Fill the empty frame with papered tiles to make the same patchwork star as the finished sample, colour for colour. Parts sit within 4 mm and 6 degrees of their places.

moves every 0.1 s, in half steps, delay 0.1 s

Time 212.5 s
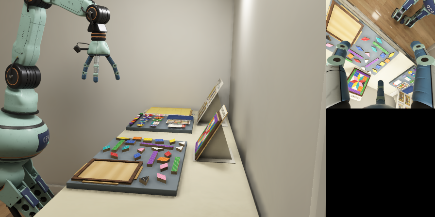C510 R435522581500600501495499600142t500418647i571541647m429541647e360436618

hold
B502498500
B507492500
B514484500
B521477500
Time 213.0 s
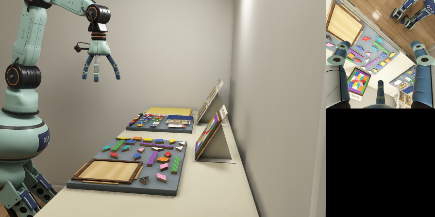C510 R436522579501600500495500600142t500418647i571541647m429541647e362436617

B527472500
B529469500
B530468499
B529469499
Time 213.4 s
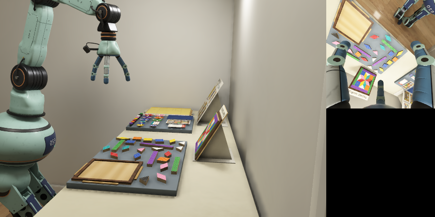C510 R451522565500600501495499600142t500418647i571541647m429541647e376436603

B526471500
B521477500
B515484500
B508491500
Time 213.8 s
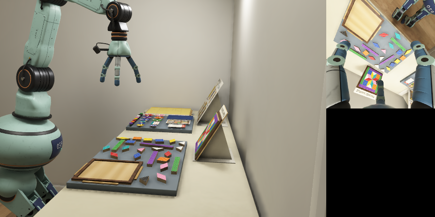C510 R460522555500600501495499600142t500418647i571541647m429541647e385436594

hold
hold
hold
hold
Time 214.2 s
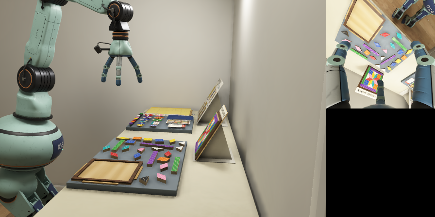C510 R461522555500600501495500600142t500418647i571541647m429541647e387437592

hold
hold
hold
hold
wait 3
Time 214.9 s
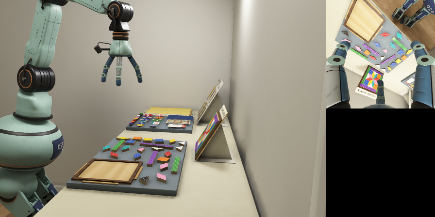C510 R461522555500600501495499600142t500418647i571541647m429541647e387436592

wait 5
R500506500500502500500t500505500i495497500m505497500
R499514501500506500500t500512500i490494500m510494500
R497526503500510500500i490494500m510494500
R497534503500514500500t500510499i491495499m509495499
R494538503500516500500t500506500i491495500m509495500
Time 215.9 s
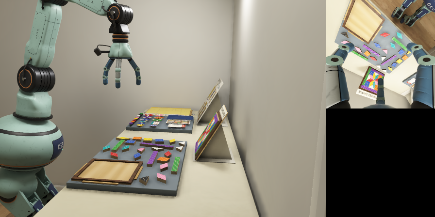C510 R461526555500600501500499600124t500429647i561535647m439535647e388437592

R494540503500518500500t500505500i490495500m510495500
R496540504500518500500t500505500i490494500m510494500
R496542504500518500500t500507500i490494500m510494500
R494542503500518500500t500508500i490494500m510494500
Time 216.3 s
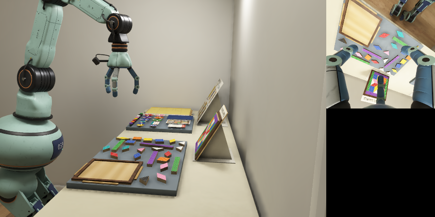C510 R460535556500600501514499599102t500437647i549529647m451529647e390437591

R494542503499518499500t500508500i490494500m510494500
R494542503499518499500t500508500i490494496m510494496
R496540504500518500500t500508500i490494492m510494492
R497540503500518500500t500509500i489494487m511494487
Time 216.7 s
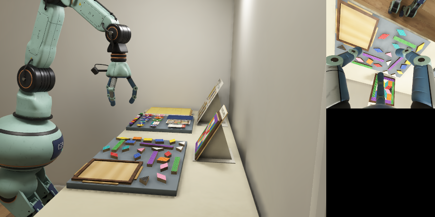C510 R459543556500600500526500597080t500445647i539522646m461522646e392438590

R496542501500518500500t500510497i490494489m510494489
R494542503500518500500t500512492i491495493m509495493
R494542503500518500500t500512490i497498498m503498498
R496542504500518500500t500512489i497498500m503498500
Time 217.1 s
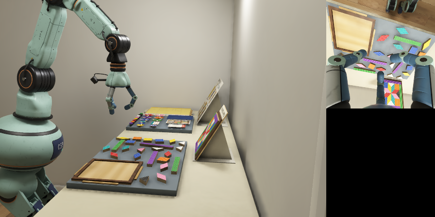C510 R458553557500600500540500592049t500460642i525514633m475514633e396440588

R496540504500518500500t500511493
R496542504500518500500t500506499i496498498m504498498
R494542503499516499500t500505501i487493493m513493493
R494542503499518499500t500496501i500501500m500501500
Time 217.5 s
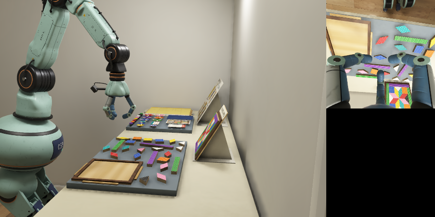C510 R457562558500600500552500585037t500472634i522513632m478513632e400442586

R496540504500518500500t500499498i503502502m497502502
R496540504500518500500t500501497
R494542503500518500500t500503498
R496542501500518500500
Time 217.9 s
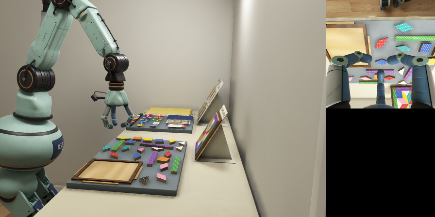C510 R456571558500600500563500577037t500472633i522513633m478513633e405445584

R494542503500518500500
R494540503500518500500
R496540504500516500500
R496542504500518500500
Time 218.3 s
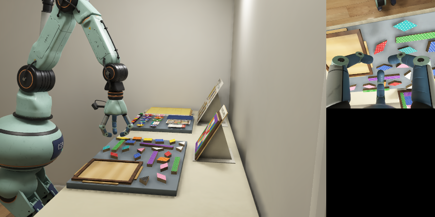C510 R455579559499600500572500569037t500473632i523514633m477514633e410447583

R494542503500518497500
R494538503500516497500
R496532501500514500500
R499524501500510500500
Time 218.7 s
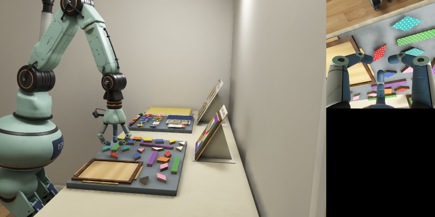C510 R454588560500600500580500560037t500473632i523514633m477514633e415451580

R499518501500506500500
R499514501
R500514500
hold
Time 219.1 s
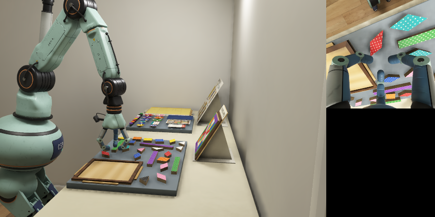C510 R454593560500600500583500555037t500473632i523514633m477514633e418454579

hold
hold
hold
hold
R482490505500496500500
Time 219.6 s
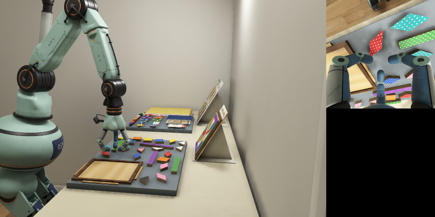C510 R454593560500600500583500555037t500473632i523514633m477514633e419454579

R463480509500492500500
R456486511501490499500
R462500508503492500500
R479510505501496501500
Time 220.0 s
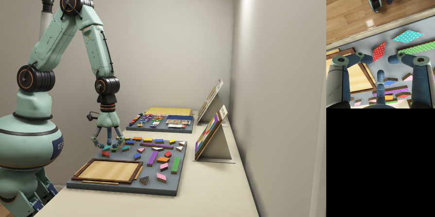C510 R446591562501600501580499560037t500473632i523514633m477514633e414451580

R493514502
hold
hold
R500500500
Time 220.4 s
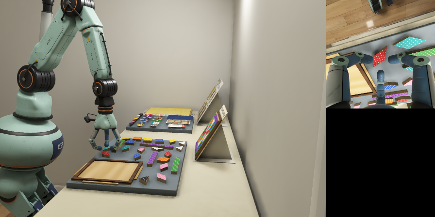C510 R445593562500600501579499561037t500473632i523514633m477514633e415451579

hold
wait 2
R500516500
R500530500
R500528500
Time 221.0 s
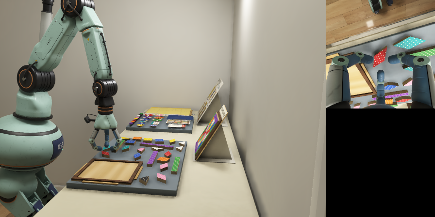C510 R445595562500600501579499561037t500473632i523514633m477514633e417454578

R500518500
R499510501
hold
R500500500
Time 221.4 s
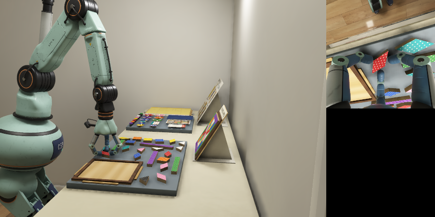C510 R445599562500600501579499561037t500473632i523514633m477514633e419455578

Rt500506500i496497500m504497500
hold
Ri495497500m505497500
Rt500499500i499499499m501499499
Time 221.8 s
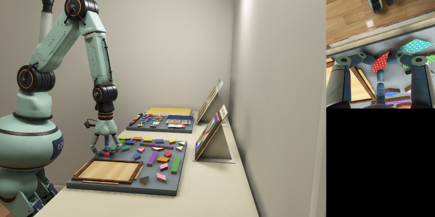C510 R445599562500600501579499561030t500477633i520512633m480512633e419455578

Rt500500499i497498498m503498498
hold
Rt500503499
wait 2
R500486500t500502499m502498499
R501470496500502500500i498498499
R505454480500506500500
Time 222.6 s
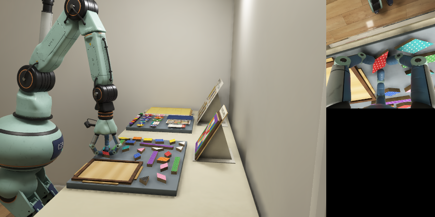C510 R445598562500600501579499561029t500477633i519511632m481511632e418454578

R513448457500514500500
R523466425500524500500
R531488396500532500500
R532502389499534501500
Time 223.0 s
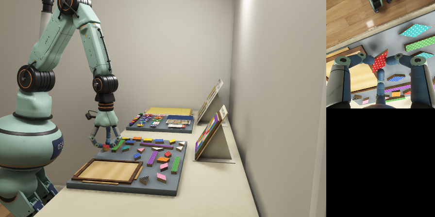C510 R449588550501600501587499549028t500477633i518511632m481511632e413452573

R531504396499532501500
R523510422500526500500
R513518452499516499500
R507520479t500503498i500498499m501497499
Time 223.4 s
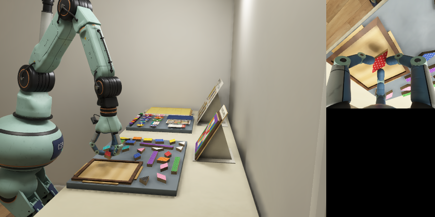C510 R454590530500600502596499530028t500477633i518511632m481511632e417459564

R503516494
R500508500
hold
hold
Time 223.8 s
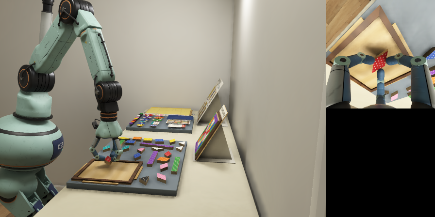C510 R455592528501600501596499528028t500476632i519511632m481511632e418460563

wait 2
R500504500500502500500
R501508499
R501510499
R500512500
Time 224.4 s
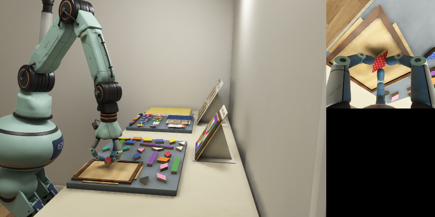C510 R455593528501600501596499527028t500476632i519511632m481511632e418460562

R500512500
R500512500
R500510500
R500508500
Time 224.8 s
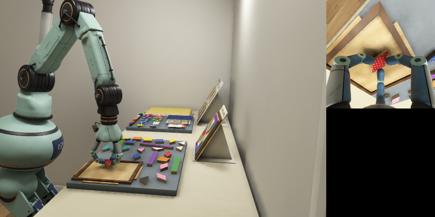C510 R455596528501600501596499527028t500476632i519511632m481511632e420462561

R500506500
hold
Rt500502499i500499500m500498500
Rt500501500i500499500m500499500
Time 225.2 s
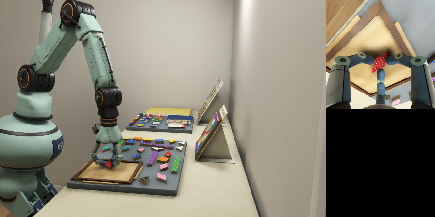C510 R455597528501600501596499527028t500477632i519511632m481511632e420463561

Rt500498500i502501500m498501500
Rt500496500i503502500m497502500
hold
Rt500498500i502501500m497502500
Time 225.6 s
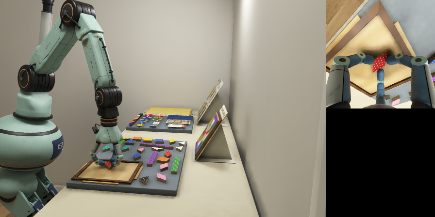C510 R455597528501600501596499527033t500474632i521512632m479512633e420463561

Ri502501500
Rt500501500
hold
hold
R500492500
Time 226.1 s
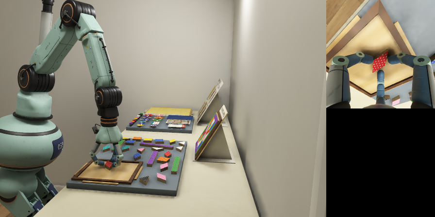C510 R455597528501600501596499527037t500474632i523513632m477514633e420463561

R503480500
R515462493
R534452482500498500500
R560464469500494500500
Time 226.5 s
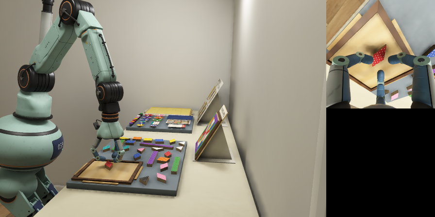C510 R458590526501600501596499528037t500474632i523514632m477514633e418460563

R583484460500490500500
R595498453500488500500
R601500450500488500500
R602500449500488500500
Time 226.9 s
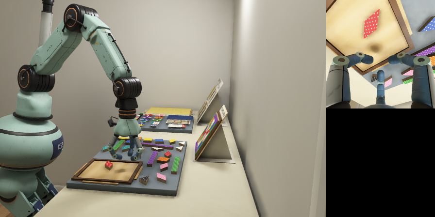C510 R478588517500600501593500536037t500474632i523514632m477514633e426471558

R601502450499490499500
R594504455499490499500
R586506458499490499500
R560516469500494497500
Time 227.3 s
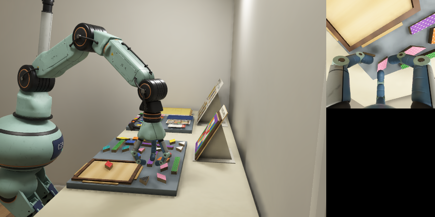C510 R496588508499600501591500542037t500474632i523514632m477514633e433484554

R538524481500496497500
R520522491
R507518496
hold
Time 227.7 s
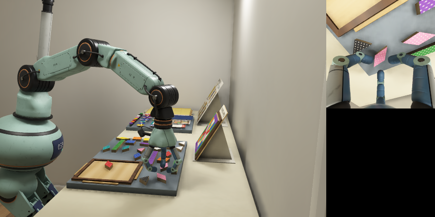C510 R504592505500600501589500545037t500474632i523514632m477514633e438498550

hold
R500500500
hold
hold
R500514500
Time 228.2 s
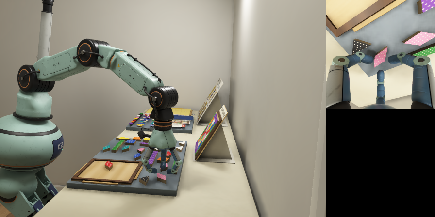C510 R504593504500600501589499545037t500474632i523514632m477514633e438498550

R500526500500498500500
R499526501
R500518503
R501510501
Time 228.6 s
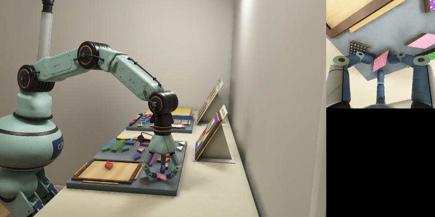C510 R504598505500600501589499546037t500474632i523514632m477514633e438501550

hold
hold
Rt500505500i496498500m504497500
hold
Ri496498500m504497500
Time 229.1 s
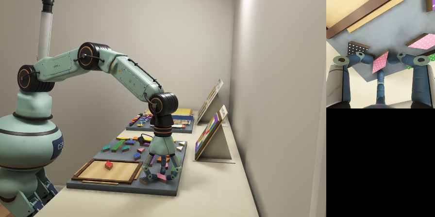C510 R504598505500600501589499546033t500476632i521513632m478513633e439501550

Rt500498500i500499500m502499500
Rt500500499i498498498m503498498
hold
Rt500502499
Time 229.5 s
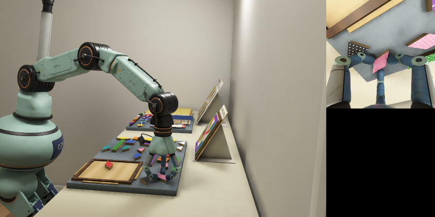C510 R504598505500600501589499546030t500476632i520512632m481511633e439501550

hold
hold
R500486500
R496468501500502500500i499498500
R483452509500512500500
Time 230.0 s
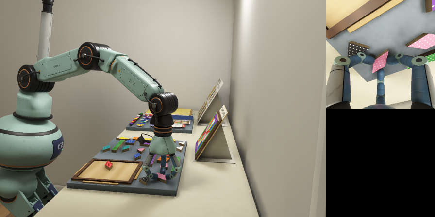C510 R504597505500600501589499546029t500477632i519512632m481511632e438500550

R464444520500524500500
R434460536500544500500
R409484548500562500500
R396496555501572501500
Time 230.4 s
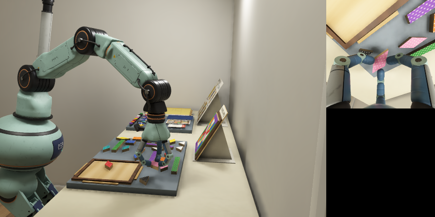C510 R493587510501600501598499522029t500477632i519511632m481511632e431479556

R392498560501574501500
R395500560501572501500
R405502552501564501500t500503499i499498499m500498500
R433512538501546501500
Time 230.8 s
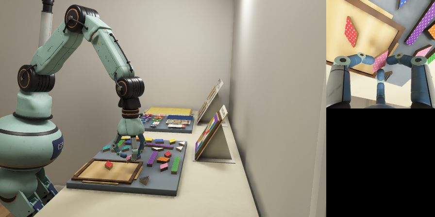C510 R471587523502600500595498469029t500476632i520511632m481511632e421463562

R458524523503530503500
R482524510
R494518503500502503500
R499510501
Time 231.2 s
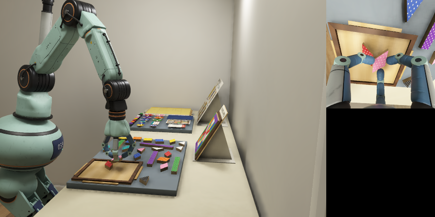C510 R463592527501600501588500452029t500477632i519511632m481511632e421463563

hold
hold
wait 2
R500502497
R500506497
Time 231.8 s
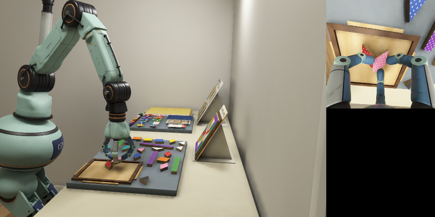C510 R463593527500600501588500452029t500477632i519511632m481511632e421463562

R500510497
R500512500
R500512500
R497508500
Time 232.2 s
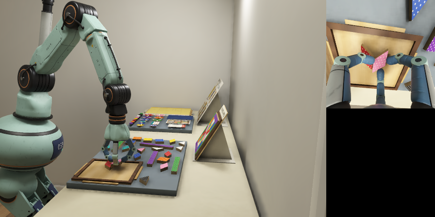C510 R463595527500600501588500452029t500477632i519511632m481511632e422464562

R494506500
hold
Rt500502499m500499500
R500500500t500501500i500499500
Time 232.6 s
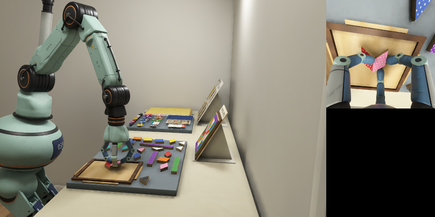C510 R462596527500600501588500452029t500477632i519511632m481511632e422465561

Rt500499500i501501500m499501500
Rt500497500i503502500m497502500
hold
Rm497502500
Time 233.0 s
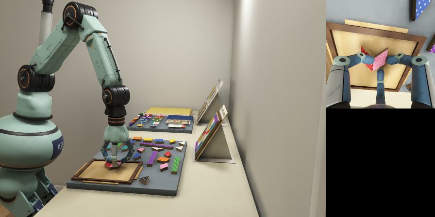C510 R462596527500600501588500452034t500474633i522512632m479512632e422465561

hold
hold
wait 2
R500492500
R500482503500502500500
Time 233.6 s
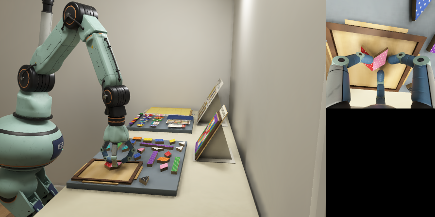C510 R462595527500600501588500452036t500474633i522513632m477513632e422464561

R499468518500510500500
R501460540500518500500
R501468571500530500500
R500486595500540500500
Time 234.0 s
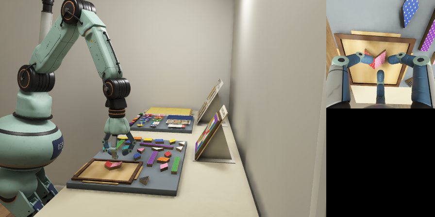C510 R462589533500600500583500444036t500474633i522513632m477513632e420460565

R500496612500548500500
R501498617501552499500
R501500617501552499500
R499500616503552500500
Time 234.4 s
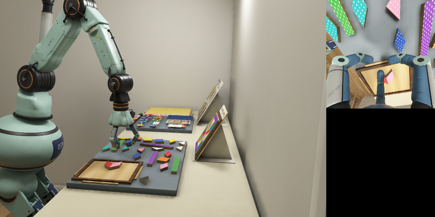C510 R462588560501600500553499415036t500474633i522513632m477513632e418453581

R499502610503548500500
R500504598501542499500
R501514571501532501500
R501522545501522501500
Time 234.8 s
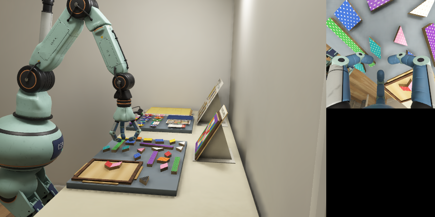C510 R461589580501600499525499403036t500474633i522513632m477513632e418452590

R500524520
R500518506
R500508500501500499500
hold
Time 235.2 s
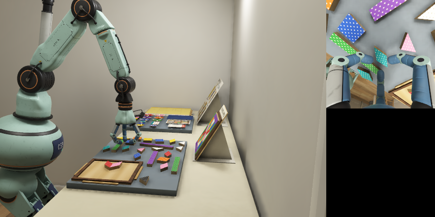C510 R462593583500600500521500402036t500474633i522513632m477513632e421454591

hold
hold
hold
R500514500
R500528500500502500500
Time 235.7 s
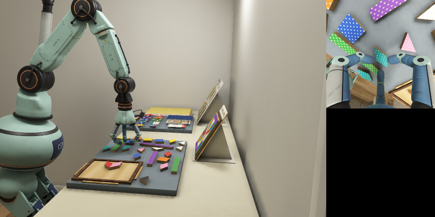C510 R462593583501600500521500402036t500474633i522513632m477513632e421454591

R500528500
R500518500
R497508500
hold
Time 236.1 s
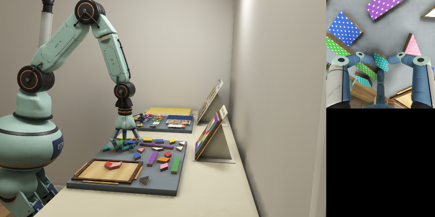C510 R461598583501600500520500402036t500474633i522513632m477513632e425458590

R500500500
Rt500506500i496498500m504498500
hold
Rt500506500i496498500m504498500
Rt500499500i500499500m500499500
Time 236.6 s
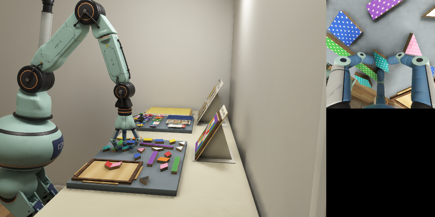C510 R461598583501600500520500402030t500478633i520512632m479512633e425458590

Rt500500498i498498498m503498498
hold
Rt500502499i497498499
hold
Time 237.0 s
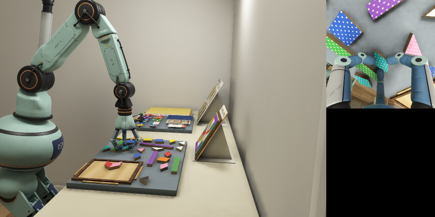C510 R461598583501600500520500402029t500478632i520511632m480511632e425457590

Ri497499499
hold
hold
R500486500
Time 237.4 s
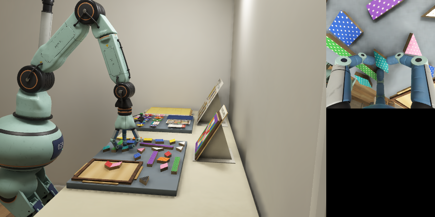C510 R461598583501600500520500402029t500478632i520511632m480510632e425457590

R500470497500498500500
R497458483500490500500m503500499
R492452465500478500500
R486464439500460500500
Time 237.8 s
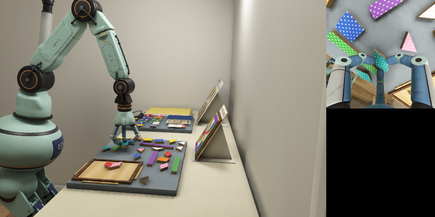C510 R461591580501600500525500403028t500478632i520511632m480510632e418452589

R480480417499444501500
R479494404499436501500
R478498396499432501500
R476500396499432501500
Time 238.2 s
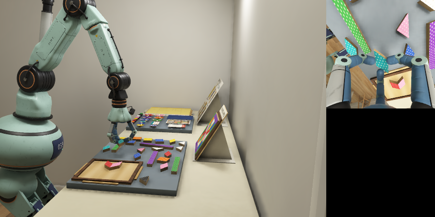C510 R457587565501600501557500418028t500478632i520511632m480511632e415451583

R474500397499432501500
R474500397499432501500
R476502399499432501500
R479504404499436499500
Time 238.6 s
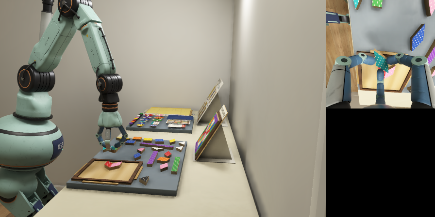C510 R451587540501600501593500462028t500478632i520511632m480511632e414454569

R480508417500444500500
R485516438499458501500
R491522461497474500500
R495522482497486500500
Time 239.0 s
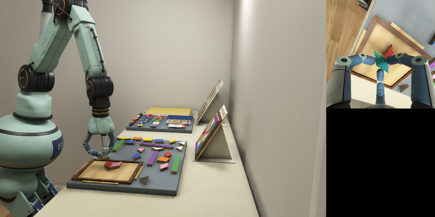C510 R448590524500600502600500498028t500478632i520511632m480511632e414458561

R500516494m503500499
R500510500
hold
hold
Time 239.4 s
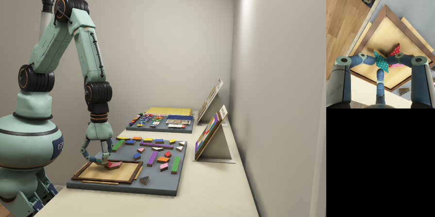C510 R448592522500600501600500502028t500479632i520511632m480511632e415459559

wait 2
R500502500
R500506500500496500500i496498498
R500510500
R500510500500498500500m503501500
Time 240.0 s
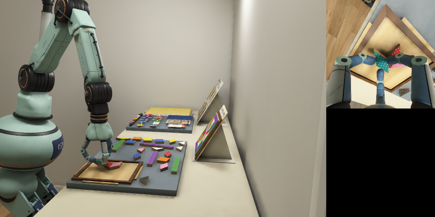C510 R447593522500600501600500503028t500479632i520511632m480511632e415460559

R500510500
R503510503
R504508504
R504504504
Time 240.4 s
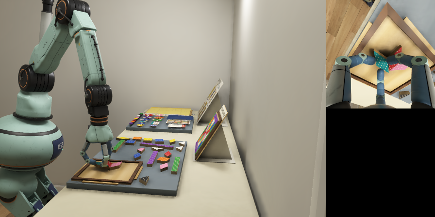C510 R448596523500600501600500504028t500479632i520511632m481511633e417461558

R503502503i497498498m502500499
Rt500501500i499499500m501500500
Rt500499500i501500500m499500500
Rt500497500i503502500m497502500
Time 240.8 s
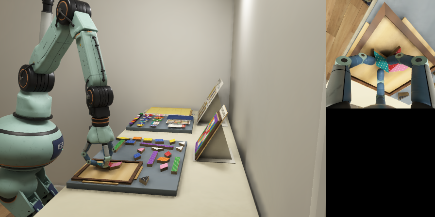C510 R448596523500600501600500504028t500479632i520511632m481511633e417461559

Rt500496500
Rm497502500
Rt500498500
hold
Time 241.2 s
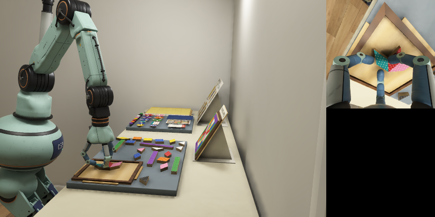C510 R448596523500600501600500504036t500474632i523513633m477513633e417461559

Rt500499500
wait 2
R500492500
R500482503
R500470517500498500500
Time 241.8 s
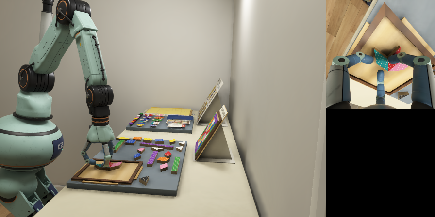C510 R448594523500600501600500504037t500474632i523513633m477513633e416460559

R502466538500496500500
R504470571500492500500
R506480597500490500500
R509490612500490500500
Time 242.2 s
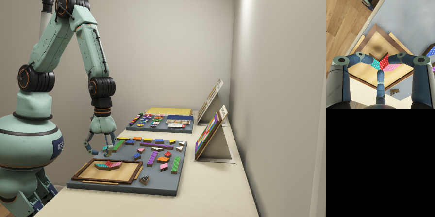C510 R449589534501600500600499508037t500474632i523513633m477513633e414455566

R508496619503490500500
R508500622503488500500
R506500623503488500500
R506500623500490500500
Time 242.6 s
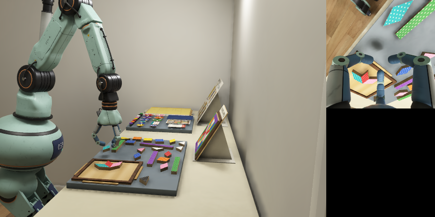C510 R450588560501600500599499516037t500474632i523513633m477513633e413450579

R508500619500490500500
R506500620503488500500
R508500622503488500500
R506500620503490500500
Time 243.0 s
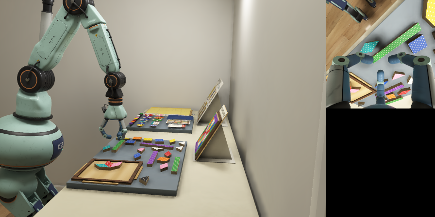C510 R452588589500600500597500525037t500474632i523513633m477513633e413448594

R506500620503490500500
R508504613503490500500
R507510599503490500500
R505516575503492500500
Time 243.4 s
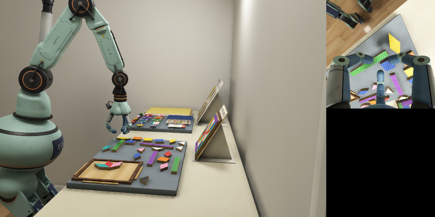C510 R453588610500600500595500531037t500474632i523513633m477513633e413448603

R505520547
R502520521
R500516506
R500510500
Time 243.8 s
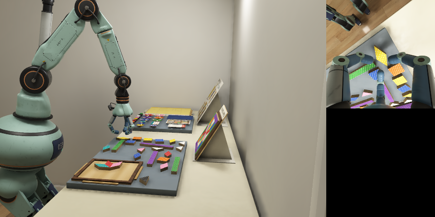C510 R453592619500600501594500534037t500474632i523513633m477513633e417451608

hold
hold
hold
hold
R500516500
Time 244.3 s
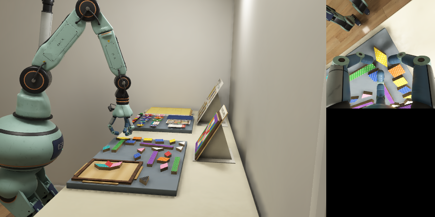C510 R453593619500600501594499534037t500474632i523513633m477513633e418452608

R500528500
R500528500
R500518500
R499510499
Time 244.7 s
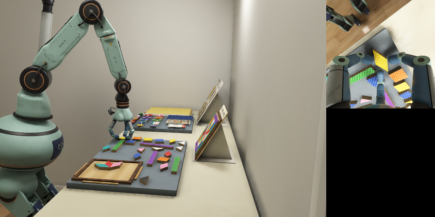C510 R453598619500600501594500534037t500474632i523513633m477513633e422455609

hold
hold
Rt500505500i496498500m505497499
hold
Ri496498500
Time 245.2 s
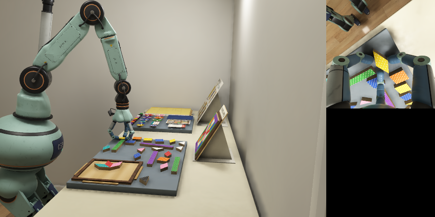C510 R453599619500600501594499534033t500476632i522513633m479512633e422456609

Rt500503500i496498500m503498500
Rt500499500i497498499m502499499
Rt500500499i497498498m503499498
hold
hold
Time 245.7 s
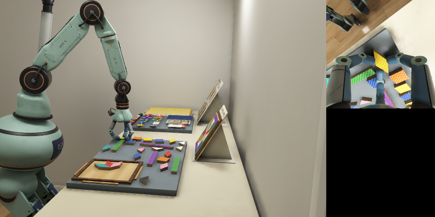C510 R453598619500600501594499534029t500477632i520511633m480510632e422456609

R500486500m502500499
R500470497i498499499
R500460483500496500500
R498456462500494500500
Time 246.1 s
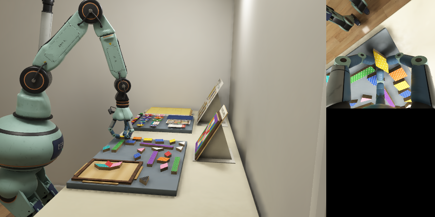C510 R453595619500600501594499534029t500477632i520511632m481510632e420454609

R496464432500492500500
R496474407500490500500
R495488395499486501500
R495496387499486501500
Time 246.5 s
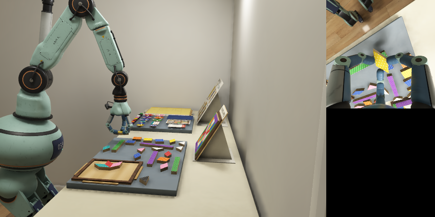C510 R453588605501600502592499539029t500477632i520511632m481510632e413448601

R494500386497486500500
R492500384497486500500
R494500386497486500500
R494502383499486501500
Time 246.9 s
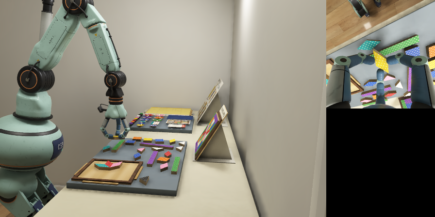C510 R451587578501600502587499550029t500477632i520511632m481510632e412448588

R494502383499484501500
R494502386497484500500
R494502383497486500500
R494502386497486500500
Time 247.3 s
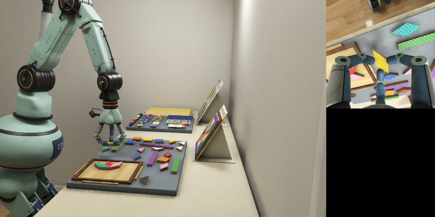C510 R450587556500600502581499559029t500477632i520511632m481510632e413450579

R494502386497486500500
R494502386497486500500
R494506394499486501500
R494510405499488501500
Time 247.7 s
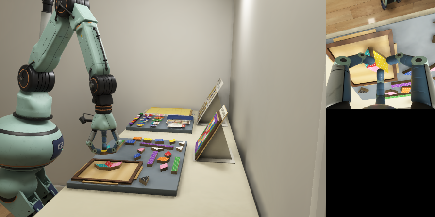C510 R449587532501600502574499567029t500477632i520511632m481510632e413454566

R497516431497492500500
R498520456497494500500
R500520480
R500516494
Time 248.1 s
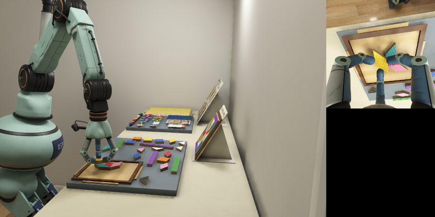C510 R448591515500600501569499572029t500477632i520511632m481510632e415461556

R501510501
hold
hold
Rt500501499
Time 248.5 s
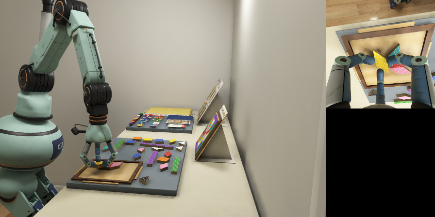C510 R448593515500600501569500572029t500477632i520511632m481510632e415462556

Ri499498499
hold
hold
R500502500
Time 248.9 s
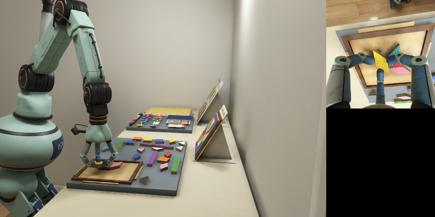C510 R448592515500600501569500572029t500477632i521511632m481510632e415462556

R500506500500498500500i498499499
R501510501
R501512501
R500512500
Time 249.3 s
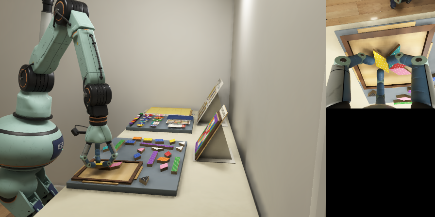C510 R448594516500600501569500573029t500477632i521511632m481510632e416462556

R501510501
R503506503
R501502504
Rm501500500
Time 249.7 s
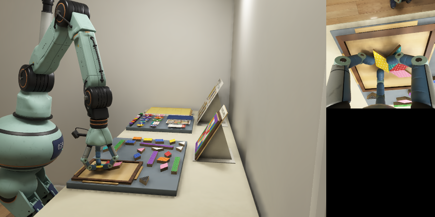C510 R449596516500600501569500573029t500477632i521511632m481510632e417463555

R500500500t500501500i499500500m501500500
Rt500499500i501501500m499501500
Rt500497500i503501500m497502500
Ri503501500
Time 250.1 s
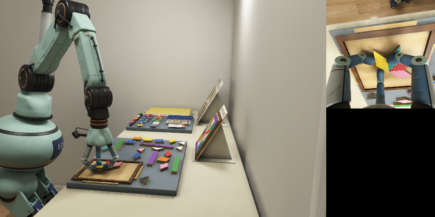C510 R449596516500600501569500573029t500477632i521511632m481510632e417463555

Ri502501500m497502500
hold
Rt500499501i500501500
hold
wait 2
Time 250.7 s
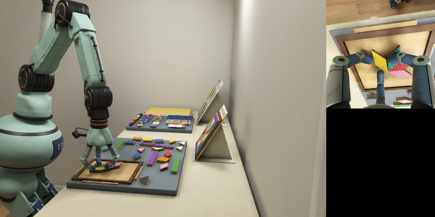C510 R449596516500600501569500573036t500474633i523513632m477513632e417463555

R500492500
R503480500500498500500t500501500i499500500
R518466504500490500500
R540458511500480500500
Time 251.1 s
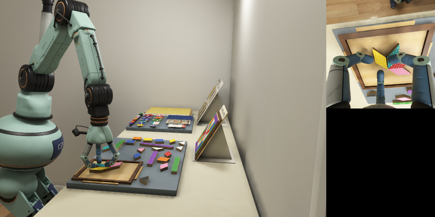C510 R450592516500600501566500575036t500474633i522513632m477513632e416461557

R571468516500466500500
R597486521500454500500
R612498525501448499500
R618500528501444499500
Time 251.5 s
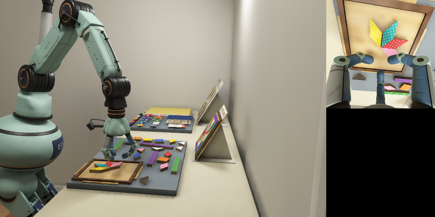C510 R466587520500600500544500590035t500474633i522513632m477513632e419463560

R619502529500442500500
R621502528500442500500
R614502526500446497500
R598506522500454497500
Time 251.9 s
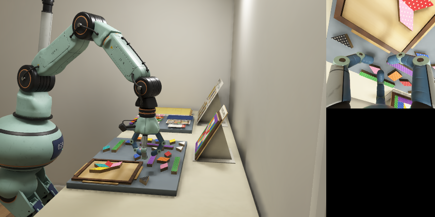C510 R495587527499600501498499600035t500474633i522513632m477513632e433477563

R568516516500466497500
R543524511501478499500
R521522504
R507518501
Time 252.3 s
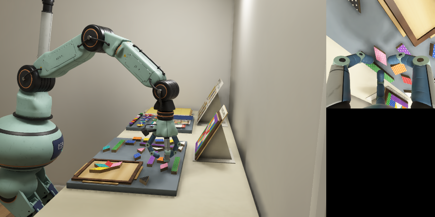C510 R505591529499600501480499598035t500474633i522513632m477513632e439486563

R500510500499500499500
hold
hold
hold
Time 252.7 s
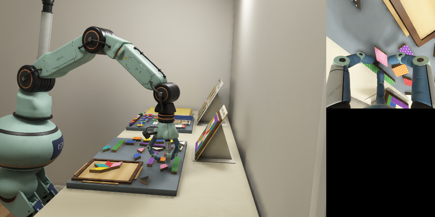C510 R506593529500600500480500598035t500474633i522513632m477513632e440486563

hold
R500514500
R500526500
R500526500
R500518500
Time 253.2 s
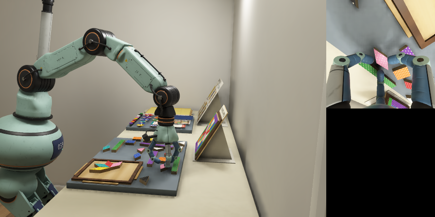C510 R506596529500600500480500598035t500474633i522513632m477513632e440488563

hold
hold
Rt500505500i496498500m504498500
hold
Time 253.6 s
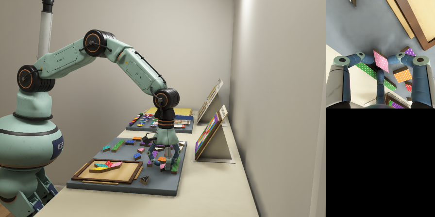C510 R506598529500600500480500598034t500475633i522512632m478513632e441489563

Ri496498500
Rt500499500i500499500m500500501
Rt500500498i497498498m502499498
hold
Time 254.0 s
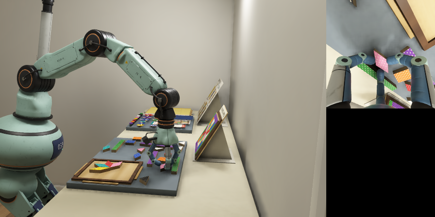C510 R506597529500600500480500598029t500478633i520511633m480511633e441489563

Rt500502499m503498499
Rm503499499
hold
hold
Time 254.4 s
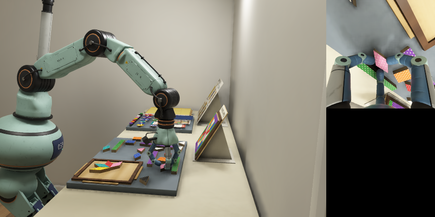C510 R506598529500600500480500598029t500478632i520511632m480511632e441489563

R500486500
R496470499
R482456493500502500500
R466450486500504500500
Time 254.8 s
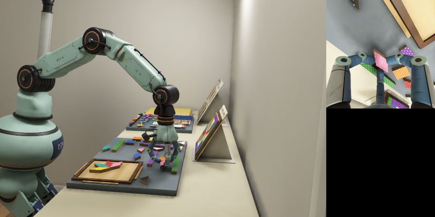C510 R505593529500600500480500598029t500478632i520511632m480511632e440487563

R437464476500506500500
R413482466501508501500
R399494461501510501500
R395498459500510500500
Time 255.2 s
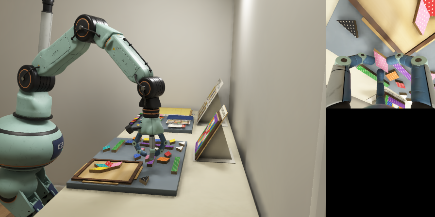C510 R487587522500600501486499599029t500478632i520511632m480511632e430473561

R395500459500510500500
R395500459501510501500
R402500461500510503500
R410504466500510503500
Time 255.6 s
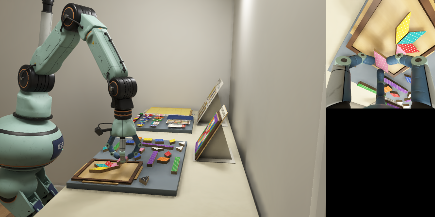C510 R467587514501600501493499600029t500478632i520511632m480511632e422467558

R435514476
R459522485500504500500
R482522493
R494518497
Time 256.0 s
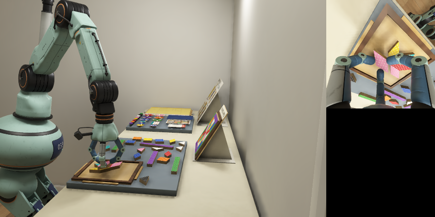C510 R454591510501600501498499600029t500478632i520511632m480511632e417465553

R500512500499500501500
Ri497497499m504500499
hold
hold
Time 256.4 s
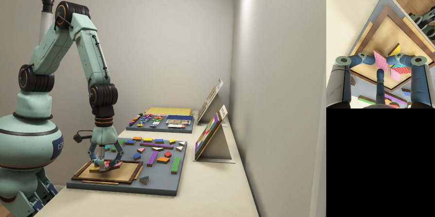C510 R454593509500600501498499600029t500478632i520511633m481511632e417465553

hold
R500502500500498500500
R500504500500494500500
R499508501500494500500
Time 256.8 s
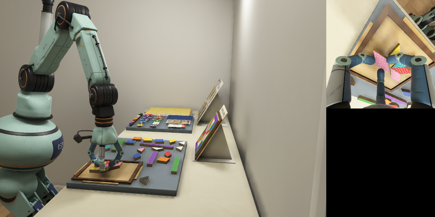C510 R454593509500600501496499600029t500478632i521511633m481511632e418466553

R499510501500496500500i495498497m502500499
R500512500
R499510501
R496508507
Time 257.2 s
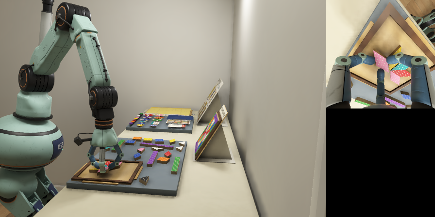C510 R454595510500600500494500600029t500478632i520511633m481511633e418467552

R494504509
R494502506
R497502503t500501499i497499498m501500499
Rt500501500i499500500m501500500
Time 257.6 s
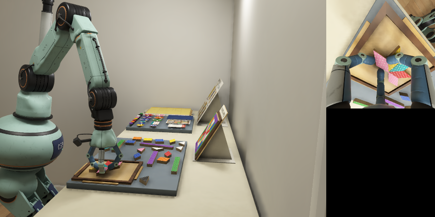C510 R453596511500600501494500600029t500478632i520511633m481511633e418466553

Rt500498500i501501500m499501500
Rt500496500i504502500m497502500
hold
Ri502501500
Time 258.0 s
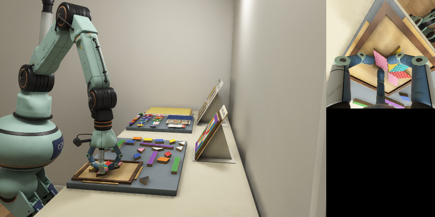C510 R453596511500600501494499600033t500476632i522512633m479512633e418467553

Rt500499500
Rm499500500
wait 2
R500490500
R501480501
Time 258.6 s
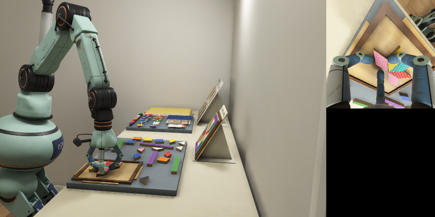C510 R453595511500600501494499600036t500474632i523513633m477513633e418466553

R511468511500504500500
R526462525500508500500
R547470546500516500500
R565482563501522501500
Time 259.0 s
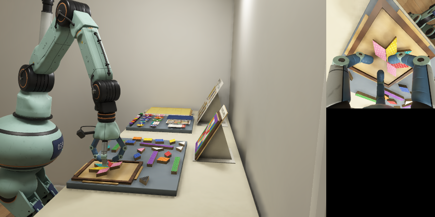C510 R459588516501600500500500600036t500474632i523513633m477513633e418462558

R572492572501524501500
R578496578500526500500
R578500578500526500500
R578502578501526499500
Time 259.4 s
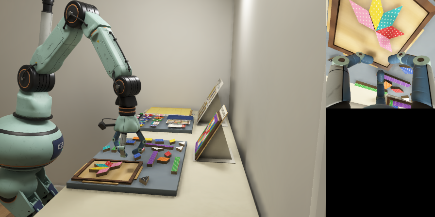C510 R475587533499600500519500598036t500474632i523513633m477513633e425464567

R579500576501526499500
R578500575501526499500
R576500577501526499500
R576502577501526499500
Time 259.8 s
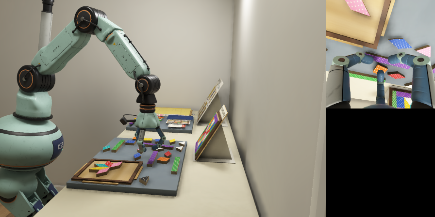C510 R492587550500600501539499592036t500474632i523513633m477513633e432468575

R572504570500524500500
R563508561500522500500
R546514547501516499500
R527520529501510499500
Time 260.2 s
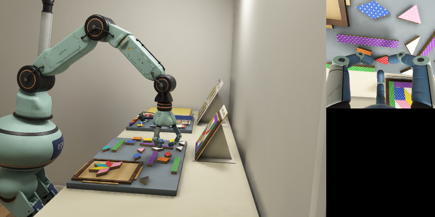C510 R505589563499600501552500585036t500474632i523513633m477513633e439475581

R513522513
R504518504
hold
R500502500
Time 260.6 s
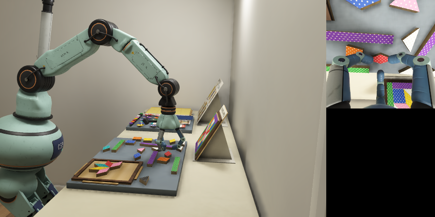C510 R507593565500600501554499584036t500474632i523513633m477513633e440478581

hold
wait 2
R500514500
R500528500500502500500
R500530500
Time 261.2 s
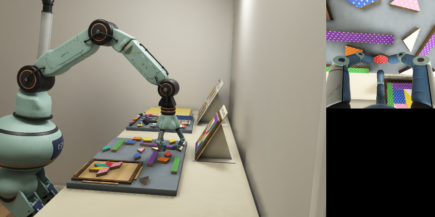C510 R507593565500600501554499584036t500474632i523513633m477513633e441478581

R500520500
hold
R500502500
Rt500505500i495498500m504498500
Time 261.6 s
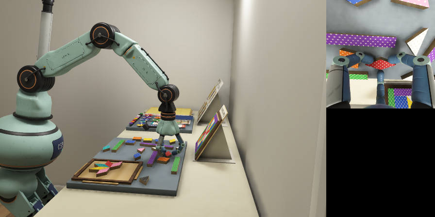C510 R507598565500600501555499584036t500474632i523513633m477513633e442481581

hold
Ri495498500m504498500
Rt500500501i499499500m501499500
Rt500500499i497498498m503498498
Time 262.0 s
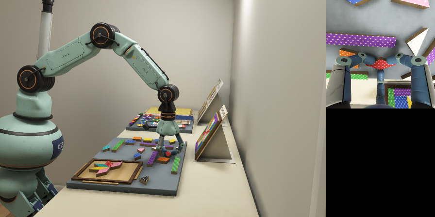C510 R507598565500600501555499584030t500478633i520511633m480512633e442481581

hold
Rt500501499i496498498m504498498
Rt500502499
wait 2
R500486500
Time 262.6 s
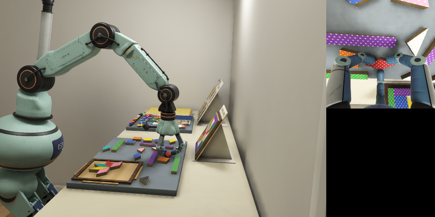C510 R507598565500600501555499584029t500477632i520510633m480511632e442481581

R499470499
R487456485500498500500
R473452468500494500500
R454464444500490500500
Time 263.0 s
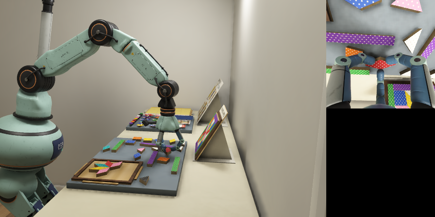C510 R506592563500600501554499584028t500478632i519510633m480511633e440477581

R435480423500486500500
R425492414500484500500
R419498408500484500500i496500499
R419500408499484501500
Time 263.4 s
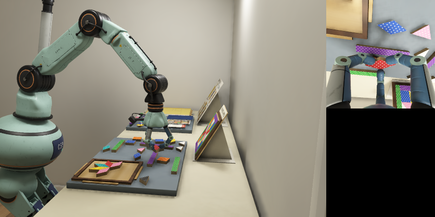C510 R493587548501600501546499589028t500478632i519510633m480511633e432469574

R419500408499484501500
R419500408499482501500t500501500i497500498
R418500407499482501500m504498498
R424502412499484501500
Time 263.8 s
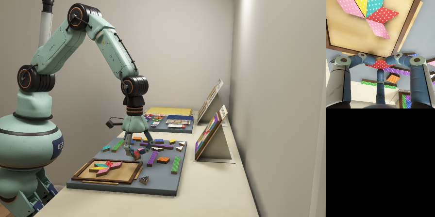C510 R476587528501600501535499594028t500478632i519510633m480511633e425465564

R434506425499488501500
R451516444499490501500
R470522465500494500500
R486522483
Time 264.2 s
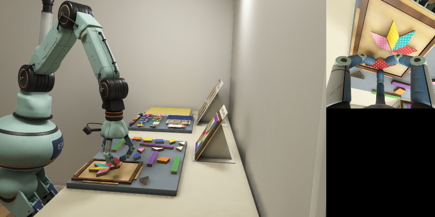C510 R461589511500600501524499597028t500478632i519510632m480511633e419466554

R496516496499500501500
hold
R501504501
hold
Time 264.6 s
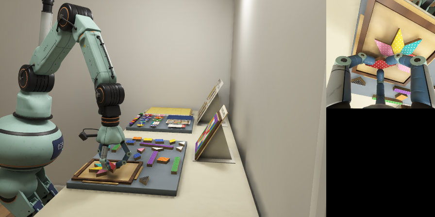C510 R460592510500600501524499597028t500478632i519510632m480511633e420467554

hold
hold
R500502500
R501506501500502500500
R500510503
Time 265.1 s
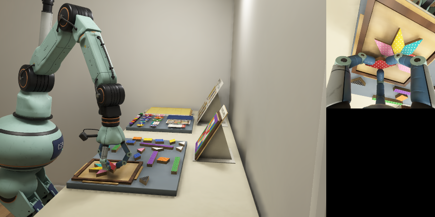C510 R460593510500600501524499597028t500478632i519510632m480511633e420468553

R500510500
R500510500
R497510500
R494508500
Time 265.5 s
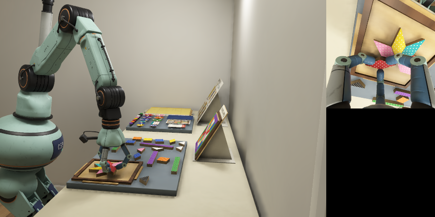C510 R460595510500600501525499597028t500478632i519510632m480511633e421469553

R494504500
Ri498500499m503498498
Rt500501500i499500500m501499500
Rt500499500i501500500m499500500
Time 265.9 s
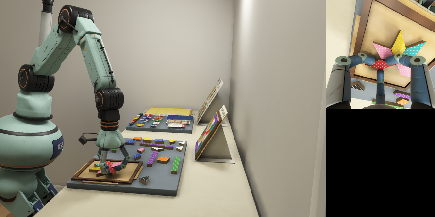C510 R459596510500600501525499597028t500478633i519510632m479511633e421469553

Rt500497500i503502500m497502500
Rt500496500i504502500
Ri504502500
Ri502502500
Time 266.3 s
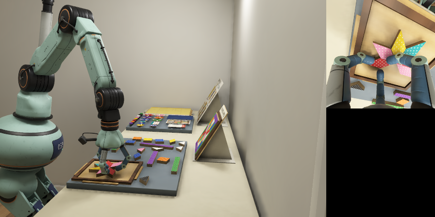C510 R459596510500600501525499597034t500475633i521512633m477512633e421469553

hold
hold
Rm501500500
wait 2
R500492500
R501482504500502500500
R507470518500508500500
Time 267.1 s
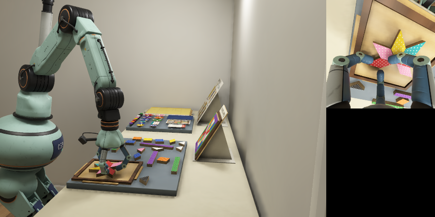C510 R459595510500600501525499597036t500474633i523513633m477513633e420468553

R519466538500518500500
R536470566500530500500
R550478590500540500500
R557488605500548500500
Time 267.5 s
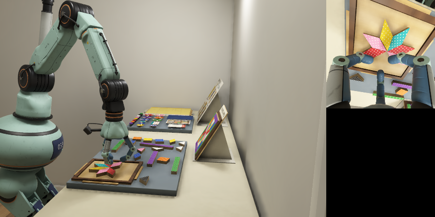C510 R463589519500600500537500593036t500474633i523513633m477513633e420464559

R560496611500552500500
R560500614501552499500
R560500614501552499500
R560500611503550500500
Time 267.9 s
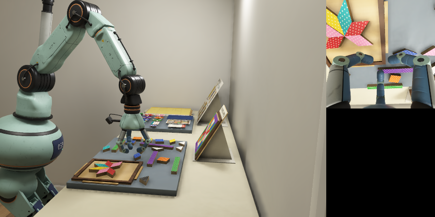C510 R476587542500600500569500573036t500474633i523513633m477513633e425462572

R561500612503552500500
R558500612501552499500
R560500614501552499500
R561500615501552499500
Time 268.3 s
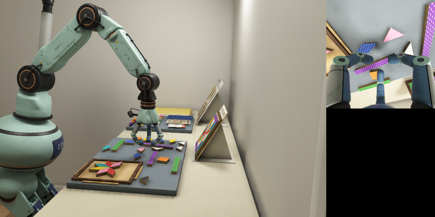C510 R488587566500600500591500542036t500474633i523513633m477513633e430463583

R560502614501552499500
R560502611501552499500
R560502611503552500500
R555506604501548499500
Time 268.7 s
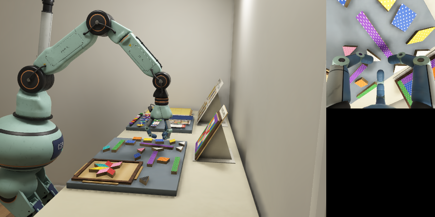C510 R503587594500600500600500499036t500474633i523513633m477513633e437471597

R548510594501542499500
R535514567501532499500
R522518541501520499500
R510518518501508499500
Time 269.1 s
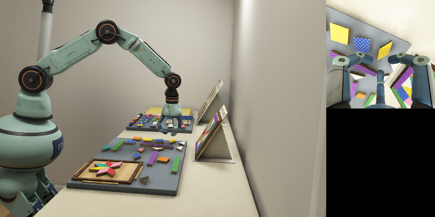C510 R512589611500600500596500473036t500474633i523513633m477513633e441477604

R504516504
R501510499501500499500
hold
hold
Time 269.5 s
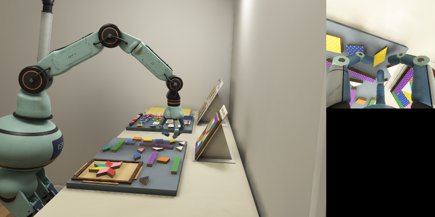C510 R513592613500600501595500469036t500474633i523513633m477513633e443480605

hold
hold
R500516500
R500528500
R500528500
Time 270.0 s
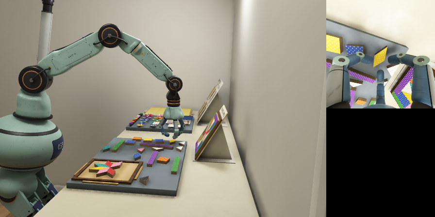C510 R513594613501600501595500469036t500474633i523513633m477513633e443480605

R500518500
R499510501
hold
R500500500
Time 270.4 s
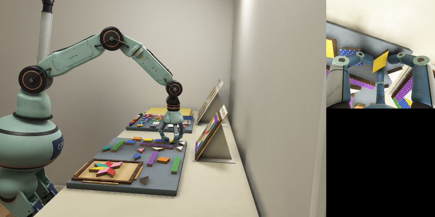C510 R513598613501600501595500469036t500474633i523513633m477513633e445483605

Rt500505500i496498500m505498500
hold
Ri496498500m505497500
Rt500499500i499499500m501499500
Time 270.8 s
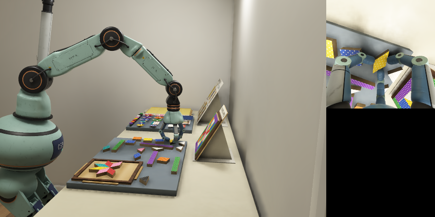C510 R513598613501600501595500469030t500477633i520512633m481512634e445483605

Rt500500499i497498498m503498498
hold
Rt500503499i497498498m503498498
Ri498498499
Rm501498499
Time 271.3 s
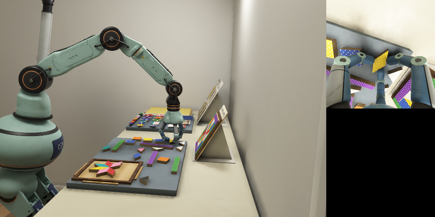C510 R513598613501600501595500469028t500477633i519512632m482511632e445483605

Rt500502499m501497499
Ri499497499
R500498500
R500486500
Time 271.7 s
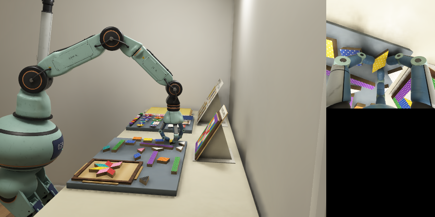C510 R513598613501600501595500469028t500476633i519511632m482511632e444483605

R500472497500502500500
R493462485500510500500
R482458464500518500500
R468466435501532501500
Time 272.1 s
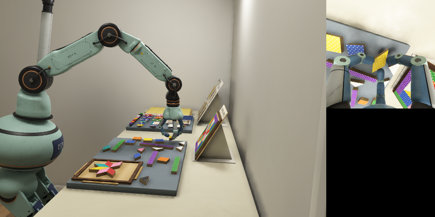C510 R511591610501600501593499463028t500476633i519511632m482511632e441477603

R458474412501544501500
R452486398499552501500
R449494392499556501500
R447500391499556501500
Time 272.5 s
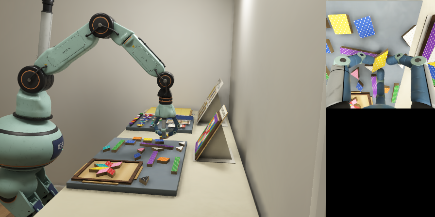C510 R501587589501600501573500432028t500476633i519511632m482511632e435468593

R446500389499556501500
R447500391499556501500
R449498392500556500500
R447500391500556500500
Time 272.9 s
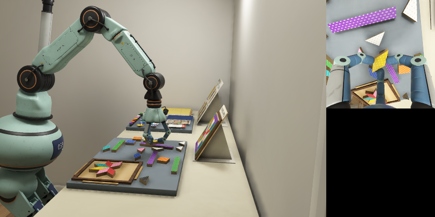C510 R492587568501600501544500410028t500476633i519511632m482510632e432465585

R447500391499554501500
R449500392499554501500
R447500391499556501500
R446500392499556501500
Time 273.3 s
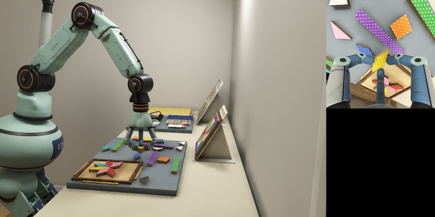C510 R480587544501600501504501400028t500476633i519511632m482510632e427463574

R447502393499554501500
R452506400499550501500
R456510410499546501500
R469514437499532501500
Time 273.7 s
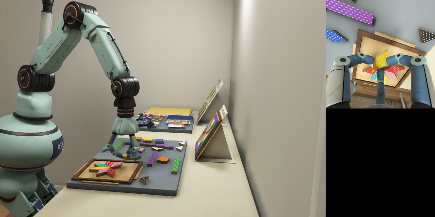C510 R468588520500600501461501408028t500476633i519511632m482510632e422465560

R481518459499522499500
R491520480
R497516494
R500510500499500501500
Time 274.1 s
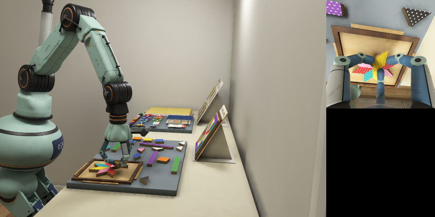C510 R466592514501600501452501412028t500476633i519511632m482510632e422468556

hold
hold
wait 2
R500502500
R497506500500498500500
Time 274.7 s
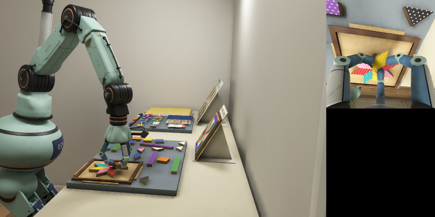C510 R466592514500600500452500412028t500476633i519511632m482510632e422468556

R496510499
R499512499
R500512500
R497508500
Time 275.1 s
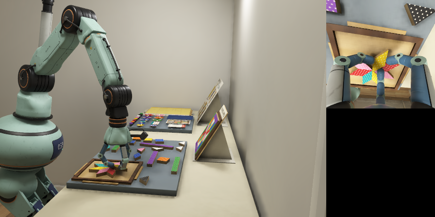C510 R465595514500600500453500412028t500476633i519511632m482510632e423469555

R494506500
R494504500
Ri500498500m500498500
Rt500501500i500499500m500499500
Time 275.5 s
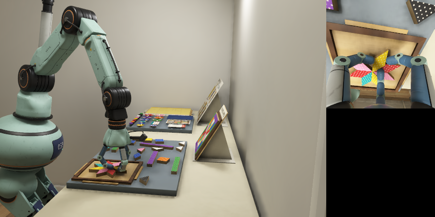C510 R464596514500600500453500412028t500476633i519511632m482510632e423469555

Rt500499500i501500500m499500500
Rt500497500i503502500m497502500
Rt500496500
Rt500498500m496503500
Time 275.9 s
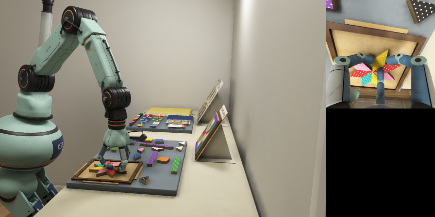C510 R464596514500600500453500412032t500474633i521512632m480511633e423469555

hold
hold
Ri501500500
hold
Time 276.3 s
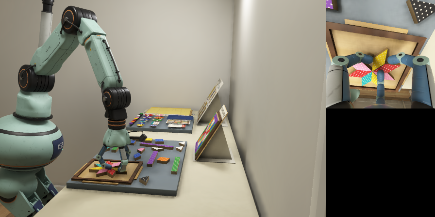C510 R464596514500600500453500412037t500473633i523513633m477513633e423469555

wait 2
R499492499
R499482501500498500500
R495470514500488500500
R491464533500474500500
R481470557500456500500
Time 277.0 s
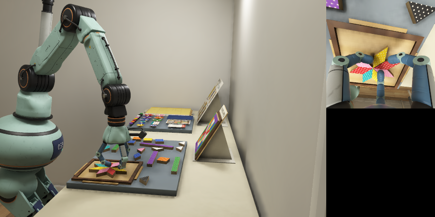C510 R463591516501600500459500409037t500473633i523513633m477513633e420464558

R474482578500440500500
R470492591501428501500
R469498595501424501500
R469500595501424501500
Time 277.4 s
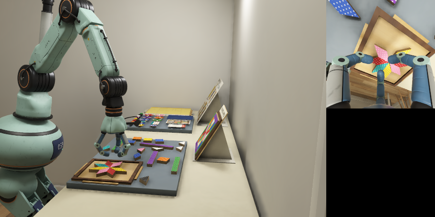C510 R458588533501600500504500400037t500473633i523513633m477513633e417456569

R468498597501424501500
R466498598501424501500
R468500597501424501500
R469500595503424500500
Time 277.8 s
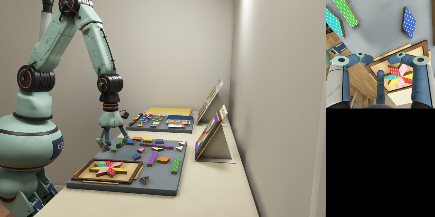C510 R451588554500600500557500418037t500473633i523513633m477513633e413450579

R469500595503424500500
R470502588500430500500
R474506578500438500500
R480514558503454500500
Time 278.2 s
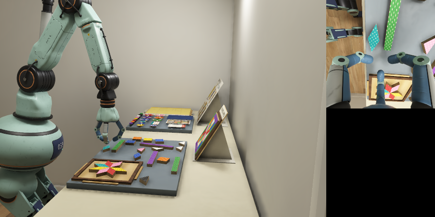C510 R445588572501600500589499454037t500473633i523513633m477513633e411447586

R488520536503472500500
R496520516501486501500
R500518506
hold
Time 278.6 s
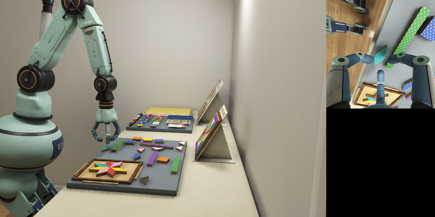C510 R442592581500600501598500478037t500473633i523513633m477513633e414449589

hold
hold
hold
hold
R500514500
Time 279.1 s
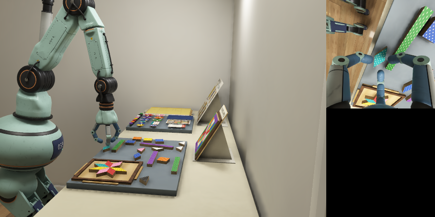C510 R442593581500600501598500478037t500473633i523513633m477513633e414449589

R500528500
R500528500
R500518500
R500508500
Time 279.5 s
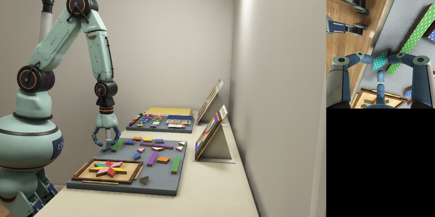C510 R442597581500600501598500478037t500473633i523513633m477513633e418452588

hold
hold
Rt500506500i495498500m504497500
hold
Rm504497500
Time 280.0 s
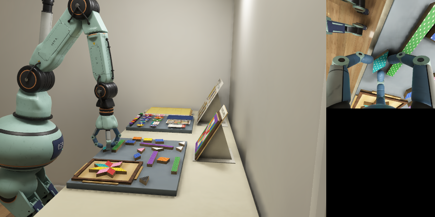C510 R442598581500600501598500478033t500476633i521512633m479512633e419453588

Rt500499500i499499500m501500500
Rt500500498i497498498m503498498
R500502500
Rt500502499i497498498m503498498
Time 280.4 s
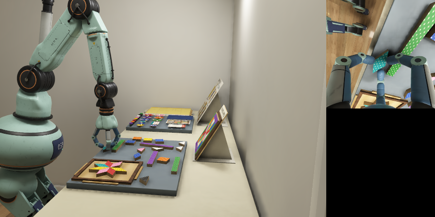C510 R442598581500600501598500478029t500477632i519511633m480512633e419453588

hold
Ri499498499m502498499
hold
hold
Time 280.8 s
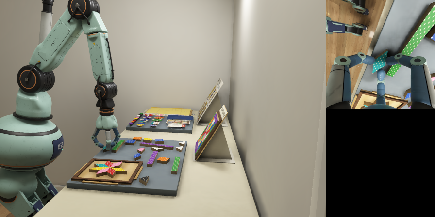C510 R442598581500600501598500478028t500477632i518511632m481512632e419453588

R500486500
R501470496
R507456484500508500500
R515450467500518500500
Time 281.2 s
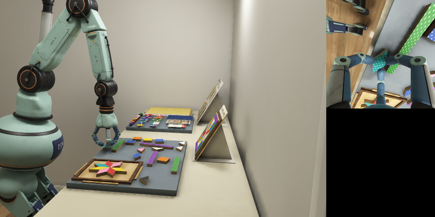C510 R442595581500600501598500478028t500476633i518511632m481511632e416451589

R526462442500530500500
R535480420500542500500
R542494405500550500500i499498499m500497499
R544500400499552501500
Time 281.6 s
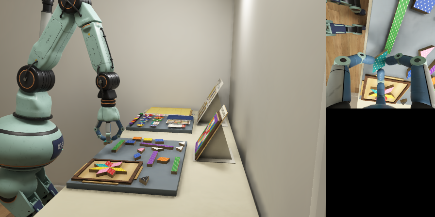C510 R448587566501600501588500453028t500476633i518511632m481511632e412449582

R545502399499552501500
R544502400499552499500
R545500399499554499500
R544500403497552500500
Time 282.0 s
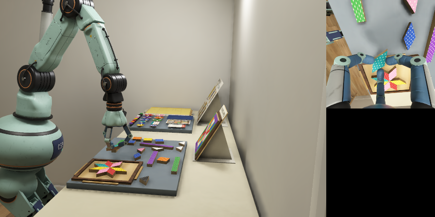C510 R457587547500600501567501426028t500476633i518511632m481511632e416454574

R541504406497548500500
R537508416499542499500
R527516440499532499500
R515522464500520500500
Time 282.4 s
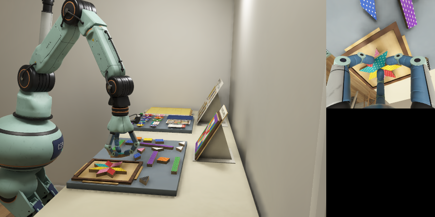C510 R466588527500600501537501407028t500476633i518511632m481511632e421462564

R508522483499510499500
R503516494
R500510500
hold
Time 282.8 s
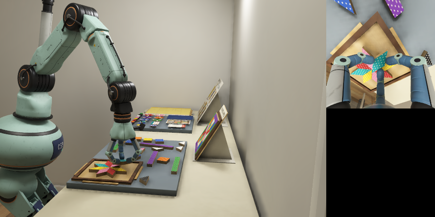C510 R468592522501600501527500404028t500476633i518511632m481511632e423466560

hold
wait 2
R500502500
R501504499
R501508499500498500500
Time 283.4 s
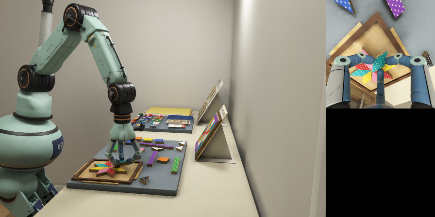C510 R468593522501600500528500404028t500476633i518511632m481511632e423467560

R501510499
R500512500
R496510499
R491506497
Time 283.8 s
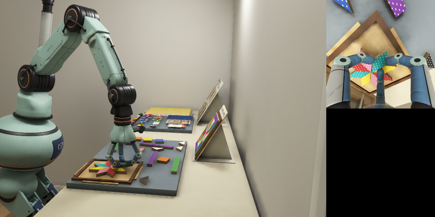C510 R468595522501600500528500404028t500476633i518511632m481511632e424468559

R490504496
R493504496
R494502497t500503498i500498500m501499500
Rt500502499i500499500m500499500
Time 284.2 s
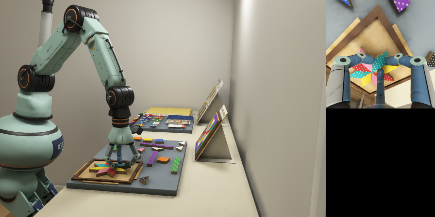C510 R467596521501600500528500404028t500476633i518511632m481511632e424468558

R497500500t500499500i501500500m499500500
Rt500497500i502501500m498501500
R500500500t500496500i503502500m497502500
Rt500497500i503502500m497502500
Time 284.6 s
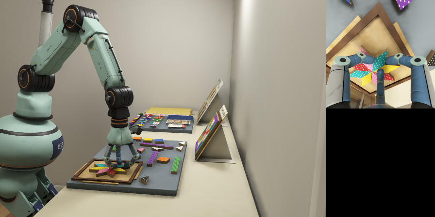C510 R466596521501600500528500404031t500475633i519511632m480511632e424468558

Rt500499500i503502500
hold
hold
hold
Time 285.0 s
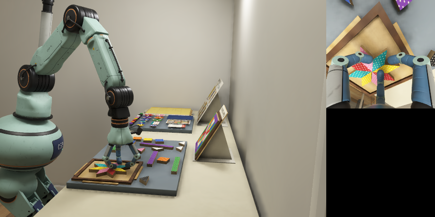C510 R466596521501600500528500404037t500473633i523513632m477513632e424468559

R500492500
R500482503t500495499i505503500m495503500
R506470517t500495500i506503501m494504501
R513464538501498501500t500495501m495503501
R524470567t500498501
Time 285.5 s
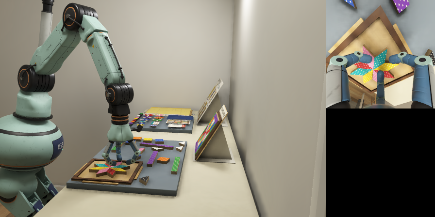C510 R467591524501600500529500404046t500469633i527515633m473515633e422464562

R533478593500496500500
R536490607
R537496614500496500500
R540500617500494500500
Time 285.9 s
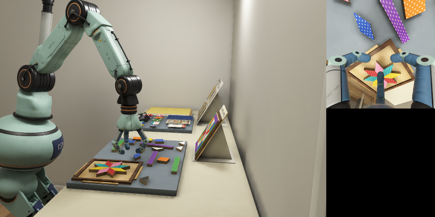C510 R473587541501600500531500405049t500467633i528516633m472516633e423461571

R540500617
R537500614503496500500
R539500615503494500500
R540500614
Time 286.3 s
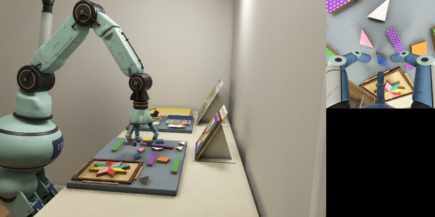C510 R482587569500600500535500406049t500467633i528516633m472516633e427460586

R540500617501496499500
R539500615501494499500
R537502614
R536504607501496501500
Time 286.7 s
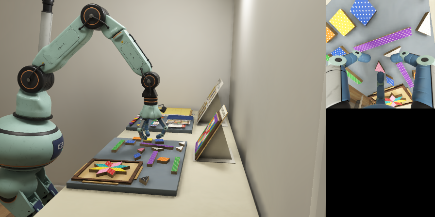C510 R490587594500600500538500407049t500467633i528516633m472516633e431463598

R530508593501496501500
R522516569501496499500
R513520541
R507518518
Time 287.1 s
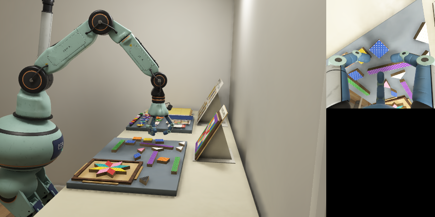C510 R496590612500600500540500408049t500467633i528516633m472516633e435468605

R503516506
R500510500
hold
hold
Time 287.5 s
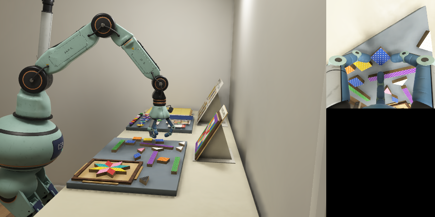C510 R497593613500600500540500408049t500467633i528516633m472516633e436469605

hold
hold
R500514500
R500528500
R500528500
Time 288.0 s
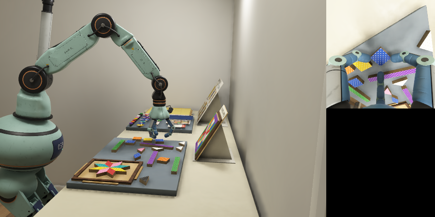C510 R496594613500600501540500408049t500467633i528516633m472516633e437471605

R500518500
R500508500
hold
hold
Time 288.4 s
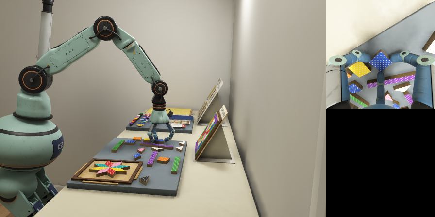C510 R497598613500600501540500408049t500467633i528516633m472516633e438472605

Rt500505499i495498499m504498499
hold
hold
Ri497498500m504498500
Rt500498500i498498499m502498499
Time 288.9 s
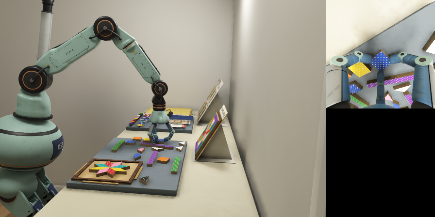C510 R497598613500600500540500408042t500471633i525514633m475514633e438472605

Rt500499500i497498499m503498499
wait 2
R501488501m502499499
R500472497
R495460482500502500500
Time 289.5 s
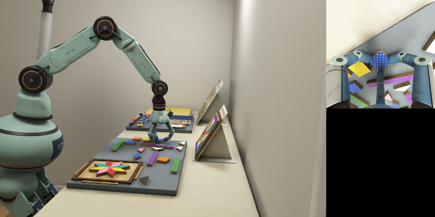C510 R497596613500600500540500409042t500469633i525514633m475514632e437470605

R488458461500504500500
R482464430500506500500
R476476404500506500500i498499499
R471488389500508500500
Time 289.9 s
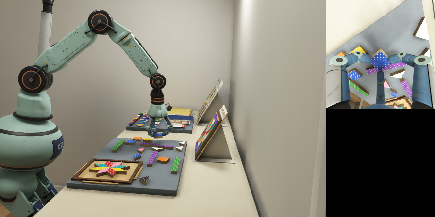C510 R494589605501600501538500407042t500469633i524514633m475514632e433465601

R470494382499508501500
R468500383499508501500
R468500383500508500500
R467500379500508500500
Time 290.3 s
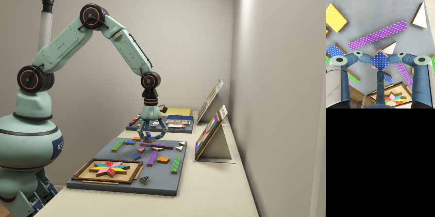C510 R487587577501600501532501405042t500469633i524513633m475514632e428461586

R468500380499508501500
R468500383499508501500
R468500383499508501500
R468500383499508501500
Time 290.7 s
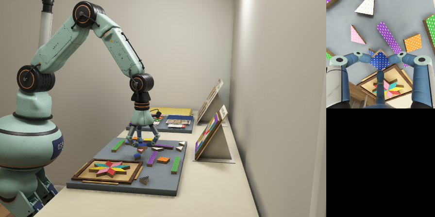C510 R481587554501600501527501404042t500469633i524513633m475514632e426462577

R467502379497508500500
R468502380497508500500
R468502380499508501500
R471504392500508500500
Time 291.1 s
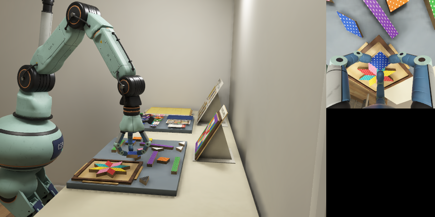C510 R474587528501600501521501402042t500469633i524513633m475514632e424465564

R474510403499508499500
R482516430
R488518458499502501500
R494518480499502501500
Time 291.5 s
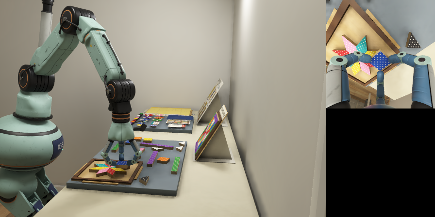C510 R468590507501600501516501401042t500469633i524513633m475514632e422471552

R498516493
R500510500
hold
hold
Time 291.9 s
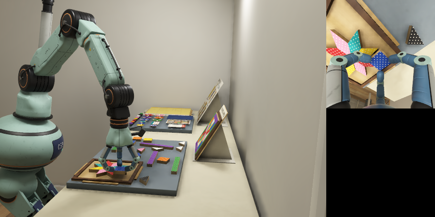C510 R468592505500600501515501401042t500469633i524513633m475514632e423473551

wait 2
R500502500
R501506499500498500500
R500508497500496500500
R499510499t500501499
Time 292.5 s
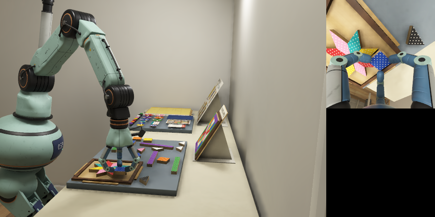C510 R468593505500600501516501401042t500469633i524513633m475514632e423473551

R500510500i499499499
R499510501
R496508504
R493506504
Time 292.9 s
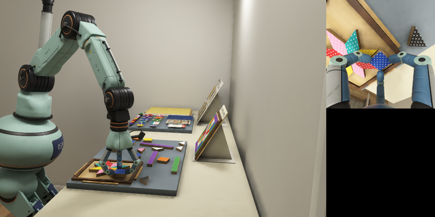C510 R468595505500600501517501401042t500469633i525513632m475514632e424474550

hold
R499502501i499500500m501499500
Rt500500501i501500500m499500500
Rt500499501i501501500m499501500
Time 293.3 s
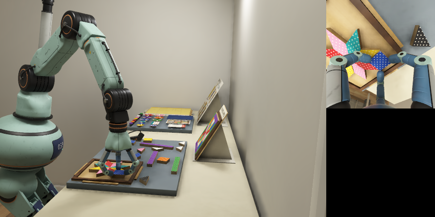C510 R467596505500600501517501401042t500469633i525513632m476514632e424474550

hold
Ri503502500m498502500
Rm498501500
Ri502501500
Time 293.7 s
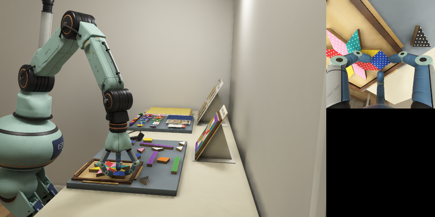C510 R467596505500600501517501401046t500469634i527515633m474515632e424474550

Rt500500499
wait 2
R500490500
R500480503t500499501i501501501m499501501
R500472520500494500500
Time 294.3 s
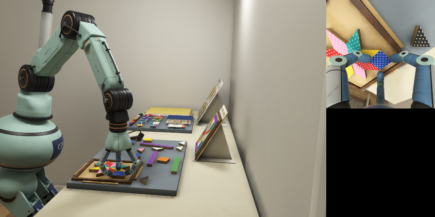C510 R467595505500600501517501401046t500469633i528515633m473515632e423473551

R501466542500488500500
R503472575500480500500
R506480603500472500500
R505488619500470500500
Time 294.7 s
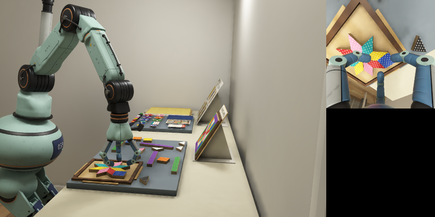C510 R467589515501600500526500403048t500468634i529516633m472516633e422467557

R503494626500468500500
R504498629501466501500
R505500627501466501500
R505500627503466500500
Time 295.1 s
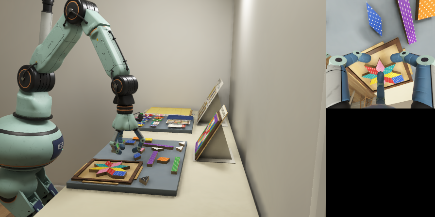C510 R468588541501600500548499412048t500468634i529516633m472516633e421459571

R505500630503466500500
R505500627501466499500
R505500630500466500500
R505500627501466501500
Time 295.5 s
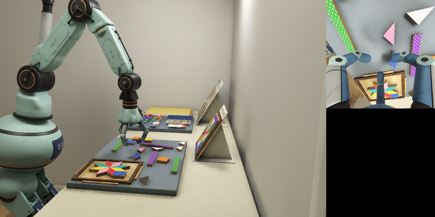C510 R469588572501600500571499429048t500468634i529516633m472516633e421454588

R506500629503466500500
R506500629503466500500
R505500627503466500500
R503504620503468500500
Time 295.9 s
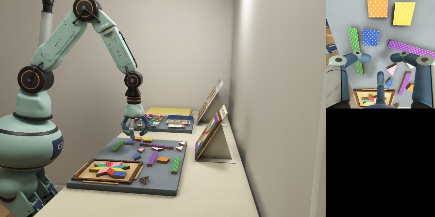C510 R470588597501600500585499447048t500468634i529516633m472516633e421454598

R505510605503472500500
R504516576503480500500
R504520548503488500500
R502518521
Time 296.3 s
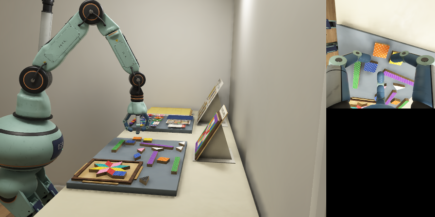C510 R470590620500600501594500466048t500468634i529516633m472516633e423457609

R502516507500498500500
R500510500
hold
hold
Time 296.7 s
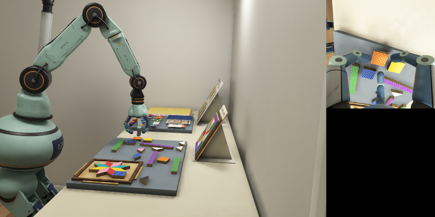C510 R471593622500600501595500468048t500468634i529516633m472516633e425458610

hold
hold
R500514500
R500528500
R500528500500502500500
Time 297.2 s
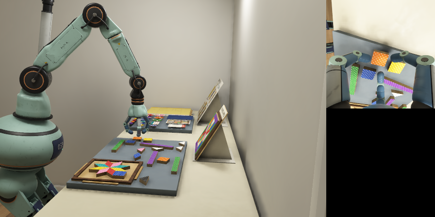C510 R471595622500600501595500468048t500468634i529516633m472516633e427460610

R500518500
R500508500
hold
hold
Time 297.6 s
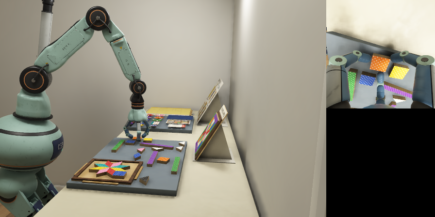C510 R471598622500600501594500467048t500468634i529516633m472516633e428461610

Rt500504499i495498499m504498499
hold
Rt500504499i496498499
Rt500497501i499500500m501500500
Rt500499500i497498499m503498499
hold
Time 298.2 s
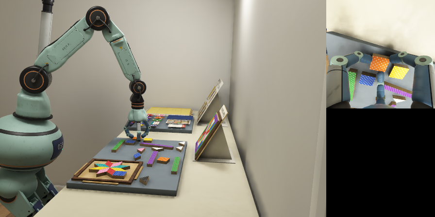C510 R471598622500600501594500467043t500470633i526515633m475515633e428461610

Rt500501499i497498498
hold
hold
R500488500
R500472497i498499500
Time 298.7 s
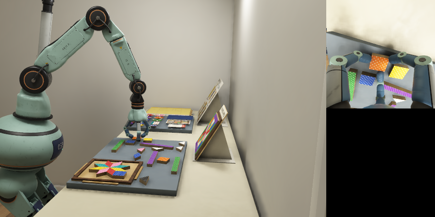C510 R471597622500600501594500467042t500469633i524514632m475514633e427461610

R500458483
R501454462
R500464434
R501476409i498499499
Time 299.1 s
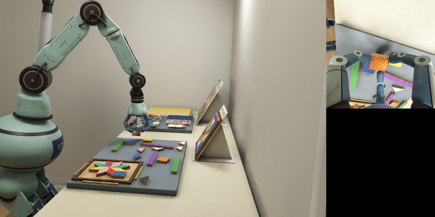C510 R471589616501600501594500467042t500469633i524514633m475514633e423456607

R502488394500502500500
R501496390
R501500387
R501500387499502501500
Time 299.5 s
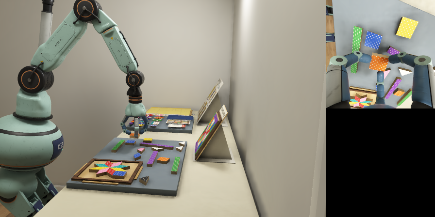C510 R471587590501600502594500467042t500469633i524514633m475514633e421454594

R501500384
R501502387497502500500
R501502387
R501500387
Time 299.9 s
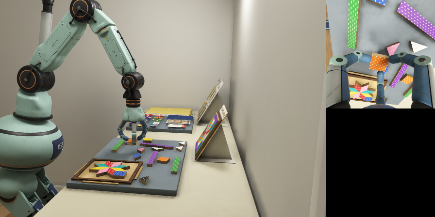C510 R471587566500600501594500465042t500469633i524514633m475514633e422456583

R501500384499502499500
R501502390
R501504398499502501500
R500510408
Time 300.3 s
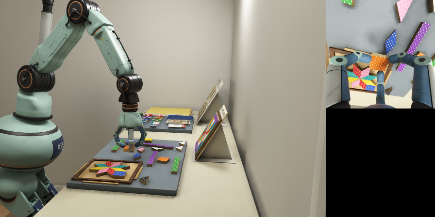C510 R472587542501600502593500464042t500469633i524514633m475514633e423460571

R500516434
R499520458
R500520480
R501516496
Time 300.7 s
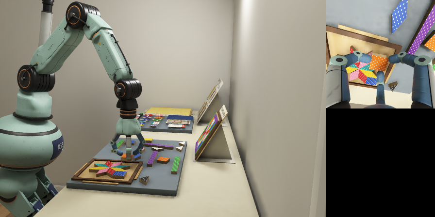C510 R472591531500600501593500464042t500469633i524514633m475514633e425465565

R501508501i498498499
Rm502499498
hold
R500500500m502499499
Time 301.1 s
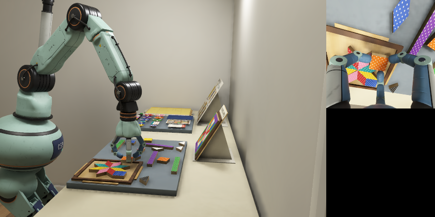C510 R472592532500600501593500464042t500469633i525513633m476514632e425465565

Ri498499499
hold
hold
R501502499500502500500
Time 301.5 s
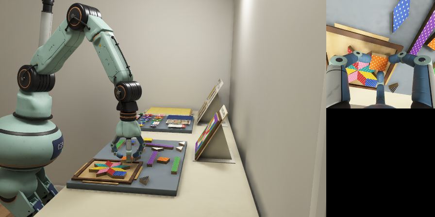C510 R472592532500600501593500464042t500469633i525513633m476513632e425465565

R501506499500506500500
R501510499
R501512499
R499512499
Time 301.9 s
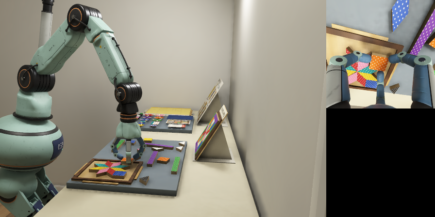C510 R472594531500600501592500461042t500469633i525513633m476513632e426467564

R497510497
R496506496
R496504496
Rm501499499
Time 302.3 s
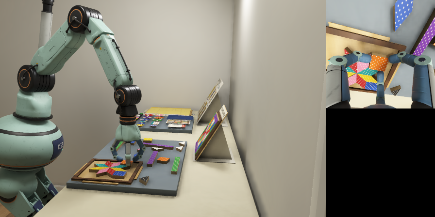C510 R471596530500600501592500461042t500469633i525513633m476513632e426468563

Rt500501500i499500500m501500500
Rt500499501i501500500m499500500
Ri501501500m499501500
hold
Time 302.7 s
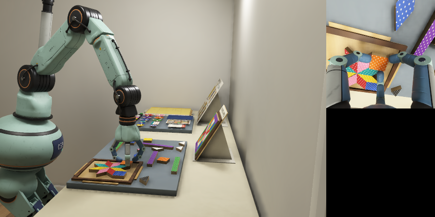C510 R471596530500600501592500461043t500469634i525514633m475514632e426468563

Rt500500499i503502500m497502500
hold
hold
hold
hold
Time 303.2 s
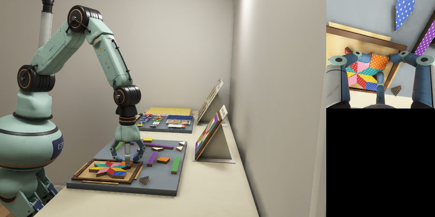C510 R471596530500600501592500461047t500469633i528515633m473515632e426468563

R500492500
R500482503t500499501i500501501m499501501
R499470516499490499500
R496464535499478499500
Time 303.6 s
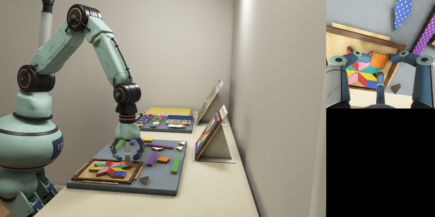C510 R471592532501600501593499464048t500468633i528516633m472516633e425465565

R494470564500462500500
R493480588501448501500
R492492601501440501500
R492498609500436500500
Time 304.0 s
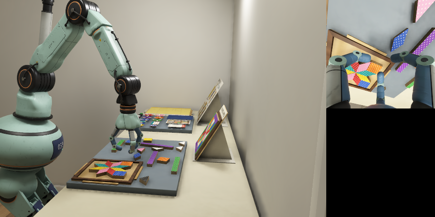C510 R470588546501600501600499493049t500468634i528517634m472516633e422459572

R489500609500436500500
R489500609501434501500
R490500608501436501500
R491500610501434501500
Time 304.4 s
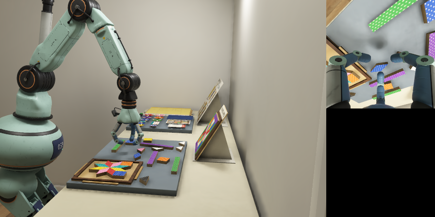C510 R467588573500600500589500546049t500468634i528517634m472516633e420454587

R491500610500434500500
R490500608501436499500
R490502599503442500500
R492506589501448501500
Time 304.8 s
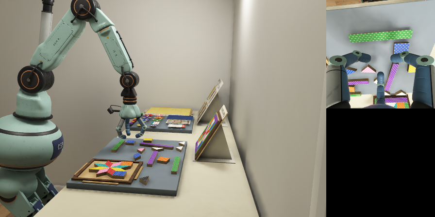C510 R465588596500600500557500582049t500468634i528517634m472516633e419452597

R494514564501462501500
R496522541503476500500
R499522518503488500500
R500516506
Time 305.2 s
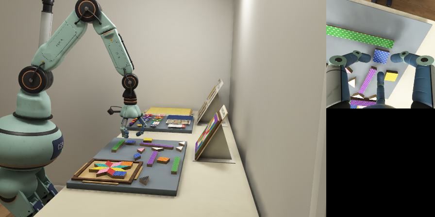C510 R464592606500600501539499592049t500468634i528517634m472516633e421454602

R500508500
R500504500
hold
R500500500
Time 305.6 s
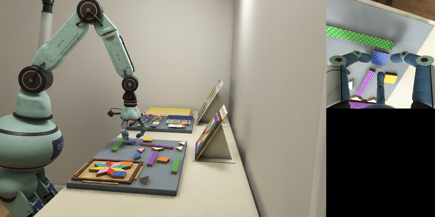C510 R464593606500600501539499592049t500468634i528517634m472516633e422455602

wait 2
R500514500
R500528500
R500526500
R500518500
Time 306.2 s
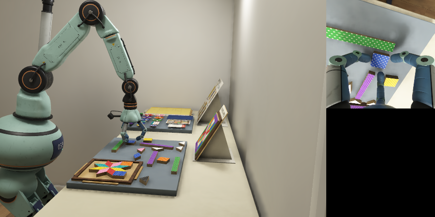C510 R464597606500600501539499592049t500468634i528517634m472516633e425458602

R500510500
hold
hold
Rt500505499i496497499m505497499
hold
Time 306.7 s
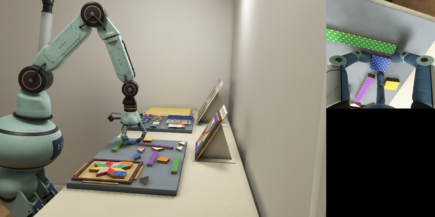C510 R464598606500600501539499592049t500468634i528517634m472516633e426458602

Rt500504499
Rt500498500i498499499m501500499
Rt500499500i496498498m502499499
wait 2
R500486500i498499499
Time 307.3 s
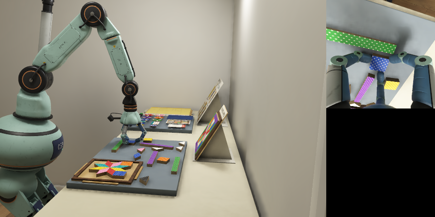C510 R464598606500600501539499592043t500470633i525514632m475514632e426458602

R500470497m503499499
R495458482
R489456459
R485462427t500501499m502499499
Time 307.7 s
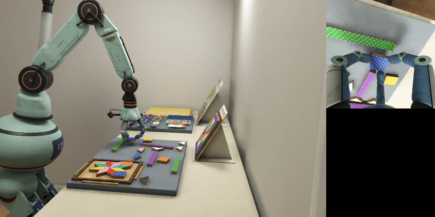C510 R463592603500600501539499592042t500469633i524514632m475514632e420453600

R479476401499498501500
R477490386
R475496379
R472500376
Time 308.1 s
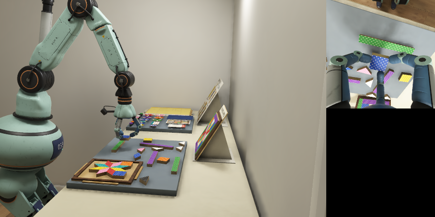C510 R459587582500600501538499592042t500469633i524514632m475514632e416450589

R471500377i499499500
R473500379
R471502377
R472502376497498500500m501499499
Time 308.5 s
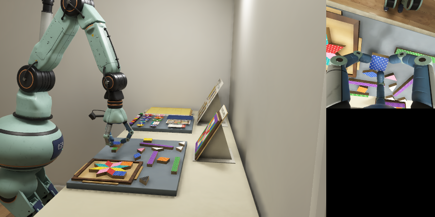C510 R454587559500600502538499592042t500469633i525514632m475514632e414451580

R472502373
R474502377
R474502377t500501499i498499499
R474504386
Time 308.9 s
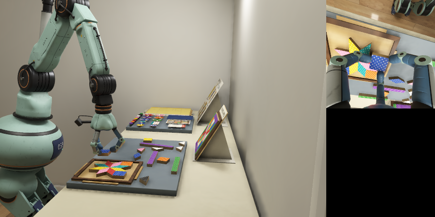C510 R447587529500600501537499593042t500469633i525514632m475514632e412455563

R476510399
R483516425
R491520452
R497520480
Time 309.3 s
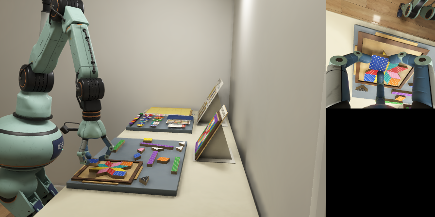C510 R443589510500600501537499593042t500469633i525514632m475513632e412460553

R500518494
hold
hold
Ri498498499
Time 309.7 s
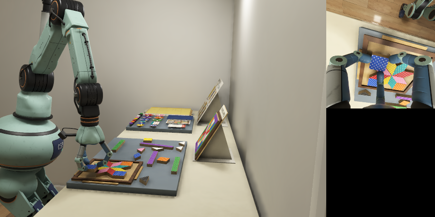C510 R443592508500600500537500593042t500469633i525514632m475513632e412462552

hold
hold
R500504500m501499500
R500508503
R501510504
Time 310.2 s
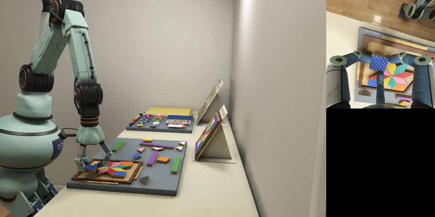C510 R443593509500600500537500593042t500469633i525514632m475513632e413462552

R500510503
R500510500
R501510501
R504508504
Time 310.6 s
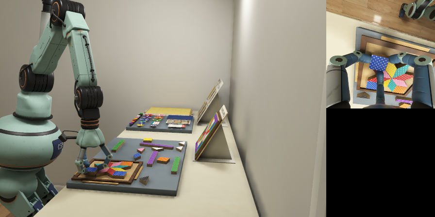C510 R443595509500600500537500593042t500469633i525514632m475513632e413463551

R504504504
R503502503i499499499
R501500501t500501500i499499500
Rt500499501i501500500m499500500
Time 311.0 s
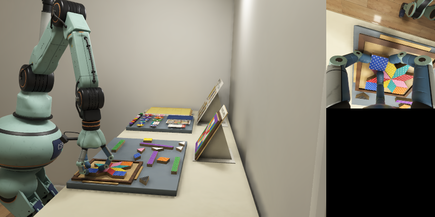C510 R444596510500600500537500593042t500469633i525514632m475513632e414464551

Rt500499500i501501500m499501500
Rt500499501
Rt500500499i503502500m498502500
hold
Ri502501500
hold
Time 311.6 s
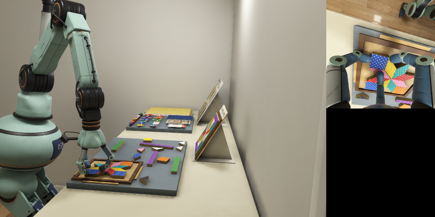C510 R444596510500600500537500593047t500469632i528516632m473515632e414464552

Rm499501500
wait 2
R500492500
R501482501t500499501
R513468510t500501500i497499499m503498499
R533460521500502500500t500499501i499500500m501500500
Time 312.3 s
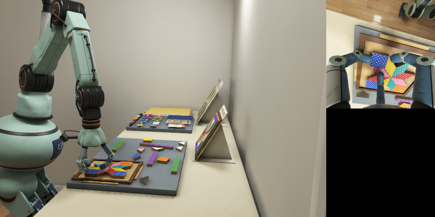C510 R444593510500600500537500593047t500468633i528516632m472516632e413462554

R559468537500506500500t500502500i497499499m503499499
R581482551501510501500t500501500i501500501m500501501
R594494561501510501500
R603498566501510499500
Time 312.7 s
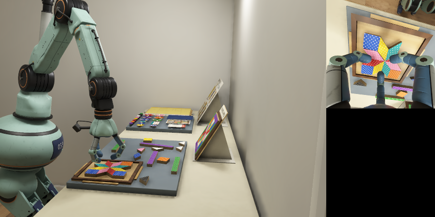C510 R458587519500600500542500591044t500470633i526515632m474515632e418461561

R601500565501512499500t500499500m499500500
R601500565501512499500
R603502566501510499500
R601502565500510497500
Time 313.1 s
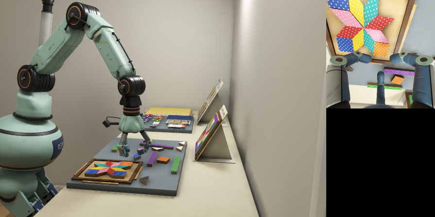C510 R480587533500600501549500587046t500469633i527515633m473516632e428467568

R594504561499510499500
R586506558501510499500
R563514541501506499500
R539522523501504499500
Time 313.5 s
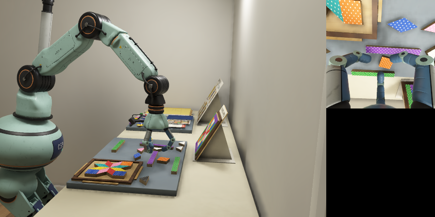C510 R500588546500600501556500583046t500469633i527515633m473516632e436475573

R519522512
R504518504
hold
hold
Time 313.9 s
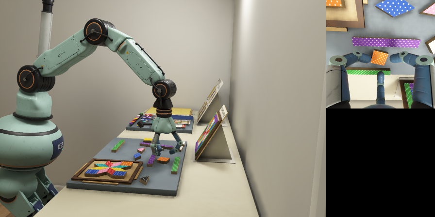C510 R503592549500600501557499582046t500469633i527515633m473516632e439478573

hold
hold
hold
R500516500
R500528500
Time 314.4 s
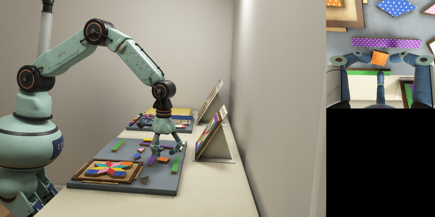C510 R503593549500600501557499582046t500469633i527515633m473516632e439479573

R500528500
R501518499
hold
R500504500
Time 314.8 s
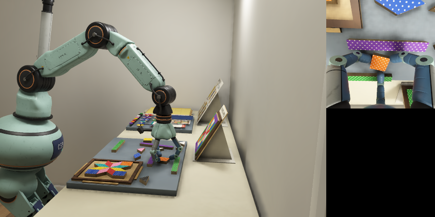C510 R503598548500600501557499582046t500469633i527515633m473516632e440481573

Rt500504500i495498500m504498500
hold
Rm504498500
Rt500502499i498499498m502499499
Rt500503498i497498497m503498498
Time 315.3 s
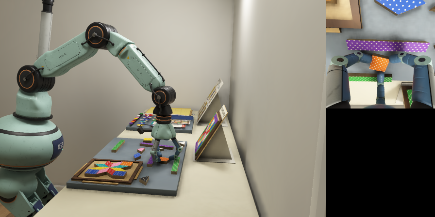C510 R503598549500600501557499582042t500471633i525514633m474515633e440481573

Ri497498498
R500500500t500503499
hold
hold
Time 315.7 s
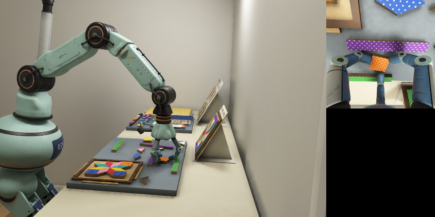C510 R503598549500600501557499582042t500471633i525514632m474515633e440481573

R500486500
R497470500
R482456496500498500500
R460450489500496500500
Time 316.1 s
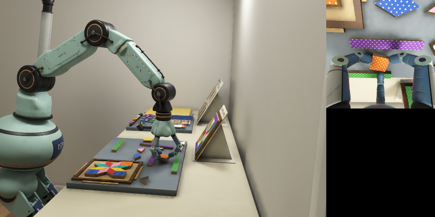C510 R502592548500600501556499583042t500471633i525514633m475515632e438477573

R429462481500492500500
R401482476500488500500
R385494472499486501500
R379498469499486501500
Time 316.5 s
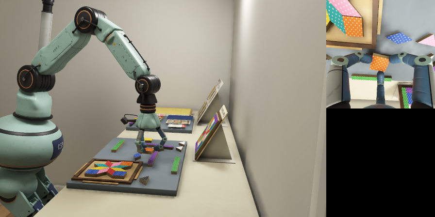C510 R482587543501600501549499587041t500471633i525514633m475515632e427464572

R378500471500486503500
R378500471500486503500
R388500472500486503500
R399504475501488501500
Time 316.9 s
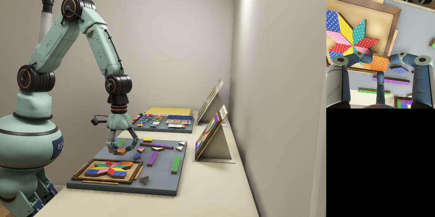C510 R459587538501600501541499591041t500471633i525514633m475514632e419457570

R426514481500492500500
R453522488499496501500
R480522495
R493518499
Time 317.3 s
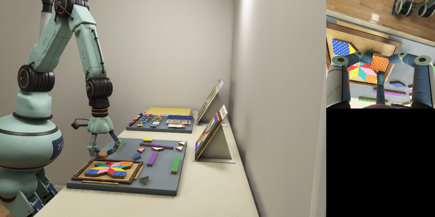C510 R445591534500600501536499593041t500471633i525514633m475514632e413455566

R500510500
R500504500
hold
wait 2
R500502500
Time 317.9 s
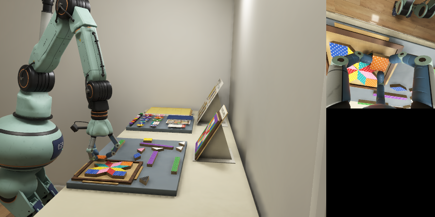C510 R445593534500600501536499593041t500471633i525514633m475514632e414456565

R500506500
R500510500
R500510500i497499499m504499498
R500510500
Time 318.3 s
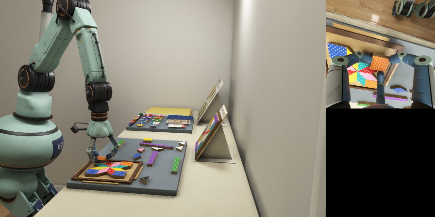C510 R445594534500600501537499593041t500472633i525514633m475515632e415457565

R501510499
R504508496
R504504496
R503502497i498499499m503499499
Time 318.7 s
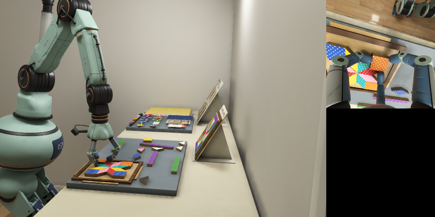C510 R446596533500600501537499593041t500472633i525514633m475515632e416458564

Rt500501500i499500500m501500500
Rt500499500i501500500m499500500
Rt500497500i502501500m497501501
Ri503501500
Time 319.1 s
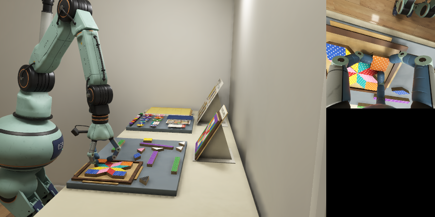C510 R446596533500600501537499593042t500472633i526515633m475515632e416458564

Rt500497500i502501500m498501500
hold
hold
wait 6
R500492500
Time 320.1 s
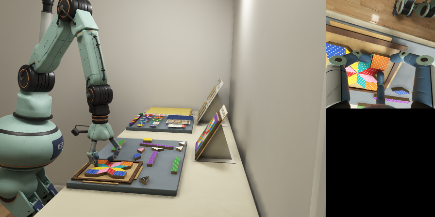C510 R446596533500600501537499593048t500468633i528516633m472516633e416458564

R501482501500502500500t500505500i495498500m505497500
R511470508500512500500t500501500i499500500m501499500
R527464518500526500500t500502499i497499498m503498499
R549468533500544500500t500507500i495497500m504497500
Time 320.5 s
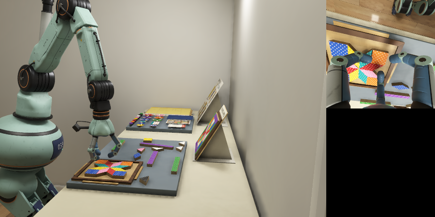C510 R447591535500600501542499591043t500470633i526515633m475515633e415456566

R566480547500560500500t500508500
R577490555500572500500t500506500m504498500
R583496558500578500500t500499500i499500500m501500500
R584500559501578499500t500500499i497498498m503499499
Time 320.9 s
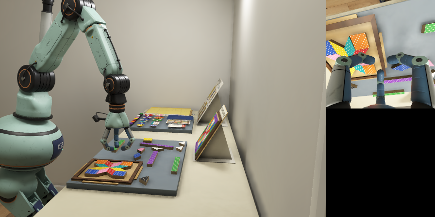C510 R464587546500600500583500556031t500477633i521512633m479512632e419456574

R580502558501578499500t500501500i498499499m502499500
R580500558501578499500t500501499i497498499m502499499
R583500558501578499500t500501501i499500501m501499501
R582500557501578499500t500501499i498499499m502499499
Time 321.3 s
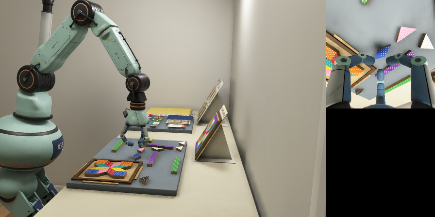C510 R482587559500600500600500501028t500477632i518511632m481511632e427461580

R580502558501578499500t500499500i500500501m499500500
R580502558500578497500t500501500m500500501
R583502558499578499500m500500501
R583500558501578499500
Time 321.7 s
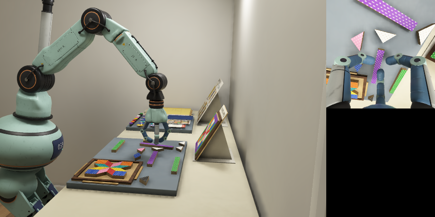C510 R497587570500600500588500452028t500478632i518511633m481511632e433467584

R580502558501578499500
R574506553501572499500
R567510548500566497500
R550516535500548497500
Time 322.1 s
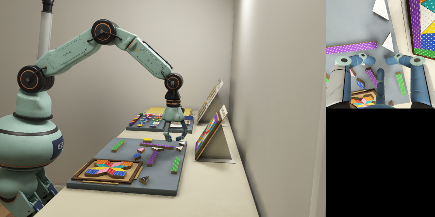C510 R516588583500600500545500411027t500479632i518511633m481511633e443480591

R531520522500530497500
R513518510501514499500
R503514503
R500510500
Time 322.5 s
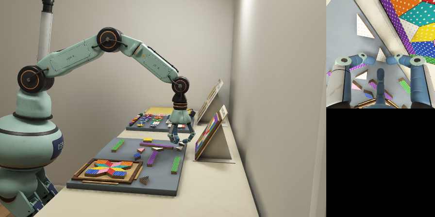C510 R520592586500600501532501405027t500479632i518511633m481511633e446485592

hold
hold
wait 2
R500514500
R500528500500502500500
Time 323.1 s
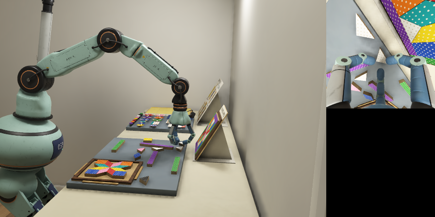C510 R520592586501600501532501405027t500479632i518511633m481511633e446485592

R500528500
R500520500
R500510500
hold
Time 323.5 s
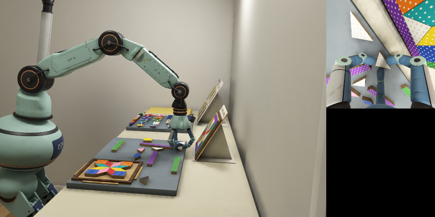C510 R520598586500600501531501405027t500479632i518511633m481511633e447488592

hold
Rt500505500i495497500m504497500
hold
Rm505497500
Rt500499500i499499499m501500499
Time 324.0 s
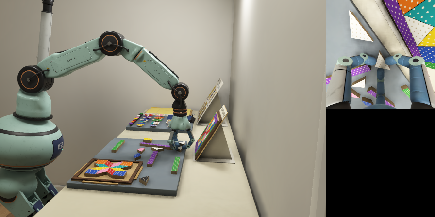C510 R520598586501600501531501405020t500482633i515509633m484509633e447488592

Rt500501499i497498498m503499498
Ri497498497
Rt500502499i496498498m503498498
hold
Ri497499499
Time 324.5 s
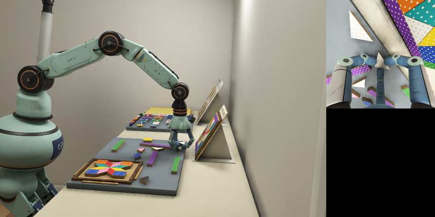C510 R520598586501600501531501405019t500482633i515508632m484509633e447488592

hold
hold
R500486500
R497470497
R490458485
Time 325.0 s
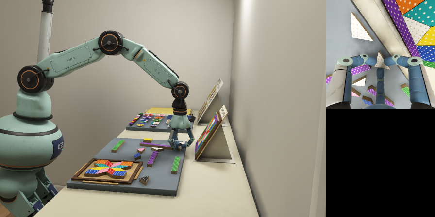C510 R520596586501600501531500405019t500482633i514508633m484508633e447487592

R477456466500498500500
R459464441
R445478422499496501500
R435490409499496501500
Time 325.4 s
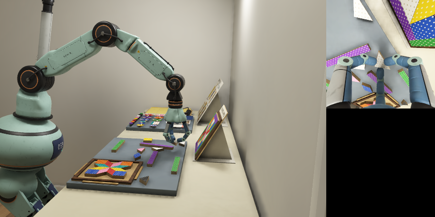C510 R513588577501600501532500405019t500482633i514508633m484508633e442479589

R432496404500496500500
R432498401500496500500
R430498399499496501500
R429500401499496501500
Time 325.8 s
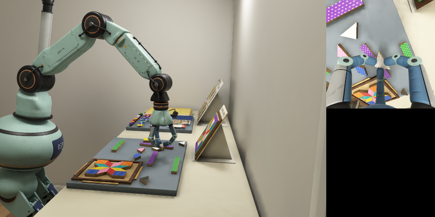C510 R497587553501600501536500407019t500482633i514508633m484508633e434470577

R429500401499496501500
R429500401
R430500402499496501500
R435502409
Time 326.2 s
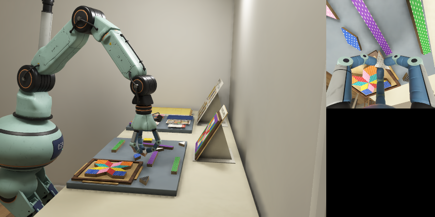C510 R484587535501600500538500407019t500482633i514508633m484508633e429467569

R442508419500496500500
R458516440
R474520464
R488520483499500501500
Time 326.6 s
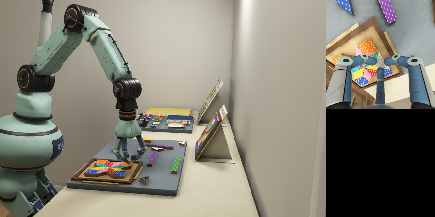C510 R472590519501600501540500408019t500482633i514508633m484508633e424468559

R496516496i498498499
R500510500
hold
R501500501
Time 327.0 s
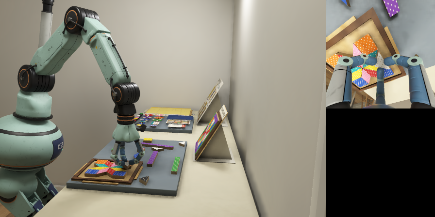C510 R472592518501600500540500408019t500482633i515508633m484508632e425469558

hold
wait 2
R501502499
R503506497
R503510497500502500500
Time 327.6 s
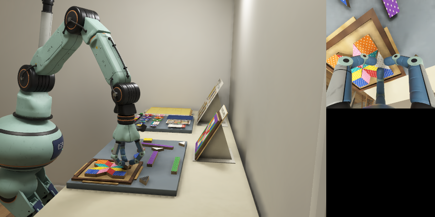C510 R472593518501600500540500408019t500482633i515508633m484508632e425470558

R501512499
R500512500
R497508500
R493506502
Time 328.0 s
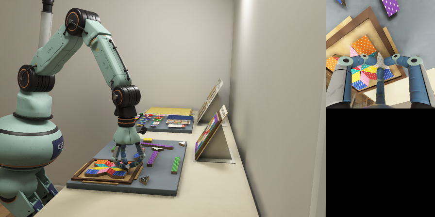C510 R472595518501600500539500408019t500482633i515508633m484508632e426471557

R493504502
R494502500t500502498m503499499
Rt500501499i499499499m501500499
Rt500499500i501500500m499500500
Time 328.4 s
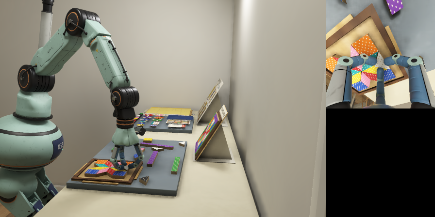C510 R471596518501600500539500408019t500482633i515508633m484508632e426471557

Rt500497500i502501500m497501500
Rt500496500i503502500m497502500
Rt500497500i504503500
Rt500499500
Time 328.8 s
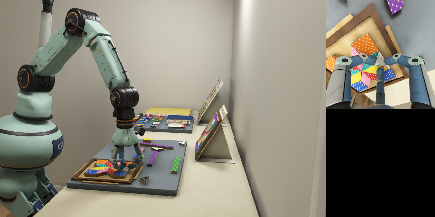C510 R471596518501600500539500408024t500479632i517509633m482509632e426471557

hold
hold
hold
R500492500
R501482499
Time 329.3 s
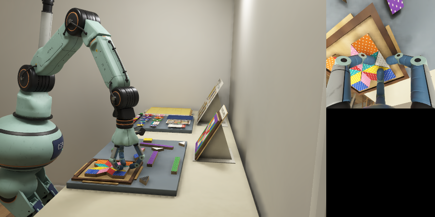C510 R471596518501600500539500408027t500478632i519511633m481510632e426471557

R511470489
R524466476
R542476457
R556492440
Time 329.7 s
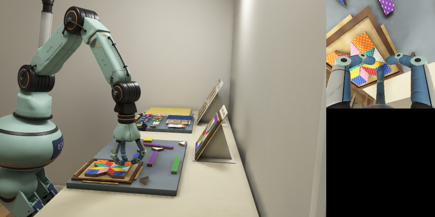C510 R475589514501600500539500408027t500478632i519511633m481510632e425471556

R560502435
R556504440500498500500
R540508455
R524514473
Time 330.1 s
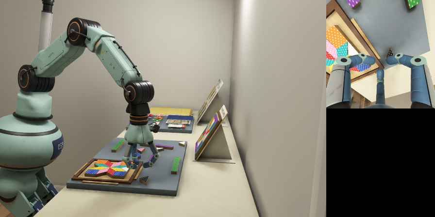C510 R487589501500600501540501408027t500478632i519511633m481510632e430484549

R513516487
R504516496
R500510500
hold
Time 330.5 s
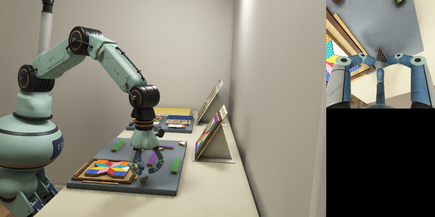C510 R489592499500600501540500409027t500478632i519511633m481510632e431488548

hold
hold
hold
R500516500500502500500
R499528501500504500500
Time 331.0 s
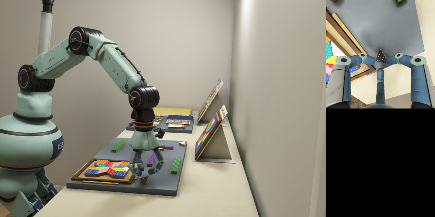C510 R489593499501600500540500408027t500478632i519511633m481510632e432488547

R499528501
R500518500
R500510500
hold
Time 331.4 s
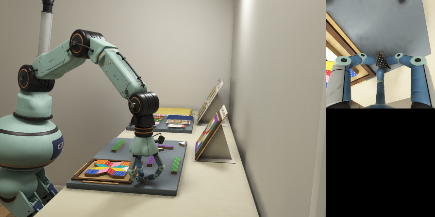C510 R489598499501600500539500408027t500478632i519511633m481510632e432491547

hold
Rt500506500i495497500m504498500
hold
Rm504498500
Rt500499500i499499499m501500500
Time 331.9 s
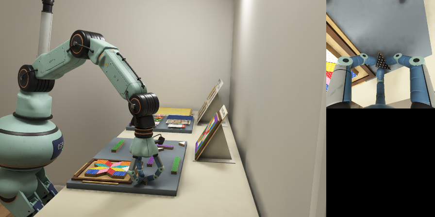C510 R489598499501600500539500408020t500482632i516509633m484509633e432491547

Rt500500499i498499498m502499498
hold
Rt500502499i497498498m503499498
hold
Rm503499499
hold
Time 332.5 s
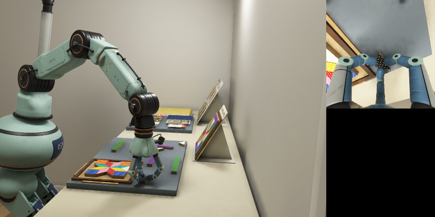C510 R489598499501600500539500408019t500482632i515508632m485509632e432491547

hold
R500486500i497499499
R499470501500498500500
R493458510500488500500
R483454520500474500500
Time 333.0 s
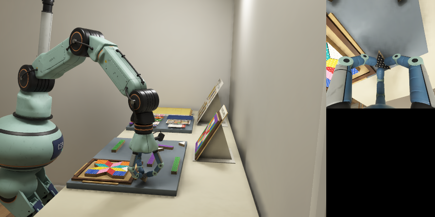C510 R488594499501600500540500408019t500483632i515509632m485509632e432489547

R471464536500454500500
R458480549500438500500
R453492557500428500500
R450496560501422501500
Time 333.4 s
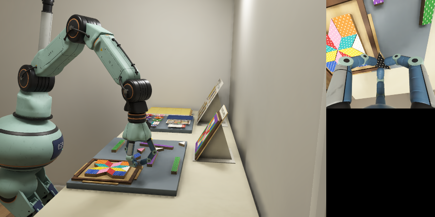C510 R480588509502600500576499435019t500483632i515509632m485509632e426474555

R449498562500420503500
R449500562500420503500
R449500562501420501500
R449500559501422501500
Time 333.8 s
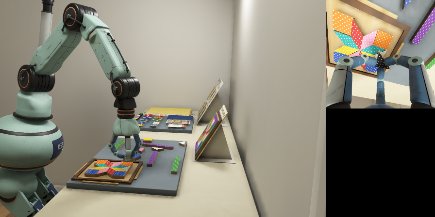C510 R470588521501600500598499481019t500483632i515509632m485509632e423466560

R451502556501428501500
R457504550501434501500
R470512537500452500500
R481520523500470500500
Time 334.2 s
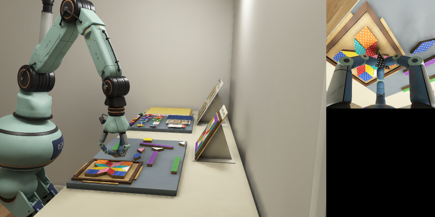C510 R460589533501600500594499535019t500483632i515509632m485509632e418458567

R492522511501486501500
R497518503
hold
hold
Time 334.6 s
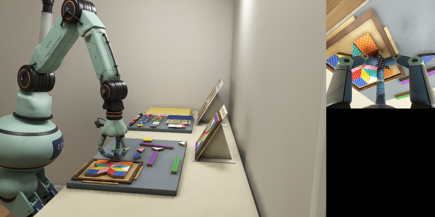C510 R459593534500600501591499541019t500483632i515509632m485509632e420460566

hold
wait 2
R500504500
R500508500500502500500
R500510500
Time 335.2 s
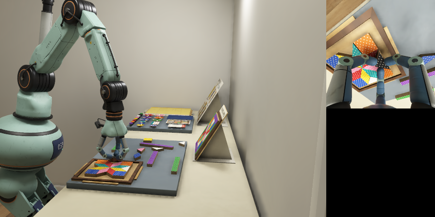C510 R458593534500600501592499540019t500483632i515509632m485509632e420460566

R501510499500502500500
R500512500
R500510497
R498508493
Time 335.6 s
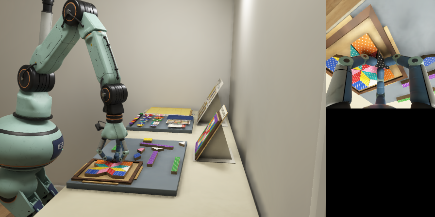C510 R459596534500600501592500539019t500483632i515509632m485509632e421462565

hold
Ri498499499m502499499
R499500499t500501500i499499500m501500500
Rt500499500i501501500m499501500
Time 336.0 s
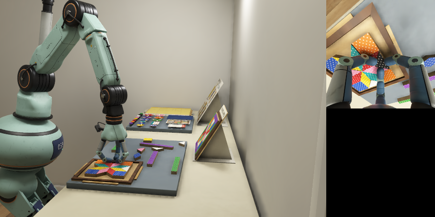C510 R458596533500600501592499539019t500483632i515509633m485509632e421462564

Rt500496500i503502500m497502500
hold
hold
hold
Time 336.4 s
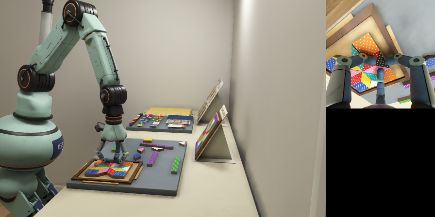C510 R458596533500600501592499539025t500479632i518510633m482510632e421462564

hold
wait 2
R500490500
R501480501500502500500
R507470510500512500500
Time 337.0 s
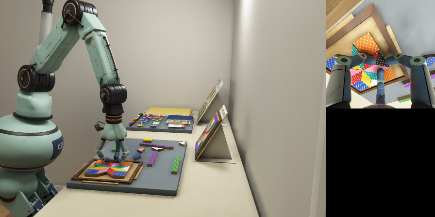C510 R458594533500600501592499538026t500479632i518511633m482510633e420461565

R516466521500524500500
R529470536500544500500
R538480547500560500500
R545490554500570500500
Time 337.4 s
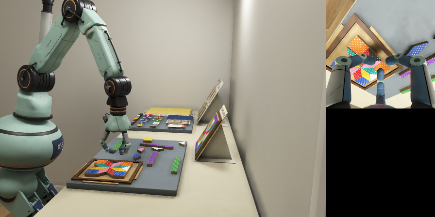C510 R463588539500600501599500515026t500479632i518511633m482510633e419458569

R548498560500574500500
R549500561500576500500
R548500560500576500500
R548500560501576499500
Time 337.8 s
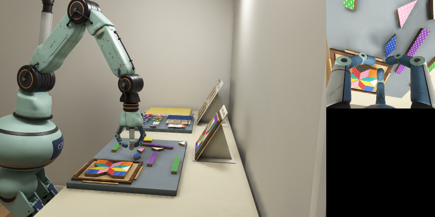C510 R473587552500600500592500461026t500479632i518511633m482511633e423459576

R548500560501578499500
R548500560501576499500
R546502561500576500500
R546500561500576500500
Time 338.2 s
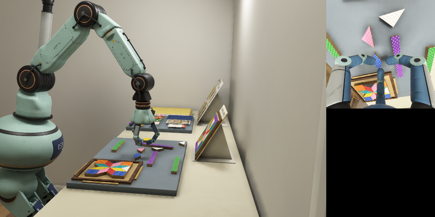C510 R484588566500600500551500414026t500479632i518511633m482511633e428462583

R548500560500576497500
R543504556500570497500
R539510552501564499500
R529516536501546499500
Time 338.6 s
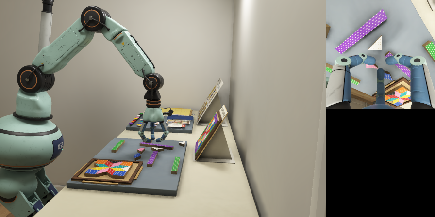C510 R493588577500600500506500400026t500479632i518511633m482511633e431464588

R519520521501528499500
R507518510501514499500
R500516503
R500510500500500500500
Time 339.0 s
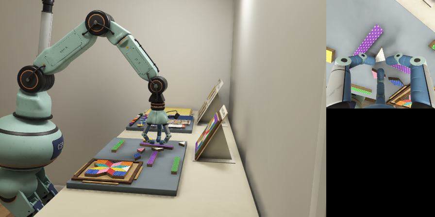C510 R496592581500600500487500401026t500479632i518511633m482511633e435468590

hold
hold
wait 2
R500514500
R500528500
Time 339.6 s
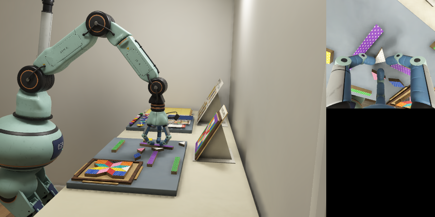C510 R496593581501600500487500401026t500479632i518511633m482511633e436470590

R500528500
R500518500
R500510500
hold
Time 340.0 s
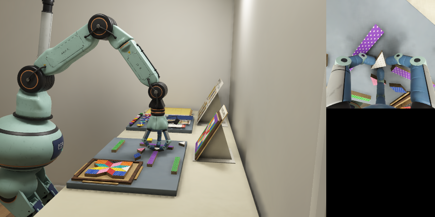C510 R496598581500600500487500401026t500479632i518511633m482511633e438472590

hold
Rt500506500i496497500m504498500
hold
Ri496497500m504498500
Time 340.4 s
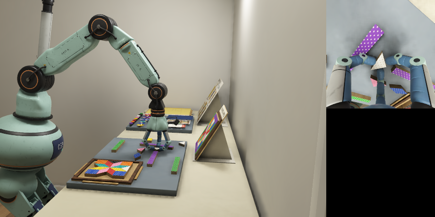C510 R496598581500600500487500401020t500483633i516509633m484509633e438472590

Rt500499499i499500499m501499499
Rt500500499i497499498m502498498
hold
Rt500502499m503499498
Ri498498499m503499499
hold
R500498500
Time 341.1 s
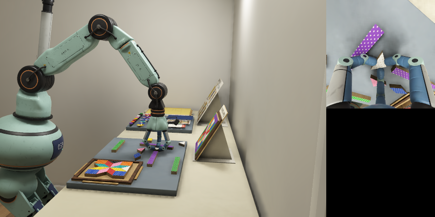C510 R496598581500600500487500401019t500482632i515509632m485509632e438472590

R500486500
R497472497500498500500
R488458486500490500500
R475454471500478500500
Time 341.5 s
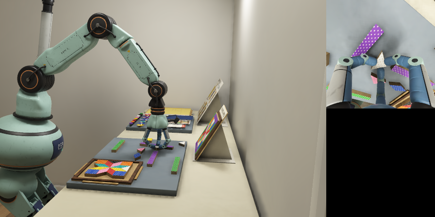C510 R496594581501600500489500401019t500483632i515509633m485509633e435468589

R455464448500462500500
R437478430500448500500
R427490418499438501500
R424496415499436501500m501498498
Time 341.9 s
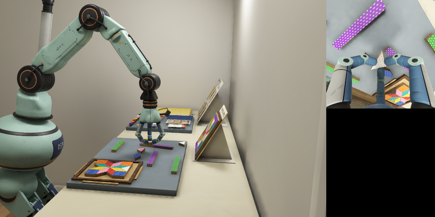C510 R485587569501600500521500402019t500483632i515509633m485509633e427461583

R422500414499434501500
R422500416499434501500
R421500412499432501500
R422500414500434503500
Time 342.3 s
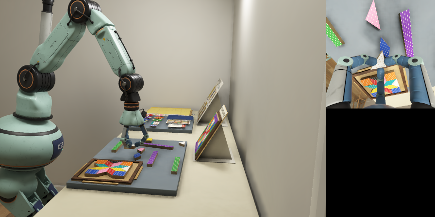C510 R468587550501600500565499424019t500482632i515509633m485509632e420456574

R424500415500434503500
R424500415499434501500
R427504421499438501500
R435508429499446501500
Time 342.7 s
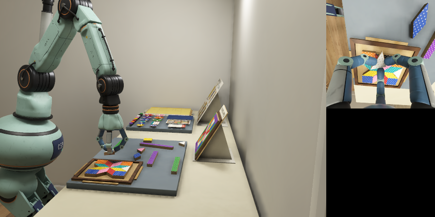C510 R453587533501600501591500458019t500482632i515509633m485509632e415455567

R454516447499460501500
R473520468499474501500
R487520485
R496518496500496500500
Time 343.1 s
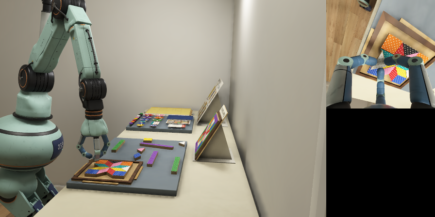C510 R442591521501600501599500489019t500482632i515509633m485509632e412457559

R500510500
hold
hold
hold
Ri498498498m501498500
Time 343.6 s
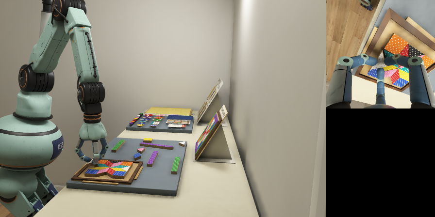C510 R442593521501600501599499489019t500482632i515509633m485509632e413458558

hold
hold
R500502500
R501506499
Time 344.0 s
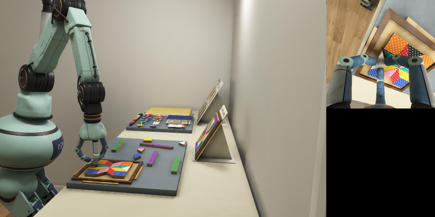C510 R442593521501600501599499489019t500482632i515508632m484508633e413458558

R501510499
R500512500
R500512500
R504510499
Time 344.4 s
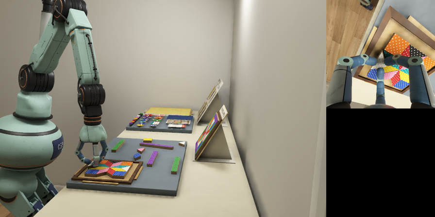C510 R442595521501600501599500489019t500482632i515508632m485508633e414459558

R507506498
R506504500
Ri499498499
R500500500t500501500i500499500m500499500
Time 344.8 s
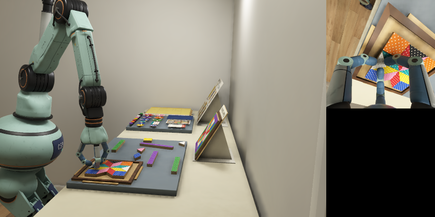C510 R443596521501600501599500489019t500482632i515508632m485508633e415461557

Rt500499500i501501500m499501500
Rt500496500i503502500m497502500
hold
hold
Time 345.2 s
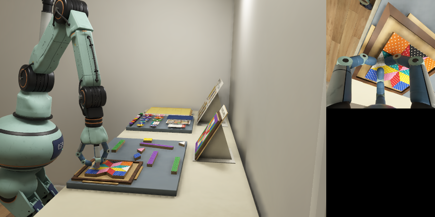C510 R443596521501600501599499489023t500480632i517509632m483509633e415461557

hold
Ri501501500
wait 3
R500492500
R503482503
R514470514500506500500
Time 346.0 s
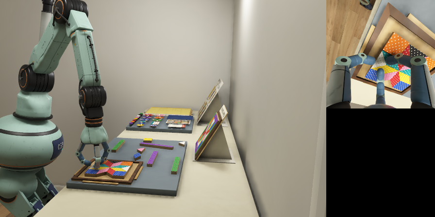C510 R443595521501600501599499489027t500478632i519511632m482510633e414459558

R529464531500512500500
R553468554499520501500
R572478575500526500500
R585490588500530500500
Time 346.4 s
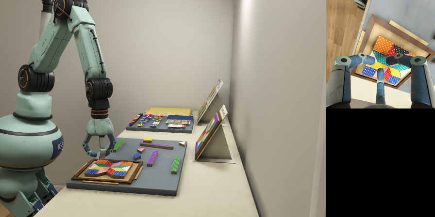C510 R452588530500600500598500478027t500478632i519511632m482510633e415456567

R586496589500532500500
R588500590501534499500
R588500593501534499500
R588502593501532499500
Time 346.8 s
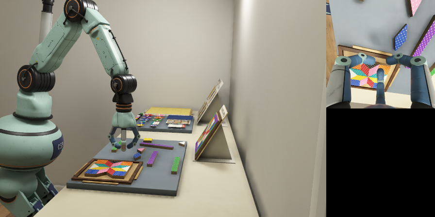C510 R470587549500600500589500455027t500478632i519511632m482510633e423459577

R591502596501534499500
R592500595501534499500
R591500593501534499500
R588502593501534499500
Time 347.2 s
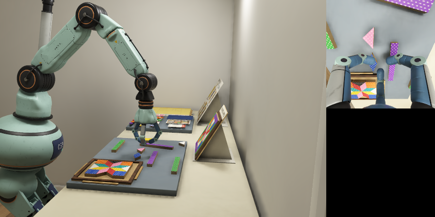C510 R487587567500600500578500437027t500478632i519511632m482510633e429463584

R588502593501534499500
R589502595501534499500
R588502590501532499500
R582506585500530497500
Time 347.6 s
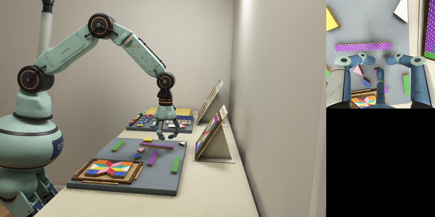C510 R506587588499600500559500419027t500478632i519511632m482510633e438472593

R572512575500528497500
R553516557501520499500
R533520535501512499500
R516520515
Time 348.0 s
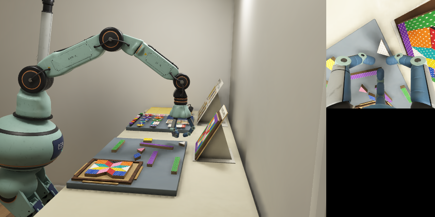C510 R521589604500600500542500409027t500478632i519511632m482510633e446485601

R504516504501502499500
R500510500
hold
hold
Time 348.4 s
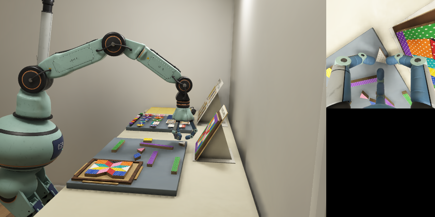C510 R523593606500600500540500408027t500478632i519511632m482510633e448489602

hold
hold
R500512500
R500526500
R500528500
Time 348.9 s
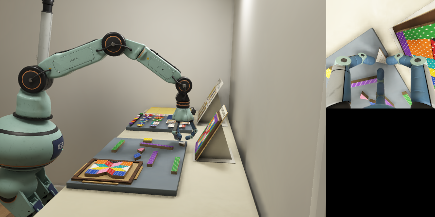C510 R523594606500600501540500408027t500478632i519511632m482510633e448490602

R500520500
R500510500
hold
hold
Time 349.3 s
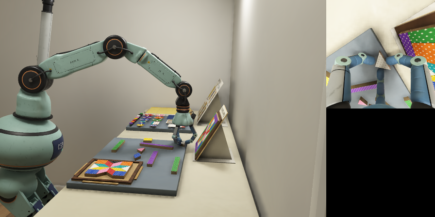C510 R523598606500600500540500408027t500478632i519511632m482510633e449492602

Rt500505500i496498500m505498500
hold
Rt500505500i496498500
Rt500504500i496498500m503498500
Rt500500499i498498498m503498498
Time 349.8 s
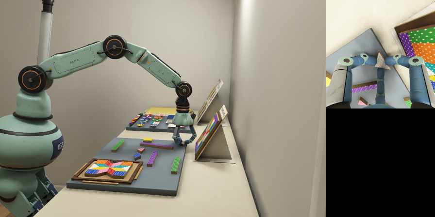C510 R523598606500600501540500408019t500483633i516509633m485509634e449491602

hold
Rt500500498
Ri498500499
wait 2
R500486500
R500470497
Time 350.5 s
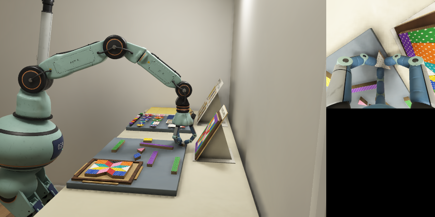C510 R523598606500600500540500408019t500482632i515509632m485508633e449492602

R490462485500506500500
R477462466500516500500
R461468443500526500500
R448474419500536500500
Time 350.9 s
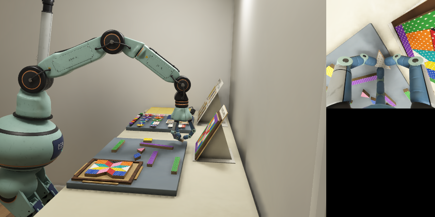C510 R520590601501600500532500405019t500482632i515509632m485508633e444482598

R438486406500542500500
R432492401499544501500i499499500
R432496401499544501500
R433498402500544500500t500501500i499499499
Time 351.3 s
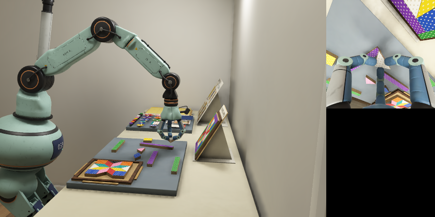C510 R507587580501600500502500400019t500482632i516509632m486508632e437471588

R433500399501544501500m501500499
R433500399500544503500
R435500401499544501500
R433500402499544501500
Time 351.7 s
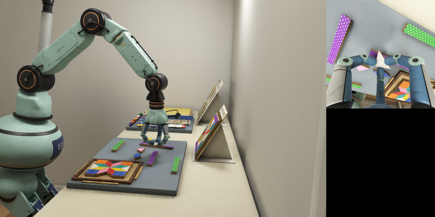C510 R492587559501600501469501405019t500482632i516509632m486508632e431466578

R432500401499544501500i498498499
R432500401499544501500
R433500399499544501500
R433500399499544501500
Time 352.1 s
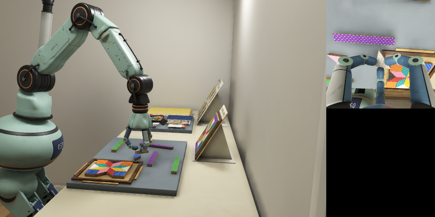C510 R478587537501600500440501420019t500482632i516509632m486508632e425464568

R433500399499544501500
R433502402500544500500
R436506408500542500500
R446510420499536501500
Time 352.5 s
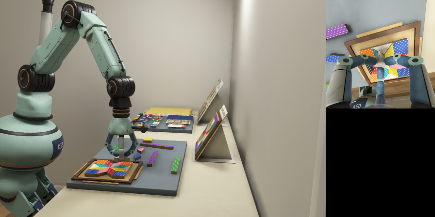C510 R463588516501600501417501444019t500482632i516509632m486508632e419464557

R461514440499526501500
R474518464499516501500
R488518483497508500500
R497516494
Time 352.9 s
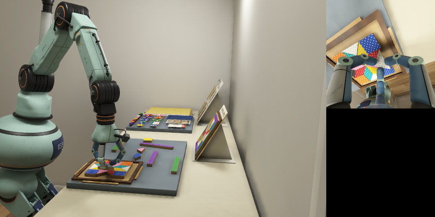C510 R456591505500600501409501460019t500482632i516509632m486508632e417467551

hold
R501502501
hold
hold
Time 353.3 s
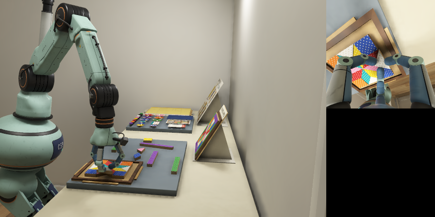C510 R456592504500600500408500460019t500482632i516509632m486508632e418467551

hold
R497502500
R496506501
R496508501
R499510501t500502499i498498498m500500501
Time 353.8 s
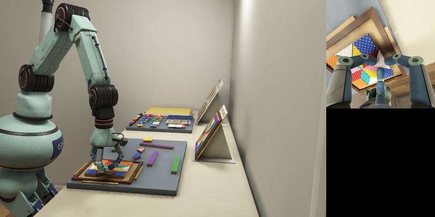C510 R455593505501600500408500460019t500482632i516509632m486508632e418468551

R499512501
R500510503
R500508506
R499506507
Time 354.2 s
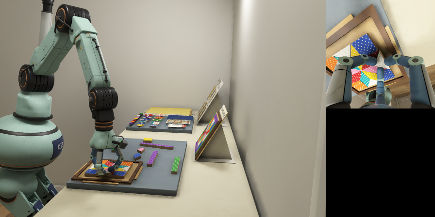C510 R455596505500600500408500460019t500482632i516509632m485508633e419469550

Rt500501499m501500499
Ri499499500
R500500500t500499500i501500500m499500500
Rt500497500i502501500m497501500
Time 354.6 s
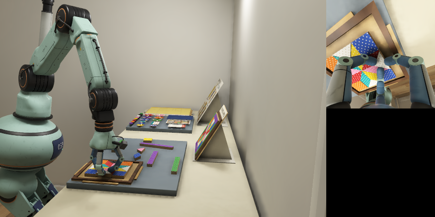C510 R455596506500600500408500460019t500482632i516508632m485508633e419469550

Rt500496500i503502500m497502500
Rt500497500i502502500m496503500
hold
hold
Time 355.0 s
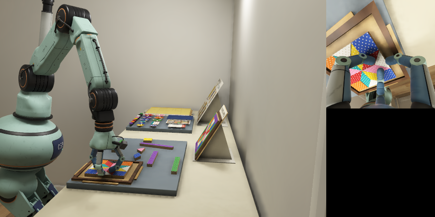C510 R455596506500600500408500460026t500478632i518510632m482511633e419469550

Rt500500501i500500501
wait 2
R500492500
R501480501t500496500i504502500m497502500
R510466513500488500500
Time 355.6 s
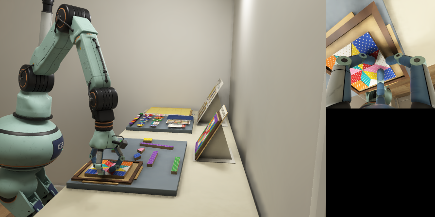C510 R455595506500600500408500460027t500478633i518510633m481511633e418468551

R522460527500474500500
R538470547501454501500
R551484566501438501500
R559494577500428500500
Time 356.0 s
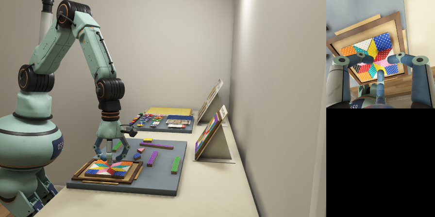C510 R461588514500600500422500438035t500475633i522512633m478513633e418464556

R562498580500424500500
R562500580500424500500
R564500581501422499500
R565500580501422499500
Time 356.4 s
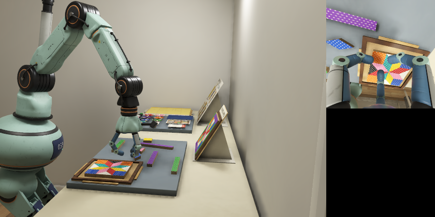C510 R476587533500600499474500403035t500474633i522512633m478513633e425464567

R564502581501422501500
R559504574501430501500
R552506564501438499500
R538514547501454499500
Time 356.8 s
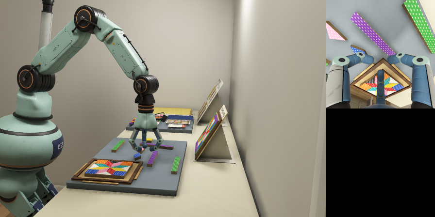C510 R489588549500600500528500404035t500474633i522512633m478513633e431467575

R522522529501472499500
R510522513
R503516503
R500508500500500500500
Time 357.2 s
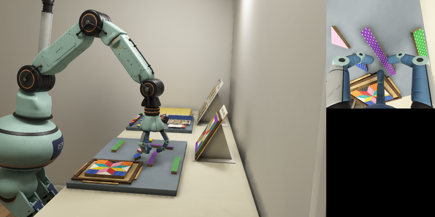C510 R492592553500600500540500408035t500474633i522512633m478513633e433470576

hold
hold
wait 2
R500514500
R499528501
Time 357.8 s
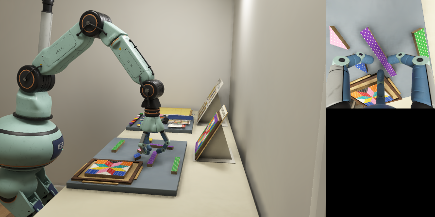C510 R492593553500600500540500408035t500474633i522512633m478513633e434470576

R499528501
R500518500
R500510500
hold
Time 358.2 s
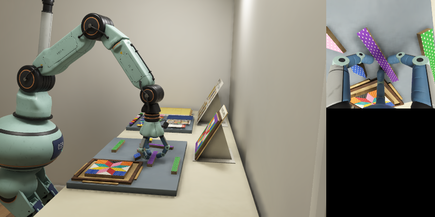C510 R492598553500600500540500408035t500474633i522512633m478513633e436473575

hold
Rt500507500i495498500m505497500
hold
Ri495498500
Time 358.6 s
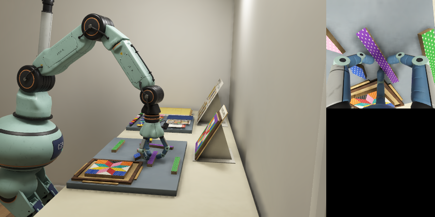C510 R492598553500600500540500408030t500478633i520512633m480512633e436473575

Rt500501499
Rt500500498i497498497m502499498
Rm502499498
Rt500502499i496497498m503499498
Rt500502500i497498499
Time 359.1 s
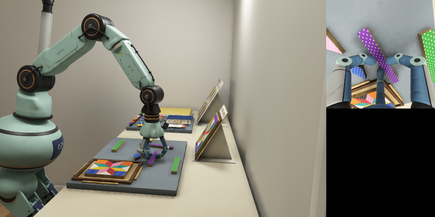C510 R492598553500600500540500408024t500480632i518511632m483509632e436473575

hold
hold
R500486500
R497470497i497497499m502500500
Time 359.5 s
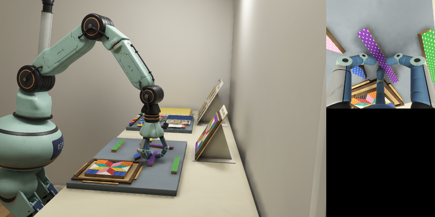C510 R492598553501600500540500408024t500480632i518511632m483509632e436473575

R486456492
R469452484501500499500
R443462470
R422480460
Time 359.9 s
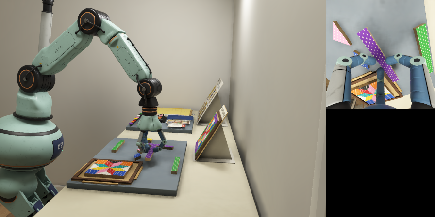C510 R487589551502600501540500408023t500481632i518510633m484509632e429465575

R409492453499500499500
R406498451
R403500451
R402500449500500500500
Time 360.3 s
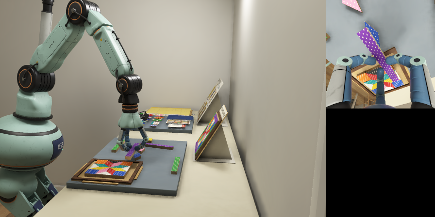C510 R470587542503600500540499408023t500481632i518510633m484509632e421459572

R403500451
R404500452
R410502455500500500500
R422504460499500499500
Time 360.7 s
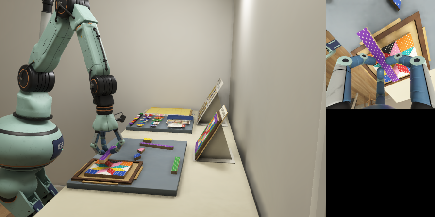C510 R449587531504600500540499408023t500481632i518510633m484509632e412454566

R442514471
R464522482
R483522492
R496516499i496497497m501502500
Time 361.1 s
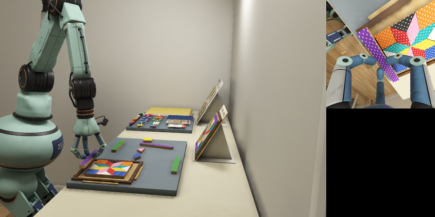C510 R436591524505600500540498408023t500481632i518510633m484509632e408454560

R500510500
hold
Ri496498498m502500499
hold
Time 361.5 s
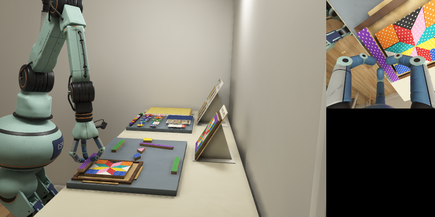C510 R435593524504600500540498408023t500481633i518510633m484509632e409455560

hold
R500502500499500501500
R499506501494500503500
R499510501494500503500
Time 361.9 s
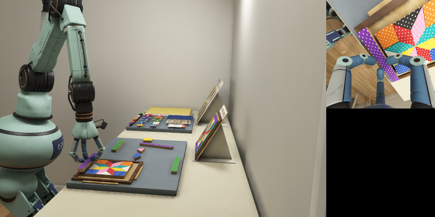C510 R435593524504600499540498408023t500481633i518510633m484509632e410455560

R499512501497500503500
R500510500
R503506500
R508502500
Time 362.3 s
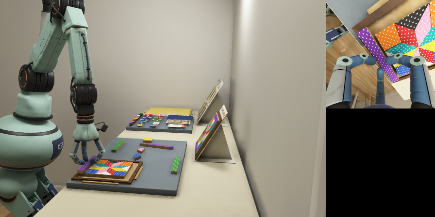C510 R435595524502600497540496409023t500481633i518510633m484509632e411456560

R508502500
R506506500
R501506499
hold
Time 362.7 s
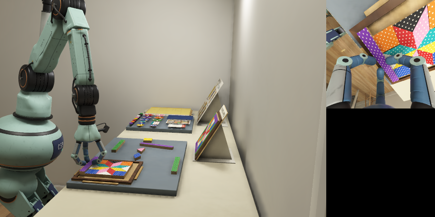C510 R437596524502600497540496408023t500481633i518510633m484509632e412457559

hold
hold
Rt500501499i498499499m501500499
Rt500500499i499500500m501500500
Rt500498500i502501500m498501500
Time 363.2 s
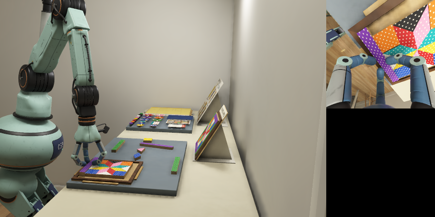C510 R437596524502600497540496409023t500481632i518511633m484509632e412457559

Rt500495500i504502500m496502500
hold
Ri502501499m497502500
hold
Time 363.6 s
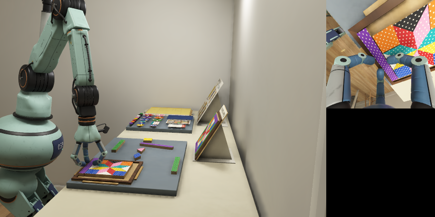C510 R437596524502600497540496409031t500476632i522512633m480511632e412457559

hold
Rm499501500
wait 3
R500492500
R501482504t500499500m499501500
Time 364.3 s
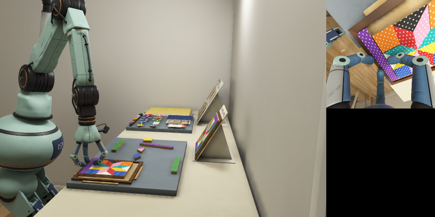C510 R437596524502600497540496409033t500476632i521512632m479512632e412457559

R505468518
R509460539
R514468569501500501500
R520484594
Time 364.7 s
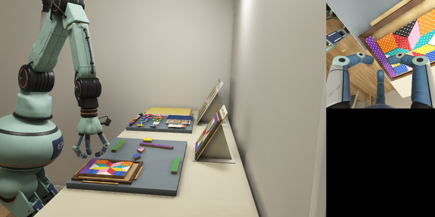C510 R438589530502600497540496409034t500475632i521512632m478513632e409453565

R524494610503500500500
R526498614
R526500620503500500500
R526500617
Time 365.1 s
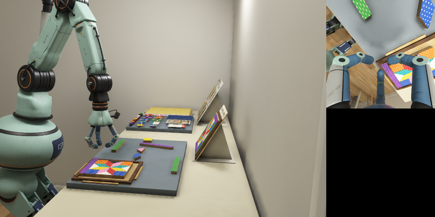C510 R443588557501600498540497409034t500475632i521512632m478513632e410448580

R526500617503500500500
R527500618
R524502610506500500500
R521506599
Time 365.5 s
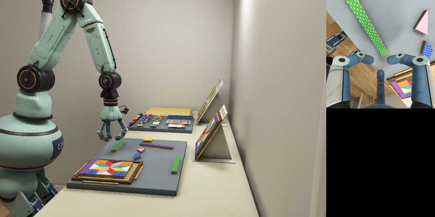C510 R449588582501600499540498408034t500475632i521512632m478513632e412447591

R517516572
R511522544503500500500
R505522521
R502518507
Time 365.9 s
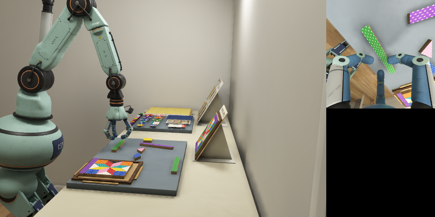C510 R451592593500600500540500408034t500475632i521512632m478513632e416450596

R501510501
hold
hold
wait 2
R499514499
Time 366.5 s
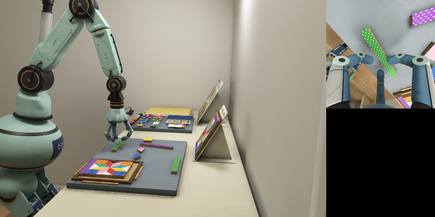C510 R451593593501600500540500408034t500475632i521512632m478513632e417451596

R499528499
R500528500
R501520501
hold
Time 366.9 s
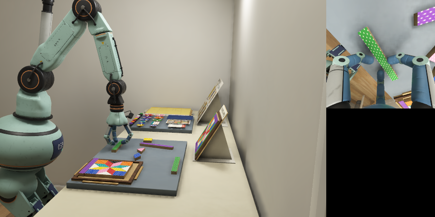C510 R451598593500600500540500408034t500475632i521512632m478513632e422454595

R500502500
hold
Rt500505500i496498500m504498500
hold
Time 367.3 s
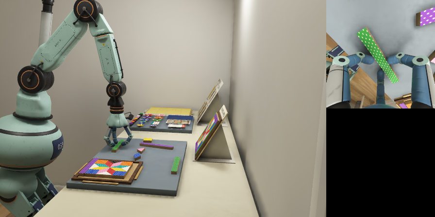C510 R451599593501600500540500408034t500475632i521512632m478513632e422455595

Rm504498500
Rt500503500i496498500m504498500
Rt500498500i501500500m504498500
Rt500500499i498498499m502499499
Ri497498498
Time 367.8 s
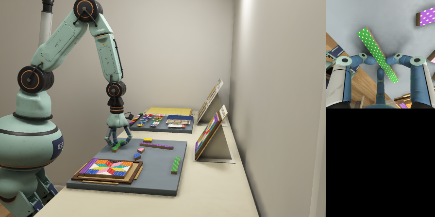C510 R451598593501600500540500408026t500479632i519511633m482510633e422454595

Rt500502499m502499498
hold
hold
R500486500
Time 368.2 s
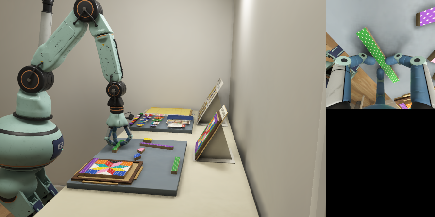C510 R451598593501600500540500408024t500479632i518510632m483509632e422454595

R500470497500502500500
R503456486500512500500t500501500i497498499
R507450470500526500500
R512462447500546500500
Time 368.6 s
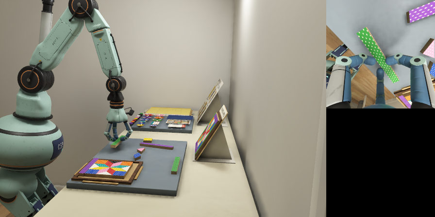C510 R451591591501600500534500406024t500479632i518510632m483509631e417451595

R516480429499562499500
R520494419499570499500
R520498413499576499500
R518500412497576500500
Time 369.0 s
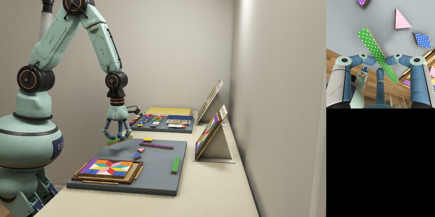C510 R456587573502600500481500402024t500480632i518510633m483509631e414449587

R520500411497578500500
R521500412497578500500
R520502413497574500500
R517504419496570499500
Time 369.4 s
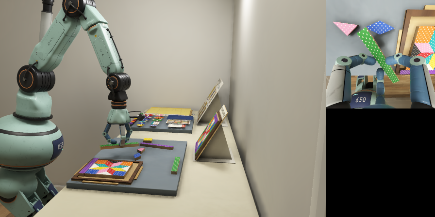C510 R460587554501600498430499428024t500480632i518510633m483509631e417453578

R516506429496564499500
R512514447497548500500
R507522467497528500500
R504522484497514500500
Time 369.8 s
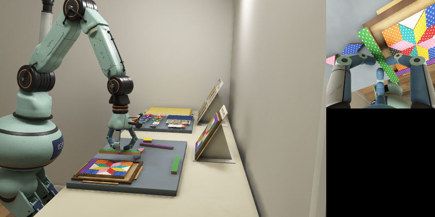C510 R462589543499600497410498456024t500480632i518510633m483509631e419457573

R501516496
R499508501
R499504501
hold
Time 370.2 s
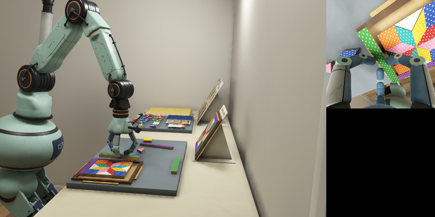C510 R463592541499600496408498460024t500480632i518510633m483509631e422459571

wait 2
R500502500
R503506500501500499500
R504510501
R501512501500500497500
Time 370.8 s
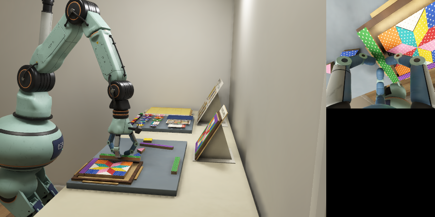C510 R463593542500600496408499460024t500480632i518510633m483509631e422460571

R500512500
R497508497500500500500
R496502493
R491500492
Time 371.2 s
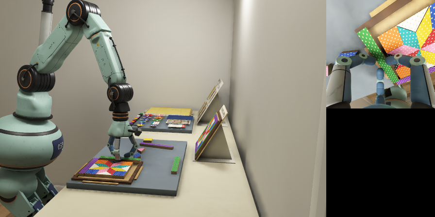C510 R463595541501600496408499460024t500480632i518510633m483509631e423461570

R491500492
R494502494
R500504497
R500504500
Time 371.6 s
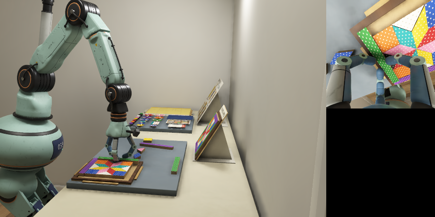C510 R462596540501600496408499460024t500480632i518510633m483509631e423461569

R500502500
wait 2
Ri498499499m501500500
Ri499500500m501500500
Rt500498500i501501500m499501500
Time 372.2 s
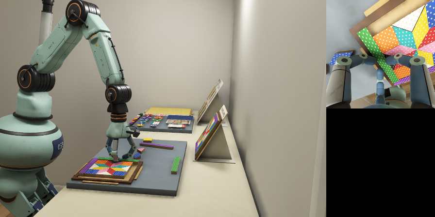C510 R462596540501600496408499460024t500480632i518510633m483509631e423461569

Rt500496500i503502500m497502500
hold
Rm497502500
Rm498502501
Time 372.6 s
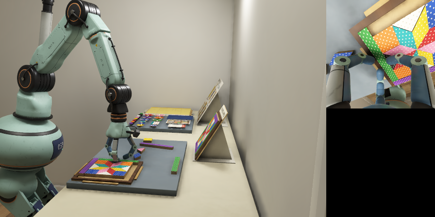C510 R462596540501600496408499460030t500476632i521512633m481510632e423461569

hold
hold
Rt500500501
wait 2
R500492500
R501480501t500499500i501501500m499501500
R509466514500494500500
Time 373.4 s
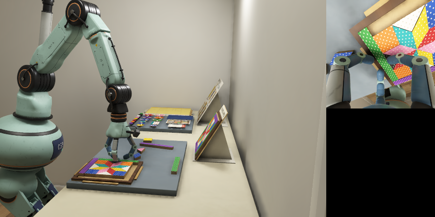C510 R462596540501600496408499460032t500476633i521512633m479512632e423461569

R519458532500486500500
R533468555501476501500
R546484573503468500500m499500500
R554494585503462500500
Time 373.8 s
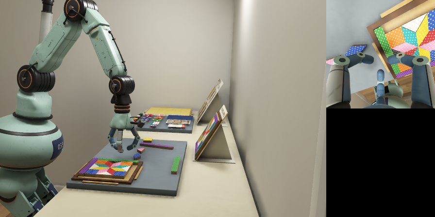C510 R465588546501600496413499451034t500475633i522513633m479513633e420457575

R554498591503460500500
R557500594501458501500
R555502592501460501500
R557502594503460500500
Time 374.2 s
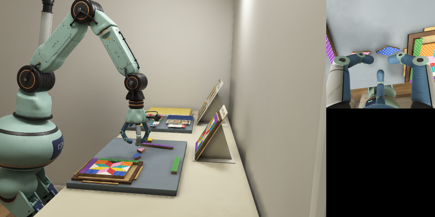C510 R477587566501600498431499427035t500475633i522513633m478512633e424458584

R555502590503460500500
R551502583503462500500
R547506576503466500500
R533514555503476500500
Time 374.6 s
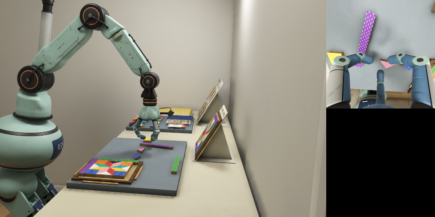C510 R489588585501600499456499410035t500475633i522513633m478512633e430462592

R520522534503486500500
R510522515
R501518504500498500500
R500510500
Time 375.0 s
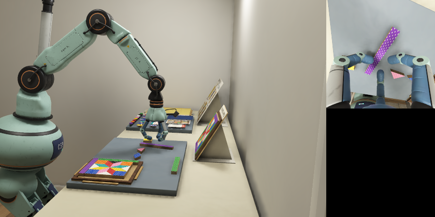C510 R494592594500600500467500405035t500475633i522513633m478512633e435467596

hold
hold
hold
hold
R500514500
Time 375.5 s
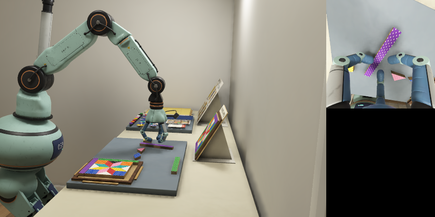C510 R494593594500600500468500405035t500475633i522513633m478512633e435467596

R500528500
R500526500
R500518500
R500510500
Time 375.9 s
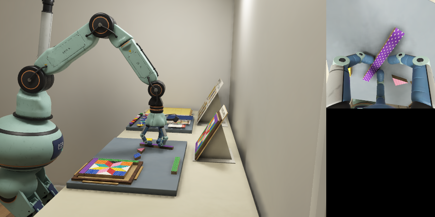C510 R494598594500600500468500405035t500475633i522513633m478512633e437470596

hold
hold
Rt500505500i496497500m504498500
hold
Rt500505500i496497500m504498500
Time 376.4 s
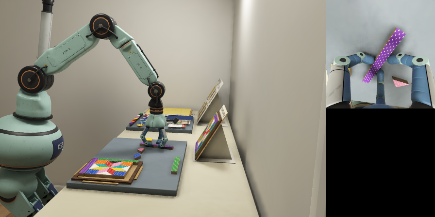C510 R494598594500600500468500405029t500478633i520511633m480511633e437471596

Rt500504500i495497500m504498500
Rt500499499i498499499m501499499
Rt500500498i497498498m502499498
Ri499498498
Rt500503499i497498498m503498499
Ri498498499
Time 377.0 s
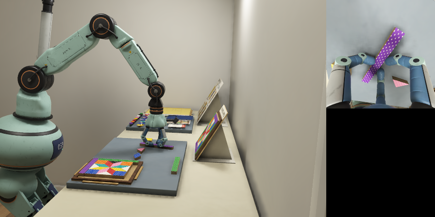C510 R494598594500600500468500405024t500478632i516510632m483510631e437471596

hold
hold
R500486500
R499470496500502500500
R495458482501508499500
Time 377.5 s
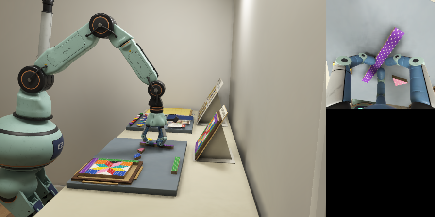C510 R494595594500600500467500406022t500479633i515510632m485510632e436469596

R491454461503518500500
R485462432501532501500
R480478406500546500500
R477492391500552500500
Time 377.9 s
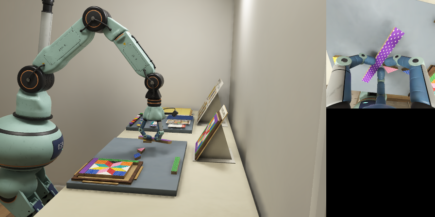C510 R491588580501600501447501415022t500479633i515510632m485510632e431463589

R476496387500554500500
R473500384500556500500
R473500382500558500500
R474500383500556500500
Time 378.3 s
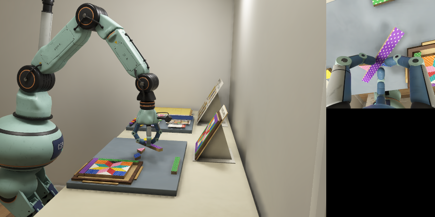C510 R486587555502600502417502445022t500479633i515510632m485510632e428463577

R474500386499554499500
R474502386499556499500
R474502386499556499500
R476504393499552499500
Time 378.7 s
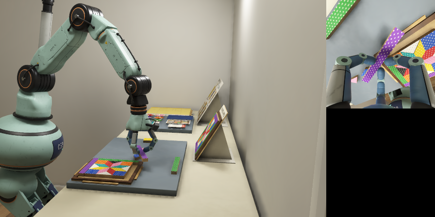C510 R480587530503600501401503484022t500479633i515510632m485510632e426466565

R479508407500544500500
R485514430499532499500
R489520456499522499500
R494520480
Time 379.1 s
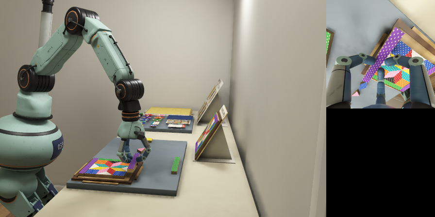C510 R477589515504600501400504508022t500479633i515510632m485510632e425470558

R500516494
R501510501497500500500
R501504501
hold
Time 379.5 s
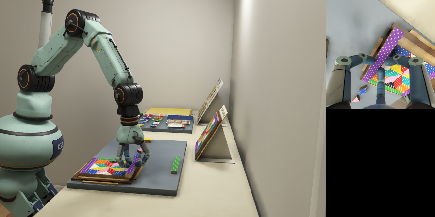C510 R477593514504600500401504511022t500479633i515510632m485510632e426472556

hold
hold
R497502500501500501500
R496506499503502503500
R497510497
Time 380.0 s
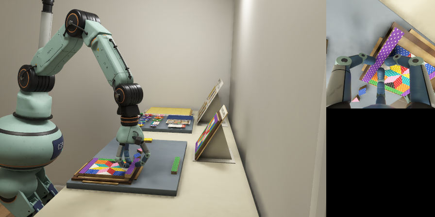C510 R476593514503600500401503511022t500479633i515510632m485510632e426473556

R499512499
R500512500
R497508503
R494502506
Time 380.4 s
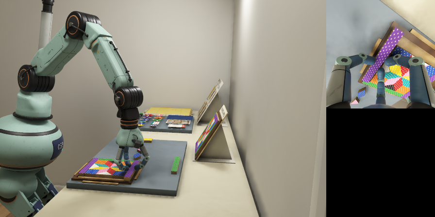C510 R476595514503600501401503511022t500479633i515510632m485510632e427474555

R492500509
R492500509
hold
R499504501
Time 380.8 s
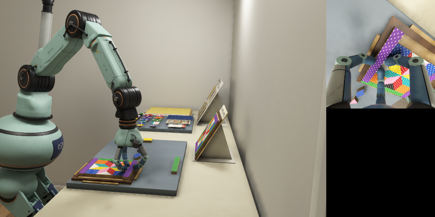C510 R474595515503600500401503511022t500479633i515510632m485510632e426473556

hold
hold
hold
Rt500501499
Rt500501500i500499500m500499500
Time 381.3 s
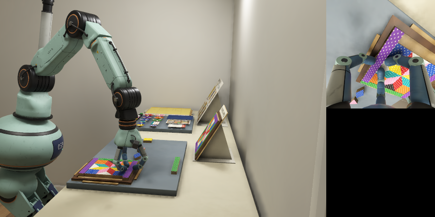C510 R474596515503600501401503511022t500479633i515510632m485510632e426473556

Rt500498500i502501500m498501500
Rt500496500i504502500m496502500
hold
Rt500498500i504502501m496502501
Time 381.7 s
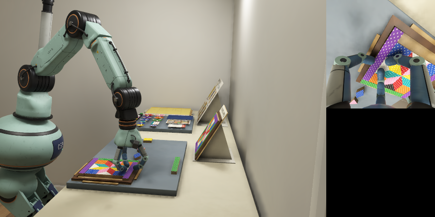C510 R474596515503600501401503511028t500476633i518511632m482511632e426473556

hold
Ri502501501
hold
Ri501500500m499500500
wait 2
R500492500
R500482500500498500500t500499500i501500500m499500500
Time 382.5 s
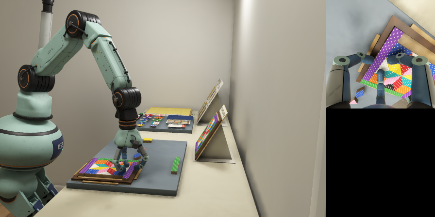C510 R474596515503600501401503511033t500475633i521512633m479512633e426473556

R507470504500488500500
R517466508501476501500
R530470515500456503500
R541482521499440501500
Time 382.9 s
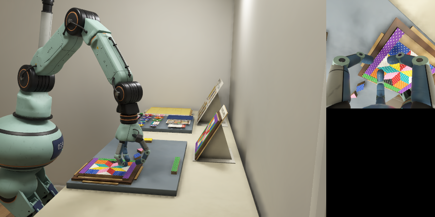C510 R477589516502600501400502498034t500474633i522512633m478512633e426470558

R546492525500430500500
R550498526500426500500
R550500526500426500500
R550500526500426500500
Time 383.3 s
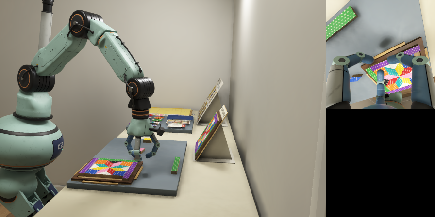C510 R486588521501600501411501454034t500474633i522512633m478512633e429473560

R550500526500424500500
R551500527500424500500
R550502526500426500500
R550500526499424499500
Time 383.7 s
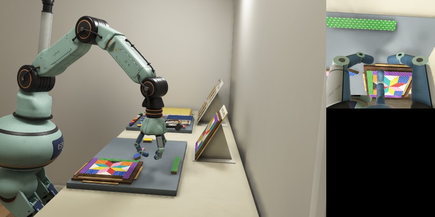C510 R498587528500600501456501410034t500474633i522512633m478512633e435479564

R551500527500424497500
R548500525500426500500
R546506525500430500500
R540510522501440499500
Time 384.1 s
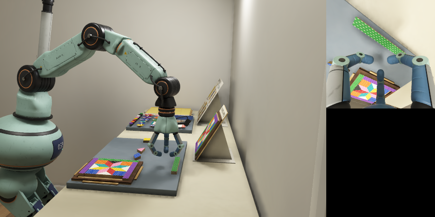C510 R509588533500600501512501401034t500474633i522512633m478512633e440486566

R530514515500456497500
R519518510499470499500
R507518504
R501516501500496500500
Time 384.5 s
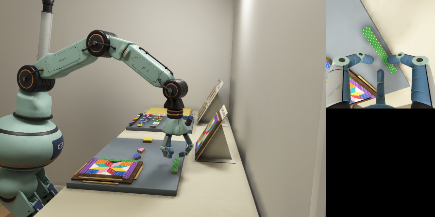C510 R514590536500600500539500408034t500474633i522512633m478512633e443490567

R500508500
hold
hold
hold
hold
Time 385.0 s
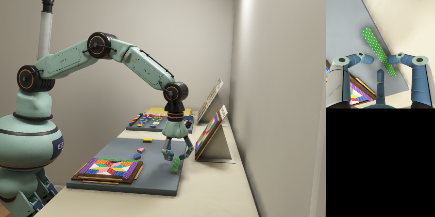C510 R514592536500600500541500409034t500474633i522512633m478512633e443491567

R501514499
R501528499500502500500
R500528500
R499518501
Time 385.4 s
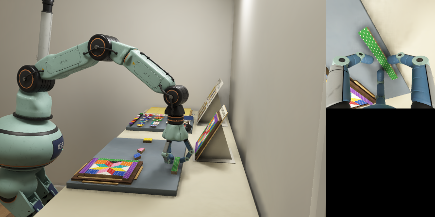C510 R514597536500600501540500408034t500474633i522512633m478512633e444494566

R499510501
R500504500
hold
Rt500506500i495498500m504498500
hold
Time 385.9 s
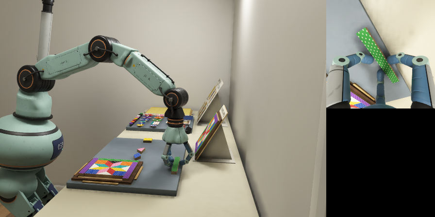C510 R514598536500600501540500408034t500474633i522512633m478512633e444494566

Ri495498500m504498500
Rt500504500i496497500m504498500
Rt500500499i498498498m502499499
Rt500500498i497498497m502499498
hold
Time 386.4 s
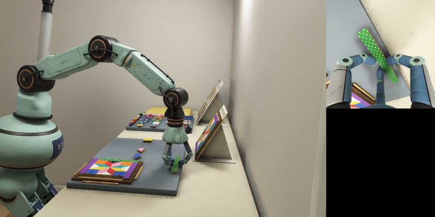C510 R514598536500600500540500408025t500480633i518511634m482510633e444494566

Ri498498499m501501499
hold
hold
R500486500
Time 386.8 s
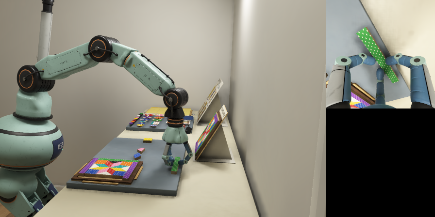C510 R514598536500600500540500408025t500479632i518510632m482509632e444494566

R497470497500498500500
R483456489501488499500t500501500i497498498m502499499
R464452479501474499500
R436462460500454500500
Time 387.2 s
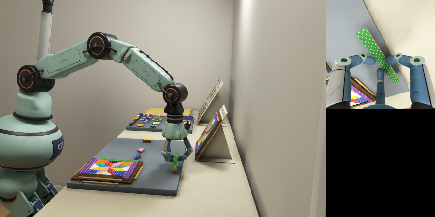C510 R512591535501600501546500411025t500479632i518510633m483509632e441486566

R413480446499440499500
R399492438500430500500m502500500
R394496434500424500500
R391500431500422500500m502501500
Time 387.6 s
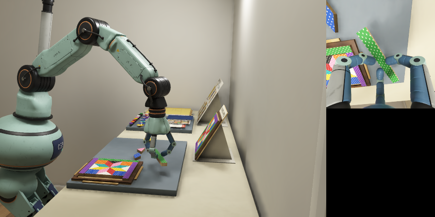C510 R493587523502600501581499441024t500479632i518510632m483508632e430474560

R391500434501422501500
R391500434501422501500
R394500434501424501500
R399502438500428500500
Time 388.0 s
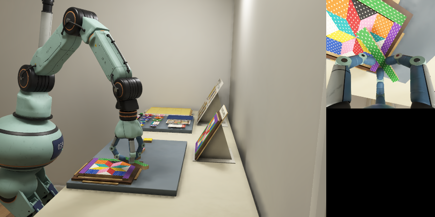C510 R472587510502600503599498488024t500479632i518510632m483509632e423470555

R411506445500436500500
R436514460501452501500
R459522474501470501500
R481522488501486501500
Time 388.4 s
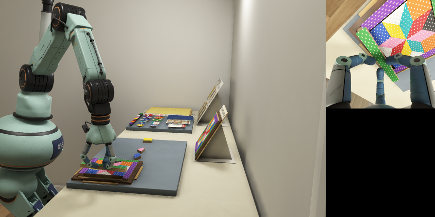C510 R453589499502600504594497534024t500479632i518510632m483509632e415468547

R494518497
hold
R501502501
hold
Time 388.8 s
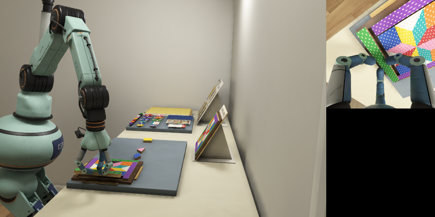C510 R451592497501600505592497539024t500479632i518510632m483509632e415470545

hold
hold
R500502500499500499500
R499506499494500497500
R499510499
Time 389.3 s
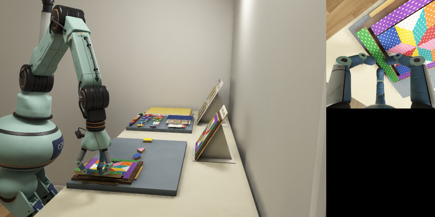C510 R451593497501600504592497539024t500479632i518510632m483509632e415470545

R500512500499502499500
R501512501
R503508503
R504502507
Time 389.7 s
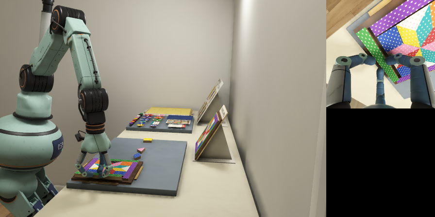C510 R451595497502600503592497538024t500479632i518510632m483509632e416471545

R507500510
R507500510
R503502506
R501504501
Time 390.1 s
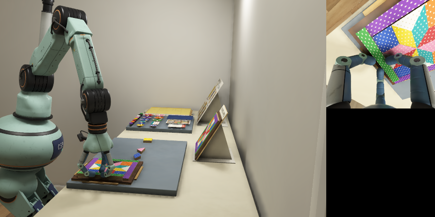C510 R453595499502600502592497539024t500479632i518510632m484509632e416470546

R500504500
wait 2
Rm501500499
Rt500499500i499500499m499501500
Rt500497500i501502500m497503500
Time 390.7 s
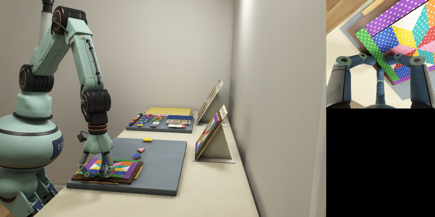C510 R453596499502600503592497539024t500479632i518510632m483509632e417471546

Ri503502500m495503501
Rt500497501m496503501
Ri502501500
hold
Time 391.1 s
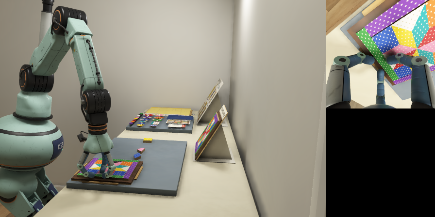C510 R453596499502600503592497538032t500475633i521512632m479512633e417471546

hold
R500490500
R500480503500498500500t500495499i505503500m495503500
R497476509500492500500t500491504i515509511m485509511
R495472520499486501500t500480512i521512513m479512513
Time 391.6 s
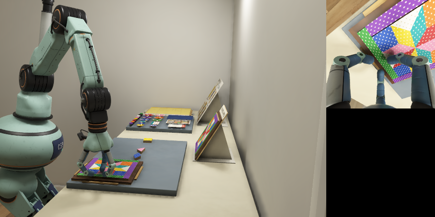C510 R452593500502600503592497540038t500473633i523513633m477514633e416468547

R489458534499476501500t500469513i531518512m469518512
R485442547499466501500t500463509i534520505m467519505
R484434554500460500500t500464503i529517501m471517501
R484434557500460500500t500476500m482510499
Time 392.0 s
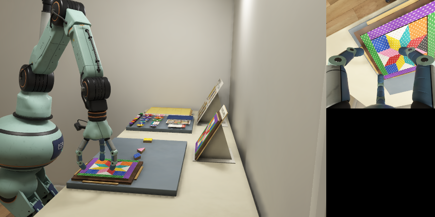C510 R450583508501600501582498558116t500437648i559534648m441534648e411458556

R484434554500460503500
R485442547500466503500t500495499
R489460534499474501500t500499499
R493474521500484500500
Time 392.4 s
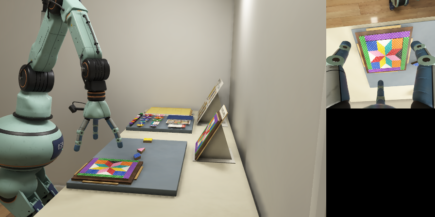C510 R446570519501600501563499578142t500418647i571541646m429541647e404449567

R499484510501492501500
R500490503501498501500
R500496500
hold
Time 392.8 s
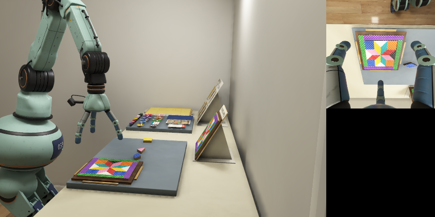C510 R446567521500600501559499581142t500419646i571541646m429541647e403447569

hold
hold
hold
hold
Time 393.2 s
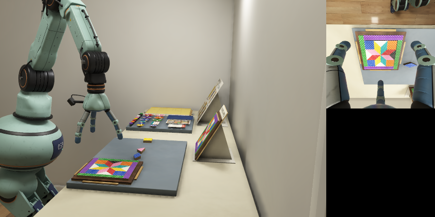C510 R446567521500600501559499581142t500419646i571541646m429541647e403447569

hold
hold
hold
hold
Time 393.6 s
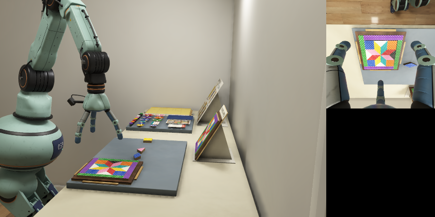C510 R446567521500600501559499581142t500419646i571541646m429541647e403447569

done
